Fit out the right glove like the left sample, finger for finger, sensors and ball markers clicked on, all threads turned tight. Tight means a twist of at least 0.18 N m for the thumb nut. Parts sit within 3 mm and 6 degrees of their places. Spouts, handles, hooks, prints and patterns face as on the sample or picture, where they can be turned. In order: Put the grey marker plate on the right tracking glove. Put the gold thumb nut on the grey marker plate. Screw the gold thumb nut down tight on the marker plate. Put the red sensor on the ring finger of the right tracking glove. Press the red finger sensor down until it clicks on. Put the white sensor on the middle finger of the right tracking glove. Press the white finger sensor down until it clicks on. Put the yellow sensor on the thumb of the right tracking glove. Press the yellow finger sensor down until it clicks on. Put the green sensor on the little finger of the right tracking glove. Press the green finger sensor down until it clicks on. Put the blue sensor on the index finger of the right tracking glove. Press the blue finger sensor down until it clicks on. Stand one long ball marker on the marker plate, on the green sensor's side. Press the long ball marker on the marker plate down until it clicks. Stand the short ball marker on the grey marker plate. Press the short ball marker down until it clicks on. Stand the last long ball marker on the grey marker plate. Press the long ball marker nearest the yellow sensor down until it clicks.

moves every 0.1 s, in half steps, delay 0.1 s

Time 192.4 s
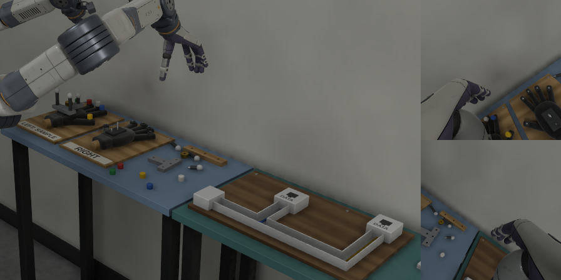C524 R490643686500600500565500576096t515488623i521606624m504606625r487607622l472604602e447600589 L422660775500600500435500424096t515512623i521394624m504394625r487393622l472396602e332646776

hold
Lm500502500
Li498500500m500519499r500511501l500502501
Li496500500m500544485r500542494l502524507
Li495500500m501556462r502564467l506554496
Lm502542456r503552448l507562468
Li498500500m502519468r502524453l504539454
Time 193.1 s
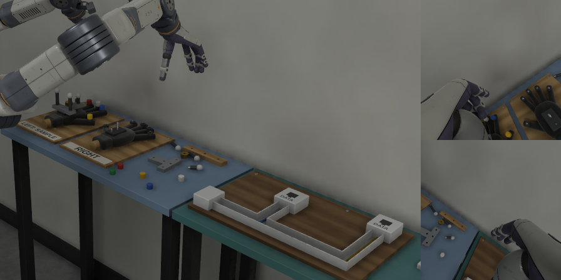C524 R490643686500600500565500576096t515488623i521606624m504606625r487607622l472604602e447600589 L422660775500600500435500424072t515512623i516396624m505455586r490460581l478458587e332646776

Lm501504487
Lm501501494l500499484
Lt500499500i500501500m500500495r500500497l501500495
L500508500t500488501i500511501l501500497
L500518500t500486501i500512501
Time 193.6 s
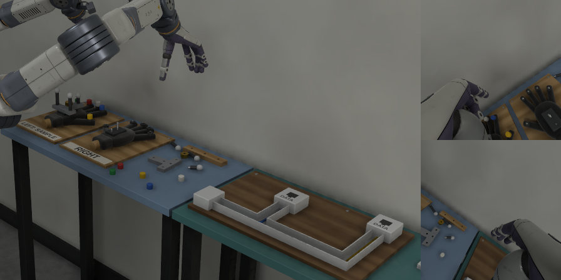C524 R490643686500600500565500576096t515488623i521606624m504606625r487607622l472604602e447600589 L422661775500600500435500424061t515506624i516402625m506456574r490460566l479461561e332646776

L500520500t500485501i500515501
Lt500487500i500514500l500500499
Lt500487500i500513500
Lt500487500i500512500
Lt500488500i500512500
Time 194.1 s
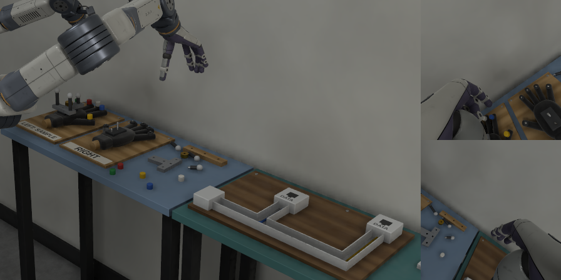C524 R490643686500600500565500576096t515488623i521606624m504606625r487607622l472604602e447600589 L422663775500600500435500424031t515485624i516422625m506456574r490460566l478461560e331648776

L500498500t500490500i500505500
R500490500e500490500 L500490500i500505500e500490500
R500476500e500476500 L500476500t500498500e500474500
R500460500e500462500 L500460500t500498499i500505499e500462500
R499450499e499456501 L499450499t501480494i502521494m500500498r500499498l501500498e501454499
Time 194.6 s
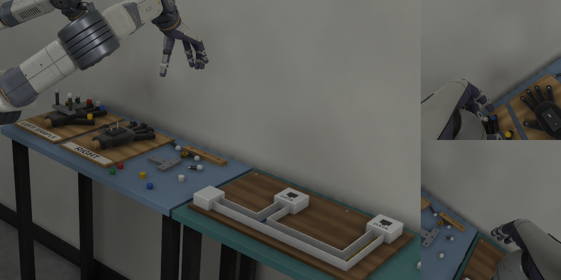C524 R490638686500600500565500576096t515488623i521606624m504606625r487607622l472604602e447595589 L422658775500600500435500424020t515477624i516429625m506457574r490460566l478461560e332643776

R500448500e499454501 L500448500t500491498i500509498m500500499r500500499l501500499e501454499
R500456500e500458500 L500456500t502478494i503520494m500500497r500499498l500500498e500456500
R500460500e500458500 L500460500t499511503i498488503m500500502r500500501l500500501e500458500
R500460500e500458500 L500460500m500500502e500460500
R500464500e500460500 L500464500t499516504i497484504e499462501
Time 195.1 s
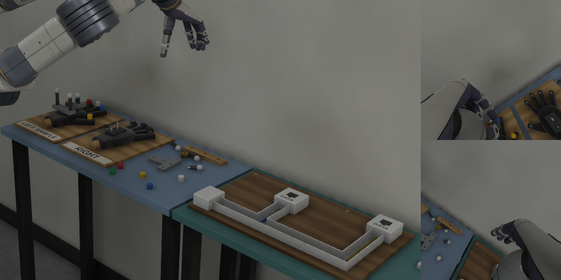C524 R490624686500600500565500576096t515488623i521606624m504606625r487607622l472604602e447583589 L422644775500600500435500424013t515473624i516433625m506457574r490460565l479461559e332631776

R500476500e501468499 L500478500r500500501e497470500
R500492500
hold
hold
hold
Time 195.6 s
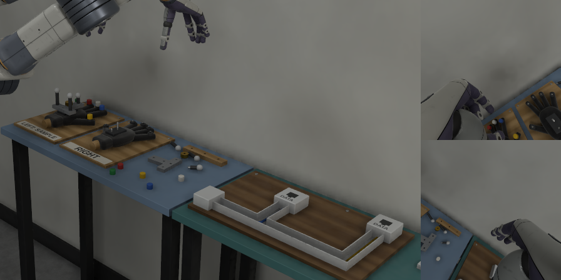C524 R490623686500600500565500576096t515488623i521606624m504606625r487607622l472604602e447579589 L422643775500600500435500424018t515477624i515430625m506457574r490460566l479461559e331627776

hold
B500499498
B500494491
B500487480
B500478468
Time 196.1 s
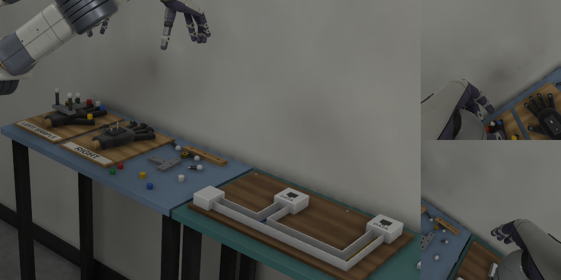C524 R493622678500600499568500573096t515488623i521606624m504606625r487607622l472604602e447579584 L429643770500600499432500427018t515477624i515430625m506457574r490460566l479461559e337627775

B501471457
B502464447
B504458439
B507453432
B509451427
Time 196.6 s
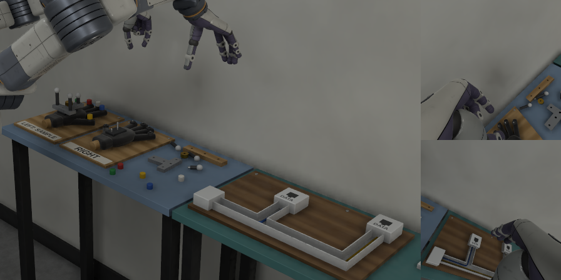C524 R514622626500600500583500556096t515488623i521606624m504606625r487607622l472604602e448579548 L472643731500600500417500444018t515477624i515430625m506457574r490460566l479461559e380627758

B512449424
B516449424
B518451425
B520454428
B521458432
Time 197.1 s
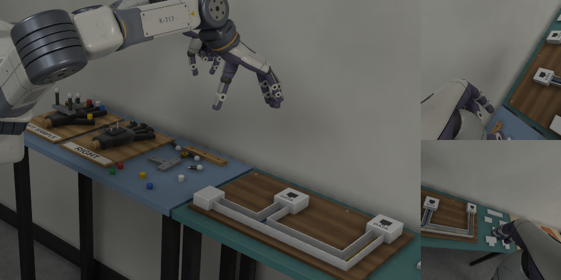C524 R529623561500600500595500530096t515488623i521606624m504606625r487607622l472604602e442579505 L518643673500600500405500470018t515477624i515430625m506457574r490460566l479461559e437627725

B520465440
B519471448
B517477456
B513484468
B508489480
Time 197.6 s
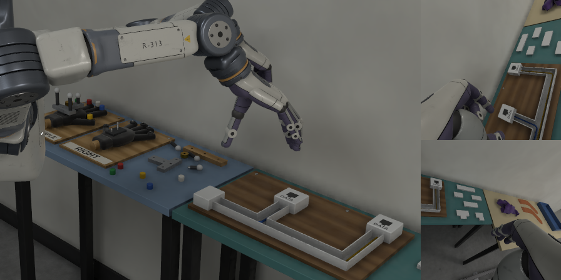C524 R531623527500600500599500515096t515488623i521606624m504606625r487607622l472604602e434579482 L538643639500600500401500486018t515477624i515430625m506457574r490460566l479461559e470627700

B504495492
hold
hold
hold
hold
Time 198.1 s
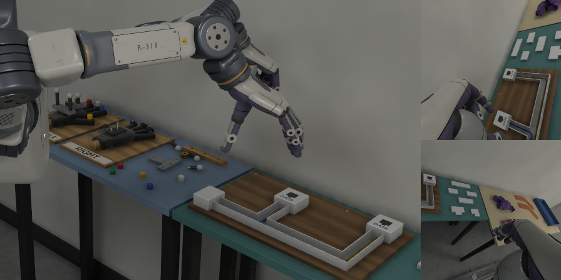C524 R530622525500600500599500513096t515488623i521606624m504606625r487607622l472604602e434579481 L539643637500600500401500487018t515477624i515430625m506457574r490460566l479461559e473627698

hold
hold
L499502501
L499506501497502500500
Re500500500 L500510500496502499500e500524500
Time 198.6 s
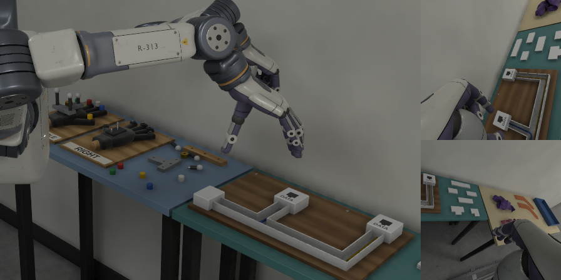C524 R530622525500600500599500513096t515488623i521606624m504606625r487607622l472604602e434579481 L539644636500600499401500488018t515477624i515430625m506457574r490460566l479461559e473627698

L500514497493502499500e500536500
L500522497492504500500e500546497
L501524501490504499500e496550502
L499526504489502498500e492556503
L499532510489500498500e489568500
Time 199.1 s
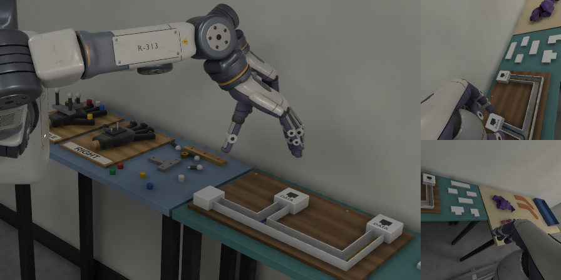C524 R530623525500600500599500513096t515488623i521606624m504606625r487607622l472604602e434579481 L540649636501600491400500490018t515477624i515430625m506457574r490460566l479461559e472640698

L499534516486500498500e484576499
L499540524486498498500e477582501
L498542534486494498500e470586499
L497546544484490496500e463586498
L495554555486486498500e453590500
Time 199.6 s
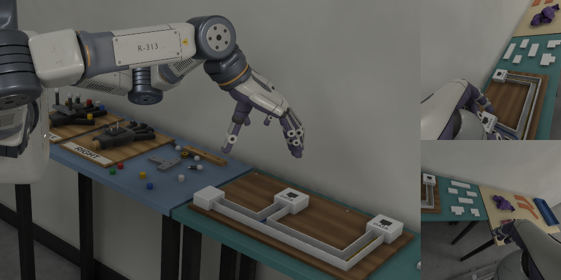C524 R531622525500600500599500513096t515488623i521606624m504606625r487607622l472604602e434579481 L539659643504597477401501486018t515477624i515430625m506457574r490460566l479461559e465662698

L491560568489484498500e448588500
L485564580490482499500e439588498
L479570590493478499500e432584496
L470574598494474500500e426578496
L461576606499472501500e421572497
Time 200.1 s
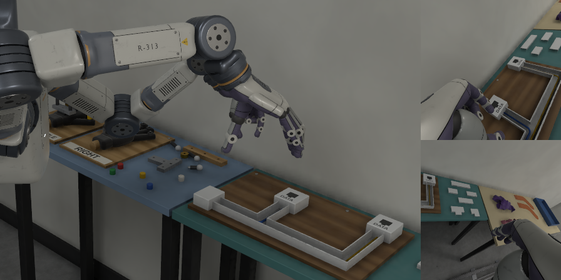C524 R531623525500600500599500513096t515488623i521606624m504606625r487607622l472604602e434579480 L534677665511595470406500467018t515477624i515430625m506457574r490460566l479461559e448685698

L449578612502470504500e416564495
L438580615504468507500e414558495
L428576614507470507500e412550494
L421572613510470510500e412542494
L413566610512470511500e415532494
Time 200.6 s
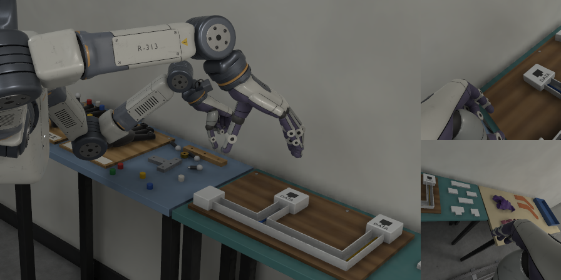C524 R530622525500600500599500513096t515488623i521606624m504606625r487607622l472604602e434579481 L515700700513597479420497440018t515477624i515430625m506457574r490460566l479461559e424700696

L410558604513472512500e418526494
L408550595516474512500e424520497
L412540585516478512500e429514496
L416532575513480512500e438508496
L424524563512482511500e446504496
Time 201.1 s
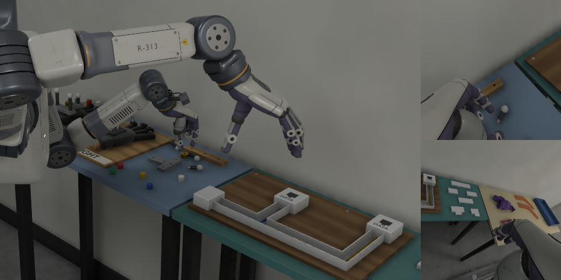C524 R530622525500600500599500513096t515488623i521606624m504606625r487607622l472604602e434579481 L490712724506600493436498423018t515477624i515430625m506457574r490460566l479461559e403705695

L434518550512486511500e456504497
L445514541510488510500e463502498
L461508529507492507500e473500499
L475504518504496504500
L489502509
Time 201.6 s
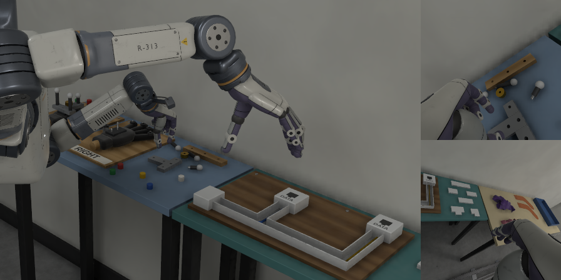C524 R530622525500600500599500513096t515488623i521606624m504606625r487607622l472604602e434579481 L479714733500600500442500418018t515477624i515430625m506457574r490460566l479461559e394706694

hold
hold
L501502499500498500500t500501500i500499500
L501516499t500505500i500495500
L501530499
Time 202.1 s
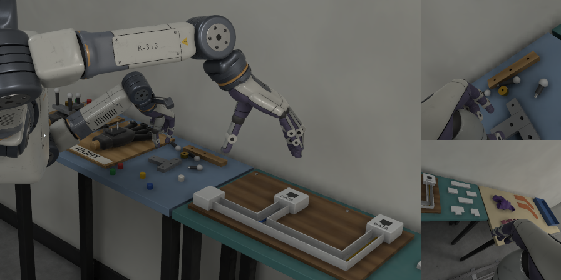C524 R530622525500600500599500513096t515488623i521606624m504606625r487607622l472604602e434579481 L478716733500600500443500418020t515478624i515428625m506457574r490460566l479461559e394706694

L501534499
L500528500
L500516500
L500506500
hold
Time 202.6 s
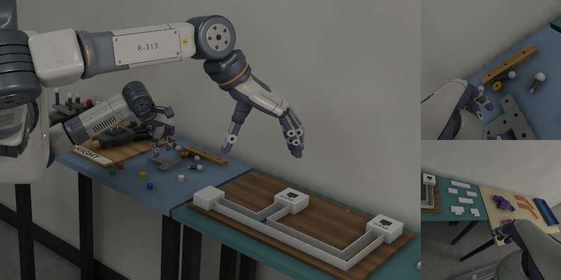C524 R530622525500600500599500513096t515488623i521606624m504606625r487607622l472604602e434579481 L479722733500600500443500418026t515481624i515425625m506457574r490460566l479461559e392707691

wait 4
L499500501
hold
hold
hold
L501518501t500493500i500505500
L501536501
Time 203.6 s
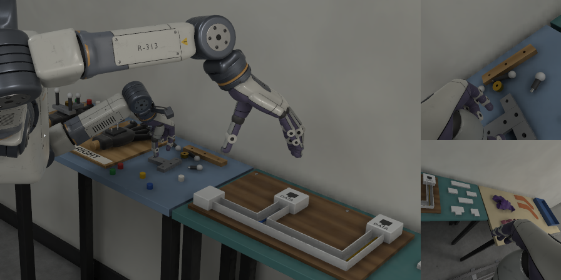C524 R530622525500600500599500513096t515488623i521606624m504606625r487607622l472604602e434579481 L479722734500600500443500418025t515481624i515425625m506457574r490460566l479461559e391707691

L500540500i500505500
L500530500t500495500i500505500
L500516500t500496500i500505500
L501504499503502500500t500496500i500505500
Lt500495499i500505499
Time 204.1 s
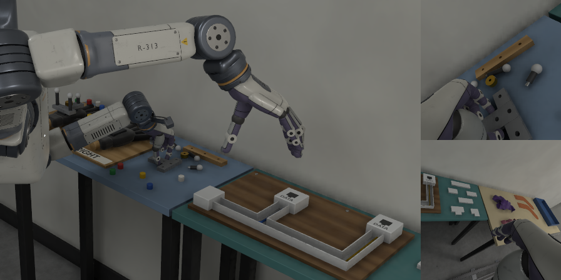C524 R530622525500600500599500513096t515488623i521606624m504606625r487607622l472604602e434579481 L479729734500600501443500418014t515473625i515431626m506457574r490460566l479461559e389708689

L500502500500500500500t501487496i502513496m500500497r500500497l500500498
Lt502479493i503521493l501500497
Lt502478493i503522493m500500497r500500497
Lt502477493i503522493m500500497r500500497l501499497
Lm500500497r500500497
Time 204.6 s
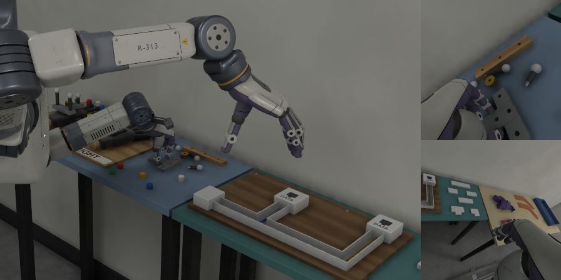C524 R530622525500600500599500513096t515488623i521606624m504606625r487607622l472604602e434579481 L479730734500600501443501418012t515472624i515433625m506456570r490460562l479460556e389708689

L499498501m500500497l500500498
L496484504500506500500m500500497r500500497l500500498
L489470509500514500500
L482470516500524500500m500500497r500499497l500499498
L475478523500532500500
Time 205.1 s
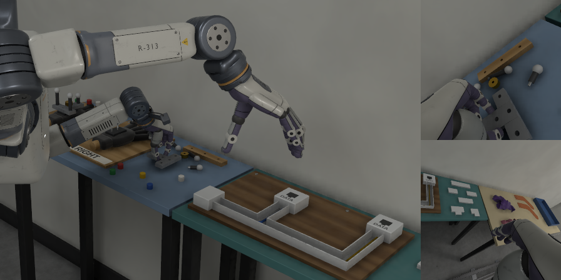C524 R531623525500600500599500513096t515488623i521606624m504606625r487607622l472604602e434579481 L476725735500600501435500424012t515472624i515433625m506456566r490460558l479460553e386706693

L471480528500536500500m500500497l500499498
L471482528500538500500
L472482526500538500500m500499498r500499499l500499499
L472482526500538500500
L471484528500538500500
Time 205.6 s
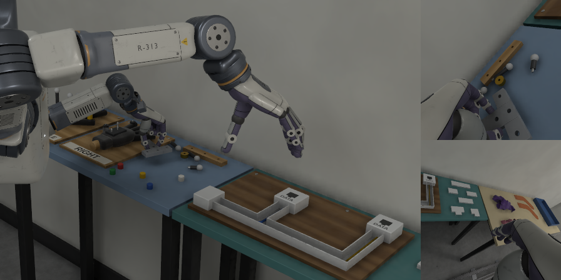C524 R530622525500600500599500513096t515488623i521606624m504606625r487607622l472604602e434579481 L468720743500600501411500455013t515472624i515433625m506455563r490458557l478458551e374697703

L471484528499538499500r499499499
L471482528499538499500
L470482526500538500500
L470484526500538500500
L472484526499538501500
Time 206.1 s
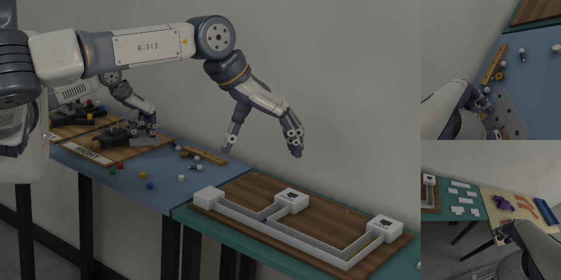C524 R530622525500600500599500513096t515488623i521606624m504606625r487607622l472604602e434579481 L461716750500600501401500486013t515472624i515433625m506455563r490458556l478458551e367688711

L472482526499538501500
L471482528500538500500
L470484526500538500500
L470484526500538500500
L471482528500538500500
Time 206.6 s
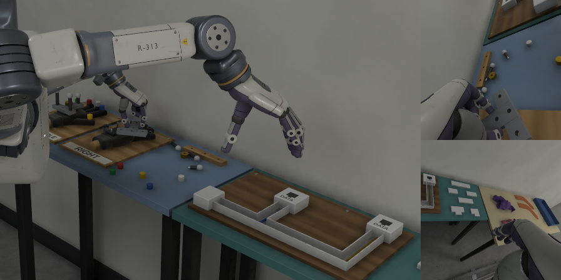C524 R530622525500600500599500513096t515488623i521606624m504606625r487607622l472604602e434579481 L453711757500600500402500522013t515472624i515433625m506455563r490458556l478458551e367680718

L472484526500538500500
L472484526500538500500
L471484528501538501500
L472486526501536501500
L474490525500534500500
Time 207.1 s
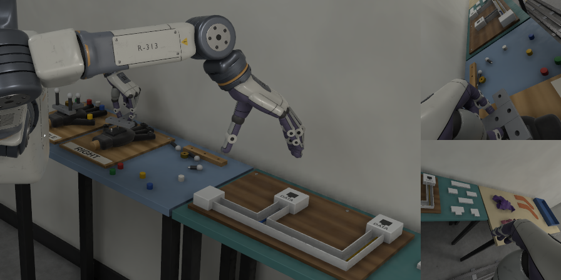C524 R530622525500600500599500513096t515488623i521606624m504606625r487607622l472604602e434579481 L444706765501600501418500557013t515472624i515433625m506455563r490458556l478458551e370673725

L479504519499528501500
L486514512499518501500
L495512506
L499504501501502501500
L500500500
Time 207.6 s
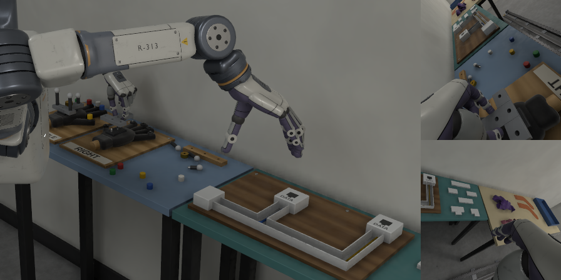C524 R530622525500600500599500513096t515488623i521606624m504606625r487607622l472604602e434579481 L442708768500600500425500566013t515472624i515433625m506455563r490458556l478458551e372670728

hold
L500502500t501478492r500499500
L499510501
L496520502499502499500
L496526502
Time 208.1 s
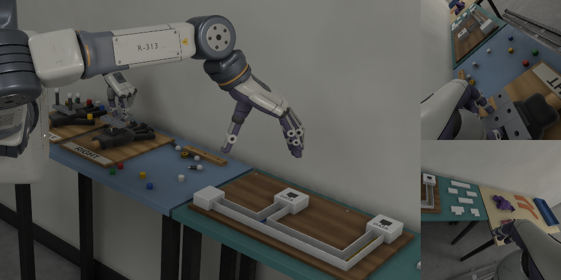C524 R530622525500600500599500513096t515488623i521606624m504606625r487607622l472604602e434579481 L441711768500600500425500567012t514471624i515433625m506455563r490457556l478458551e372670728

L499526501
L500526500
L500524500
L500514500
hold
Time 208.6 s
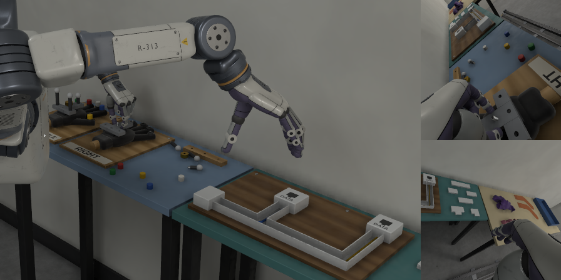C524 R530622525500600500599500513096t515488623i521606624m504606625r487607622l472604602e434579481 L441717768500600500425500567012t514472624i515433625m506455563r490457556l478458551e373672727

hold
L500502500t501489497i502512497
L500504500t500501500i500501500
Lt500502500i500498500
L500498500t500504500i500496500
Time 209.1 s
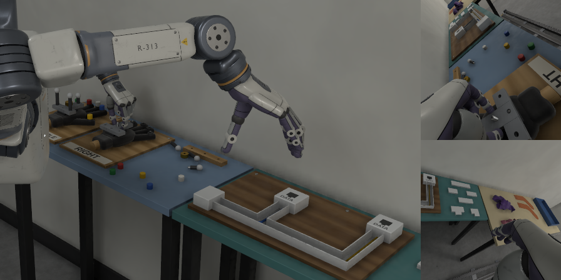C524 R530622524500600500599500513096t515488623i521606624m504606625r487607622l472604602e434579481 L441717768500600500425500567016t514474624i515431625m506455563r490457556l478458551e373672727

L501478501t500507500i500493500m500501503r500501502l500501501
L507452498t501507500i500494500m500501506r500500504l500500503
L531438488500504500500t501505500i500497500m500500507r500501504l500501503
L557444477500508500500t501502500m500500506r500503504l501502506
L581476469501512501500m500500505r500503504
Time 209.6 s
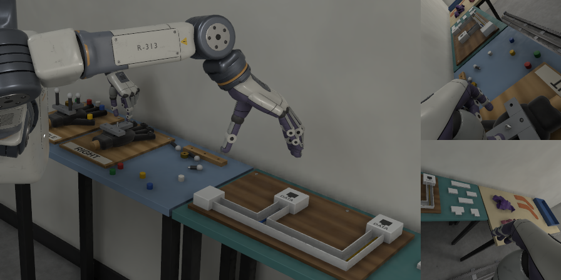C524 R530622524500600500599500513096t515488623i521606624m504606625r487607622l472604602e434579481 L448705766501600500427500569025t515481624i515425625m506456570r490458561l478460555e376669730

L595514463500512500500m500500504r500501504l500500503e550482523
L599534462500512500500r500499503l500500502e560490518
L595538463499512499500r500500502
L595540463499512499500r500500502
L595542463499512499500l501500501
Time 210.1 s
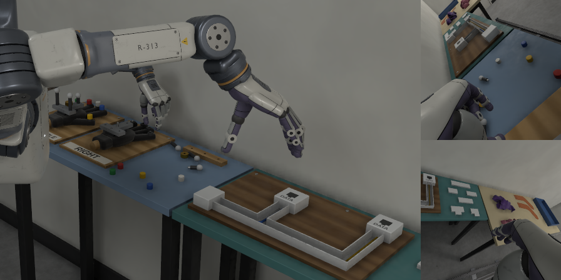C524 R530622525500600500599500513096t515488623i521606624m504606625r487607622l472604602e434579481 L476714755499600500437500578025t515481624i515425625m506456574r490460565l478461559e393667734

L595540463501512499500
L590536466501510499500
L573528472501508499500
L550518479501506499500
L524510489
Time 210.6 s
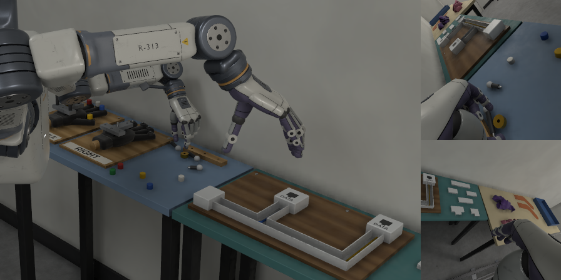C524 R531623525500600500599500513096t515488623i521606624m504606625r487607622l472604602e434579481 L494721747500600500443500582025t515481624i515425625m506456574r490460566l479461560e414672729

L507504498
L500500500
hold
L500504500t500496500i500505500
L500520503499502499500
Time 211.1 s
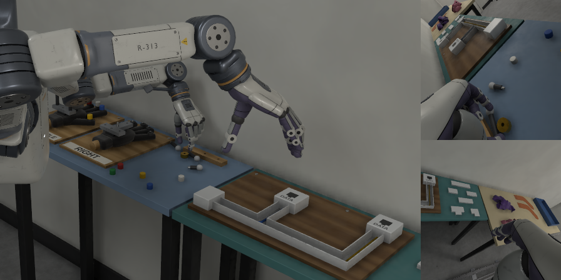C524 R530622525500600500599500513096t515488623i521606624m504606625r487607622l472604602e434579481 L495722747500600500443500582024t515481624i515426625m506456574r490460566l479461560e415673729

L500534503t500496500i500505500
L500536503t500497500i500505500
L500530500t500497500i500505500
L500516500t500497500i500505500
Lt500497500i500506500
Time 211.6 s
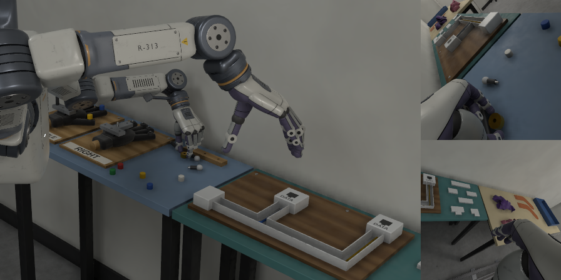C524 R530622525500600500599500513096t515488623i521606624m504606625r487607622l472604602e434579481 L495730747501600500444501583014t515475624i515434626m507456574r490460566l479461560e417675727

Lt500497500i501506500
L500500500t500497500i501506500
Lt500499500i500503499
Lt501493498i501508497m500500499r500500498l500500499
Lt501487497i502512496m500500497r500500497l500500497
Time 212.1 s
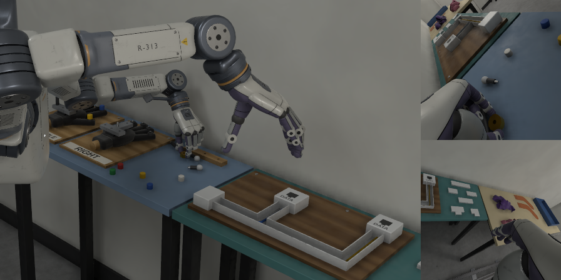C524 R530622525500600500599500513096t515488623i521606624m504606625r487607622l472604602e434579481 L495729747501600500444501583012t515474624i515439625m507456573r490460565l479461559e417675727

Lt501485496i502513496l501500497
Lt501485496i502513496m500500497r500500497
Lm500500497r500500497l501499498
L500498500m500500497l500500498
L494484503499494501500t502486497m500500497r500500497l500500498
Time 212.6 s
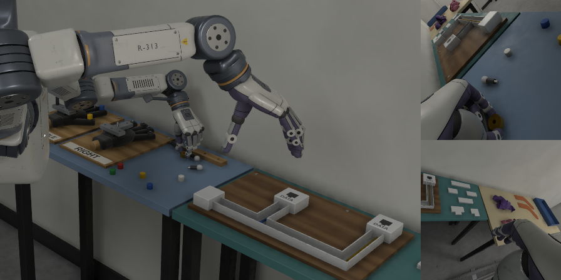C524 R530622525500600500599500513096t515488623i521606624m504606625r487607622l472604602e434579481 L495729747501600500444501583010t515473624i516439625m507456569r490460561l479460555e417675727

L489472506499486501500m500500497l500500498
L479474508500476500500m500500497r500499497l500499498
L472482509500468500500
L468486511500464500500m500500497r500499498l500499498
L468488511500462500500
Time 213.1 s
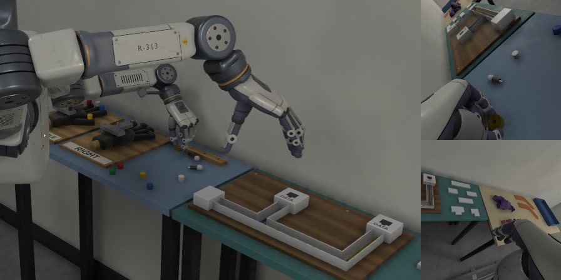C524 R530622525500600500599500513096t515488623i521606624m504606625r487607622l472604602e434579481 L489723750500600500424500564010t515472624i516439625m507456564r490459558l478459552e404674730

L468488511500462500500
L469488512500462500500m500499499r500499499l500499499
L468488514500462500500
L466488512500462500500
L468488511500462500500r499499499
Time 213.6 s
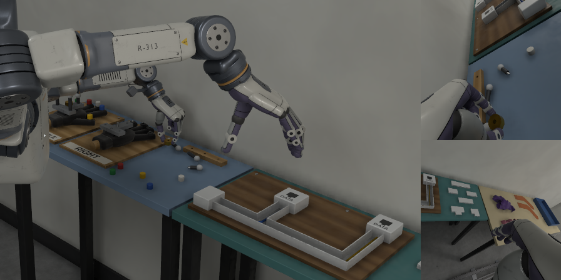C524 R530622525500600500599500513096t515488623i521606624m504606625r487607622l472604602e434579481 L481720753500600500407500537011t515472624i516439625m507455563r490458556l478458551e386673730

L468488511500462500500
L468488511500462500500
L469488512500462500500
L469488512500462500500
L466488512500462500500
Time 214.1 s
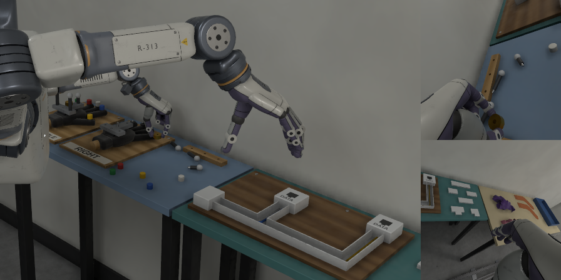C524 R530622525500600500599500513096t515488623i521606624m504606625r487607622l472604602e434579481 L472717756501600500400501501011t515472624i516439625m507455563r489457556l478458551e374674726

L466488512499462501500
L468490511499462501500
L469490512500462500500
L469488512500462500500
L468488511500462500500
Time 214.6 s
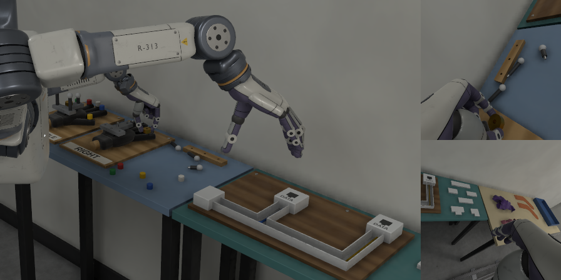C524 R530622525500600500599500513096t515488623i521606624m504606625r487607622l472604602e434579481 L463714760501600499406501466011t515472624i516439625m507455563r489457556l478458551e366677720

L468488511500462503500
L466488512500462503500
L469488512500462500500
L468488511500462500500
L468488511500462500500
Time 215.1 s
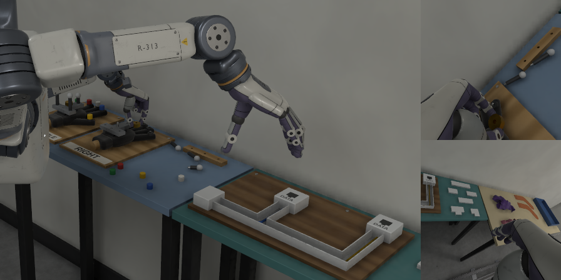C524 R530622525500600500599500513096t515488623i521606624m504606625r487607622l472604602e434579481 L454711763501600499424500435011t515472624i516439625m507455563r489457556l478458551e362681714

L469488512500462500500
L469488512499462501500
L469488512500462503500e498504496
L469490512501462501500
L468492511500462500500
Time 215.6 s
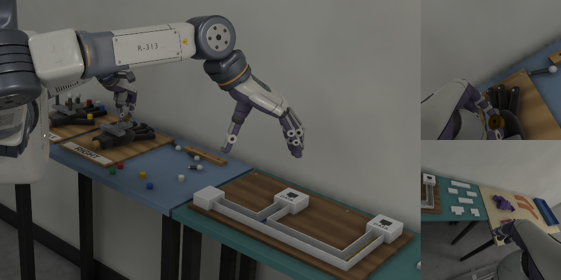C524 R530622525500600500599500513096t515488623i521606624m504606625r487607622l472604602e434579481 L446708766500600500452500412011t515472624i516439625m507455563r489457556l478458551e361684711

L471496511500466500500
L478506509499474501500
L486516503499482501500t503486496r500499500
L493512502
L499504501501498501500
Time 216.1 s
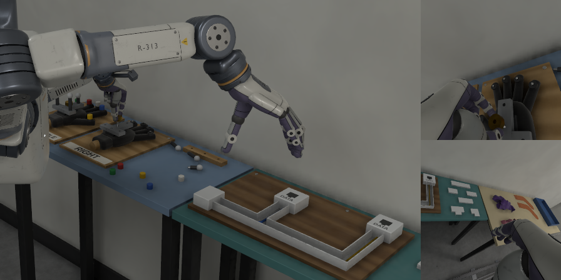C524 R530622525500600500599500513096t515488623i521606624m504606625r487607622l472604602e434579481 L440709768501600499472499404011t517472624i516439625m507455563r490457556l478458551e362687709

hold
hold
L500504497
L500508497
L499514499500506500500
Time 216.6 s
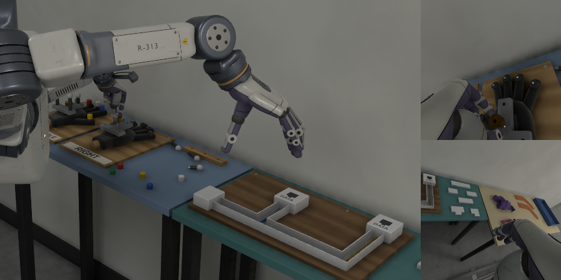C524 R530622525500600500599500513096t515488623i521606624m504606625r487607622l472604602e434579481 L440710768500600500472500404010t517472624i516439625m507455563r490457556l478458551e362687709

L500518500500516500500t500486496
L500516500500526500500
L500510500501530499500
L500504500501520499500
hold
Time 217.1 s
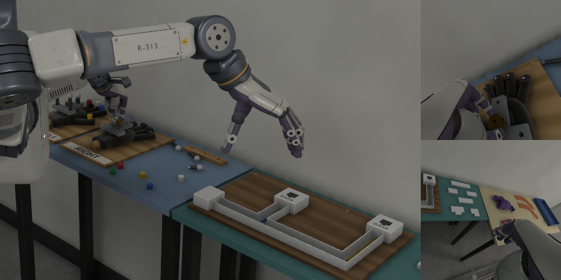C524 R530622524500600500599500513096t515488623i521606624m504606625r487607622l472604602e434579481 L440713768500600501454501411010t517472624i515439625m507455563r490457556l478458551e358686707

hold
L501504501t500489497i501510497
L503506503499502501500t500496499i500503499
L506508505t500501500i500499500
L507508510t500503500i500496500
L499506518497500500500t501504500i500494500e502492510
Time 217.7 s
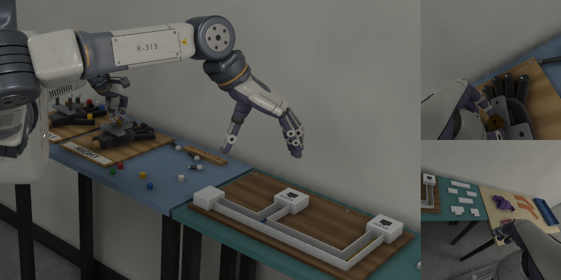C524 R530622524500600500599500513096t515488623i521606624m504606625r487607622l472604602e434579481 L441714768500600500453500412014t516476624i515439625m507455563r490457556l478458551e359685708

L491502530t500502500i500492500m500502503r500502503l501502503e498488511
L495502537t498499499m500501503r500501503l500501503
L511500535t497496499m499501508r500502507l500501504
L529500525t498492499m499501507r500500504l500501502
L538500509t501490499m500500506r500501503l501502504
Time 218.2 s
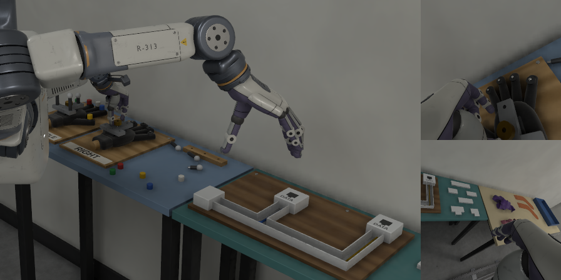C524 R530622524500600500599500513096t515488623i521606624m504606625r487607622l472604602e434579481 L441714775499600498453498412027t511486624i515430625m506456568r490459561l478459555e361683713

L538498489t506490500m500500503r500500502l501501504
L532498472t511491500m500500502r500500502
L514500461t516498502m500500502r500500502
L492502459t514507503r500500502
L472504471t508511503l500500501
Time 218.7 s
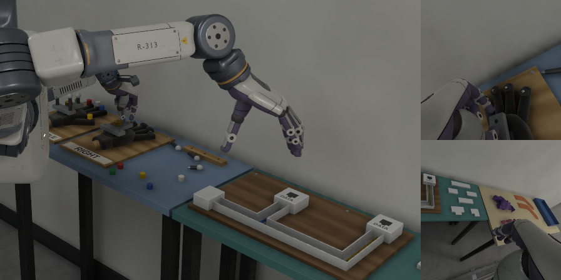C524 R531623525500600500599500513096t515488623i521606624m504606625r487607622l472604602e434579481 L447714771500600499452499412009t517467622i516430625m506457574r490459565l479461559e363684712

L463502493t502511502r500501501
L468500514t497506500
L477502528t493504500
L495500534t492500499
L512500536t492496499i499500500
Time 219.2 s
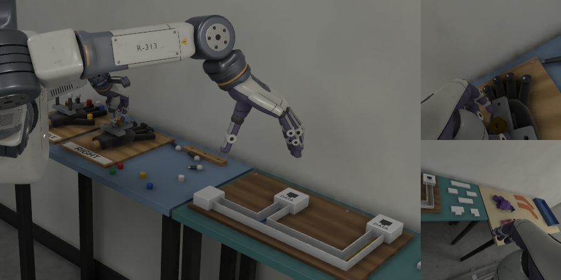C524 R530622524500600500599500513096t515488623i521606624m504606625r487607622l472604602e434579481 L440714772500600499453499412027t519485625i516430625m506457574r490460566l478461560e359684710

L528500526t495492499
L538500509t500490499e523492522
L538498489t504490500
L530498471t510491501
L516498460t515496502
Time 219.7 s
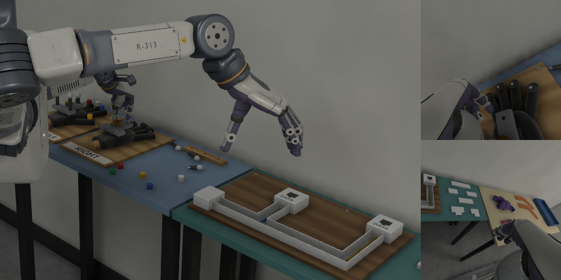C524 R530622525500600500599500513096t515488623i521606624m504606625r487607622l472604602e434579481 L446714774500600499452499412011t503470621i515430625m506457574r490460566l478461560e363683714

L496502458500498500500t516505503
L474504470t512513503
L463504490t505515502
L466502512t500512501
L477502528t497508501
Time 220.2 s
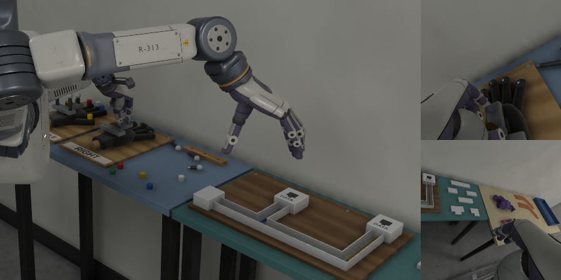C524 R530622524500600500599500513096t515488623i521606624m504606625r487607622l472604602e434579480 L441714769500600499453499412022t524480624i515430625m506457574r490460566l478461560e359684709

L495500537t495504500
L512500534t493498500
L528500523t493492500
L537500510t497487500
L538500492t503483499
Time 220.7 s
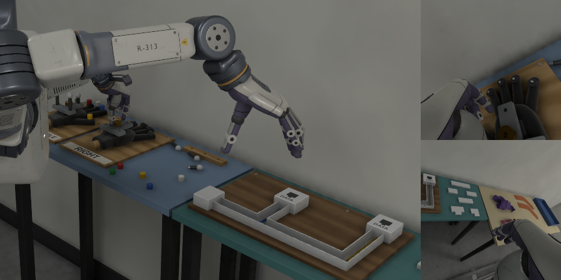C524 R530622525500600500599500513096t515488623i521606624m504606625r487607622l472604602e434579481 L443714776499600499453499412035t506493624i515430625m506457574r490460566l478461560e362683713

L535498475t510480500
L520498467t517479500e497502497
L506498464t524480501
L492498471t528479500
L483498486t521483499i501508499
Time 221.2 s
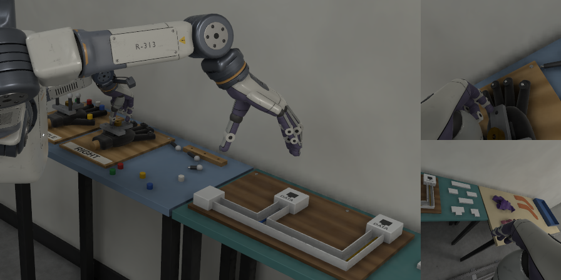C524 R530622524500600500599500513096t515488623i521606624m504606625r487607622l472604602e434579481 L444714768500600499452499412023t513481625i515429625m506457574r490460566l478461560e360684711

L481500493t505472492i504528491m500500498r500500498l501500498
L486500492t500463483i508542479m500500497r500500497l501500497
L491498495t492505502i499491502m500500501r500500501l501500500
Lt491509502i499487502r500500502
Lt489511502i499486502r500500502l500500502
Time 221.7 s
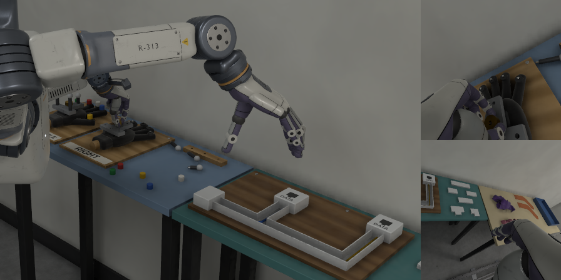C524 R531623525500600500599500513096t515488623i521606624m504606625r487607622l472604602e434579481 L441714767500600499453499412009t520471623i516438624m507457573r490460565l479461558e357684708

Lt493508501
L501500501t500501500i500500501
L506500505t503498500i500503500
L506496511
L495496520501498499500
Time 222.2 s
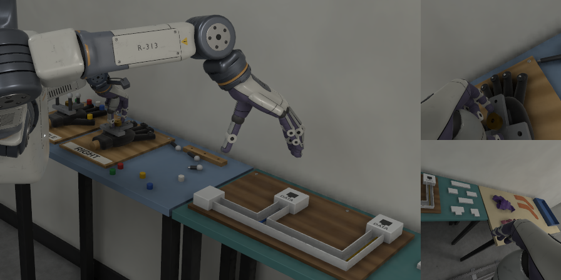C524 R531622525500600500599500513096t515488623i521606624m504606625r487607622l472604602e434579481 L441714768500600499453499412020t514478625i515429626m507457575r490460566l479461560e358684709

L488498530
L495500534
L511500535t501495499
L528500523t501493499
L540500507t503492499
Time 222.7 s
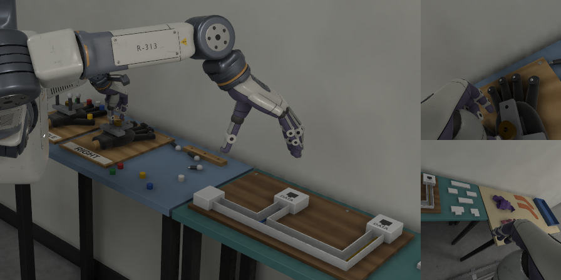C524 R530622525500600500599500513096t515488623i521606624m504606625r487607622l472604602e434579481 L441714775500600500454500411023t512481625i515429625m507457575r490460566l479461560e361683712

L538500486t506493499
L529500469500500500500t509496500
L509502462t509503501
L489502462t506507502
L472502474t503509502e471500481
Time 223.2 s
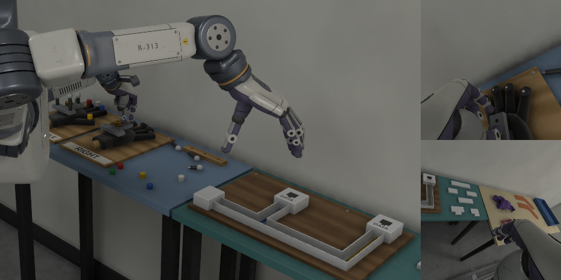C524 R531623524500600500599500513096t515488623i521606624m504606625r487607622l472604602e434579481 L446713770500600500454500411010t520469623i515429625m507457575r490460566l479461560e362684712

L463504493t499510502
L466502512t497507501
L475502526t493504501
L494500536t492500500
L511500535t493496499
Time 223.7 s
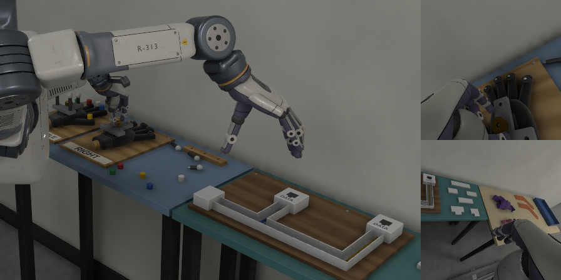C524 R530622524500600500599500513096t515488623i521606624m504606625r487607622l472604602e434579481 L439714773500600500454500411026t516484625i515429625m507457575r490460566l479461560e358683710

L529500525t496493499
L537500507t500492499
L536498488t504491500
L530498471t509493500
L513500460t512499501
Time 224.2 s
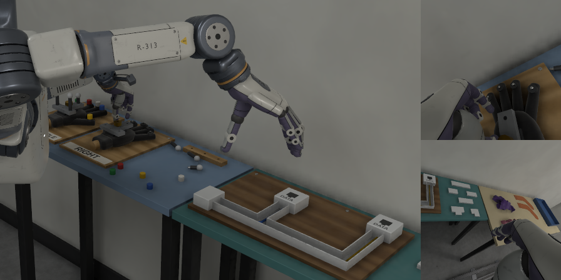C524 R530622525500600500599500513096t515488623i521606624m504606625r487607622l472604602e434579481 L446713774500600500453500412010t507468622i515429625m507457575r490460566l479461560e363683714

L492504459t512506502
L472504471t507511502
L463502490t502513502
L464502512t497512502
L474502528t493508501
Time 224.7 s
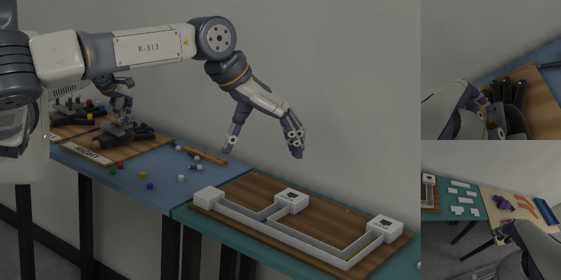C524 R531623524500600500599500513096t515488623i521606624m504606625r487607622l472604602e434579481 L442713769500600500454500411018t524476624i515429625m507457575r490460566l479461560e358684709

L494502536t492502500
L512502534t493497500
L529500522t496493500e521488525
L537498507t500492500
L536498488t505488499
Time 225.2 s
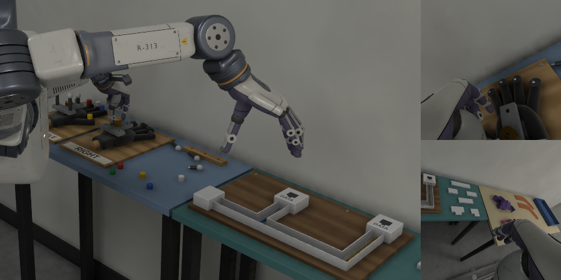C524 R530622525500600500599500513096t515488623i521606624m504606625r487607622l472604602e434579481 L443714776499600499454499411030t505489624i515429625m507457575r490460566l479461560e361682714

L530498474t511485499
L519498465t518483500
L506496462t524484500
L492496468t527486501
L485496478t529490501
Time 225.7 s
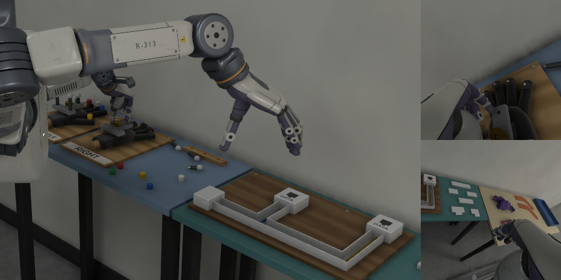C524 R530622525500600500599500513096t515488623i521606624m504606625r487607622l472604602e434579481 L443714770499600500453500412016t498474622i515429625m507457575r490460566l479461560e359683711

L490496482t529494500
L497498480t527495499
L501500490
Lt499502500
Lt488507502
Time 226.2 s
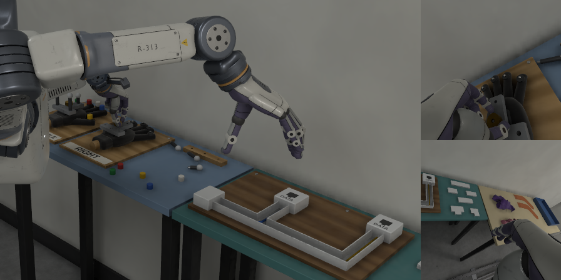C524 R531623524500600500599500513096t515488623i521606624m504606625r487607622l472604602e434579480 L441714767500600500454500411010t532468622i515429625m507457575r490460566l479461560e357684708

L499500499t486508502
Lt489506501
Lt494503500
L503500503t497501500
L507500510
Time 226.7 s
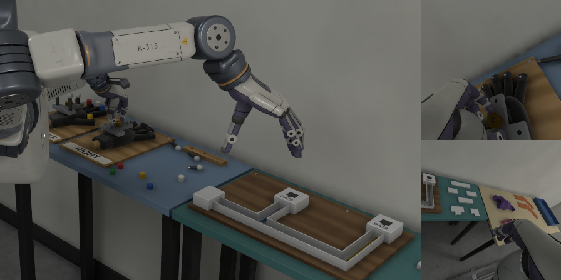C524 R531623525500600500599500513096t515488623i521606624m504606625r487607622l472604602e434579481 L440714767500600500454500411018t516477624i515429625m507457575r490460566l479461560e357684708

L505500518
L492500526
L491500533
L501500537
L519500529t499493499
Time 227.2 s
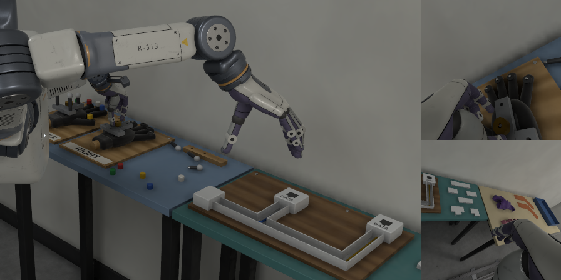C524 R530622524500600500599500513096t515488623i521606624m504606625r487607622l472604602e434579481 L440714772500600500454500411025t515483625i515429625m507457575r490460566l479461560e359683711

L533500517t501491499
L538498500t505489499
L536498482t510487500e513498512
L527498468501500499500t515486500
L510500460t520493501
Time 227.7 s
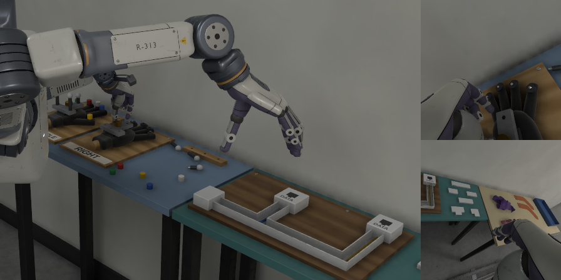C524 R530622525500600500599500513096t515488623i521606624m504606625r487607622l472604602e434579481 L445713774500600500453500412014t501472622i515429625m507457575r490460566l479461560e362682714

L493502461t522500502
L482502467t523508504
L478500482t523516505
L480500498t524525507
L488500510t523531506
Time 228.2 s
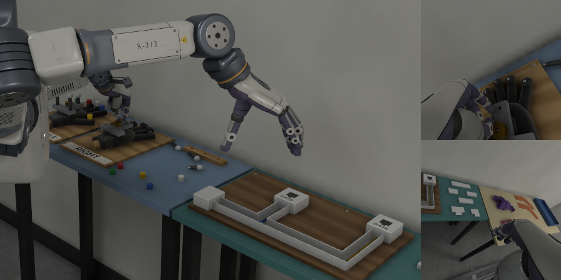C524 R530622525500600500599500513096t515488623i521606624m504606625r487607622l472604602e434579481 L440714772500600501453501412000t515454618i515429625m507457575r490460566l479461560e358683710

L503500517t518534506
L519502515t514535504
L533504506t511533503
L538506489t510529501
L537506469t511524500
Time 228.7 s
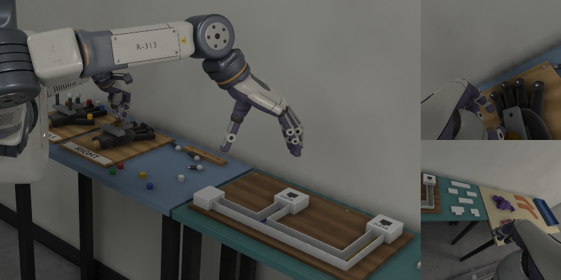C524 R530622525500600500599500513096t515488623i521606624m504606625r487607622l472604602e434579481 L444713778500600501453501412020t514478624i515429625m507457575r490460566l479461560e362682714

L527506454
L513506446t522522501
L496504446t527525502
L482504452t530530502e474504475
L475504465t530537502
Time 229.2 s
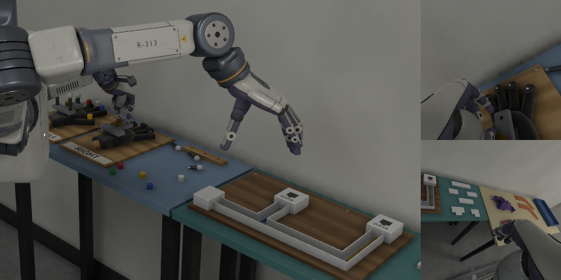C524 R530622526500600499599500513096t515488623i521606624m504606625r487607622l472604602e434579481 L444713773500600502452501412004t506462620i515429625m507457575r490460566l479461560e360682712

L475504482t527544503
L480504481t523548503
L483504462t519550502
L493504452t515552501
L507502449t513555502
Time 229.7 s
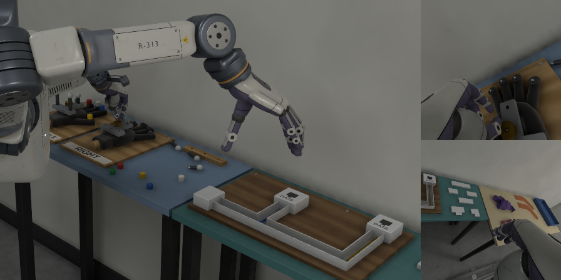C524 R531622526500600499599500513096t515488623i521606624m504606625r487607622l472604602e434579481 L439713773500600502454502411000t522455619i515429625m507457575r490460566l479461560e356683709

L511502450t513558502
hold
Lt515560503
Lt514560503
Lt513560503
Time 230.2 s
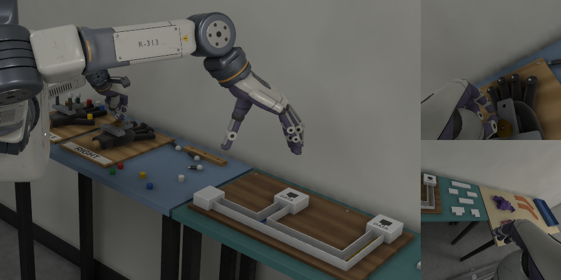C524 R531622526500600499599500513096t515488623i521606624m504606625r487607622l472604602e434579481 L440713772500600502455502411000t516452619i515429625m507457575r490460566l479461560e357683709

L502496458t512560503
L502488458t511560503
L502482460t510560504
L500474459t509560504
L499472458t509559503
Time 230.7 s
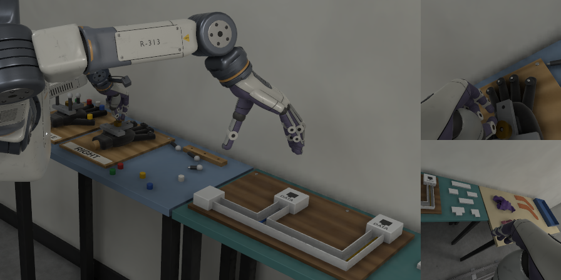C524 R531622527500600499599500513096t515488623i521606624m504606625r487607622l472604602e434579481 L440712771500600501454501411005t508464623i515429625m507457575r490460566l479461560e357683710

Lt517549500
L501502496t499490500
L502520510t493471501
L500524508t492470500
L499516499t496482499
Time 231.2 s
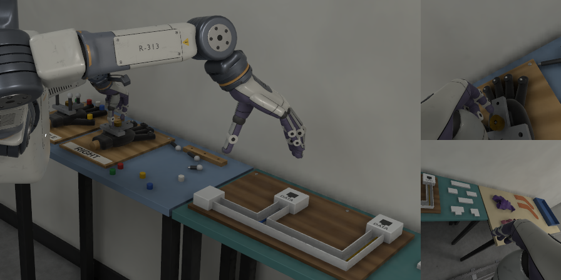C524 R531622526500600500599500513096t515488623i521606624m504606625r487607622l472604602e434579481 L441712767500600500454500411026t516484625i515429625m507457575r490460566l479461560e357683709

L498508493
L500506497
hold
hold
hold
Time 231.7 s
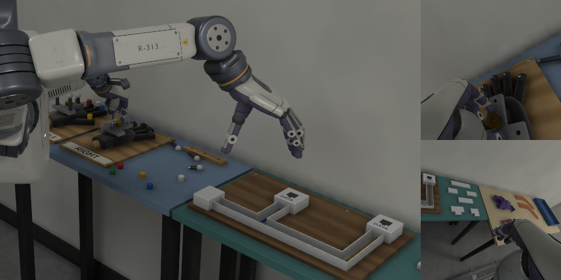C524 R531622525500600500599500513096t515488623i521606624m504606625r487607622l472604602e434579481 L441714767500600500454500411019t515477625i515429625m507457575r490460566l479461560e357684708

L500498500t500495500i500505500
L501500501
Lt500495500
L500500503t500495500i500505500
Lt500500499i500505500
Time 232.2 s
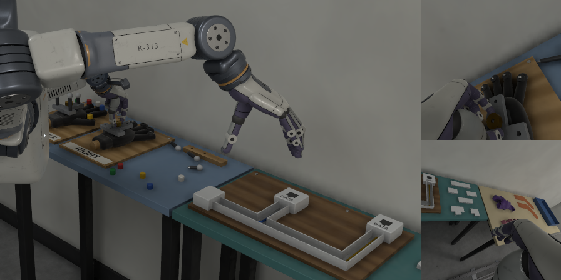C524 R531622525500600500599500513096t515488623i521606624m504606625r487607622l472604602e434579481 L441714767500600500454500411012t515472625i515434626m507457575r490460566l479461560e357684708

Li500503500
Lt501483495i502515495m500500498r500500499l500500499
Lt503469489i505527488m500500497r500500497l500500497
Lt502477493i504520492m500500497l501500497
Lt501477492i504520492m500500497r500500497
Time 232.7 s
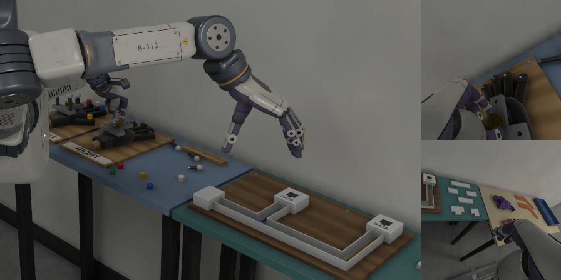C524 R530622525500600500599500513096t515488623i521606624m504606625r487607622l472604602e434579481 L440714767500600500454500411009t516470624i515437625m507457572r490460564l479461557e357684708

L501498499500504500500t502471489i505526489m500500497r500500497l501499498
L500498500500516500500t502467486i505531486m500500497l500500498
L499500501500530500500t503464484i507534483m500500497r500500497l500500498
L499500501500538500500t503460480i508537479m500500497r500500497l500500498
L497498503500540500500t503459479i508539478m500500497l500499498
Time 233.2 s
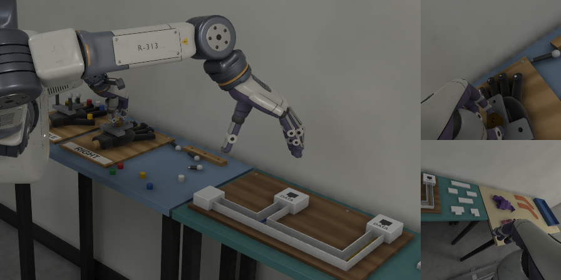C524 R530622524500600500599500513096t515488623i521606624m504606625r487607622l472604602e434579481 L440714767500600500438500422008t518469624i515437625m507457568r490460560l479460554e354681709

L499498501500538500500m500500497r500499497l500499498
L500498503500538500500m500500497l500499498
L501500501499540499500t499460479
L501498501500540497500
L501498501501540499500t497460479i508540477m500499499r500498499l500499499
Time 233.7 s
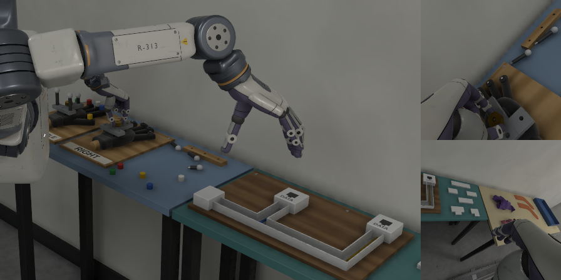C524 R530622525500600500599500513096t515488623i521606624m504606625r487607622l472604602e434579481 L440714767500600500414500449007t521469624i515436625m507456564r490459557l478459552e351675711

L501500501500540500500
L501498501500538500500
L501498501500538500500
L501498501500540500500
L501498501500540500500
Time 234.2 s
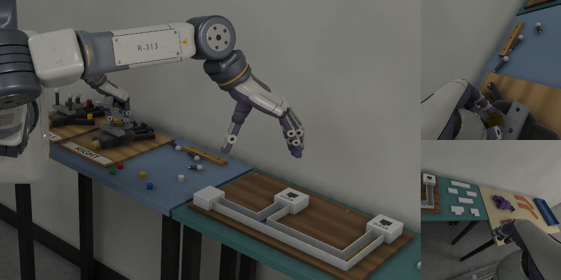C524 R530622525500600500599500513096t515488623i521606624m504606625r487607622l472604602e434579481 L440714767500600500402500483008t518469624i516436625m507456563r490458556l478458551e352671716

L501498501500538500500
L501498501500538500500
L501498501500540500500
L503498503500540500500t499461480r499499500e522482526
L501500501500540500500
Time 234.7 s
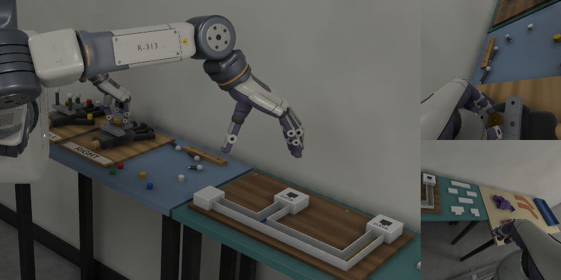C524 R530622525500600500599500513096t515488623i521606624m504606625r487607622l472604602e434579481 L441714767500600500402500518008t519469624i515436625m507456563r490457556l478458551e357668721

L503498500500540500500
L503498500501540501500
L503498500500538503500
L501498499499530501500t495460479i508541476
L501498499500520500500
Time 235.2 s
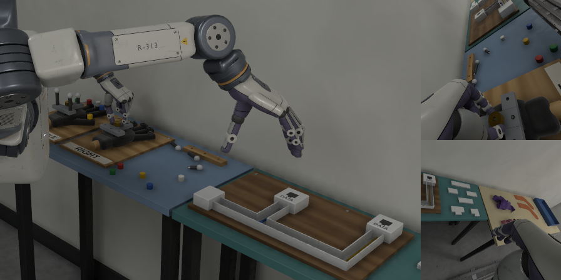C524 R531622525500600500599500513096t515488623i521606624m504606625r487607622l472604602e434579481 L441714768500600500413500549006t513467623i515437625m507456563r490457556l478458551e364665727

L497498494499516501500t503463481
L493500490497516503500t513470484i508536479
L484500493499514501500t509488494
L480500495499514501500t509487493i506530481
L481500496499516504500t510486492i507531480
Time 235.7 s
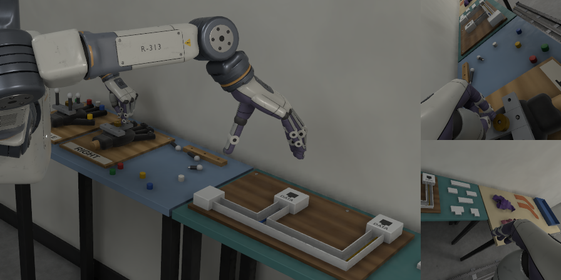C524 R531623525500600500599500513096t515488623i521606624m504606625r487607622l472604602e434579480 L443714768502600500421501561000t509443614i517446623m507454563r490457556l478458551e367664729

L483500495499512504500t510485492i507533480
hold
Lt510484491i507533479
L493498499500500500500t510487494i507530482m500500498r500499498l500499499
Lt508494497i505524488m500499498l500499498
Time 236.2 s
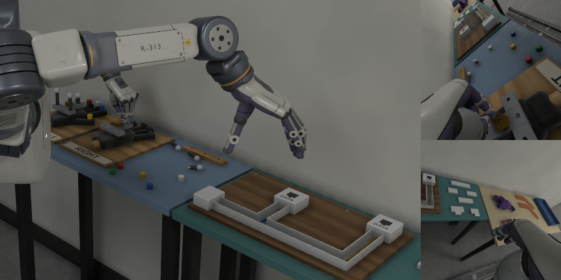C524 R531623525500600500599500513096t515488623i521606624m504606625r487607622l472604602e434579481 L444713768502600500423501564000t508444615i517448623m507454563r490457556l478458551e369663730

L490498499500500500500t507501500i503514494r500499498
L490498499t507508503i503506499m500499498r500499498l500499498
Lt505515505i500499501m500499498r500499498
Lt502516506i496497502m500502501r500500501l501501501
L489496495m500502502r500501501l500500502
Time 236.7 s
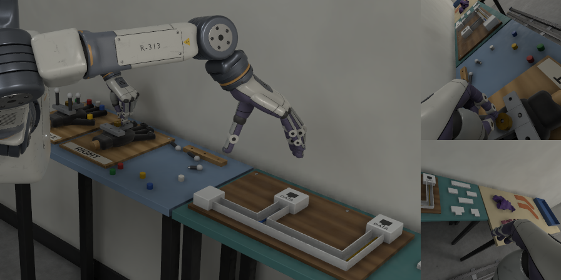C524 R531623525500600500599500513096t515488623i521606624m504606625r487607622l472604602e434579481 L444713768503600501423502564000t512455619i519444626m507453560r490456554l477457548e368663730

L491490497t502512504i499496501m500503505r500501503l501503504
L494486497500498503500t502516504i498491500m499501507r500502506l501502505
L496486499500490503500t503517502i498488499m499501510r500504508l501503506
L496488499499482501500t501512501i498489499m500499507r500502508l501502507
L496492499499472501500m500500502
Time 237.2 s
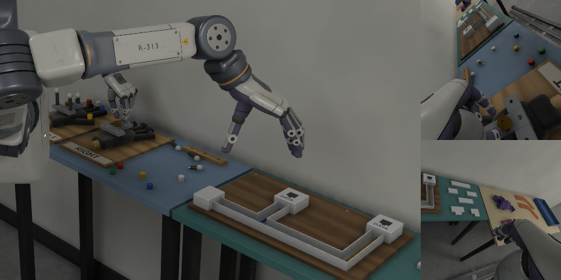C524 R530622525500600500599500513096t515488623i521606624m504606625r487607622l472604602e434579481 L443709768502600501417501556018t514476623i516430626m506456572r490460564l478461557e367663729

L497496497499466501500t501502501m500500502r500499503l501500503
L496498499501464501500r500500502e470510480
L497498500501464501500i499501499l500500501
L497498497500462500500m500500501
L497498497500462500500
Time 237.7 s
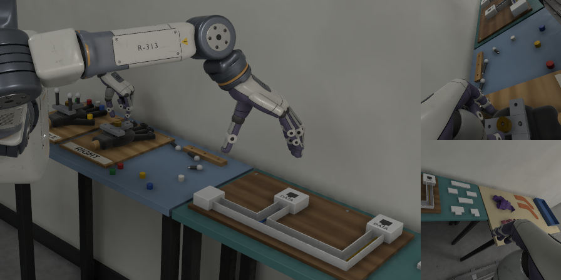C524 R530622525500600500599500513096t515488623i521606624m504606625r487607622l472604602e434579481 L442708767501600501403500525019t515477624i515430625m506456573r490460566l479461560e359667724

L497500497499462501500
L499500499500462500500m500500501
L497500500500462500500
L497500500501462501500
L499500499501462501500e481502485
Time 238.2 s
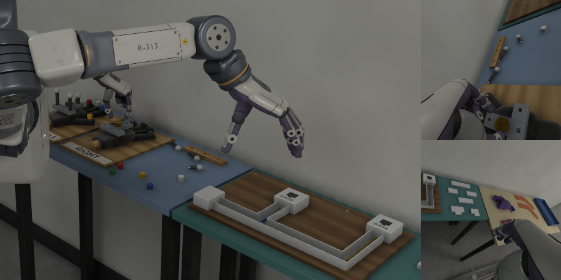C524 R530622525500600500599500513096t515488623i521606624m504606625r487607622l472604602e434579481 L441708767500600501400500493019t515477624i515430625m506456574r490460566l478461560e354670718

L497502497500462500500
L496502499499464501500
L497500500499464501500
L499500499500462500500
L497502497500462500500
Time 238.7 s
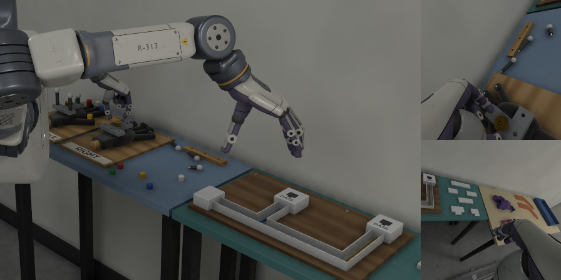C524 R530622525500600500599500513096t515488623i521606624m504606625r487607622l472604602e434579481 L440709767499600501409499459019t515477624i515430625m506456574r490460566l478461560e350671714

L497502497500462500500
L499502499500462500500
L499502499500462500500
L496502499500462500500
L496502499500462500500
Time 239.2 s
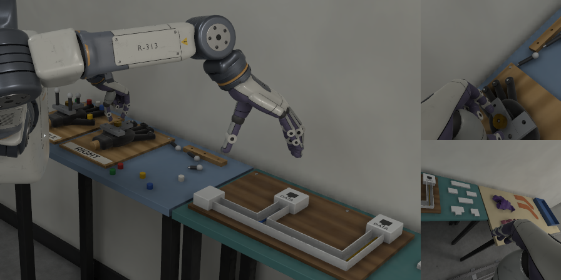C524 R530622525500600500599500513096t515488623i521606624m504606625r487607622l472604602e434579481 L440709766499600500429499430019t515477624i515430625m506456574r490460566l478461560e351676711

L499506499499464501500
L499506499499466501500e511512500
L497506500500472500500
L497510500500480500500
L499514499500488500500
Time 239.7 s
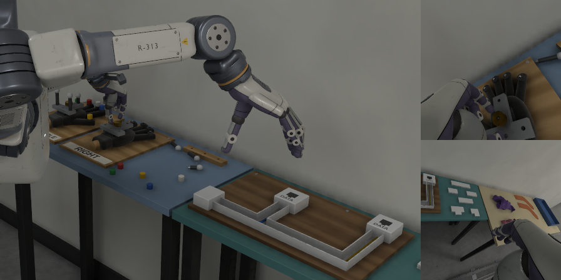C524 R530622525500600500599500513096t515488623i521606624m504606625r487607622l472604602e434579481 L439711766499600499452499412019t515477624i515430625m506456574r490460566l478461560e354679710

L500516500
L500516500
hold
hold
hold
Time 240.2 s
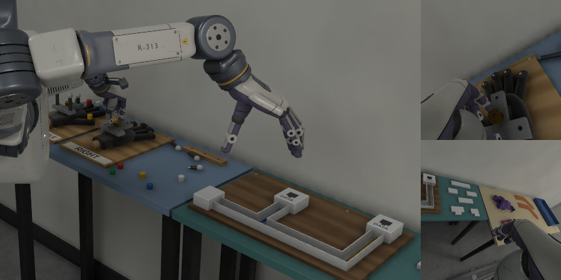C524 R530622525500600500599500513096t515488623i521606624m504606625r487607622l472604602e434579481 L439714766499600499453499411019t515477624i515429625m506456574r490460566l478461560e354680709

hold
hold
L501500499i500501500
L503500497
Li500502500
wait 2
L506502503501500499500t500496500i500501500
L509504505
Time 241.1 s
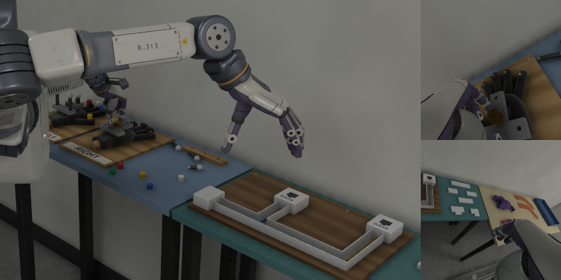C524 R530622525500600500599500513096t515488623i521606624m504606625r487607622l472604602e434579481 L440714766499600500453499412018t515475624i515429625m506456574r490460566l478461560e354681709

L507502504501500499500t500496500
L503498503t500496500
hold
Lt500497500
Lt500497499i501505499
Lt502484495i503518495m500500498r500500498l500500498
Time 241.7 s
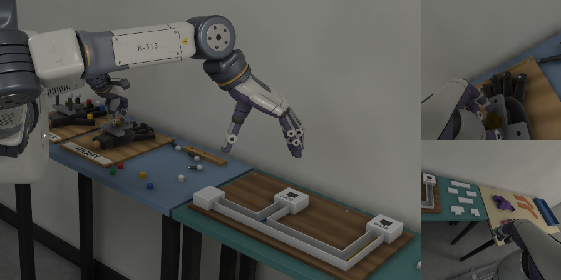C524 R530622525500600500599500513096t515488623i521606624m504606625r487607622l472604602e434579481 L441714767500600500453500412014t515471624i515429625m506456574r490460566l478461560e355681710

Lt503469487i505532488m500500497r500500497l501500497
Lt505460479i506537481m500500497
Lt504467485i504529487m500500497r500500497l501499497
Lt504474490i503522492m500500497r500500497
L500500500500508500500t504476491i502521492m500500497l501500498
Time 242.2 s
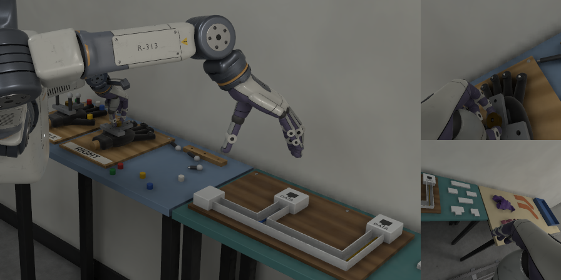C524 R530622524500600500599500513096t515488623i521606624m504606625r487607622l472604602e434579481 L440714767500600500453500412008t514469624i517436624m506456570r490460562l479460556e355681710

L499500501500524500500t504480493i501517494m500500497r500500497l500500498
L500500503500536500500t503476491i501521492m500500497l500500498
L499500504500538500500t502480493i502517494m500500497r500499497l500500498
L499500504500538500500t501476490i503521492m500500497r500499497l500499498e482470510
L500500503500538500500t500472488i504525490m500500497
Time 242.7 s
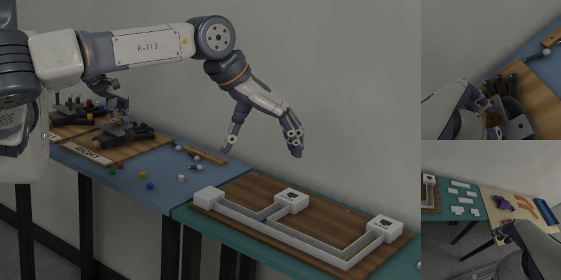C524 R530622524500600500599500513096t515488623i521606624m504606625r487607622l472604602e434579481 L440714767499600500430500429008t520469624i516436624m506456565r490459558l479460553e351676711

L501500501500538500500t499468485i505529487m500499498r500499498
L501500501499540499500t498465483i503533484m500499498l500499499
L500498506500540500500t500462480i498533482r499498499
L497498509500538500500
L496498510501536499500
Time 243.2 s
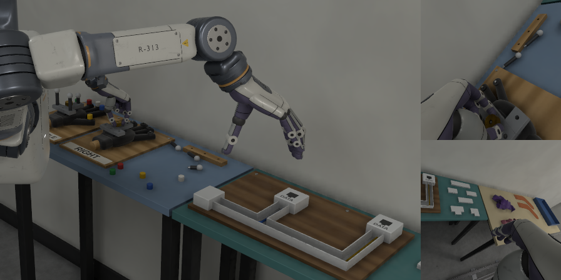C524 R531623524500600500599500513096t515488623i521606624m504606625r487607622l472604602e434579480 L441714766499600500409499459005t520467623i517438624m506455562r490458556l478458551e349670714

L496498510501538499500
L497498509500538500500
L497498509500538500500t496464481i506534481
L499498507500538500500
L499498507501538501500t492466482
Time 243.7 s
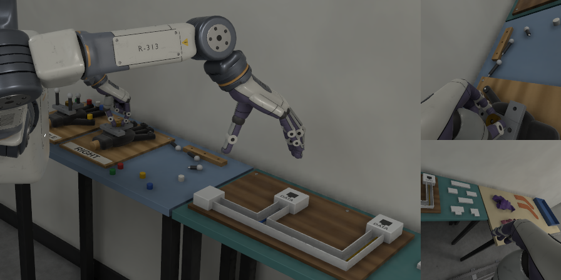C524 R531623524500600500599500513096t515488623i521606624m504606625r487607622l472604602e434579481 L441714766500600500400500493003t525464622i515438624m506455562r490457556l478458551e352667718

L499498507501540501500
L499498507500540500500
L500498508500538500500t489468482i507535480
L500498506500538500500t487469483
L499498507500534500500t493468482i507534482
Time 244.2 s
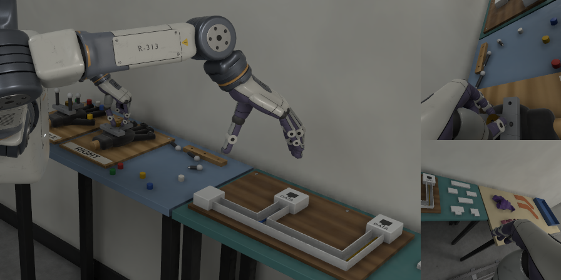C524 R531623524500600500599500513096t515488623i521606624m504606625r487607622l472604602e434579481 L441714765500600500404500529000t527458620i517442623m506455562r490457556l478458551e358666723

L502498516501522501500t495470483i506533482
L502498518501514501500
L495502514500512503500t495485492
L490502510500512500500t495486492i507532482
L490502510500510500500t495486492i507532481
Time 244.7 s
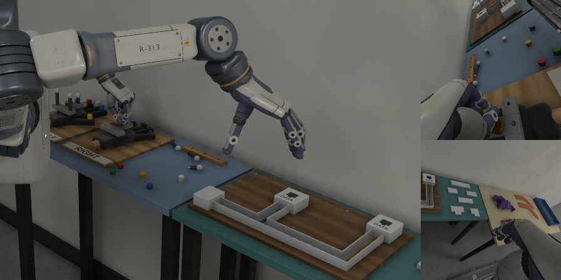C524 R531623524500600500599500513096t515488623i521606624m504606625r487607622l472604602e434579480 L442713766501600500411501545000t526442614i516444623m506455562r490457556l478458551e362664726

Lt495485491i507533481
L493504510500500503500t495485490i507534479
Li507534480
L497502503500500500500t494489493i506531483m500499499r500499498l500499499
Lt493495498i505524489m500499498l500499498
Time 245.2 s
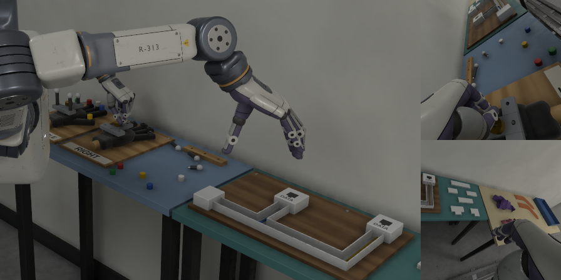C524 R531623524500600500599500513096t515488623i521606624m504606625r487607622l472604602e434579481 L442713766501600500412501547000t526442615i516444623m506455562r490457556l478458551e362664727

Lt492502500i502516494m500499497r500499498
Lt492508503i501508498r500499498l500499498
Lt491515505i499500501m500499498r500499498
Lt491516506i499498502m500501502r500500501l500501501
L496502504t491513505i499500500m500501504r500500503l501502503
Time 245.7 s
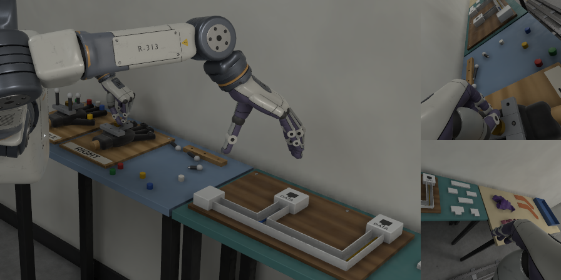C524 R531623524500600500599500513096t515488623i521606624m504606625r487607622l472604602e434579481 L442713766502600500412501547000t524448617i516441626m507454560r490457554l477457549e362664727

L496494504t492516506i500498500r500501503
L496486504499498501500t493523506i499492500m500501507r500502505l501502505
L496486502499492501500t495526505i499488500m500503509r500504507l501503506
L497490500500484500500t497517503m500501510r500502508l501502507
L497492500500476500500r500501506
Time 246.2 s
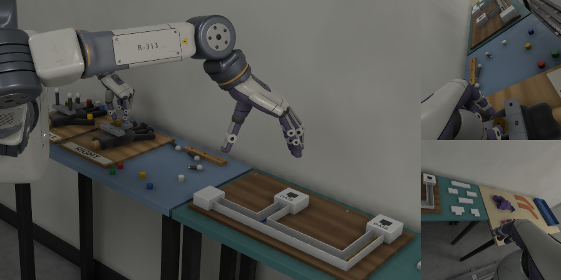C524 R530622525500600500599500513096t515488623i521606624m504606625r487607622l472604602e434579481 L442710767501600500408501540017t515476624i515430625m507457572r490460563l479461557e361664726

L499494499500468500500t499502501l500499503
L500496500501464501500m500500502r500500502l500500501
L499498501500464503500l500500501e474500484
L499498501500464500500
L499500499500464500500
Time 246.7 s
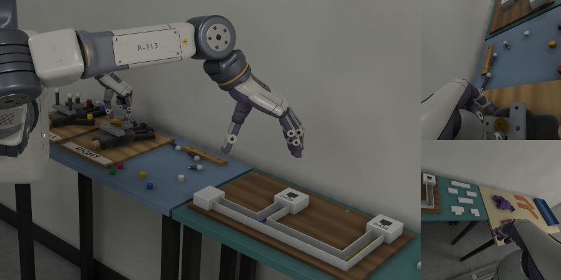C524 R530622525500600500599500513096t515488623i521606624m504606625r487607622l472604602e434579481 L441709767501600500401501511018t515477625i515429625m507457574r490460566l479461560e355666721

L499500499500464500500
L499500501500464500500
L499500501500462500500
L499500501500462500500
L500500500500464500500e492518482
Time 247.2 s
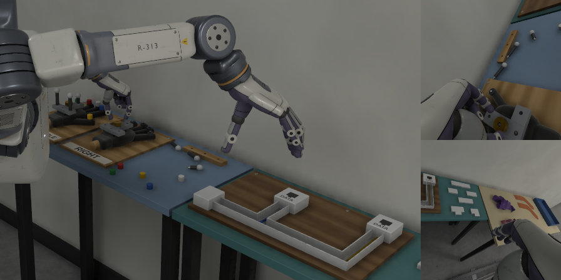C524 R530622525500600500599500513096t515488623i521606624m504606625r487607622l472604602e434579481 L441709767500600500403501476018t515476625i515429625m507457574r490460566l479461560e350668717

L499502499500464500500e501530479
L500502500500464500500
L499500501500464500500
L499500501500462500500
L497502500499462501500
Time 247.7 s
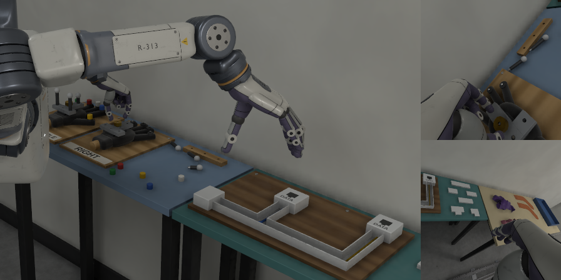C524 R530622525500600500599500513096t515488623i521606624m504606625r487607622l472604602e434579481 L441709767501600500417501445018t515476625i515429625m507457574r490460566l479461560e350673712

L497502500499464501500
L500502500500464500500
L500504500501464501500
L499506501501464501500
L499506501500466500500
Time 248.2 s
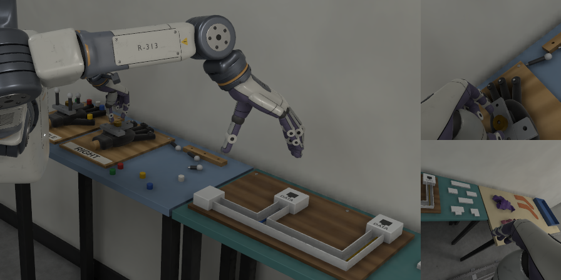C524 R530622525500600500599500513096t515488623i521606624m504606625r487607622l472604602e434579481 L440710767500600500443500418018t515476625i515429625m507457574r490460566l479461560e353678711

L500508500499472501500
L500510500499482501500
L500512500500490500500
L499516499
L500516500
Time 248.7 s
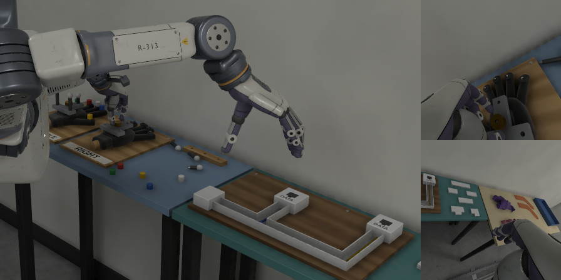C524 R530622525500600500599500513096t515488623i521606624m504606625r487607622l472604602e434579481 L440713767500600500454500411018t515476625i515429625m507457574r490460566l479461560e355681710

L500510500
hold
hold
Lt500498500i500502500
Lt500494500i500505500
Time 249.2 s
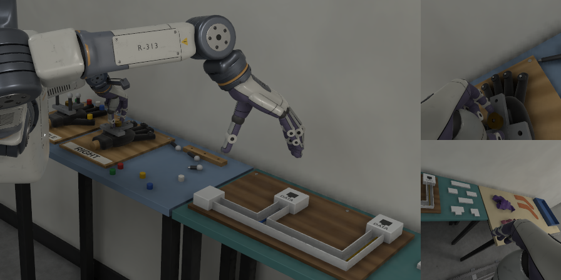C524 R530622525500600500599500513096t515488623i521606624m504606625r487607622l472604602e434579481 L440714767500600500454500411017t515476625i515430625m507457574r490460566l479461560e355681709

L501500499i500505500
L503500497t500494500i500506500
L501498499t500498500i500506500
Li501502499
Lt502483494i503517494m500500498r500500499l500500499
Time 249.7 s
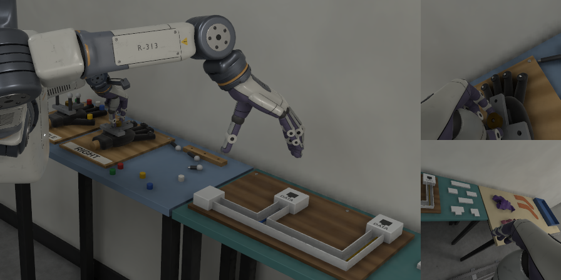C524 R530622525500600500599500513096t515488623i521606624m504606625r487607622l472604602e434579481 L440714767500600500454500411011t514472625i515435626m507457574r490460566l479461560e355681709

Lt505467486i506531486m500500497r500500497l501500497
Lt506457477i508540478
Lt507459478m500500497r500500497
Lt507459478m500500497r500500497l501500497
L500498500500502500500m500500497
L500498503500516500500i508540478m500500497r500500497
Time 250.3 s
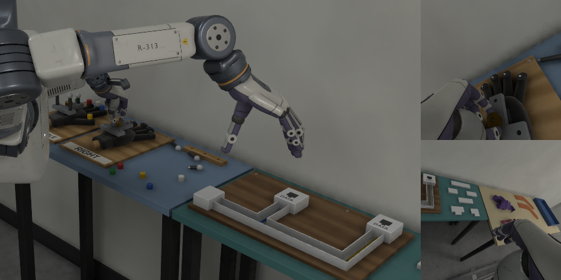C524 R530622525500600500599500513096t515488623i521606624m504606625r487607622l472604602e434579481 L440714767499600500453500412007t513468624i515436625m507457569r490460561l479461555e355681709

L500498503500530500500m500500497r500500497l500500498
L497498503500536500500
L499498504500538497500m500500497r500499498l500499498
L500498503500540497500
L501498501500540500500
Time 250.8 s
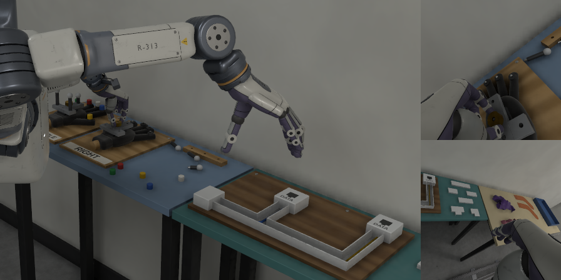C524 R530622525500600500599500513096t515488623i521606624m504606625r487607622l472604602e434579481 L440714767500600500427500431006t520468624i515436625m507456565r491460558l479460552e351676710

L504498501500538500500t499461479m500499498r499499499l500499499
L504498501500538500500
L503498500500540500500
L504498498500540500500t494461480r500499499l500499499
L504498498499540499500
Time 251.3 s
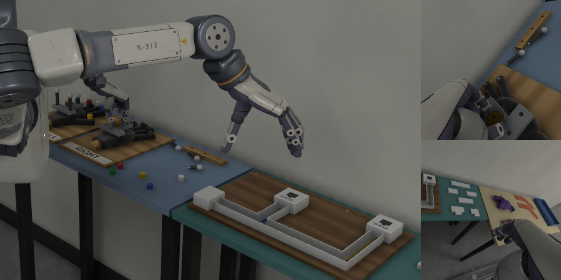C524 R530622525500600500599500513096t515488623i521606624m504606625r487607622l472604602e434579481 L440714768499600500409500458006t525467623i515436625m507455563r490459557l479459552e350671714

L504498498499538499500t491462480i508540477r500499499
L506498497500530500500
L506498497500520500500e505488513
L504498496499516501500t488462480r500499499
L503498497497516500500
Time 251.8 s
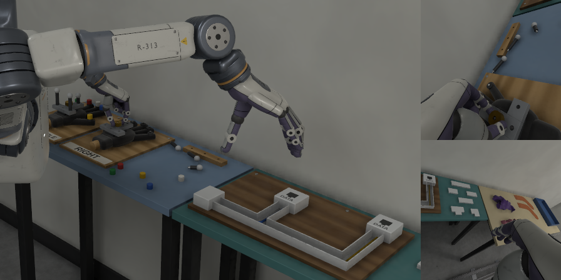C524 R530622525500600500599500513096t515488623i521606624m504606625r487607622l472604602e434579481 L440714768500600501402500482005t526466623i515436625m507455563r490458556l478458551e351668717

L501500499500500500500
Lt487462479i508541476
hold
Lt486462479
hold
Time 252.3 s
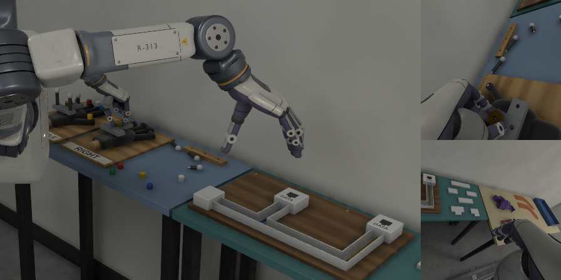C524 R530622525500600500599500513096t515488623i521606624m504606625r487607622l472604602e434579481 L440714768500600501402500482006t525467623i515436625m507455563r490457556l478458551e351668717

Lt489463480i508540477
Lt495482494i504521493
L500502500t500501500i500500501
Lt500502500i500497500
L501502499t499504500i500496500
L501490496t495510500i500492499m500500502r500502502l500501502
L502472489500498500500t490511500i500491500m500500506r500501503l500501503
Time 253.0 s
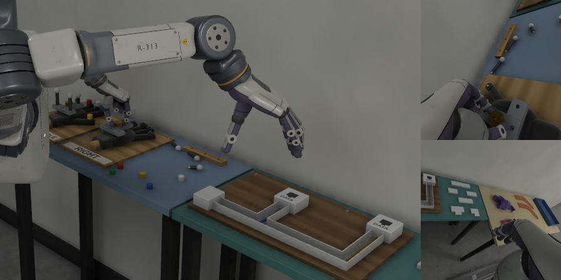C524 R530622525500600500599500513096t515488623i521606624m504606625r487607622l472604602e434579481 L440713768500600501401500483013t525472624i515431625m507456563r490458556l478458551e351668717

L505474463500494500500t491508500i500495500m499500507r500502507l501503504
L509494432499490501500t494502500i500500501m499500506l501502505e486532465
L512510412499486501500m499501505l500500504e486544454
L516518405500486500500t498499501i500502500m500500502r500500502l500500503
L516522405500486500500m500500502r500500502
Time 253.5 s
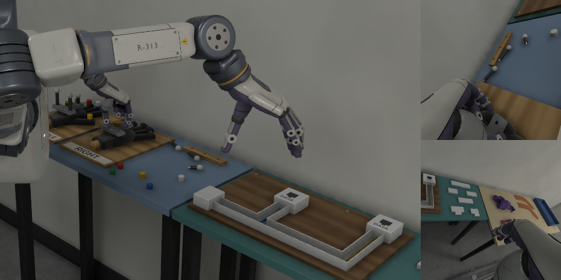C524 R530622525500600500599500513096t515488623i521606624m504606625r487607622l472604602e434579481 L443713747499600501404500472022t516479624i515427626m506456572r490460563l478461558e347674709

L516522402499484499500m500500502r500500502l500500502
L514522406499484499500r500500502
L514524409497486500500r500500502
L511526430497490500500l501500501
L507530460500494500500
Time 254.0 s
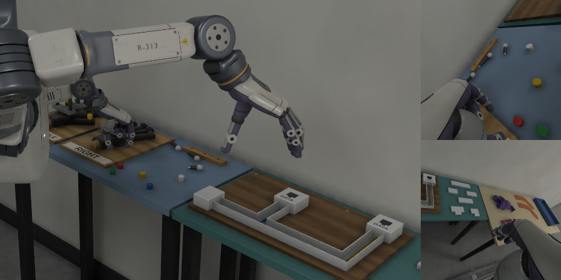C524 R530623524500600500599500513096t515488623i521606624m504606625r487607622l472604602e434579481 L447719725500600500408500460021t515478625i515428625m506457574r490460566l479461560e345683697

L504526481
hold
hold
hold
hold
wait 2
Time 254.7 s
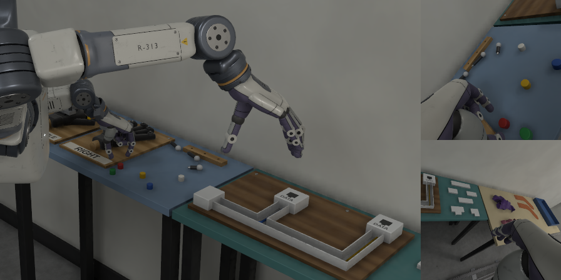C524 R530622525500600500599500513096t515488623i521606624m504606625r487607622l472604602e434579481 L447722723500600500408500460021t515478625i515428625m506457574r490460566l479461560e345684695

L499500501
hold
hold
L500504500t500498500i500501500
L503522500500498500500t500494500i500505500
L506540500
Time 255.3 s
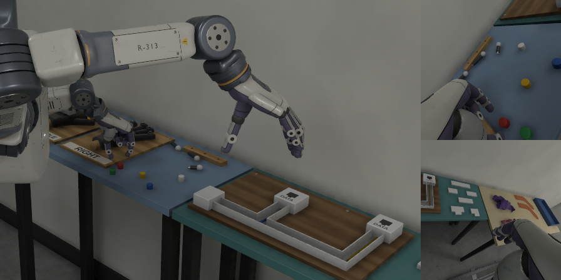C524 R530622525500600500599500513096t515488623i521606624m504606625r487607622l472604602e434579481 L447724724500600500409500459019t515477625i515429625m506457574r490460566l479461560e346685694

L503540500t500494500i500505500
L500530500t500495500i500505500
L501516499t500495500i500505500
L500504500500498500500t500495500i500505500
L500502500t500494500i500505500
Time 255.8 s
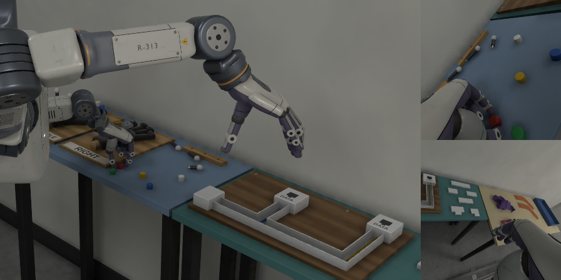C524 R530622524500600500599500513096t515488623i521606624m504606625r487607622l472604602e434579481 L448730723500600500409500459008t515469625i515436626m506457574r490460566l479461560e346687692

Lt500494500i500506500
Lt500498499i500502499
Lt501491497i501507497m500500499r500500499l500500499
Lt501485495i502513495m500500497r500500497l500500497
Lt502481493i503517494
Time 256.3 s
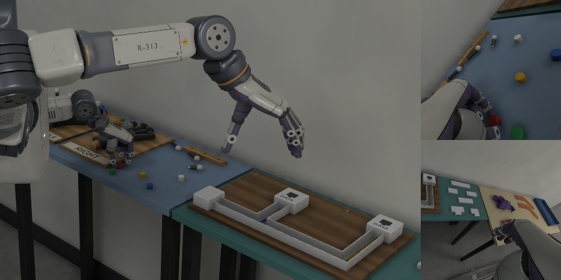C524 R530622524500600500599500513096t515488623i521606624m504606625r487607622l472604602e434579481 L448730723500600500409500458004t515467625i515439625m506456573r490460565l479461559e346687692

Lm500500497r500500497
Lm500500497r500500497l501499498
L500498503t502483494m500500497l501499498
L502478507m500500497r500500497l501499498
L505458518m500500497r500500497l500500498
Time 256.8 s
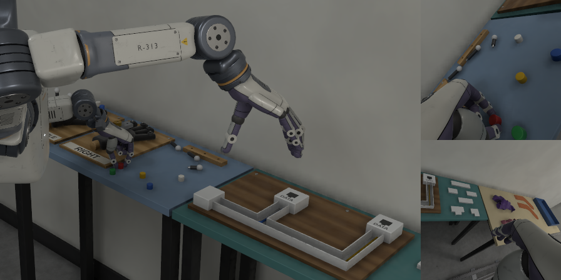C524 R530622525500600500599500513096t515488623i521606624m504606625r487607622l472604602e434579481 L448727725500600500409500458003t515466624i516439625m506456568r490460560l479460555e346687693

L514458549
L524466580m500500497r500499497l500500498
L530476600
L531482607m500500497l500499498
L530484605
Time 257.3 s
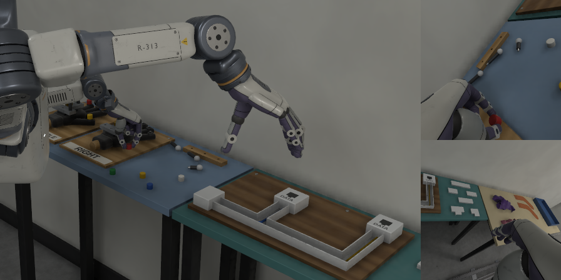C524 R530622525500600500599500513096t515488623i521606624m504606625r487607622l472604602e434579481 L454720745499600499409499459003t515466624i516439625m506456564r491459557l479459552e355682708

L528482604501500499500m500499498r499499499
L530484602
L530484602
L530486600r500499499l500499499
L527488594
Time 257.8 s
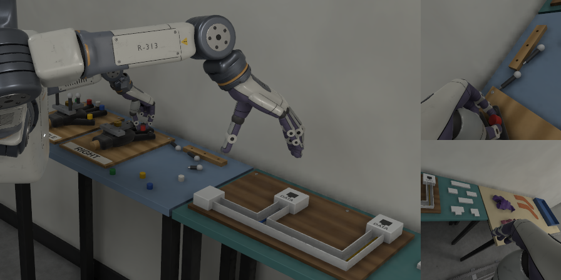C524 R530622525500600500599500513096t515488623i521606624m504606625r487607622l472604602e434579481 L462716773500600499409500459004t515466624i516439625m506455563r490458556l478458551e369675723

L519504567
L511518541
L505516518
hold
hold
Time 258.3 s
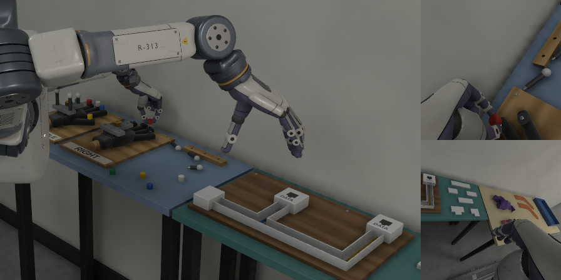C524 R530622525500600500599500513096t515488623i521606624m504606625r487607622l472604602e434579481 L465718784500600500409500459004t515466624i516439625m506455563r490458556l478458551e376672728

hold
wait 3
L501500499
hold
hold
hold
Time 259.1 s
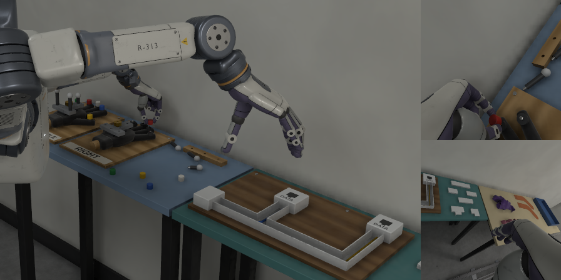C524 R530622525500600500599500513096t515488623i521606624m504606625r487607622l472604602e434579481 L465718783500600500409500459004t515466624i516439625m506455563r490458556l478458551e376672727

L494508500
L492514500
L494514500
L499508501
hold
hold
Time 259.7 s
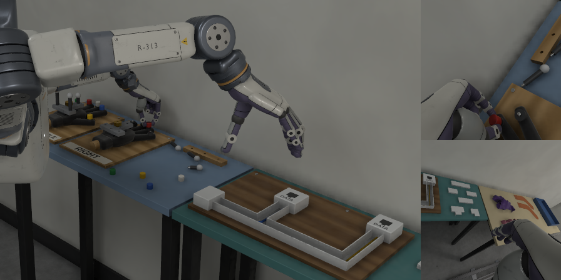C524 R530622525500600500599500513096t515488623i521606624m504606625r487607622l472604602e434579481 L464720784500600500409500459004t515466624i516439625m506455563r490458556l478458551e376673727

hold
L500502500t501491498i501508498
Lt501500500i500501500
Lt500502500i500498500
L500498500t500504500i500496500
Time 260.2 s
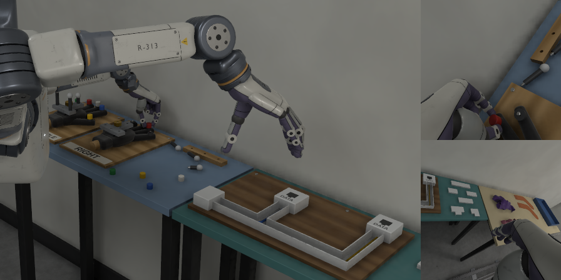C524 R530622525500600500599500513096t515488623i521606624m504606625r487607622l472604602e434579481 L464721784500600500409500459006t515467625i516437626m506455563r490458556l478458551e376673727

L499486499501500496500t500510500i500491500m500500502r500501502l500501501
L494476497503502491500m500503504r500502506l501503503
L480482492504502490500i500496500m500502508r500501505l501502506
L467492488505500489500t500502500m500501508r500501503l500501503
L467500488505500489500r500500502l500500502
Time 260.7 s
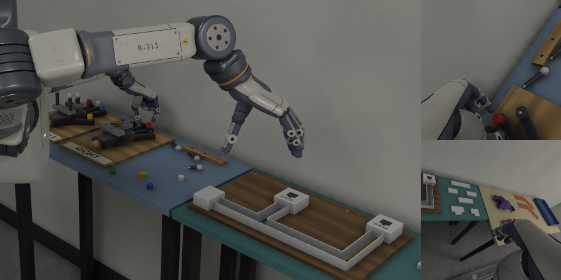C524 R530622525500600500599500513096t515488623i521606624m504606625r487607622l472604602e434579481 L460717782507600503409508459018t515477625i516429626m506457570r490459561l479460555e370676723

L473504491504500490500m500499504r500500502l500500502
L486508495504500490500r500500502
L493512499504500490500i499500500r500500502
L496516499503500494500r500500502l500500502
L496522499r500500502
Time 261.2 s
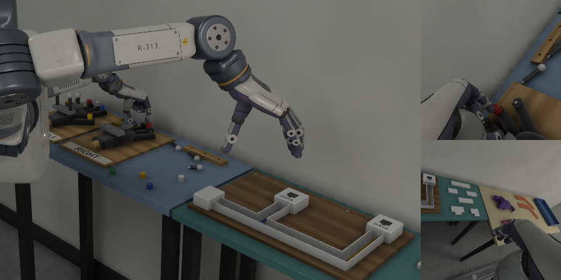C524 R530622524500600500599500513096t515488623i521606624m504606625r487607622l472604602e434579480 L457718781516598507410518460016t515474624i515429626m506457574r490459564l478460558e365681717

L494530497t500503500r500500502
L491538497
L490546499t501506501l501501501
L487552499t502508501
L489554498t502510501i500501500
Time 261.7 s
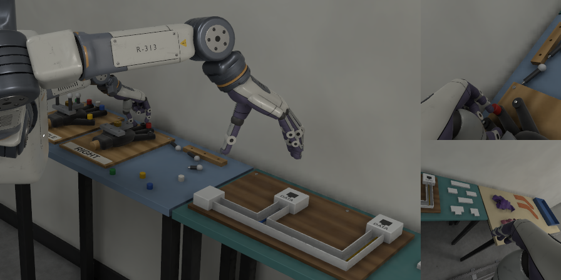C524 R530623523500600500599500513096t515488623i521606624m504606625r487607622l472604602e434579480 L457719781518598509411520460012t513470623i515429625m506456574r490459566l479461560e365682716

Lt503512501
Lt504514502
Lt504516502
Lt505517502
L489542498t505517502i500501501
L489522495t506518502
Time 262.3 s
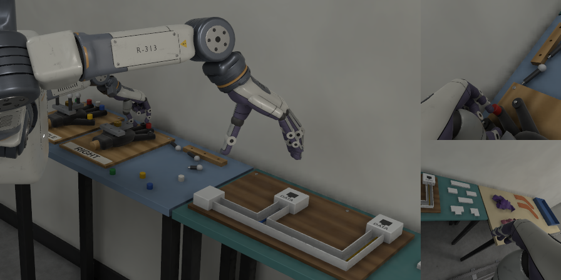C524 R530623523500600500599500513096t515488623i521606624m504606625r487607622l472604602e434579480 L457719781519598509410521461013t513471623i515430625m506456574r490459566l479461560e365682716

L497502480t506519502
L513486452495498509500t506520501i500501501
L529480423496498507500t507520501
L540492403496498507500t509519501
L545506400497498506500t504508500i500500499
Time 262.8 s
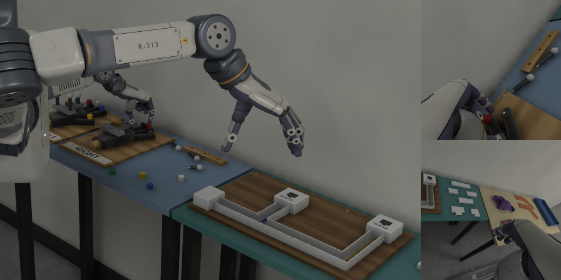C524 R530622525500600500599500513096t515488623i521606624m504606625r487607622l472604602e434579481 L462716767513599505410514459031t519489625i515430626m506456574r490459566l479461560e364682715

L551510405497500506500t497491500
L551512408497500506500t495487500
L550510409497500506500t496489500
L548508408497500506500
L548508405497500506500
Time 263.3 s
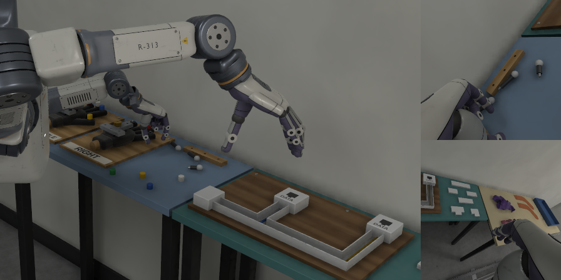C524 R530622525500600500599500513096t515488623i521606624m504606625r487607622l472604602e434579481 L475718742507600504409508459020t515478625i515430625m506456574r490459566l479461560e371688712

L550510407496500504500
L550510409496500504500
L548510411497502506500
L546510411497502506500
L543508420497500506500
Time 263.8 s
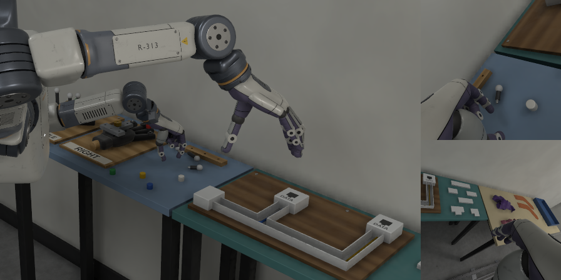C524 R530622525500600500599500513096t515488623i521606624m504606625r487607622l472604602e434579481 L489721715502600501409502459019t515477625i515430625m506456574r490459566l479461560e385696709

L532506440
L521504460497500503500
L508502483
hold
hold
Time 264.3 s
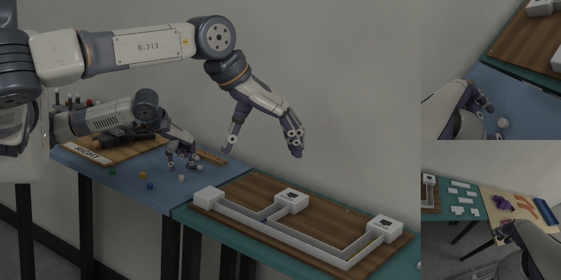C524 R530622525500600500599500513096t515488623i521606624m504606625r487607622l472604602e434579481 L493722707500600500409500459019t515477625i515430625m506456574r490459566l479461560e392699706

hold
L503520503t500494499i500504500
L506540503
L503540500501500499500t500495500i500504500
L501530501t500496500i500504500
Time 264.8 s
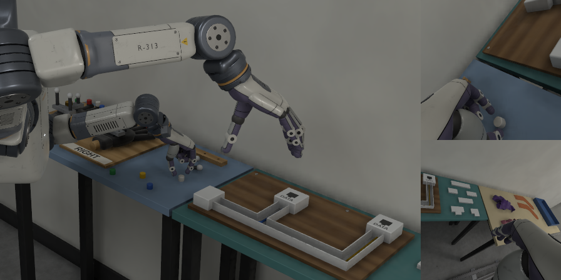C524 R531622525500600500599500513096t515488623i521606624m504606625r487607622l472604602e434579481 L494728708500600500409500459012t515472624i515433625m506456574r490459566l479461560e391700704

L499516501i500504500
Lt500496500i500504500
Lt500496500i500504500
Lt499496500i500504500
Lt499500500i500501500
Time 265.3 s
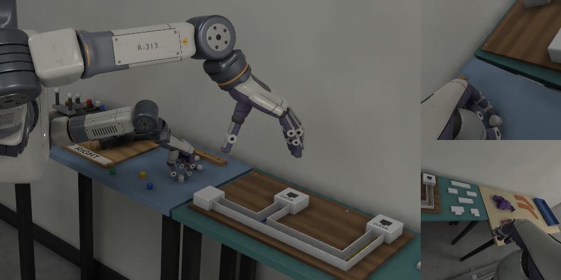C524 R530622525500600500599500513096t515488623i521606624m504606625r487607622l472604602e434579481 L494730708501600500409501459006t515468625i515438626m506456574r490459566l479461560e390700703

Lt500494498i501507498m500500499r500500499l500500499
Lt502487496i502513496m500500497r500500497l500500497
Lt503483494i503516494l501500497
L500498503m500500497r500500497
L496484510t502483494i503516494m500500497r500500497l501499497
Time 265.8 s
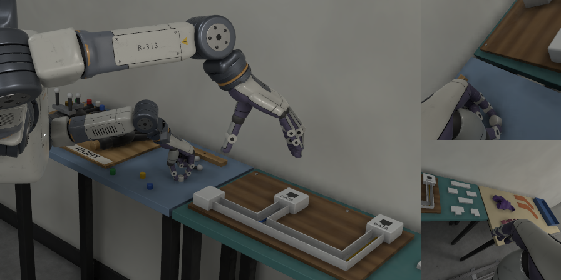C524 R530622525500600500599500513096t515488623i521606624m504606625r487607622l472604602e434579481 L493730708501600500409501459003t516467624i516440625m506456571r490460563l479461557e390700703

L491472524m500500497e495482526
L479472552m500500497r500500497e481472537
L468478577m500500497r500500497l500500498e467468538
L464482590
L463482594m500500497r500499497l500500498
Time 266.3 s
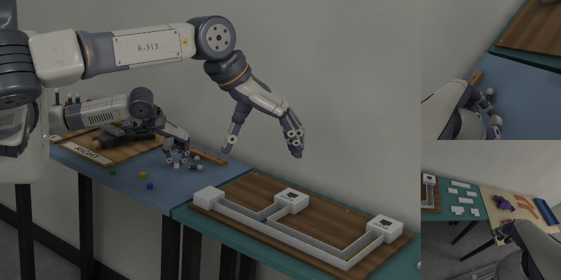C524 R530622525500600500599500513096t515488623i521606624m504606625r487607622l472604602e434579481 L486723726501600500409501459003t515466624i516440625m507456566r491460558l479460553e384693712

L462482593
L460480595
L460480595m500499498r499499499l500499499
L462482593
L463482594
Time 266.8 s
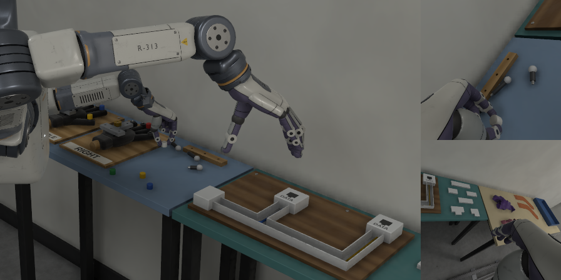C524 R530622525500600500599500513096t515488623i521606624m504606625r487607622l472604602e434579481 L477718749501600500409501459004t515466624i516440625m507455563r490458557l479459551e376684719

L462482596r500498499l500499499
L462482593
L462482593501500501500
L462482593
L462482593
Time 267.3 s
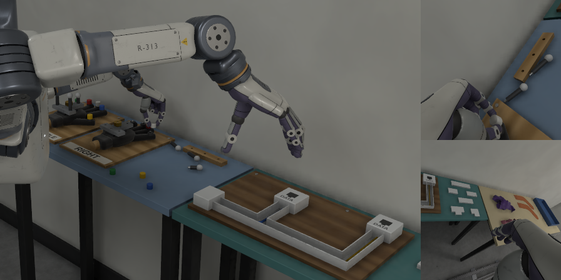C524 R530622525500600500599500513096t515488623i521606624m504606625r487607622l472604602e434579481 L465713777500600500409500459004t515466624i516440625m507455563r490457556l478458551e374676724

L464492590
L468506580
L479524552
L492532523t503484495
L497524506500500500500
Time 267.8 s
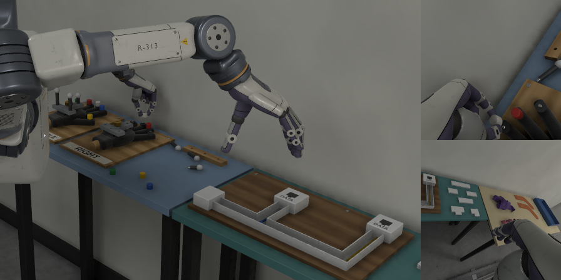C524 R530622525500600500599500513096t515488623i521606624m504606625r487607622l472604602e434579481 L460717792500600500409500459004t516467624i516440625m507455563r490457556l478458551e378673728

L500508500
hold
hold
L496508499
L493516499
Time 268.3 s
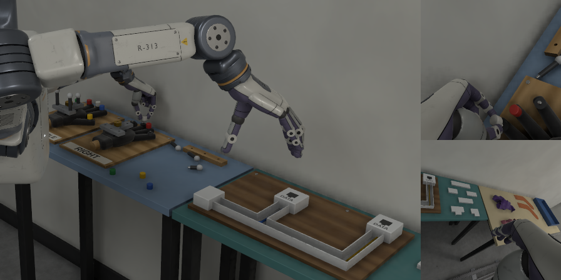C524 R530622525500600500599500513096t515488623i521606624m504606625r487607622l472604602e434579481 L459718792500600500409500459004t516467624i516440625m507455563r490457556l478458551e378674727

L496514499
L499510499
hold
L500502500
hold
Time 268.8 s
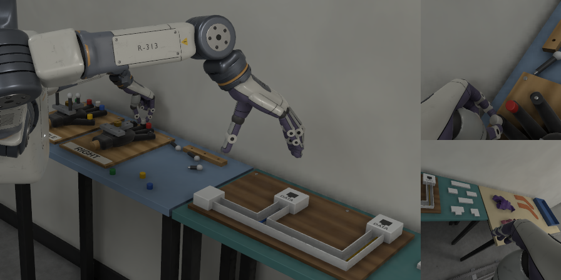C524 R530622525500600500599500513096t515488623i521606624m504606625r487607622l472604602e434579481 L459720792500600500409500459004t516466624i516440625m507455563r490457556l478458551e378675726

hold
L500502500t501492498i501508498
Lt500501500i500501500
Lt500502500i500498500
L500498500t500504500i500496500
L499486499503500497500t500508500i500491500m500500502r500501502l500501501
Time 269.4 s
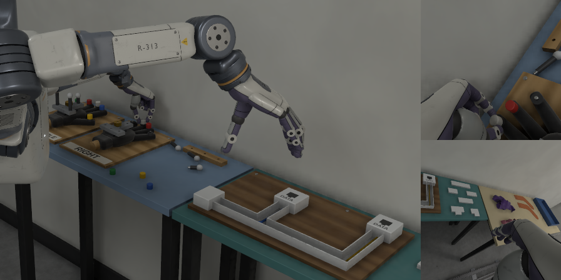C524 R530622525500600500599500513096t515488623i521606624m504606625r487607622l472604602e434579481 L459721792500600500409500459008t516469624i516437625m507455563r490457556l478458551e378675726

L496474499504500493500t499508500i499491500m500501507r500504504l500502505
L480480492504500490500i499495500m500502508r500501505l500501504
L464490485504500490500t499502500m500501507r500501503l501502504
L466500484504500490500m500500505r500500506l501501504
L474506489505500489500m500500502r500501505l501501504
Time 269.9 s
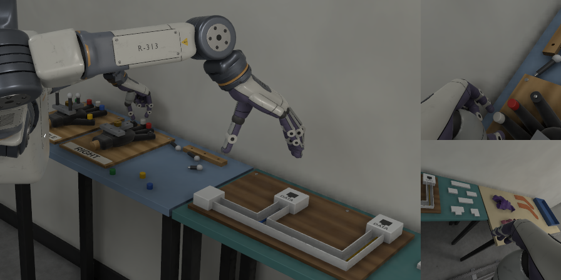C524 R530622525500600500599500513096t515488623i521606624m504606625r487607622l472604602e434579481 L454717790508600504409509459019t515477624i515430626m507457571r490459561l478461555e370679721

L486510495505500489500m500500502l500499503
L493512499504500490500r500500502l500500502
L496516499l500500501
L496520499
L494528500
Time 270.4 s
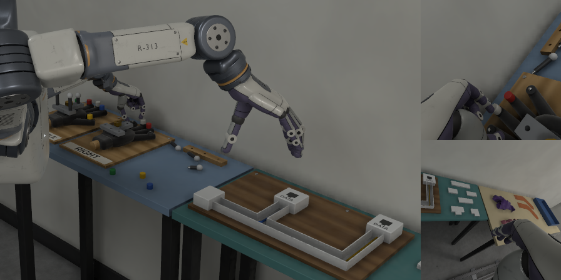C524 R530622524500600500599500513096t515488623i521606624m504606625r487607622l472604602e434579481 L451718788516598508410518460019t515477624i515429625m507457574r490460566l479461560e368683716

L494536500
L492544500
L492550500
L493550502i500502500
hold
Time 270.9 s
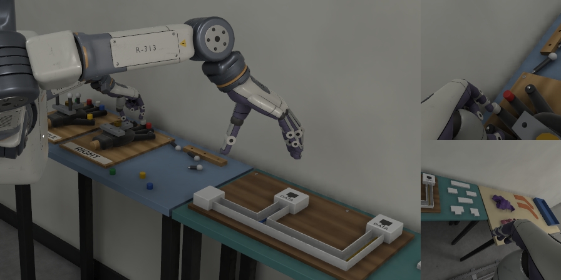C524 R530623523500600500599500513096t515488623i521606624m504606625r487607622l472604602e434579481 L451719788520598510411522460020t515477624i515427625m507457574r490460566l479461560e368684715

L494548503i500505500
Li500505501
L494544503i500506501
L493524502
L496498499i500507500
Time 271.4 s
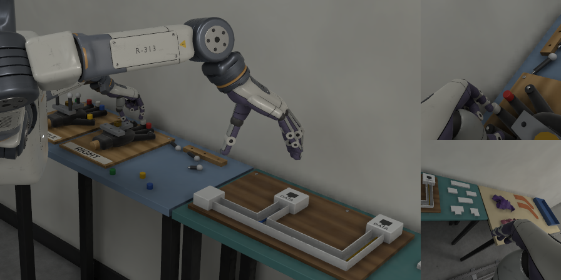C524 R530623524500600500599500513096t515488623i521606624m504606625r487607622l472604602e434579480 L450719788518598509411520460021t515477624i514425626m507457574r490460566l479461560e367684715

L502462483
L509430459496502507500i501508499
L512434426499504507500i500499500
L517466403497506509500i500497500
L521500396496508507500i500496500
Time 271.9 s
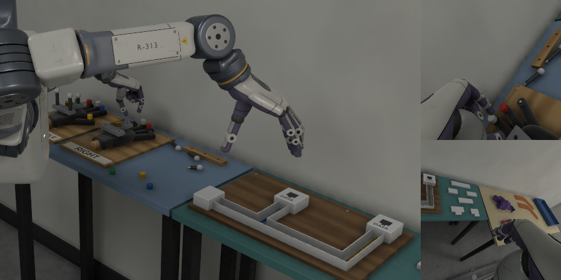C524 R530622524500600500599500513096t515488623i521606624m504606625r487607622l472604602e434579481 L453707771512599506408514463018t515477624i515431625m507457574r490460566l479461560e362682714

L524520396496508507500
L521528396496506507500
L520524395497506506500
L519524392497508506500
L521526396496508507500
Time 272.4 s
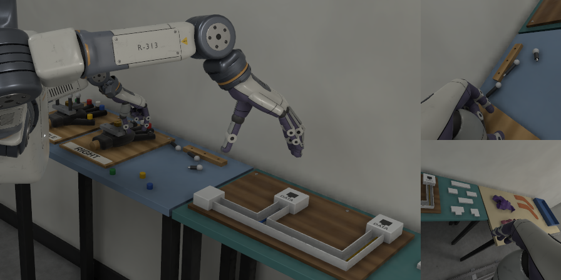C524 R530622524500600500599500513096t515488623i521606624m504606625r487607622l472604602e434579481 L458713745507600504406508468018t515477624i515430625m507457574r490460566l479461560e358686706

L522528395496508507500
L521528396497506506500
L520524398497506506500
L518522405497506506500
L515518423497506503500
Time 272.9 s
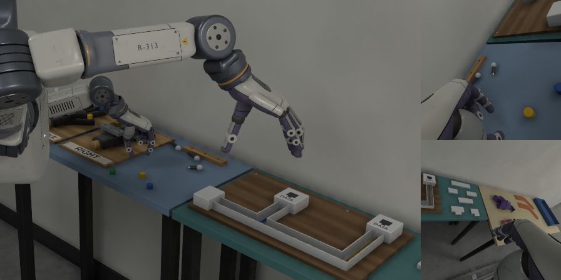C524 R530622524500600500599500513096t515488623i521606624m504606625r487607622l472604602e434579481 L463720717501600501404501473018t515477624i515430625m507457574r490460566l479461560e360692701

L511514447497504503500
L506508473
hold
hold
hold
hold
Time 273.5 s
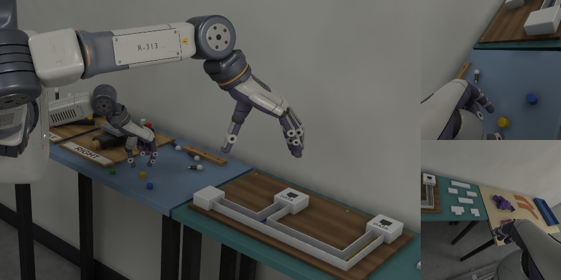C524 R530622525500600500599500513096t515488623i521606624m504606625r487607622l472604602e434579481 L465722710500600500403500475018t515477624i515430625m507457574r490460566l479461560e362694699

L501520501t500495500i500505500
L504538504500502500500
L503538503t500495500i500505500
L501530501t500495500i500505500
L501516499t500496500i500505500
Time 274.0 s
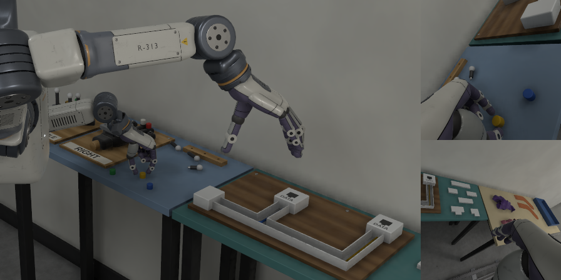C524 R530622525500600500599500513096t515488623i521606624m504606625r487607622l472604602e434579481 L465729710500600500403500476010t515471624i515435626m507457574r490460566l479461560e361695697

Lt500496500i500506500
L500500500t500496500i501506500
Lt500499500i500502500
Lt500493498i501507498m499500499r500500499l500500499
Lt501486496i502513495m500500497r500500497l501500497
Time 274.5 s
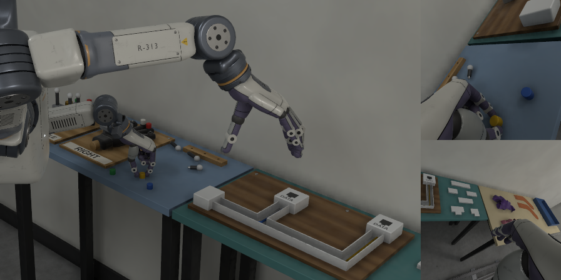C524 R530622525500600500599500513096t515488623i521606624m504606625r487607622l472604602e434579481 L465730710500600500403500476005t515468625i515439626m507457574r490460566l478461559e361695697

Lt502482494i503517493
Lm500500497r500500497l501499497
L499498501t502481494i503517494m500500497r500500497l501499497
L496482510m500500497
L489466523500498500500m500500497r500500497l500500498
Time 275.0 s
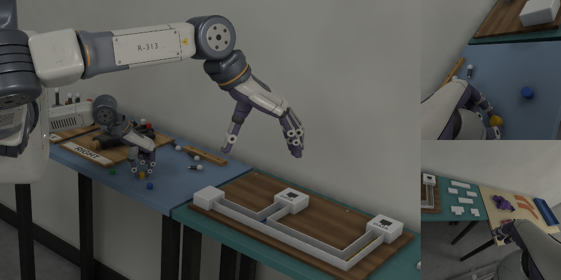C524 R530622525500600500599500513096t515488623i521606624m504606625r487607622l472604602e434579481 L465729711500600500403500476003t515467624i516440626m507456569r490460561l479460555e361694697

L477464547500496500500t502482494m500500497r500500497l500500498
L464468573500494500500
L459468588500494500500m500500497r500499497l500499498
L457468589500494500500
L459468588500494500500
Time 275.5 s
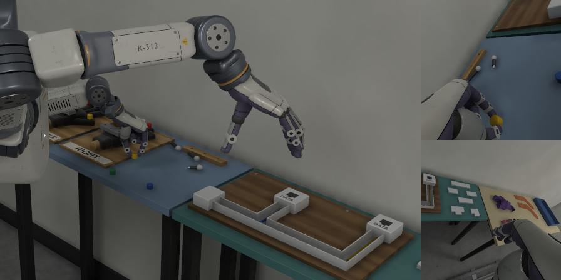C524 R530622525500600500599500513096t515488623i521606624m504606625r487607622l472604602e434579481 L455718732500600500404500471003t515467624i516440626m507456565r491459557l479459552e355687703

L459468590500494500500m500499498r499499499l500499499
L457466592500494500500
L457466589500494500500
L457468589501494501500r500498499
L457468589501494501500
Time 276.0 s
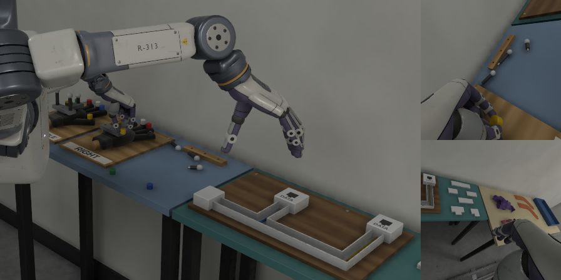C524 R530622525500600500599500513096t515488623i521606624m504606625r487607622l472604602e434579481 L443709757500600500406500465004t515467624i516440626m507455563r490457556l478458551e352679708

L457468589500494500500
L459472588500494500500
L456482590501494501500
L457500589501494501500
L465532572500494500500
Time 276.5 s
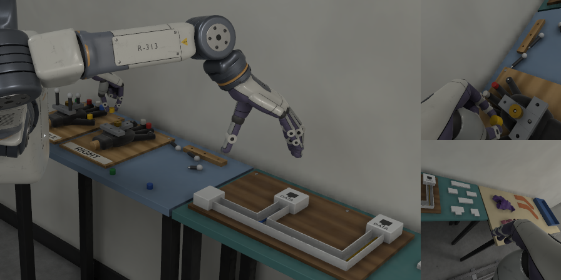C524 R530622525500600500599500513096t515488623i521606624m504606625r487607622l472604602e434579481 L432706780500600499408500460004t515467624i516440626m507455563r490457556l478458551e354674715

L477558550
L488562527503498500500
L496548510
L500526500
L500508497
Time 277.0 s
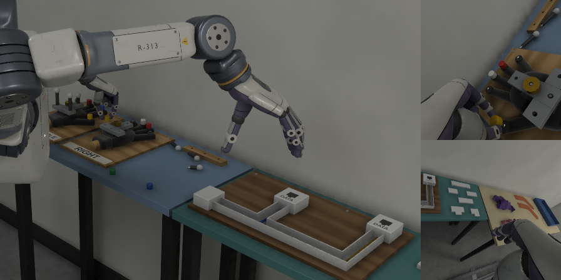C524 R530622525500600500599500513096t515488623i521606624m504606625r487607622l472604602e434579481 L430717785500600500409500459004t515467624i516440626m507455563r490457556l478458551e356677714

hold
hold
L499506499
L497514497
L497514497499500501500
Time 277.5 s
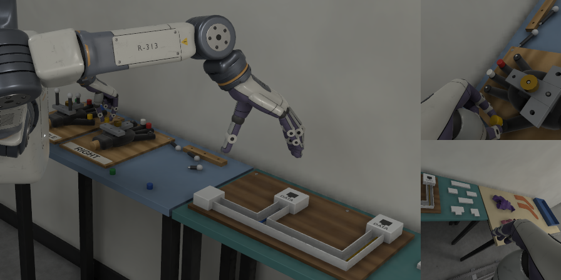C524 R530622525500600500599500513096t515488623i521606624m504606625r487607622l472604602e434579481 L429720785500600500409500459004t515467624i516440626m507455563r490457556l478458551e356678713

L499510499
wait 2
L500500500
hold
Lt502487496i502513496
L500502500t501495499i501505499
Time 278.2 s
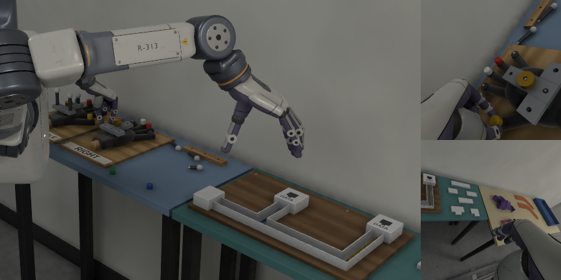C524 R530622525500600500599500513096t515488623i521606624m504606625r487607622l472604602e434579481 L429720785500600500409499459004t515467624i516440626m507455563r490457556l478458551e356678713

Lt500501500i500499500
L500502500t500503500i500497500
L500498500t500505500i499495500
L499486499503500494500t500510499i499489499m500500502r500502504l500500503
L496476499504500490500t500508499i499492499m500501507l500501503
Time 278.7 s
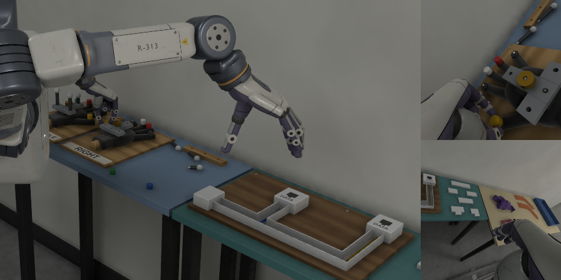C524 R531622525500600500599500513096t515488623i521606624m504606625r487607622l472604602e434579481 L429719785501600500409501459013t515473625i515434626m507455563r490457556l478458551e356678713

L480480492504500490500t500504500m500501505r500502507l501502506
L464490485505500491500m500500506r500501504l500501504
L463500484505500489500i500501500m500500505r500500504l500500503
L471506490505498489500m500500502r500500502l500500502
L486510495504500490500m499500502r500500502
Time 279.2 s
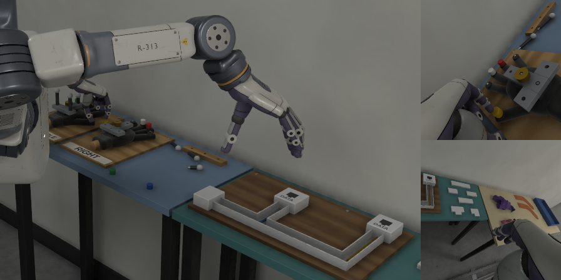C524 R530622524500600500599500513096t515488623i521606624m504606625r487607622l472604602e434579481 L422717782512599506410513459019t515477625i515430625m507456572r490459564l478460558e350682704

L494512497504500490500m499500502r500500502
L497514500l500500501
L497518500r500501501
L496524499m500500501
L494530500i500500501l501501501
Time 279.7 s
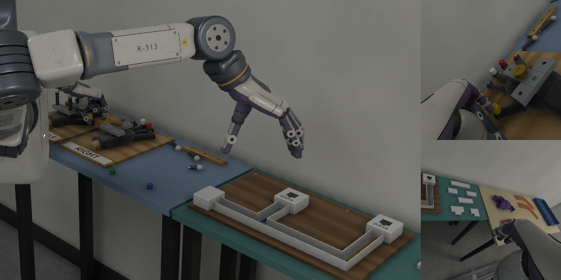C524 R530623524500600500599500513096t515488623i521606624m504606625r487607622l472604602e434579481 L421719782517598508411519459018t515477625i515430625m506457574r490460566l478460559e351685701

L494536503
L494542503
hold
L496542502
hold
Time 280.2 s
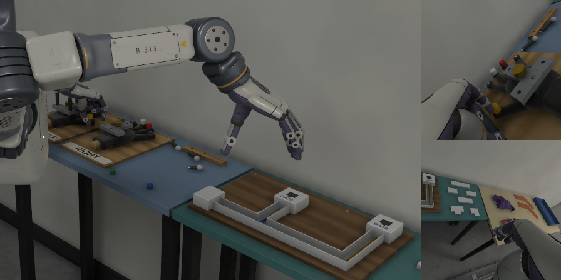C524 R530623523500600500599500513096t515488623i521606624m504606625r487607622l472604602e434579481 L421719782519598510411522460019t515477625i515429625m506457574r490460566l479461560e351686700

hold
L494548503
L493554502
L493556502
Li500503501
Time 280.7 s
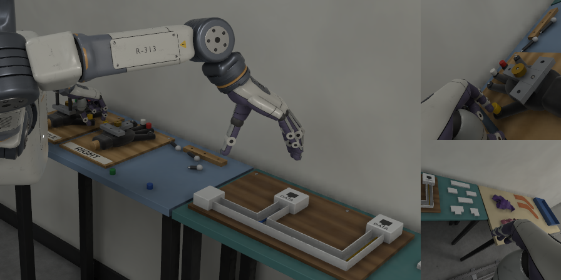C524 R530623523500600501599500513096t515488623i521606624m504606625r487607622l472604602e434579481 L421719781521597510411523460020t515477625i515427625m506457574r490460566l479461560e351687699

L494554503492500512500
Li500504501
L494550503
L494528503i500505501
L499502499490502513500
L509470476493506513500i501508500
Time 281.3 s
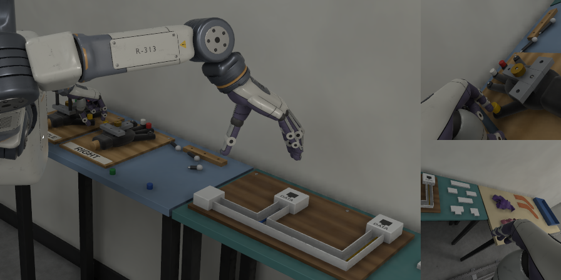C524 R530623523500600500599500513096t515488623i521606624m504606625r487607622l472604602e434579481 L420719781519598509411521460020t515477625i514426626m506457574r490460566l479461560e350686700

L520446444496512510500
L527452416497518509500i501501499e471478492
L532482399497522509500i500498499e475486482
L537506394497524509500i500497499
L539516397496524507500
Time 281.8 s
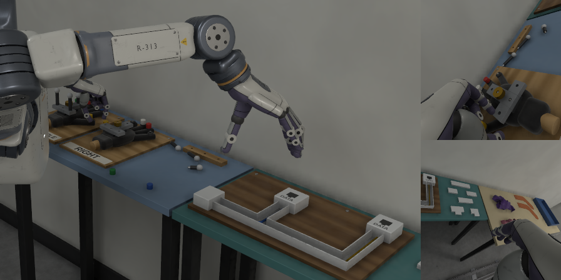C524 R530622524500600500599500513096t515488623i521606624m504606625r487607622l472604602e434579481 L426711761512599504404512473017t515477625i516432625m506457574r490460566l479461560e343682696

L538518393496524507500
L535516393497524509500
L536514391497524509500
L537516394499524507500
L535518399499524507500
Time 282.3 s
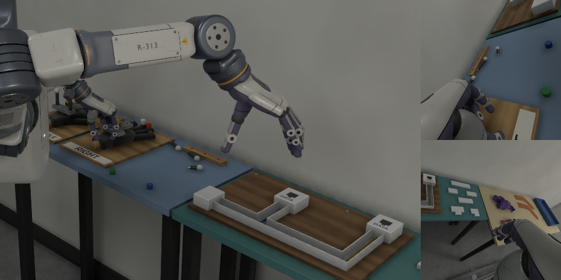C524 R530622524500600500599500513096t515488623i521606624m504606625r487607622l472604602e434579481 L437716729504600501400504498018t515477625i516430625m506457574r490460566l479461560e341682692

L533518407499522507500
L523524431499516504500
L514530459499508501500
L507522481
L503508494500502500500
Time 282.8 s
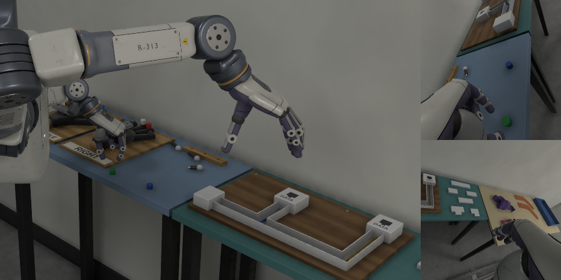C524 R530622524500600500599500513096t515488623i521606624m504606625r487607622l472604602e434579481 L442722713500600500400500510018t515477625i516430625m506457574r490460566l479461560e343684691

hold
L499500501500500500500
L499502501t500494500i500504500
L503520503
L504538504
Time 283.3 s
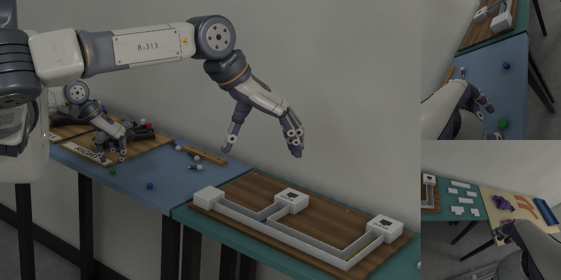C524 R530622524500600500599500513096t515488623i521606624m504606625r487607622l472604602e434579481 L443723714500600500400500510013t515473625i516433625m506457574r490460566l479461560e343685691

L503540503t500495500i500504500
L501530501t500496500
L500516500t500496500i500504500
Lt500495500i500504500
Lt500495500i500504500
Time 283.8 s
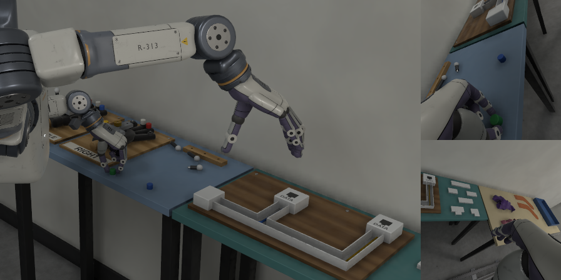C524 R530622525500600500599500513096t515488623i521606624m504606625r487607622l472604602e434579481 L443730714500600500401500510006t515467625i516437625m506457574r490460566l479461560e344686690

Lt500497499i500502499
Lt501492497i501508497m500500498r500499498l500500498
Lt501487495i502513495m500500497r500500497
Lt501485495i502514495l501500497
Li502514495m500500497r500500497
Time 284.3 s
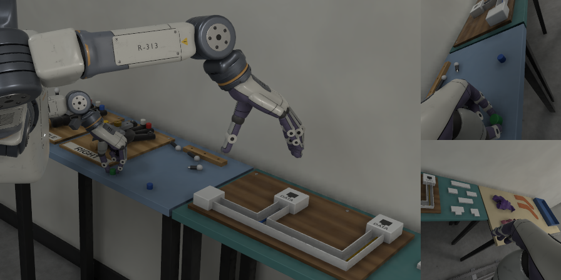C524 R530622525500600500599500513096t515488623i521606624m504606625r487607622l472604602e434579481 L443730714500600500400500510003t515465624i516438625m506456572r490460564l479461558e344686690

L501498501t501485495i502515495m500500497r500500497l501499497
L505484513500496500500m500500497r500500497
L509472528500492500500m500500497r500500497l500500498
L521474556500486500500t502484494m500500497r500500497l500500498
L533482581500480500500m500500497l500500498
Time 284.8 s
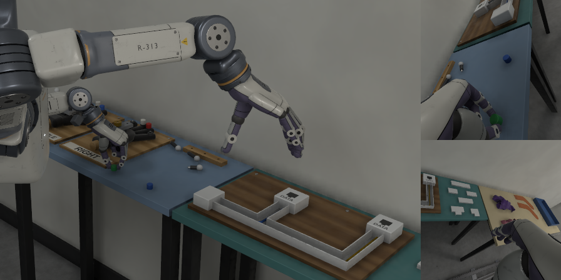C524 R530622524500600500599500513096t515488623i521606624m504606625r487607622l472604602e434579481 L445726720500600500400500504003t515465624i516439625m506456568r491460559l479461554e346686694

L538486597500476500500m500500497r500499498l500499498
L538486599500476500500
L538486597500476500500m500500497l500499499e556506545
L538484599500474500500m500499498r499499499l500499499
L538484597503474500500
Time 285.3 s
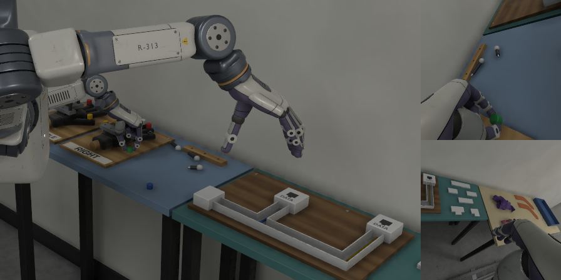C524 R530622525500600500599500513096t515488623i521606624m504606625r487607622l472604602e434579481 L455722744500600499401500484002t515465624i515439625m506456564r491459557l479459552e361687707

L538486597503476500500
L535486594500476500500r500499499l500499499
L534486587500478500500
L527488570503482500500
L520494549503488500500
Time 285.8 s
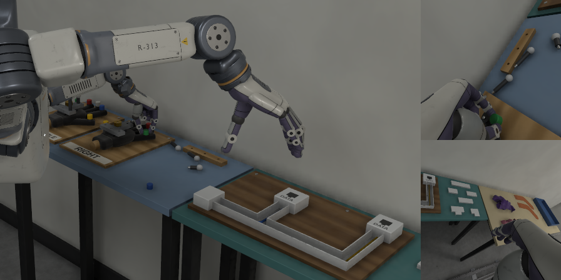C524 R530622525500600500599500513096t515488623i521606624m504606625r487607622l472604602e434579481 L465718771500600499408499461003t515465624i515439625m506455563r490458556l478458551e375684719

L509496525
L502498507500498500500
hold
hold
L499508499503500500500
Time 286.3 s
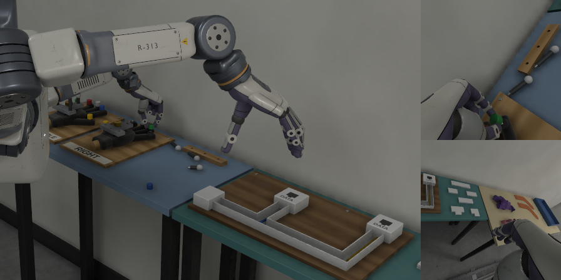C524 R530622525500600500599500513096t515488623i521606624m504606625r487607622l472604602e434579481 L466717774500600499409499459003t515465624i515439625m506455563r490458556l478458551e378683720

L497516497
L497516497
L499510499
hold
hold
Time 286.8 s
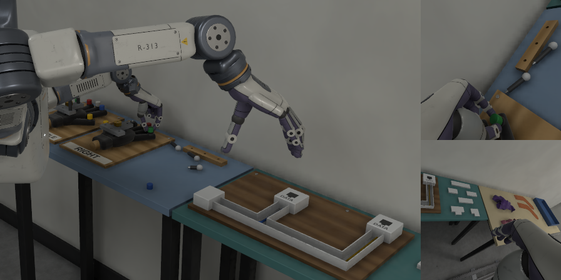C524 R530622525500600500599500513096t515488623i521606624m504606625r487607622l472604602e434579481 L466720773500600500409500459003t515465624i515439625m506455563r490458556l478458551e377684719

L500502500t501489496i502512496r500499500
L500504500t500496499i500504499
Lt500501500i500499500r500501500
L500500500t500503500i500497500r500501500
L500486500503500494500t500505500i500495500
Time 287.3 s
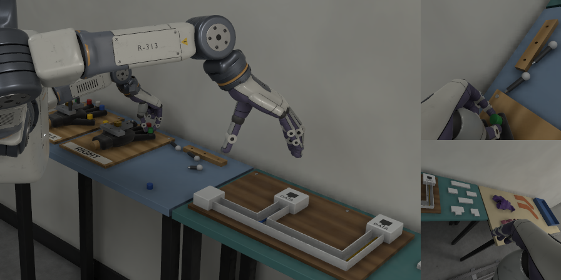C524 R530622525500600500599500513096t515488623i521606624m504606625r487607622l472604602e434579481 L466721773500600500409500459005t515466624i515437625m506455563r490458556l478458551e377684719

L496474499504500490500t501511500i500491500m500502503r500501504l500502504
L481480491504500490500t501509500i500494500m500503505l500501503
L467492485504500490500t500506500i500497500m500501509r500501507l501502506
L467500485505500489500m500500506l500501502
L474504489505500489500m500499506r500501503l500500502
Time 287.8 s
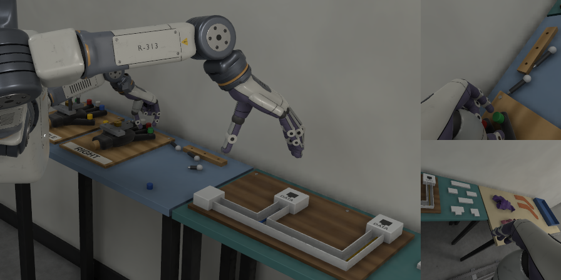C524 R530622525500600500599500513096t515488623i521606624m504606625r487607622l472604602e434579481 L461717772508600504409509459018t515477624i515429625m506458570r490460562l478460555e370687713

L486510495504500490500m500500502r500500502l500500502
L494514497505500491500m500499502r500500502
L496518499503500494500
L493524499r500500502l500500502
L493534499
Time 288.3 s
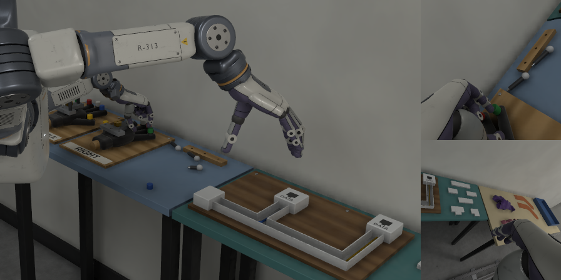C524 R530622524500600500599500513096t515488623i521606624m504606625r487607622l472604602e434579480 L459719770517598509411519460019t515477624i515429625m506456574r490460565l478460558e367690707

L492544500
L490552502i500503501l501501501
L490562502
L490562502i500505501
L492562503t500501501
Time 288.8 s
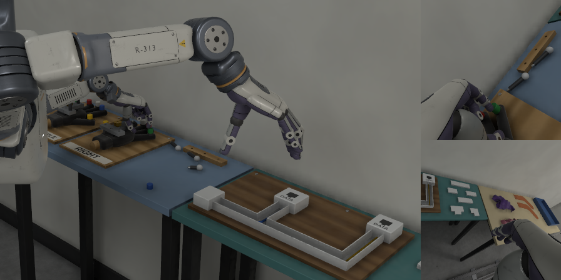C524 R530623523500600501599500513096t515488623i521606624m504606625r487607622l472604602e434579480 L458719770521597511411524460019t515475624i515426625m506456574r490460566l479461560e366692705

Li500507501
Lt499503501i500508501
L493558504
L494540503t499504501i500508500
L496520496i501509499
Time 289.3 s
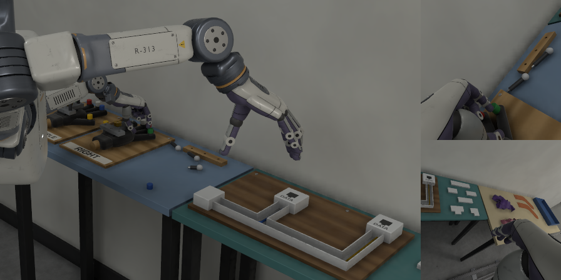C524 R530623523500600501599500513096t515488623i521606624m504606625r487607622l472604602e434579480 L458719770522597511411525461018t515475624i514426627m506456574r490460566l479461560e365692705

L502498472492498514500i501511498
L508480442493498513500t499505500i502512498
L514478415496500510500t500503500i501504499
L518490399496500510500t500499499i500496500
L520506400496500507500i500494500
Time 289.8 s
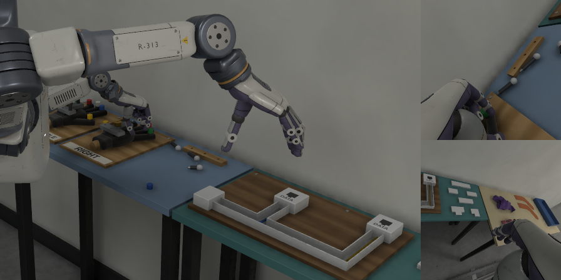C524 R530622525500600500599500513096t515488623i521606624m504606625r487607622l472604602e434579481 L460716756514599507410515459018t514479625i515435625m506456574r490460566l479461560e363693702

L521512402496500507500
L521512402496500507500t500499500
L520510400497502506500
L520510398497502506500
L521510399496500507500
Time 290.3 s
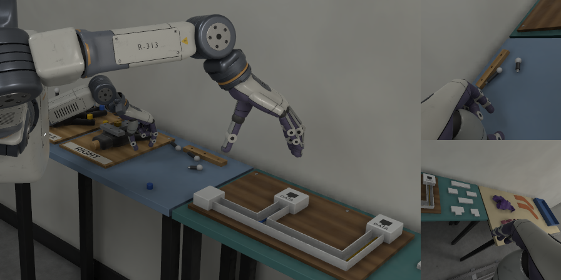C524 R530622525500600500599500513096t515488623i521606624m504606625r487607622l472604602e434579481 L465719726507600504409508459019t515477624i516430625m506456574r490460566l479461560e365699693

L523510400495500506500
L521512402496500504500e526530461
L518510405497500506500e528530458
L516508413497500506500
L514506430
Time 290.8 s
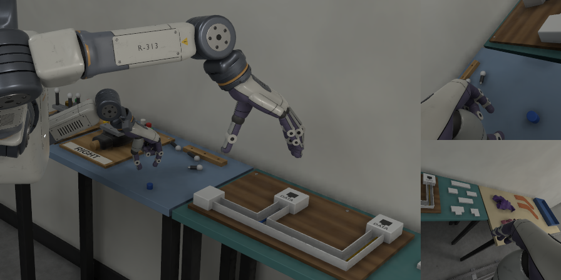C524 R530622525500600500599500513096t515488623i521606624m504606625r487607622l472604602e434579481 L470721702502600502409503458019t515477624i516430625m506456574r490460566l479461560e372706683

L510506452497500503500
L505504474
hold
hold
hold
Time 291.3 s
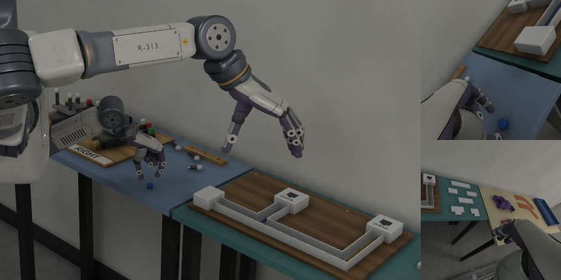C524 R530622525500600500599500513096t515488623i521606624m504606625r487607622l472604602e434579481 L472722693500600500409500458019t515477624i516430625m506456574r490460566l479461560e374708680

hold
L501518501t500494500i499503500
L500536503499502501500
L499538501
L499530501t500495500i500504500
L500516500t500496500
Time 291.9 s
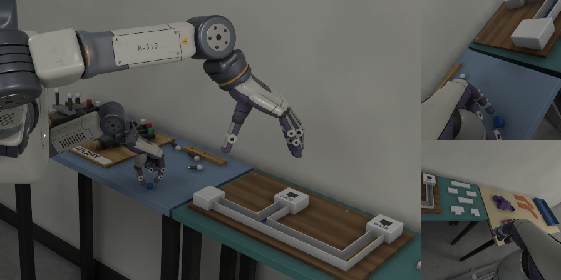C524 R530622525500600500599500513096t515488623i521606624m504606625r487607622l472604602e434579481 L472729693500600500409500459012t515471624i515432625m506456574r490460566l479461560e371707678

Lt500496500i500504500
Lt500496500i500504500
Lt500496500i500504500
Lt500498500i501504500
Lt501495498i501505498r500500499l500500499
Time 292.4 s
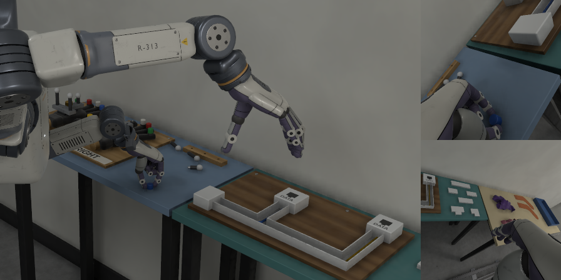C524 R530622525500600500599500513096t515488623i521606624m504606625r487607622l472604602e434579481 L472730693500600500409500459005t515467625i515437626m506456574r490460566l479461560e371707678

Lt501489496i502510497m500500497r500500497l500500498
Lt502484494i502514495l501500497
L500498503m500500497r500500497
L499484513i502515495m500500497r500500497l501499497
L495470528m500500497r500500497
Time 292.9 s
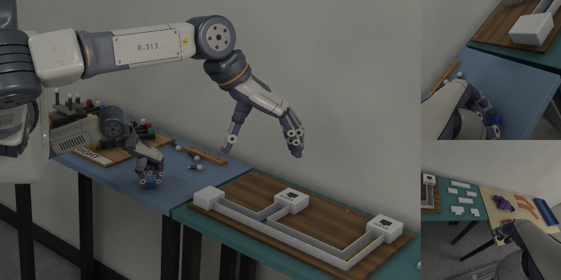C524 R530622525500600500599500513096t515488623i521606624m504606625r487607622l472604602e434579481 L472730694500600500409499459002t515465624i515438625m506456571r490460563l479461557e371707679

L489468558t501485495m500500497r500500497l500500498
L481476587m500500497r500500497l500500498
L477480600i503516495m500500497l500500498
L479478604m500500497r499499497l500499498
L479478601
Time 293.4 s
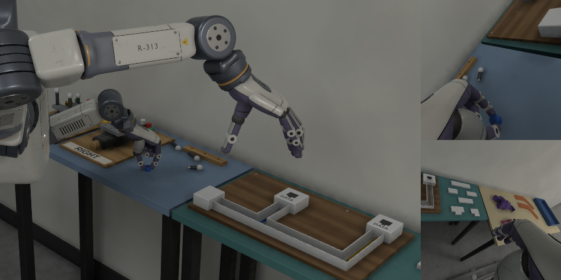C524 R530622525500600500599500513096t515488623i521606624m504606625r487607622l472604602e434579481 L467722716500600500409500459003t515465624i516438625m507456566r491460559l479460553e369701692

L479478604m500500497l500499498
L479478604
L479478604m500499498r500499499l500499499
L478478603503500500500
L478478603
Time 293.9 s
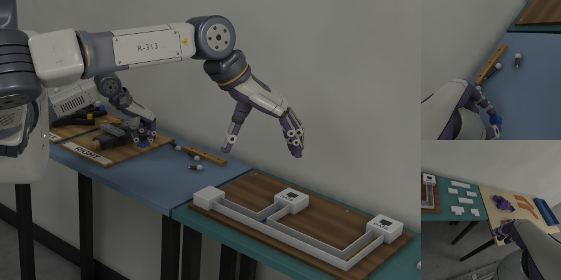C524 R530622525500600500599500513096t515488623i521606624m504606625r487607622l472604602e434579481 L462716742500600500409500459003t515465624i516438625m507455563r490459557l478459551e368694704

L479478604t503485495r500498499
L480478602
L480478602
L479478604
L478480603
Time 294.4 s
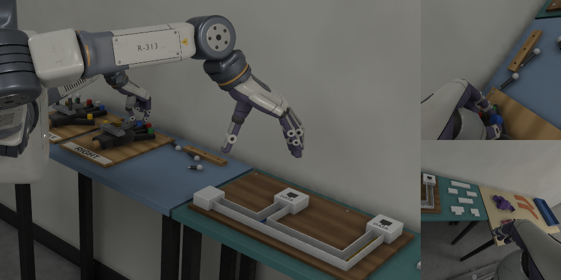C524 R530622525500600500599500513096t515488623i521606624m504606625r487607622l472604602e434579481 L456710770500600500409500459003t516465624i516438625m507455562r490457556l478458551e372685716

L478486603
L481510593
L484534578
L489546547
L496544519
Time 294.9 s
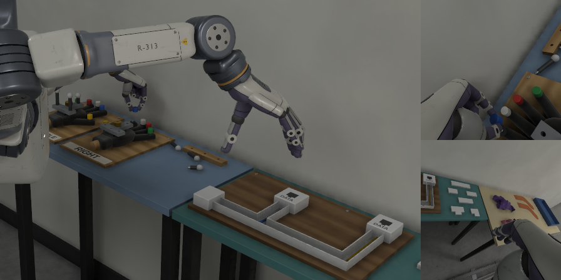C524 R530622525500600500599500513096t515488623i521606624m504606625r487607622l472604602e434579481 L451714795500600500409500459003t516465624i516438625m507455562r490457556l478458551e378678724

L499528501
hold
hold
hold
L496510499499500501500
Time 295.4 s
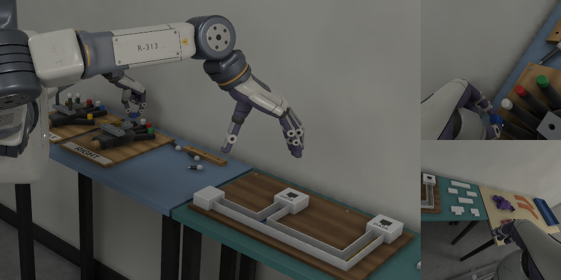C524 R530622525500600500599500513096t515488623i521606624m504606625r487607622l472604602e434579481 L451717795500600501409500459003t516465624i516438625m507455562r490457556l478458551e379679723

L492518500497500500500
L493518499
L497510500
hold
L500502500
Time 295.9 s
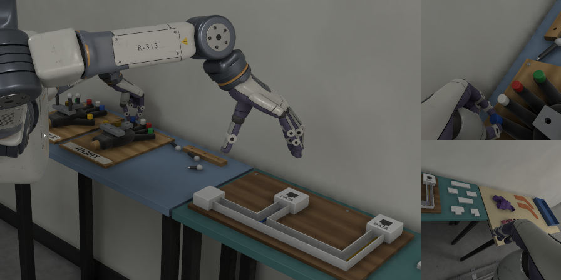C524 R530622525500600500599500513096t515488623i521606624m504606625r487607622l472604602e434579481 L449720795500600499409500459003t516465624i516438625m507455562r490457556l478458551e379680723

hold
hold
L500502500t502488496i501512496
Lt500496499i500504499
Lt500501500i500499500
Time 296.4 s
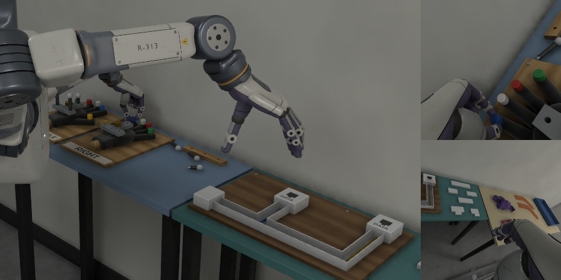C524 R530622525500600500599500513096t515488623i521606624m504606625r487607622l472604602e434579481 L449721795500600499409500459004t516465624i516438625m507455562r490457556l478458551e379680723

L500498500t500503500i501497500
L499486499501500496500t500505500i500495500
L496476499505500491500t500511500i500491500m500501505r500502504l500501501
L480480492505500489500t500509500i499494500m500502507r500501504l501502505
L467490485504500490500i499497500m500501508r500502507l500501504
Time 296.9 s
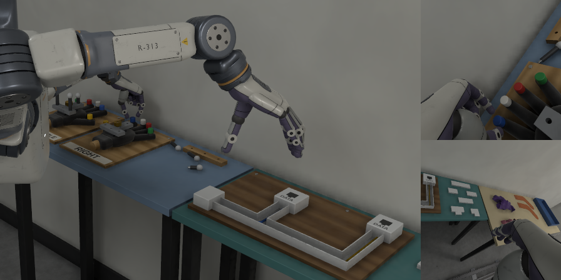C524 R531622525500600500599500513096t515488623i521606624m504606625r487607622l472604602e434579481 L448717794505600502409506459017t516475624i516429625m507456566r490459559l478460553e376682720

L467500485504500490500m500500506l500501503
L477506489504500490500m500500505r500500503l500500502
L486510495504500490500m500500502r500500502
L494512497504500490500m499500502r500500502l500500502
L496518499
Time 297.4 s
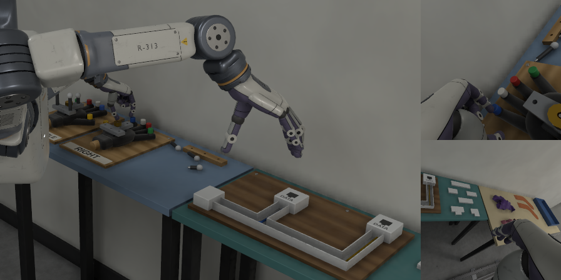C524 R530622525500600500599500513096t515488623i521606624m504606625r487607622l472604602e434579481 L443718792515599506410516460019t515477624i515430625m507457573r490459564l478460557e371687713

L494526497501500499500r500500502l500500502
L493536499
L493546499i500501500l501500501
L492554500
L492564500l501501501
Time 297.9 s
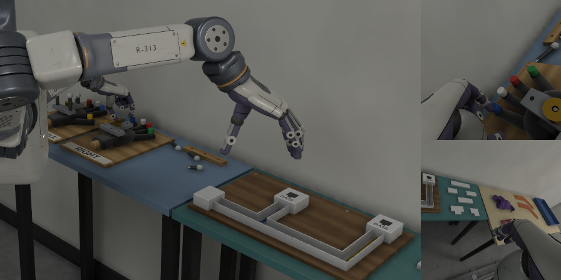C524 R530623523500600500599500513096t515488623i521606624m504606625r487607622l472604602e434579481 L442719792519598510411522460020t515477624i515427625m506457574r490459566l479460559e371689711

L492564500i500504501
Li500506501
L494562503
Li501508501
Li501509500
L494560503i501510500
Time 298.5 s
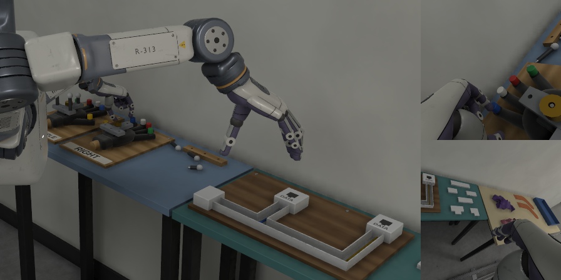C524 R530623523500600501599500513096t515488623i521606624m504606625r487607622l472604602e434579481 L442719791522597511411524461021t515477624i515426625m506457574r490459566l479461560e371690710

L497542503
L500516500492498514500i501511500
L520484491498498517500i501512499
L543456475508496521500i501512499
L569452456518496522500i500504499
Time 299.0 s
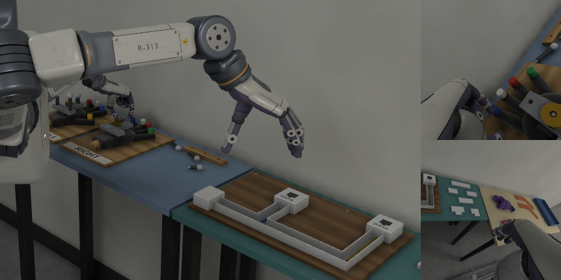C524 R530622525500600499599500513096t515488623i521606624m504606625r487607622l472604602e434579481 L447714788510598514410515459015t515477624i516437625m506457574r490459566l479461560e369688712

L587474442525496523500i500495500
L599496439526496525500i499493500
L600510440528496526500e555512508
L597516443528496523500
L596516442528498523500
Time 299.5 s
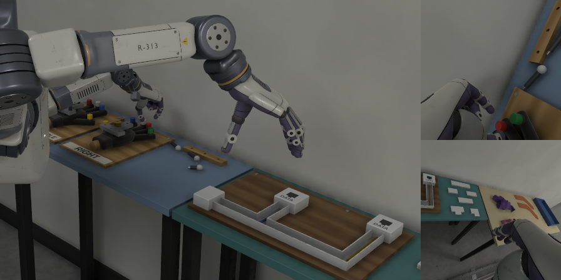C524 R531622525500600500599500513096t515488623i521606624m504606625r487607622l472604602e434579481 L473714773488592538409505458019t516477624i515430625m506457574r490459566l479461560e381690714

L589520444526498522500i500499500
L582530448525500521500
L558542464517500514500
L526544484507500507500
L505530494
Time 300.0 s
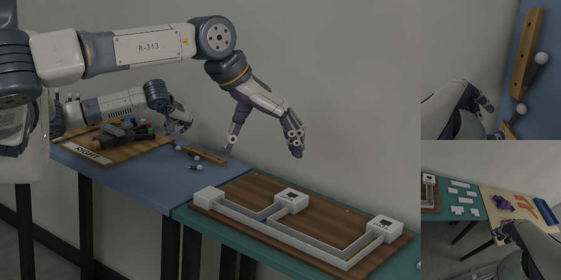C524 R531623525500600500599500513096t515488623i521606624m504606625r487607622l472604602e434579481 L487721764475582551409499458019t516477624i515430625m506457574r490459566l479461560e397694713

hold
L500502500
hold
L500502500t500496500i500504500
L500516503501500499500
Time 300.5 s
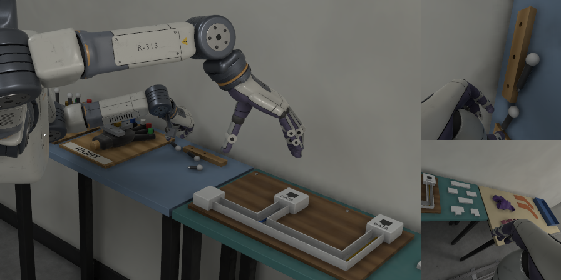C524 R531622525500600500599500513096t515488623i521606624m504606625r487607622l472604602e434579481 L488723764476582551409499458018t516477624i515430625m506457574r490459566l479461560e397694712

L500532503t500496500i500505500
L499536501t500496500i500505500
L499530501t499497500i500505500
L500518500t499497500i500505500
L500508500t499497500i500505500
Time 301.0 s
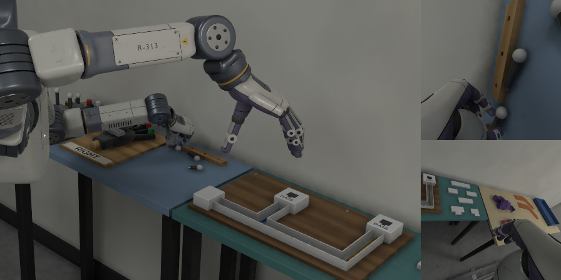C524 R530622525500600500599500513096t515488623i521606624m504606625r487607622l472604602e434579481 L487730764476582552409500458008t515470624i515438626m506457574r490459566l479461560e397696710

Lt500497500i500505500
Lt500496500i501506500
Lt500496500i501506500
Lt500496500i501507499
Lt500499500i500504499
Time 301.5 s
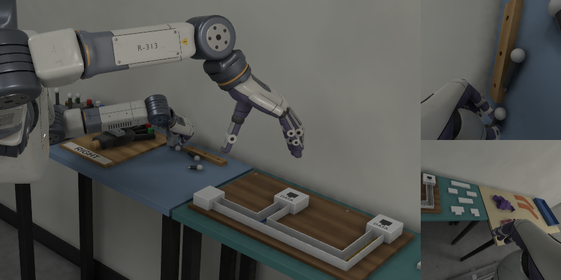C524 R530622524500600500599500513096t515488623i521606624m504606625r487607622l472604602e434579481 L488730764476582552409500458002t515467624i516443626m506457574r490459566l479461560e397696710

Lt501493497i502510496m500500499r500500498l500499499
Lt502486495i503515494m501500497r500500497l500500497
Lt502483494i503517493l501500497
L500500500m500500497r500500497l501500497
L497480500m500500497r500500497l501499497
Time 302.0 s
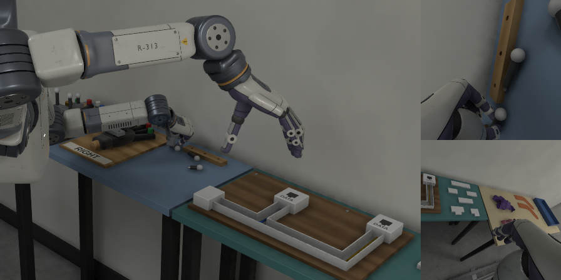C524 R530622525500600500599500513096t515488623i521606624m504606625r487607622l472604602e434579481 L487730764476582552409500458000t515466624i516445625m506456571r490459563l479461556e397696710

L494456500494500497500t501489497i502511496m500500497
L480442501483500492500t501493498i501507498m500500497r500500497l500500498
L466442501473498488500m500500497l500500498
L459452500468498484500t501492498i501508497m500500497r500500497l500500498
L459468500466498484500t501490497i502510496m500500497l500499498
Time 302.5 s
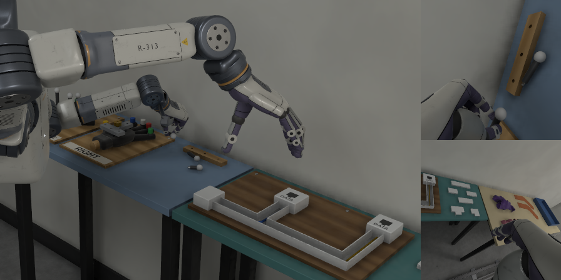C524 R530622525500600500599500513096t515488623i521606624m504606625r487607622l472604602e434579481 L480717763485593534410501457001t515467624i516444626m506456566r491460559l479460553e391693714

L459478500466498484500t500493498i501508497m500500497r499499498
L458482501464498483500t501492498i501507498m500499498l500499499
L459486500464498483500r499499499
L459486500466498484500r500498499l500499500
L458486501466498484500
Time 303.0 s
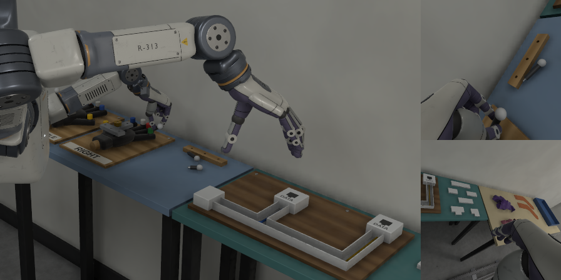C524 R530622525500600500599500513096t515488623i521606624m504606625r487607622l472604602e434579480 L471713762499600505410501456001t515466624i516444626m506455564r490458557l478459552e383693712

L458486501467498483500i502509497
L459486500467498483500i502508497
L458488498466498484500i501509497
L458488498464498483500i501507498
L459488500465498481500
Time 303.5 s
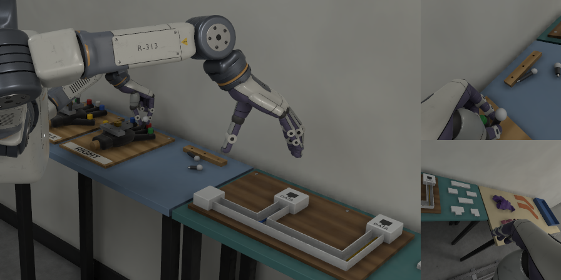C524 R530622525500600500599500513096t515488623i521606624m504606625r487607622l472604602e434579480 L459708761517594470411501454002t515466624i516444626m506455564r490457557l478458552e379694709

L459490500467500483500
L459490500467500483500
L459488500467498483500
L458490498467498483500
L460492498467500483500
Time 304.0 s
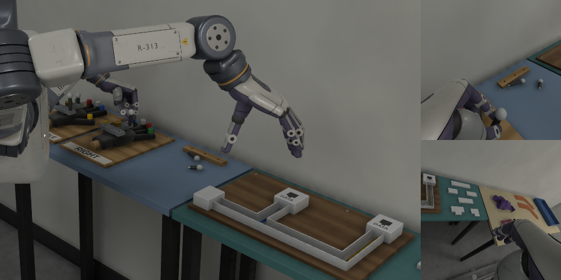C524 R530622525500600500599500513096t515488623i521606624m504606625r487607622l472604602e434579481 L448705759532576444412502452001t515466624i517444626m506455564r490457557l478458552e378695707

L463498498468500484500
L470508499474498487500
L482518499484498491500
L490514499493500496500
hold
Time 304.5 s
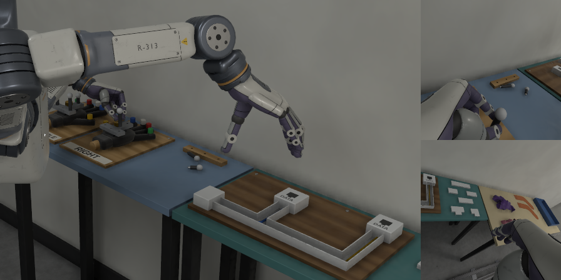C524 R530622525500600500599500513096t515488623i521606624m504606625r487607622l472604602e434579481 L443707759539563433413502451001t515466624i517444626m506455564r490457557l478458552e378696706

hold
hold
L500504500499500501500
L500510500497500503500
L500512500
L499510501
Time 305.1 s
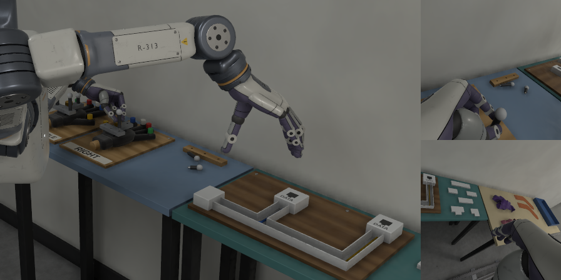C524 R530622525500600500599500513096t515488623i521606624m504606625r487607622l472604602e434579481 L443708759538562432413500451001t515466624i517444626m506455564r490457557l478458552e378696706

L500506500
hold
hold
hold
hold
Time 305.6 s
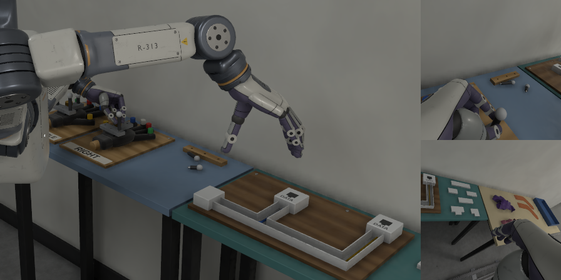C524 R530622525500600500599500513096t515488623i521606624m504606625r487607622l472604602e434579481 L443709759538562432413500451001t515466624i517444626m506455564r490457557l478458552e378696706

L500502500t501494498i500506498
L500504500t501498499i500502499
Lt500501500i500499500
L500498500t500503500i500497500
L500486500513500504500t500505500i500495500
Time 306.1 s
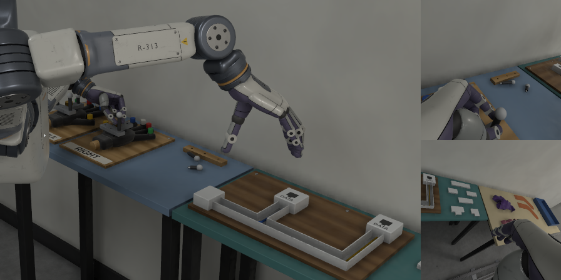C524 R530622525500600500599500513096t515488623i521606624m504606625r487607622l472604602e434579481 L443709759538562432413500451004t515468624i516442626m506455564r490457557l478458552e378696705

L501476499527500509500t500513500i499485499m500502503r500501504l500502502
L501472496533500512500t500508500i499488499m500502504l500501503
L501474493531498510500m500501507r500501503l501503504
L500474494533498509500m500500506r500502504l501501505
L501474496533498509500m500499506r500502504
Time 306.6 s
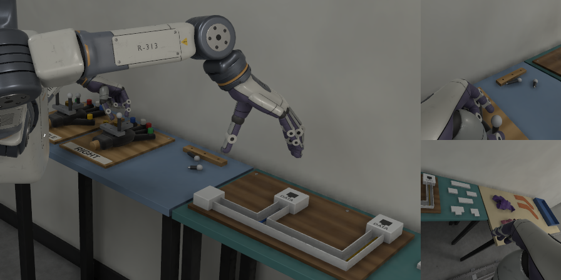C524 R530622525500600500599500513096t515488623i521606624m504606625r487607622l472604602e434579481 L443703758531584456413507451019t515477624i515429625m507457571r490459562l479461557e373696703

L501472496531498510500
L500476492531498510500r500500502l500500502
L487482485533496512500r500500502
L472490477531496510500
L471498475531496510500
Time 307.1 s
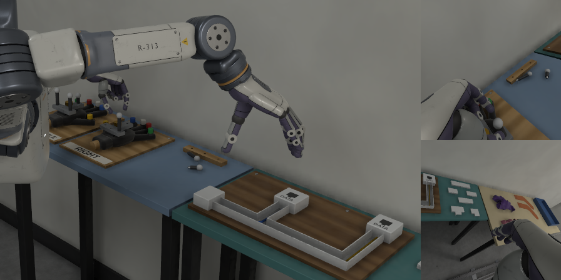C524 R531623525500600500599500513096t515488623i521606624m504606625r487607622l472604602e434579481 L439698756524595481413512451020t515477624i515429625m507456574r490460565l479461559e366697698

L480504481531496510500
L490508488531496510500
L498510493530496509500
L501514496519496507500
L500516497
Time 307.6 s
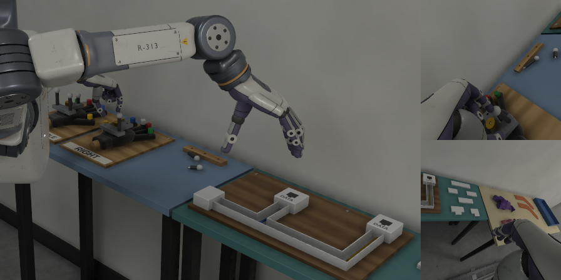C524 R530622524500600500599500513096t515488623i521606624m504606625r487607622l472604602e434579481 L437700754516598509414518452020t515477624i515429625m507456574r490460566l479461559e361699689

L499522499
L499530501i500502501
L497536503
L497542503i500503501
L497542503495500506500
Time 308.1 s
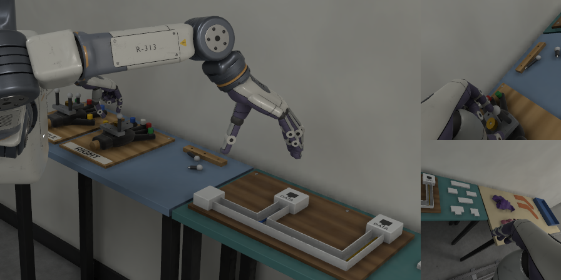C524 R530623523500600500599500513096t515488623i521606624m504606625r487607622l472604602e434579481 L436701753519598511415522452020t515477624i515427625m507456574r490460566l479461559e361700686

L499542504i500504501
Li501506501
hold
L500538506i501506500
L503520506i501507500e507500513
L513500504492496512500
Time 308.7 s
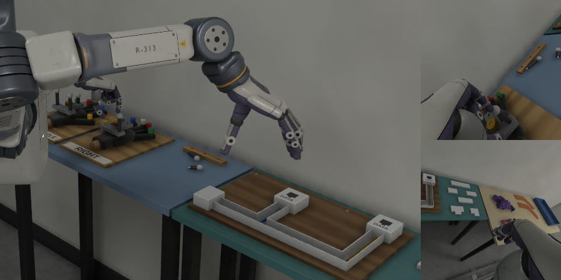C524 R530623523500600500599500513096t515488623i521606624m504606625r487607622l472604602e434579481 L436700753519597511415523452020t515477624i514427626m507456574r490460566l479461559e361701686

L541494492496486516500
L569494474503478517500i501504499
L584510464506472517500i500499499
L589530461508468518500i500496499
L589542463508468518500i499495500
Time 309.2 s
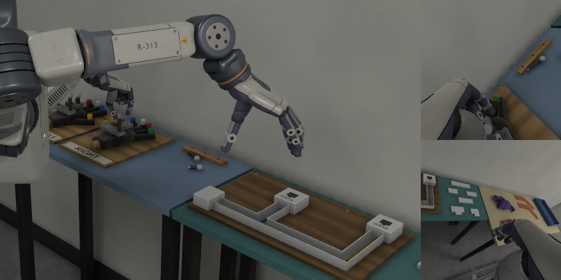C524 R530622524500600500599500513096t515488623i521606624m504606625r487607622l472604602e434579481 L451702748504599514423513438017t515477624i516434625m507456574r490460566l479461559e373703692

L588544465508468518500
L588544465505468518500
L591546462505468518500
L591546462505468518500
L594546462503470520500
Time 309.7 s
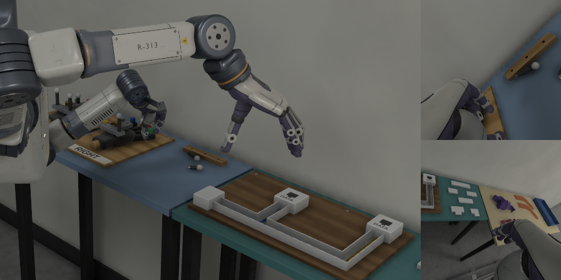C524 R530622525500600500599500513096t515488623i521606624m504606625r487607622l472604602e434579481 L477715737480596517446504416019t515477624i515430625m507456574r490460566l479461559e401707692

L594546462501470520500
L592546463501468520500
L589546463501470520500
L583542468500474517500
L566534474499478513500
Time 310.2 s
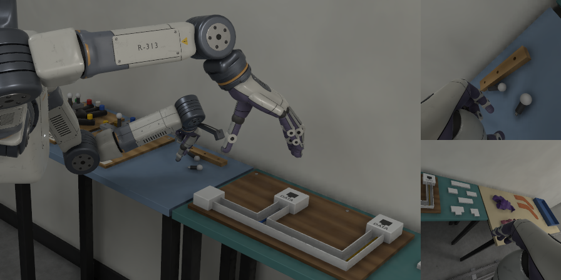C524 R530622525500600500599500513096t515488623i521606624m504606625r487607622l472604602e434579481 L498726728461591510469498405019t515477624i515430625m507456574r490460566l479461559e434702683

L545524482497486509500
L522514491499492504500
hold
hold
hold
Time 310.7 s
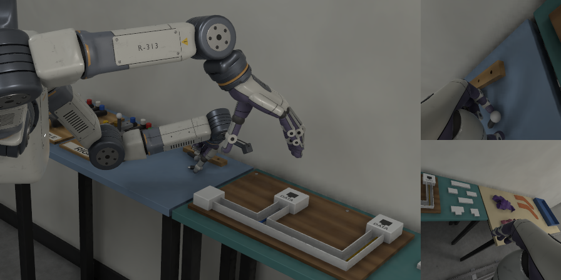C524 R530622525500600500599500513096t515488623i521606624m504606625r487607622l472604602e434579481 L506730725455589506479496402019t515477624i515430625m507456574r490460566l479461559e442698681

hold
hold
L504500501503500494500
L507500504505500491500
L506500503505500494500
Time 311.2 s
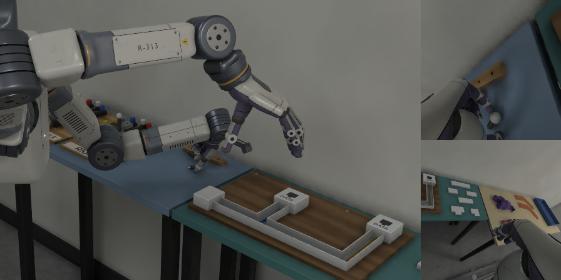C524 R530622525500600500599500513096t515488623i521606624m504606625r487607622l472604602e434579481 L507730725458590507479498402019t515477624i515430625m507456574r490460566l479461559e442698681

L504500501503500497500
hold
L500500500
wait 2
L500502500t500495500i500504500
hold
L500502500i500504500
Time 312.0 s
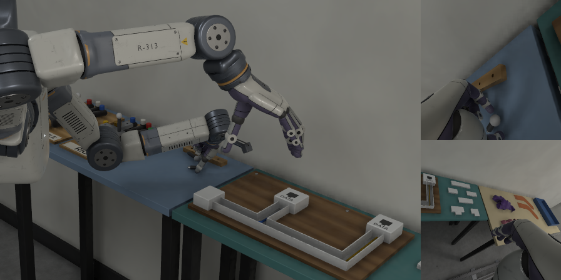C524 R530622525500600500599500513096t515488623i521606624m504606625r487607622l472604602e434579481 L507730725459591509479500402016t515475624i515431625m507456574r490460566l479461559e441698681

Lt499496500i500505500
hold
Lt500497500i501505500
Lt500497500i500505500
Lt500497500i500505500
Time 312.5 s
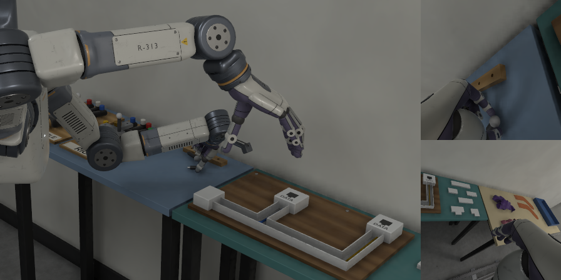C524 R530622525500600500599500513096t515488623i521606624m504606625r487607622l472604602e434579481 L507730725459591509479500402008t515470624i516438626m507456574r490460566l479461559e441698681

Lt500499500i500503499
Lt501493498i501508497m500500499r500499499l500500499
Lt501487496i502512495m500500497r500500497l501500497
Lt502484495i503514495
L499498501501500499500t502484495i503514495m500500497r500500497
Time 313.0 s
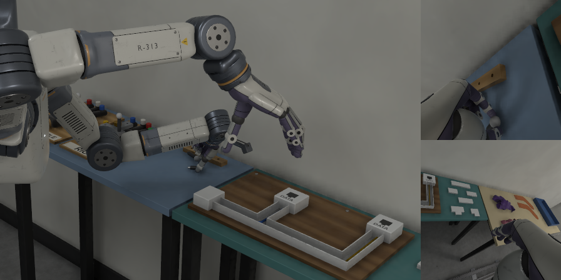C524 R530622525500600500599500513096t515488623i521606624m504606625r487607622l472604602e434579481 L507730725459591509479500402006t515469624i516440625m507456572r490460563l479461557e441698681

L492484506500502494500i502515495m500500497r500500497l501500497
L482470513497504489500t502484495m500500497
L465468528492508479500m500500497r500500497
L450474538491510472500m500500497r500500497l500500498
L443478543489512468500m500500497
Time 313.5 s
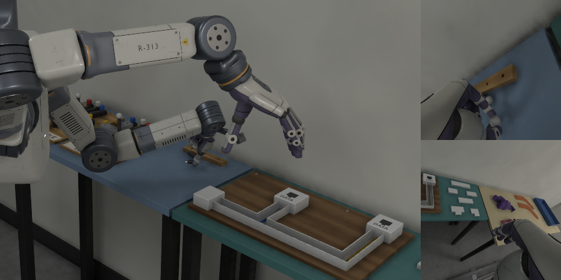C524 R531623524500600500599500513096t515488623i521606624m504606625r487607622l472604602e434579481 L503725730470595507474499403005t515469624i516440625m507456568r491460560l480461554e431703684

L445480544488512466500m500500497r500499498l500499498
L443480546488512466500
L443480546486510468500m500499497
L443480546484510468500r499499499l500499499
L443480546484512468500
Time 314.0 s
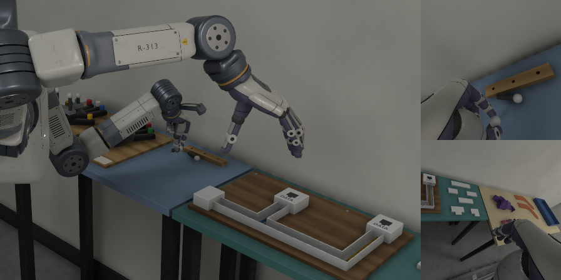C524 R530622525500600500599500513096t515488623i521606624m504606625r487607622l472604602e434579480 L488719741501600496464497407006t515469624i516440625m507455563r491459558l479460552e411708687

L443480546485512469500
L443480546484510468500t502483495r500499499l500499499
L445482547482510467500
L445482547481510468500
L443482546481510471500
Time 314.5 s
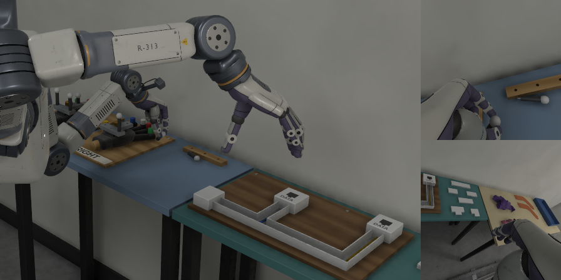C524 R530622524500600500599500513096t515488623i521606624m504606625r487607622l472604602e434579480 L474714753530593479453495412006t515468624i516440625m507455563r490458556l478458551e399708689

L445482547481510471500
L445484547479510469500
L445484547478510468500
L445484547478510471500
L445484547477510472500
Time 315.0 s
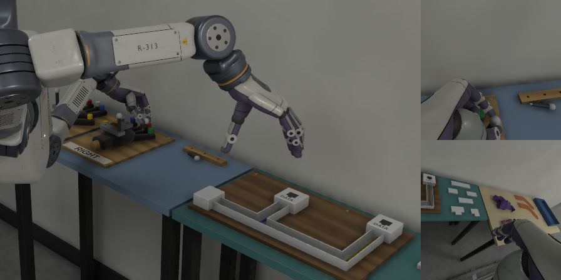C524 R530622525500600500599500513096t515488623i521606624m504606625r487607622l472604602e434579480 L458708766552573457442493419006t515468624i516440625m507455563r490458556l478458551e394704697

L449486545478510474500
L453490541479510475500
L464502532484508482500
L478516520488504489500
L489514509
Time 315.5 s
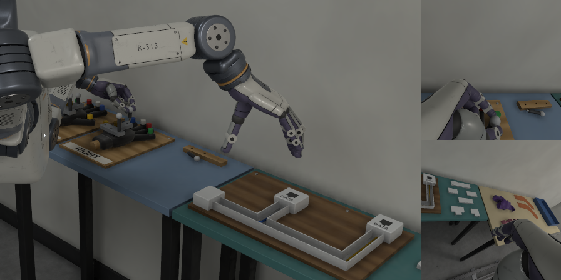C524 R530622525500600500599500513096t515488623i521606624m504606625r487607622l472604602e434579480 L448706775561553442435492425006t515468624i516440625m507455563r490458556l478458551e393698707

hold
L501500499500500500500
hold
L500502500501500499500
L497504497506500497500
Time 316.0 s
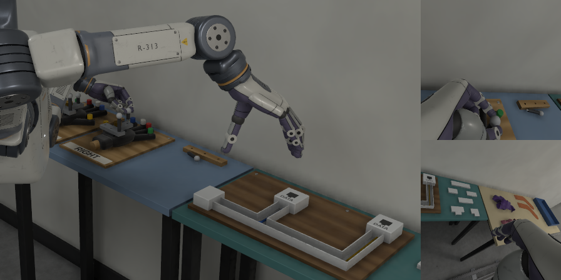C524 R530622525500600500599500513096t515488623i521606624m504606625r487607622l472604602e434579481 L447707776562553441435493425006t515468624i516440625m507455563r490458556l478458551e393698707

L496506496508500497500
L497510494507500496500
L499512499
L500510500
hold
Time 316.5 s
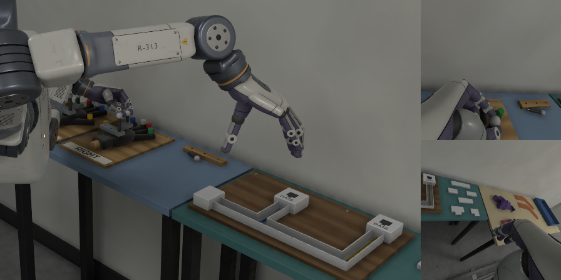C524 R530622524500600500599500513096t515488623i521606624m504606625r487607622l472604602e434579481 L447709775563553444434498424006t515468624i516440625m507455563r490458556l478458551e393699705

hold
hold
Lt500492498i501508498
L500502500t501500500i500501500
Lt500502500i500498500
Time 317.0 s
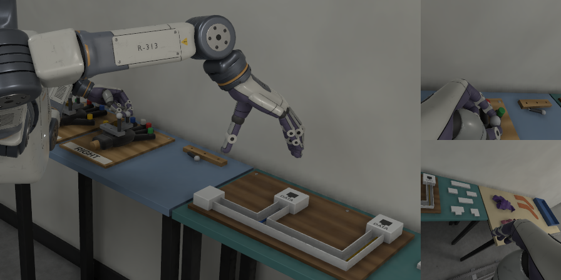C524 R530622525500600500599500513096t515488623i521606624m504606625r487607622l472604602e434579481 L447709775563553444435498424006t515469624i515439625m507455563r490458556l478458551e393700705

L500500500503500503500t500504500i500496500
L501494499512500508500t500508500i500491500m500500502r500501502l500501501
L503490497520500516500m500503504r500503503l500502505
L503486497526500519500t500504500m499500507r500501506l500501504
L501486496527500520500m499500506l501502504
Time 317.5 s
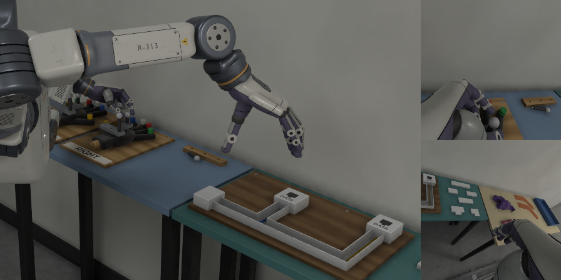C524 R530622525500600500599500513096t515488623i521606624m504606625r487607622l472604602e434579481 L447709775558564450435500424018t515477624i515430626m507457565r490460558l478460553e391700704

L501488496527498520500m500500506r500501503l501501504
L504490496526498522500m500500502r500500502l501501504
L503490497526498522500m500500502r500500502
L504490496527498520500m500500502r500500502
L503490494526498519500m500500502r500500502l500500501
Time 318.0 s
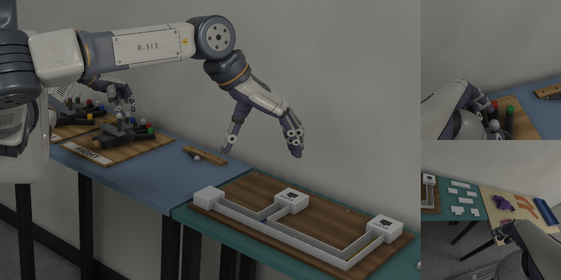C524 R530622525500600500599500513096t515488623i521606624m504606625r487607622l472604602e434579481 L447706775542586473435508424019t515477624i515429626m506456572r490460564l479461559e386702701

L501490493525498521500m500500502r500500502
L491490483526496522500
L479494472527496520500
L478498471526496519500
L485502475525496521500
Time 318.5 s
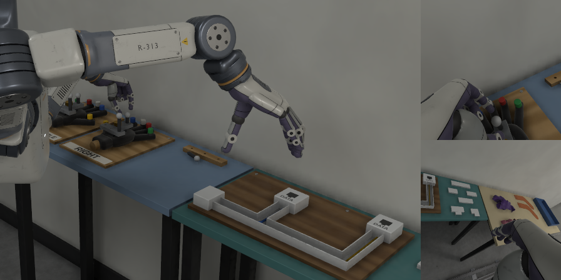C524 R530622525500600500599500513096t515488623i521606624m504606625r487607622l472604602e434579481 L444705771527596494436513425019t515477624i515429626m506456574r490460566l479461560e380704694

L495506485525496521500
L501510493523496519500
L503514497516498512500
L501520499
L499528501
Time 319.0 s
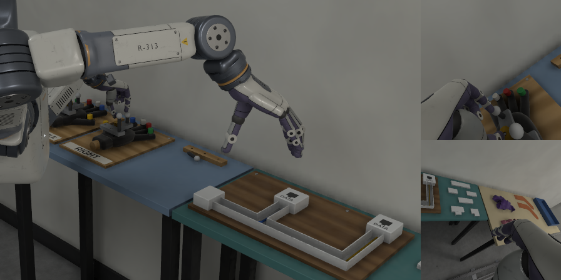C524 R530622524500600500599500513096t515488623i521606624m504606625r487607622l472604602e434579481 L442706769512598515436519426019t515477624i515429625m506456574r490460566l479461560e377705689

L499536501
L499544501i500502500
L497550503
Li500503500
L499548504
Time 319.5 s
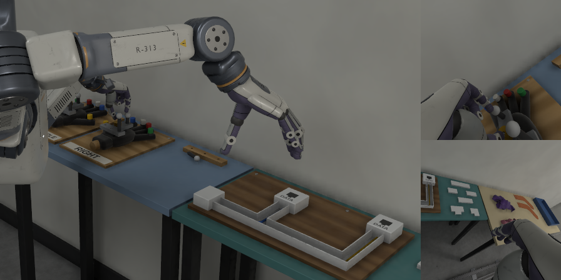C524 R530623523500600500599500513096t515488623i521606624m504606625r487607622l472604602e434579480 L443707768515597518436523427020t515477624i515427625m506456574r490460566l479461560e377706687

Li500505500
hold
L497544506i501505501
L499522504i501506501
L504496501490500510500
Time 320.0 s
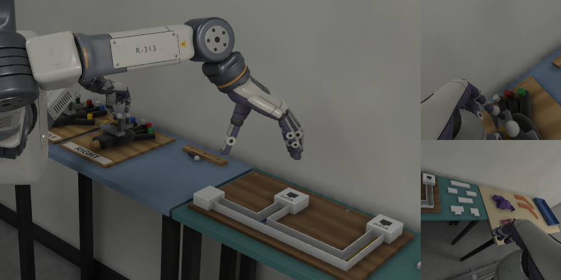C524 R530623524500600500599500513096t515488623i521606624m504606625r487607622l472604602e434579481 L442706768513598517436521426019t515477624i515428626m506456574r490460566l479461560e377706687

L528472494496508516500
L553452479505516521500
L567462467513520524500i500498500
L574492462516522524500i500497500
L577514462519524523500
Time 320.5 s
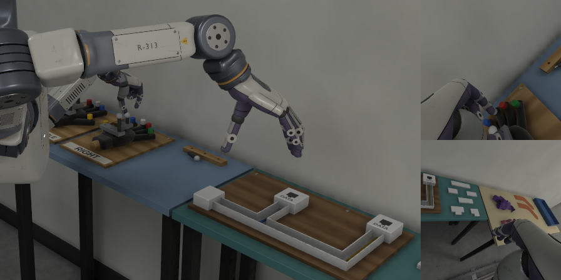C524 R530622524500600500599500513096t515488623i521606624m504606625r487607622l472604602e434579481 L455700762499597523423514437018t515477624i515431626m506456574r490460566l479461560e381702699

L577524465520526522500
L575526464520526519500
L573524464522524518500
L572524461523526516500
L571524463523526516500
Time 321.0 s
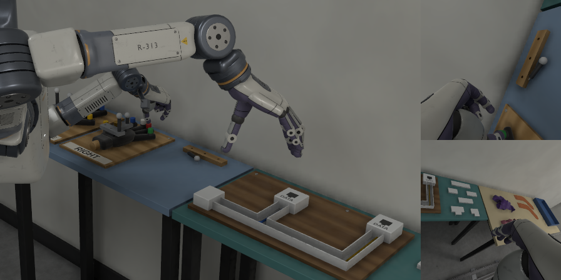C524 R530622524500600500599500513096t515488623i521606624m504606625r487607622l472604602e434579481 L475706753489589544409508460018t515477624i515430626m506456574r490460566l479461560e387700704

L573524464524526515500
L570526464526526513500
L568526465526526511500
L567526464526526511500
L565534466526526508500
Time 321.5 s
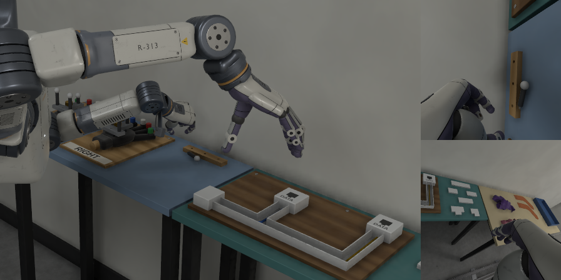C524 R530622525500600500599500513096t515488623i521606624m504606625r487607622l472604602e434579481 L494712745491574567401503484018t515477624i515430626m506456574r490460566l479461560e396699706

L560544469524524506500
L539550479516516504500
L521546489507508501500
L506528497503504500500
L500510500
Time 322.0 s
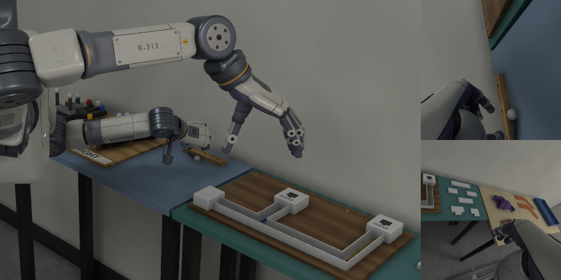C524 R531622525500600500599500513096t515488623i521606624m504606625r487607622l472604602e434579481 L504723740498564577400500497018t515477624i515430626m506456574r490460566l479461560e400701703

hold
hold
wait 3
L499498501
hold
hold
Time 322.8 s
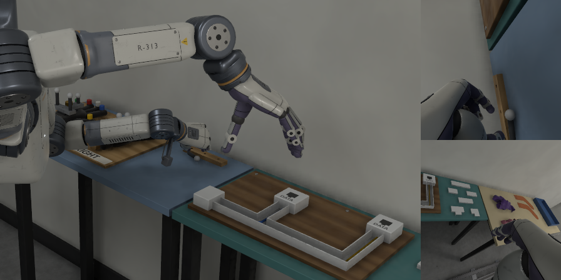C524 R530622525500600500599500513096t515488623i521606624m504606625r487607622l472604602e434579481 L504723740498564577400501497018t515477624i515430626m506456574r490460566l479461560e399701703

hold
L500518500
L500536500499498501500
L500536500
L503526500
L500514500
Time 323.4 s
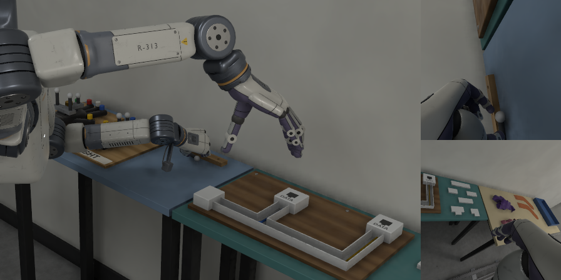C524 R531622525500600500599500513096t515488623i521606624m504606625r487607622l472604602e434579481 L504729741497565576400500496018t515477624i515430626m506456574r490460566l479461560e399702701

hold
hold
L500500500
Lt500495500i500505500
L500502500
L500504500t500495500i500506500
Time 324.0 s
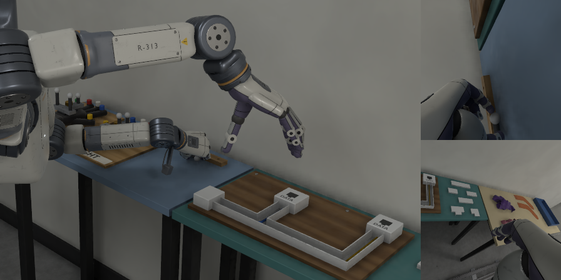C524 R530622525500600500599500513096t515488623i521606624m504606625r487607622l472604602e434579481 L504730741497565576400500496014t515474624i516433626m506456574r490460566l479461560e399702701

Lt500496500i500506500
Lt500496500i500506500
Lt500496500i500506500
Lt500498500i500503500
Lt500495499i501507498r500499499
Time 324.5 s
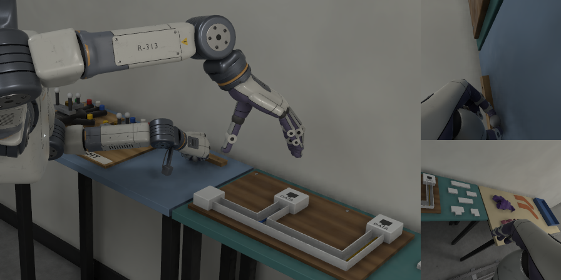C524 R530622525500600500599500513096t515488623i521606624m504606625r487607622l472604602e434579481 L504730741497565576400500497007t515470625i515439626m506456574r490460566l479461560e399702701

Lt501489496i502512495m500500497r500500497l501500498
Lt502485495i503516494
Lt502484495m500500497r500500497l501500497
Lt501483495m500500497r500500497l501500497
Li502515495m500500497r500500497
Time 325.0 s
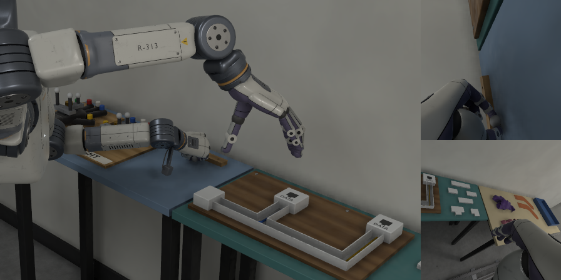C524 R530622525500600500599500513096t515488623i521606624m504606625r487607622l472604602e434579481 L504730741497565576400500496005t515469624i516441625m506456571r490460563l479461557e399702701

L500496500i502516494m500500497r500500497l500500498
L496478502499500499500t502483495m500500497r500500497l500500498
L489458506494500497500i503517494m500500497l500500498
L469450515483498495500m500500497r499499498l500499498
L451450523471498492500
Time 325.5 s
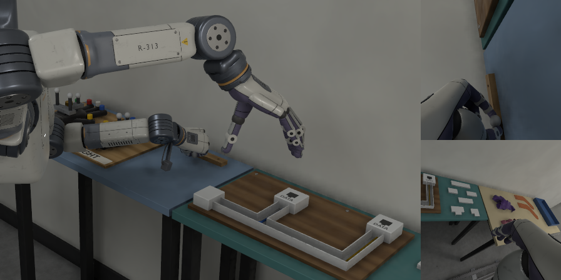C524 R531623525500600500599500513096t515488623i521606624m504606625r487607622l472604602e434579481 L502724741498567574400501496005t515469624i516441625m506456566r491460559l479461553e396700704

L440458526466498490500m500500497l500499499
L439464527466498490500m500499498r500499499l500499499
L439466527464500488500
L440468526464500488500
L439470527466500490500r500499499l500499499
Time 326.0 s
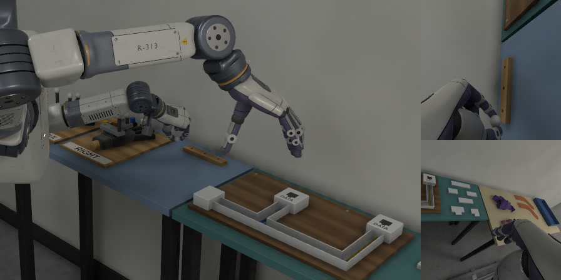C524 R530622525500600500599500513096t515488623i521606624m504606625r487607622l472604602e434579480 L486715747505587549401510494005t515469624i516441626m507455563r490459557l478459552e379692712

L437468529467500488500
L437470529466502487500
L437470529464502488500r500498499e455482496
L440470529464502488500
L439470527466504487500
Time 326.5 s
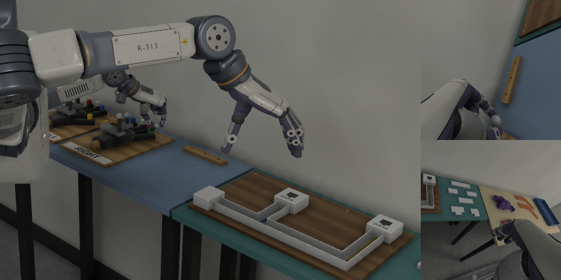C524 R530622525500600500599500513096t515488623i521606624m504606625r487607622l472604602e434579480 L470706754516597519402518490005t515469624i516441626m507455563r490457556l478458551e366686712

L437472529466506487500
L437472529466506487500
L439472527466506487500
L439472527466506487500
L437472529466508487500
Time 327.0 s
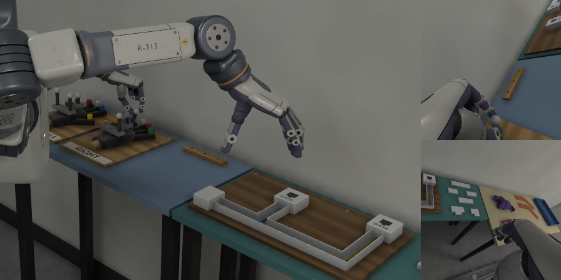C524 R530622525500600500599500513096t515488623i521606624m504606625r487607622l472604602e434579480 L453698761529595487405527488005t515469624i516441626m507455563r490457555l478458551e361684712

L437472529467508485500
L439476527468508487500
L439482527468510487500
L441504527470510485500t503483495
L450526524473508488500
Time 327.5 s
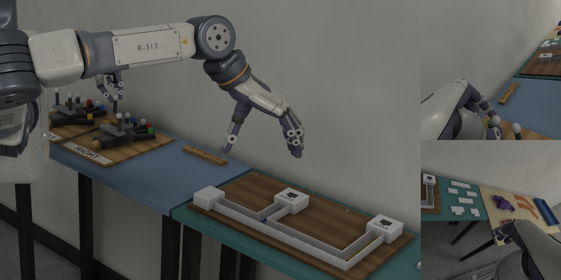C524 R530622524500600500599500513096t515488623i521606624m504606625r487607622l472604602e434579480 L435692768540580455408538486005t515469624i516441626m507455563r490456555l478458551e363681716

L466540515481506493500
L486540506
L497526500
L501510499500500500500
hold
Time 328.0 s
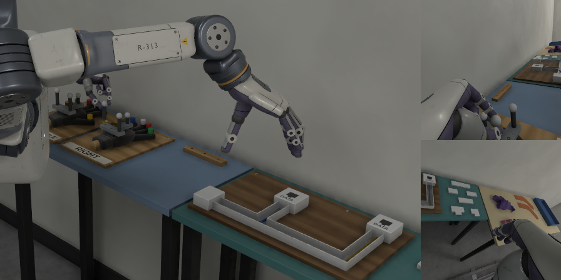C524 R530622525500600500599500513096t515488623i521606624m504606625r487607622l472604602e434579481 L430700769541574447409539485006t516469624i516441626m507455563r490456555l478458551e366681717

hold
L500504503
L500508503
L503510503
L503512503
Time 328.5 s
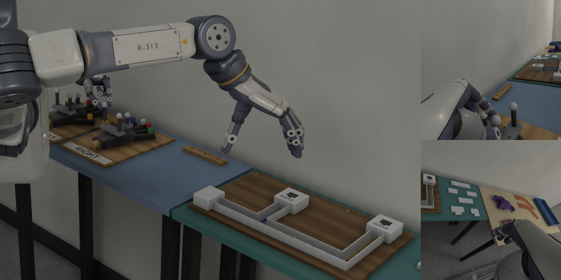C524 R530622525500600500599500513096t515488623i521606624m504606625r487607622l472604602e434579481 L430701770541574447409539485006t516469624i516441626m507455563r490456555l478458551e367681717

L501512501
L500510500
L500506500
hold
hold
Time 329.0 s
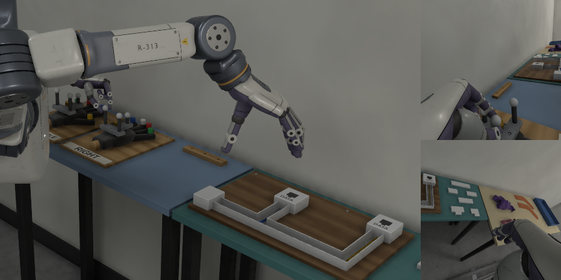C524 R530622525500600500599500513096t515488623i521606624m504606625r487607622l472604602e434579481 L431703770541574447409539485006t516469624i516441626m507455563r490456555l478458551e367681717

L500502500t502487496i502512496
Lt501496499i501504499
L500502500t500501500i500499500
L500500500501500501500t500503500i500497500
L500492497513496507500t500505500i499495500
L498484496523490513500t500509500i499489499m500502503r500502504l500502504
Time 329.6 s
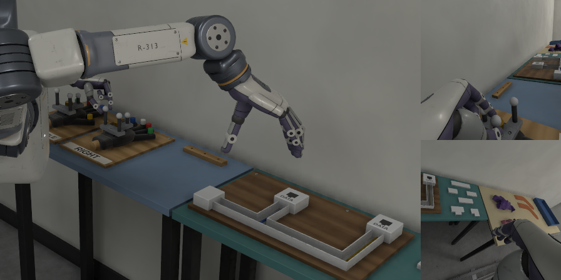C524 R531622525500600500599500513096t515488623i521606624m504606625r487607622l472604602e434579481 L431703770540577451409538485010t516472624i516438626m507455563r490456555l478458551e366682716

L500482494529488516500t500506500m500501503l500501503
L498482493529488516500t500502500i500494500m500501507r500502507l501502506
L483484492529490516500i500499500m500500506r500501504
L469488492529490519500m500500506l500500503e451492470
L469494490529490519500m500500504r500500502l500500502
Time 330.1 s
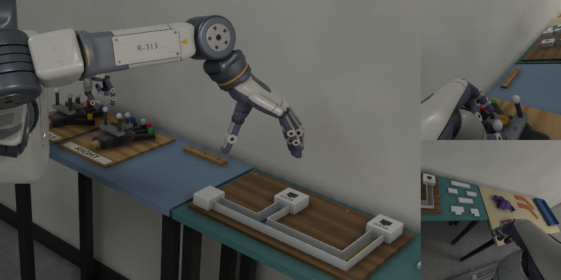C524 R531623525500600500599500513096t515488623i521606624m504606625r487607622l472604602e434579481 L427700769530593478405527484019t516477624i515429625m507457571r490459562l479461557e355682709

L476498491529492516500
L488502492530494518500m500500502r500500502
L498506493529494516500r500500502l501500501
L501512496517496511500
L499518499r500501501
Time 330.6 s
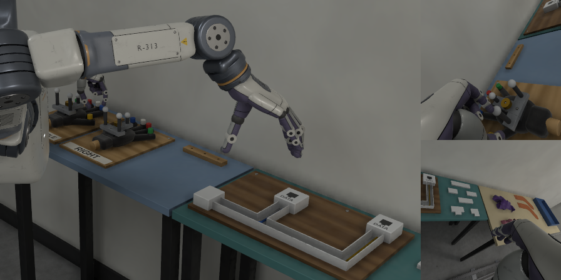C524 R530622524500600500599500513096t515488623i521606624m504606625r487607622l472604602e434579481 L423700768517598503403517484019t516477624i515429625m507457574r490459565l479461559e348681702

L499526501
L497534503t499500500
L497540503
L497546503i500502501
L497546503
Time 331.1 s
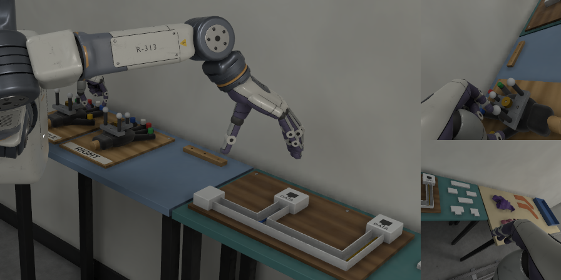C524 R530623523500600500599500513096t515488623i521606624m504606625r487607622l472604602e434579481 L423700768520598505403520484019t515477624i515428624m507457574r490460566l479461559e348683701

hold
L499546504495500509500i501503502
Li501504502
L499542504t500508500i501496502
L500528506t500509500i501492501
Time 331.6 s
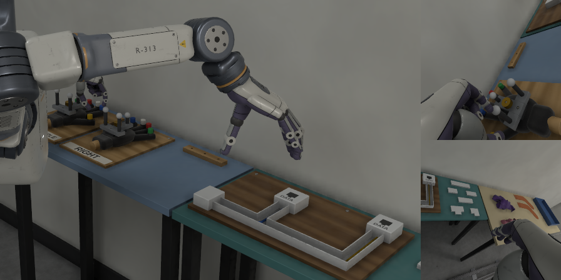C524 R530623523500600500599500513096t515488623i521606624m504606625r487607622l472604602e434579481 L423700768521598506404522484019t515477624i514428626m507457574r490460566l479461559e348683700

L502506504i502491501
L506472497i502492501
L509438484i501491500
L509420464i499499499
L510424446i499502499
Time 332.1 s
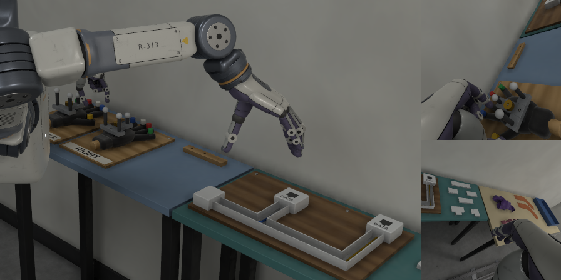C524 R531622525500600500599500513096t515488623i521606624m504606625r487607622l472604602e434579481 L424692766517598503403517484033t515486624i516418626m507457574r490460566l479461559e346679703

L512442437
L515462437
L514478444
L509488459
L505496477
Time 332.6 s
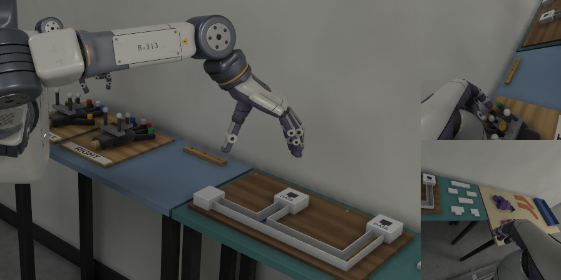C524 R531622525500600500599500513096t515488623i521606624m504606625r487607622l472604602e434579481 L427680749517599503403517484032t515486624i515420626m507457574r490460566l479461559e344679701

L501500493
hold
hold
L500500500
hold
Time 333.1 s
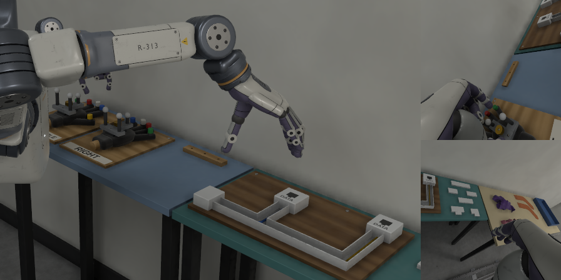C524 R530622525500600500599500513096t515488623i521606624m504606625r487607622l472604602e434579481 L428680748517599503403517484032t515486624i515420626m507457574r490460566l479461559e344679700

hold
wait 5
L501500499
hold
hold
hold
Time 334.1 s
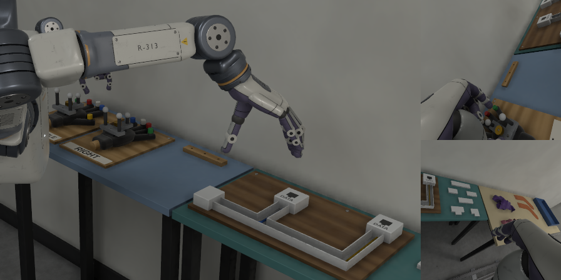C524 R530622525500600500599500513096t515488623i521606624m504606625r487607622l472604602e434579481 L428679748517599503403517484032t515486624i515420626m507457574r490460566l479461559e344679700

hold
hold
hold
hold
hold
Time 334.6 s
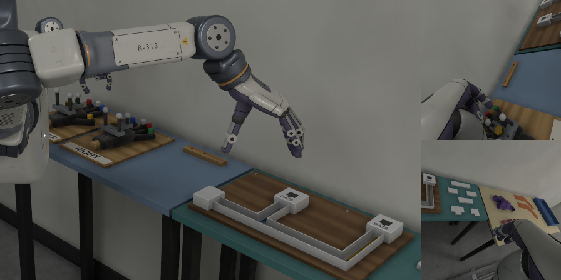C524 R530622525500600500599500513096t515488623i521606624m504606625r487607622l472604602e434579481 L428679748517599503403517484032t515486624i515420626m507457574r490460566l479461559e344679700

done
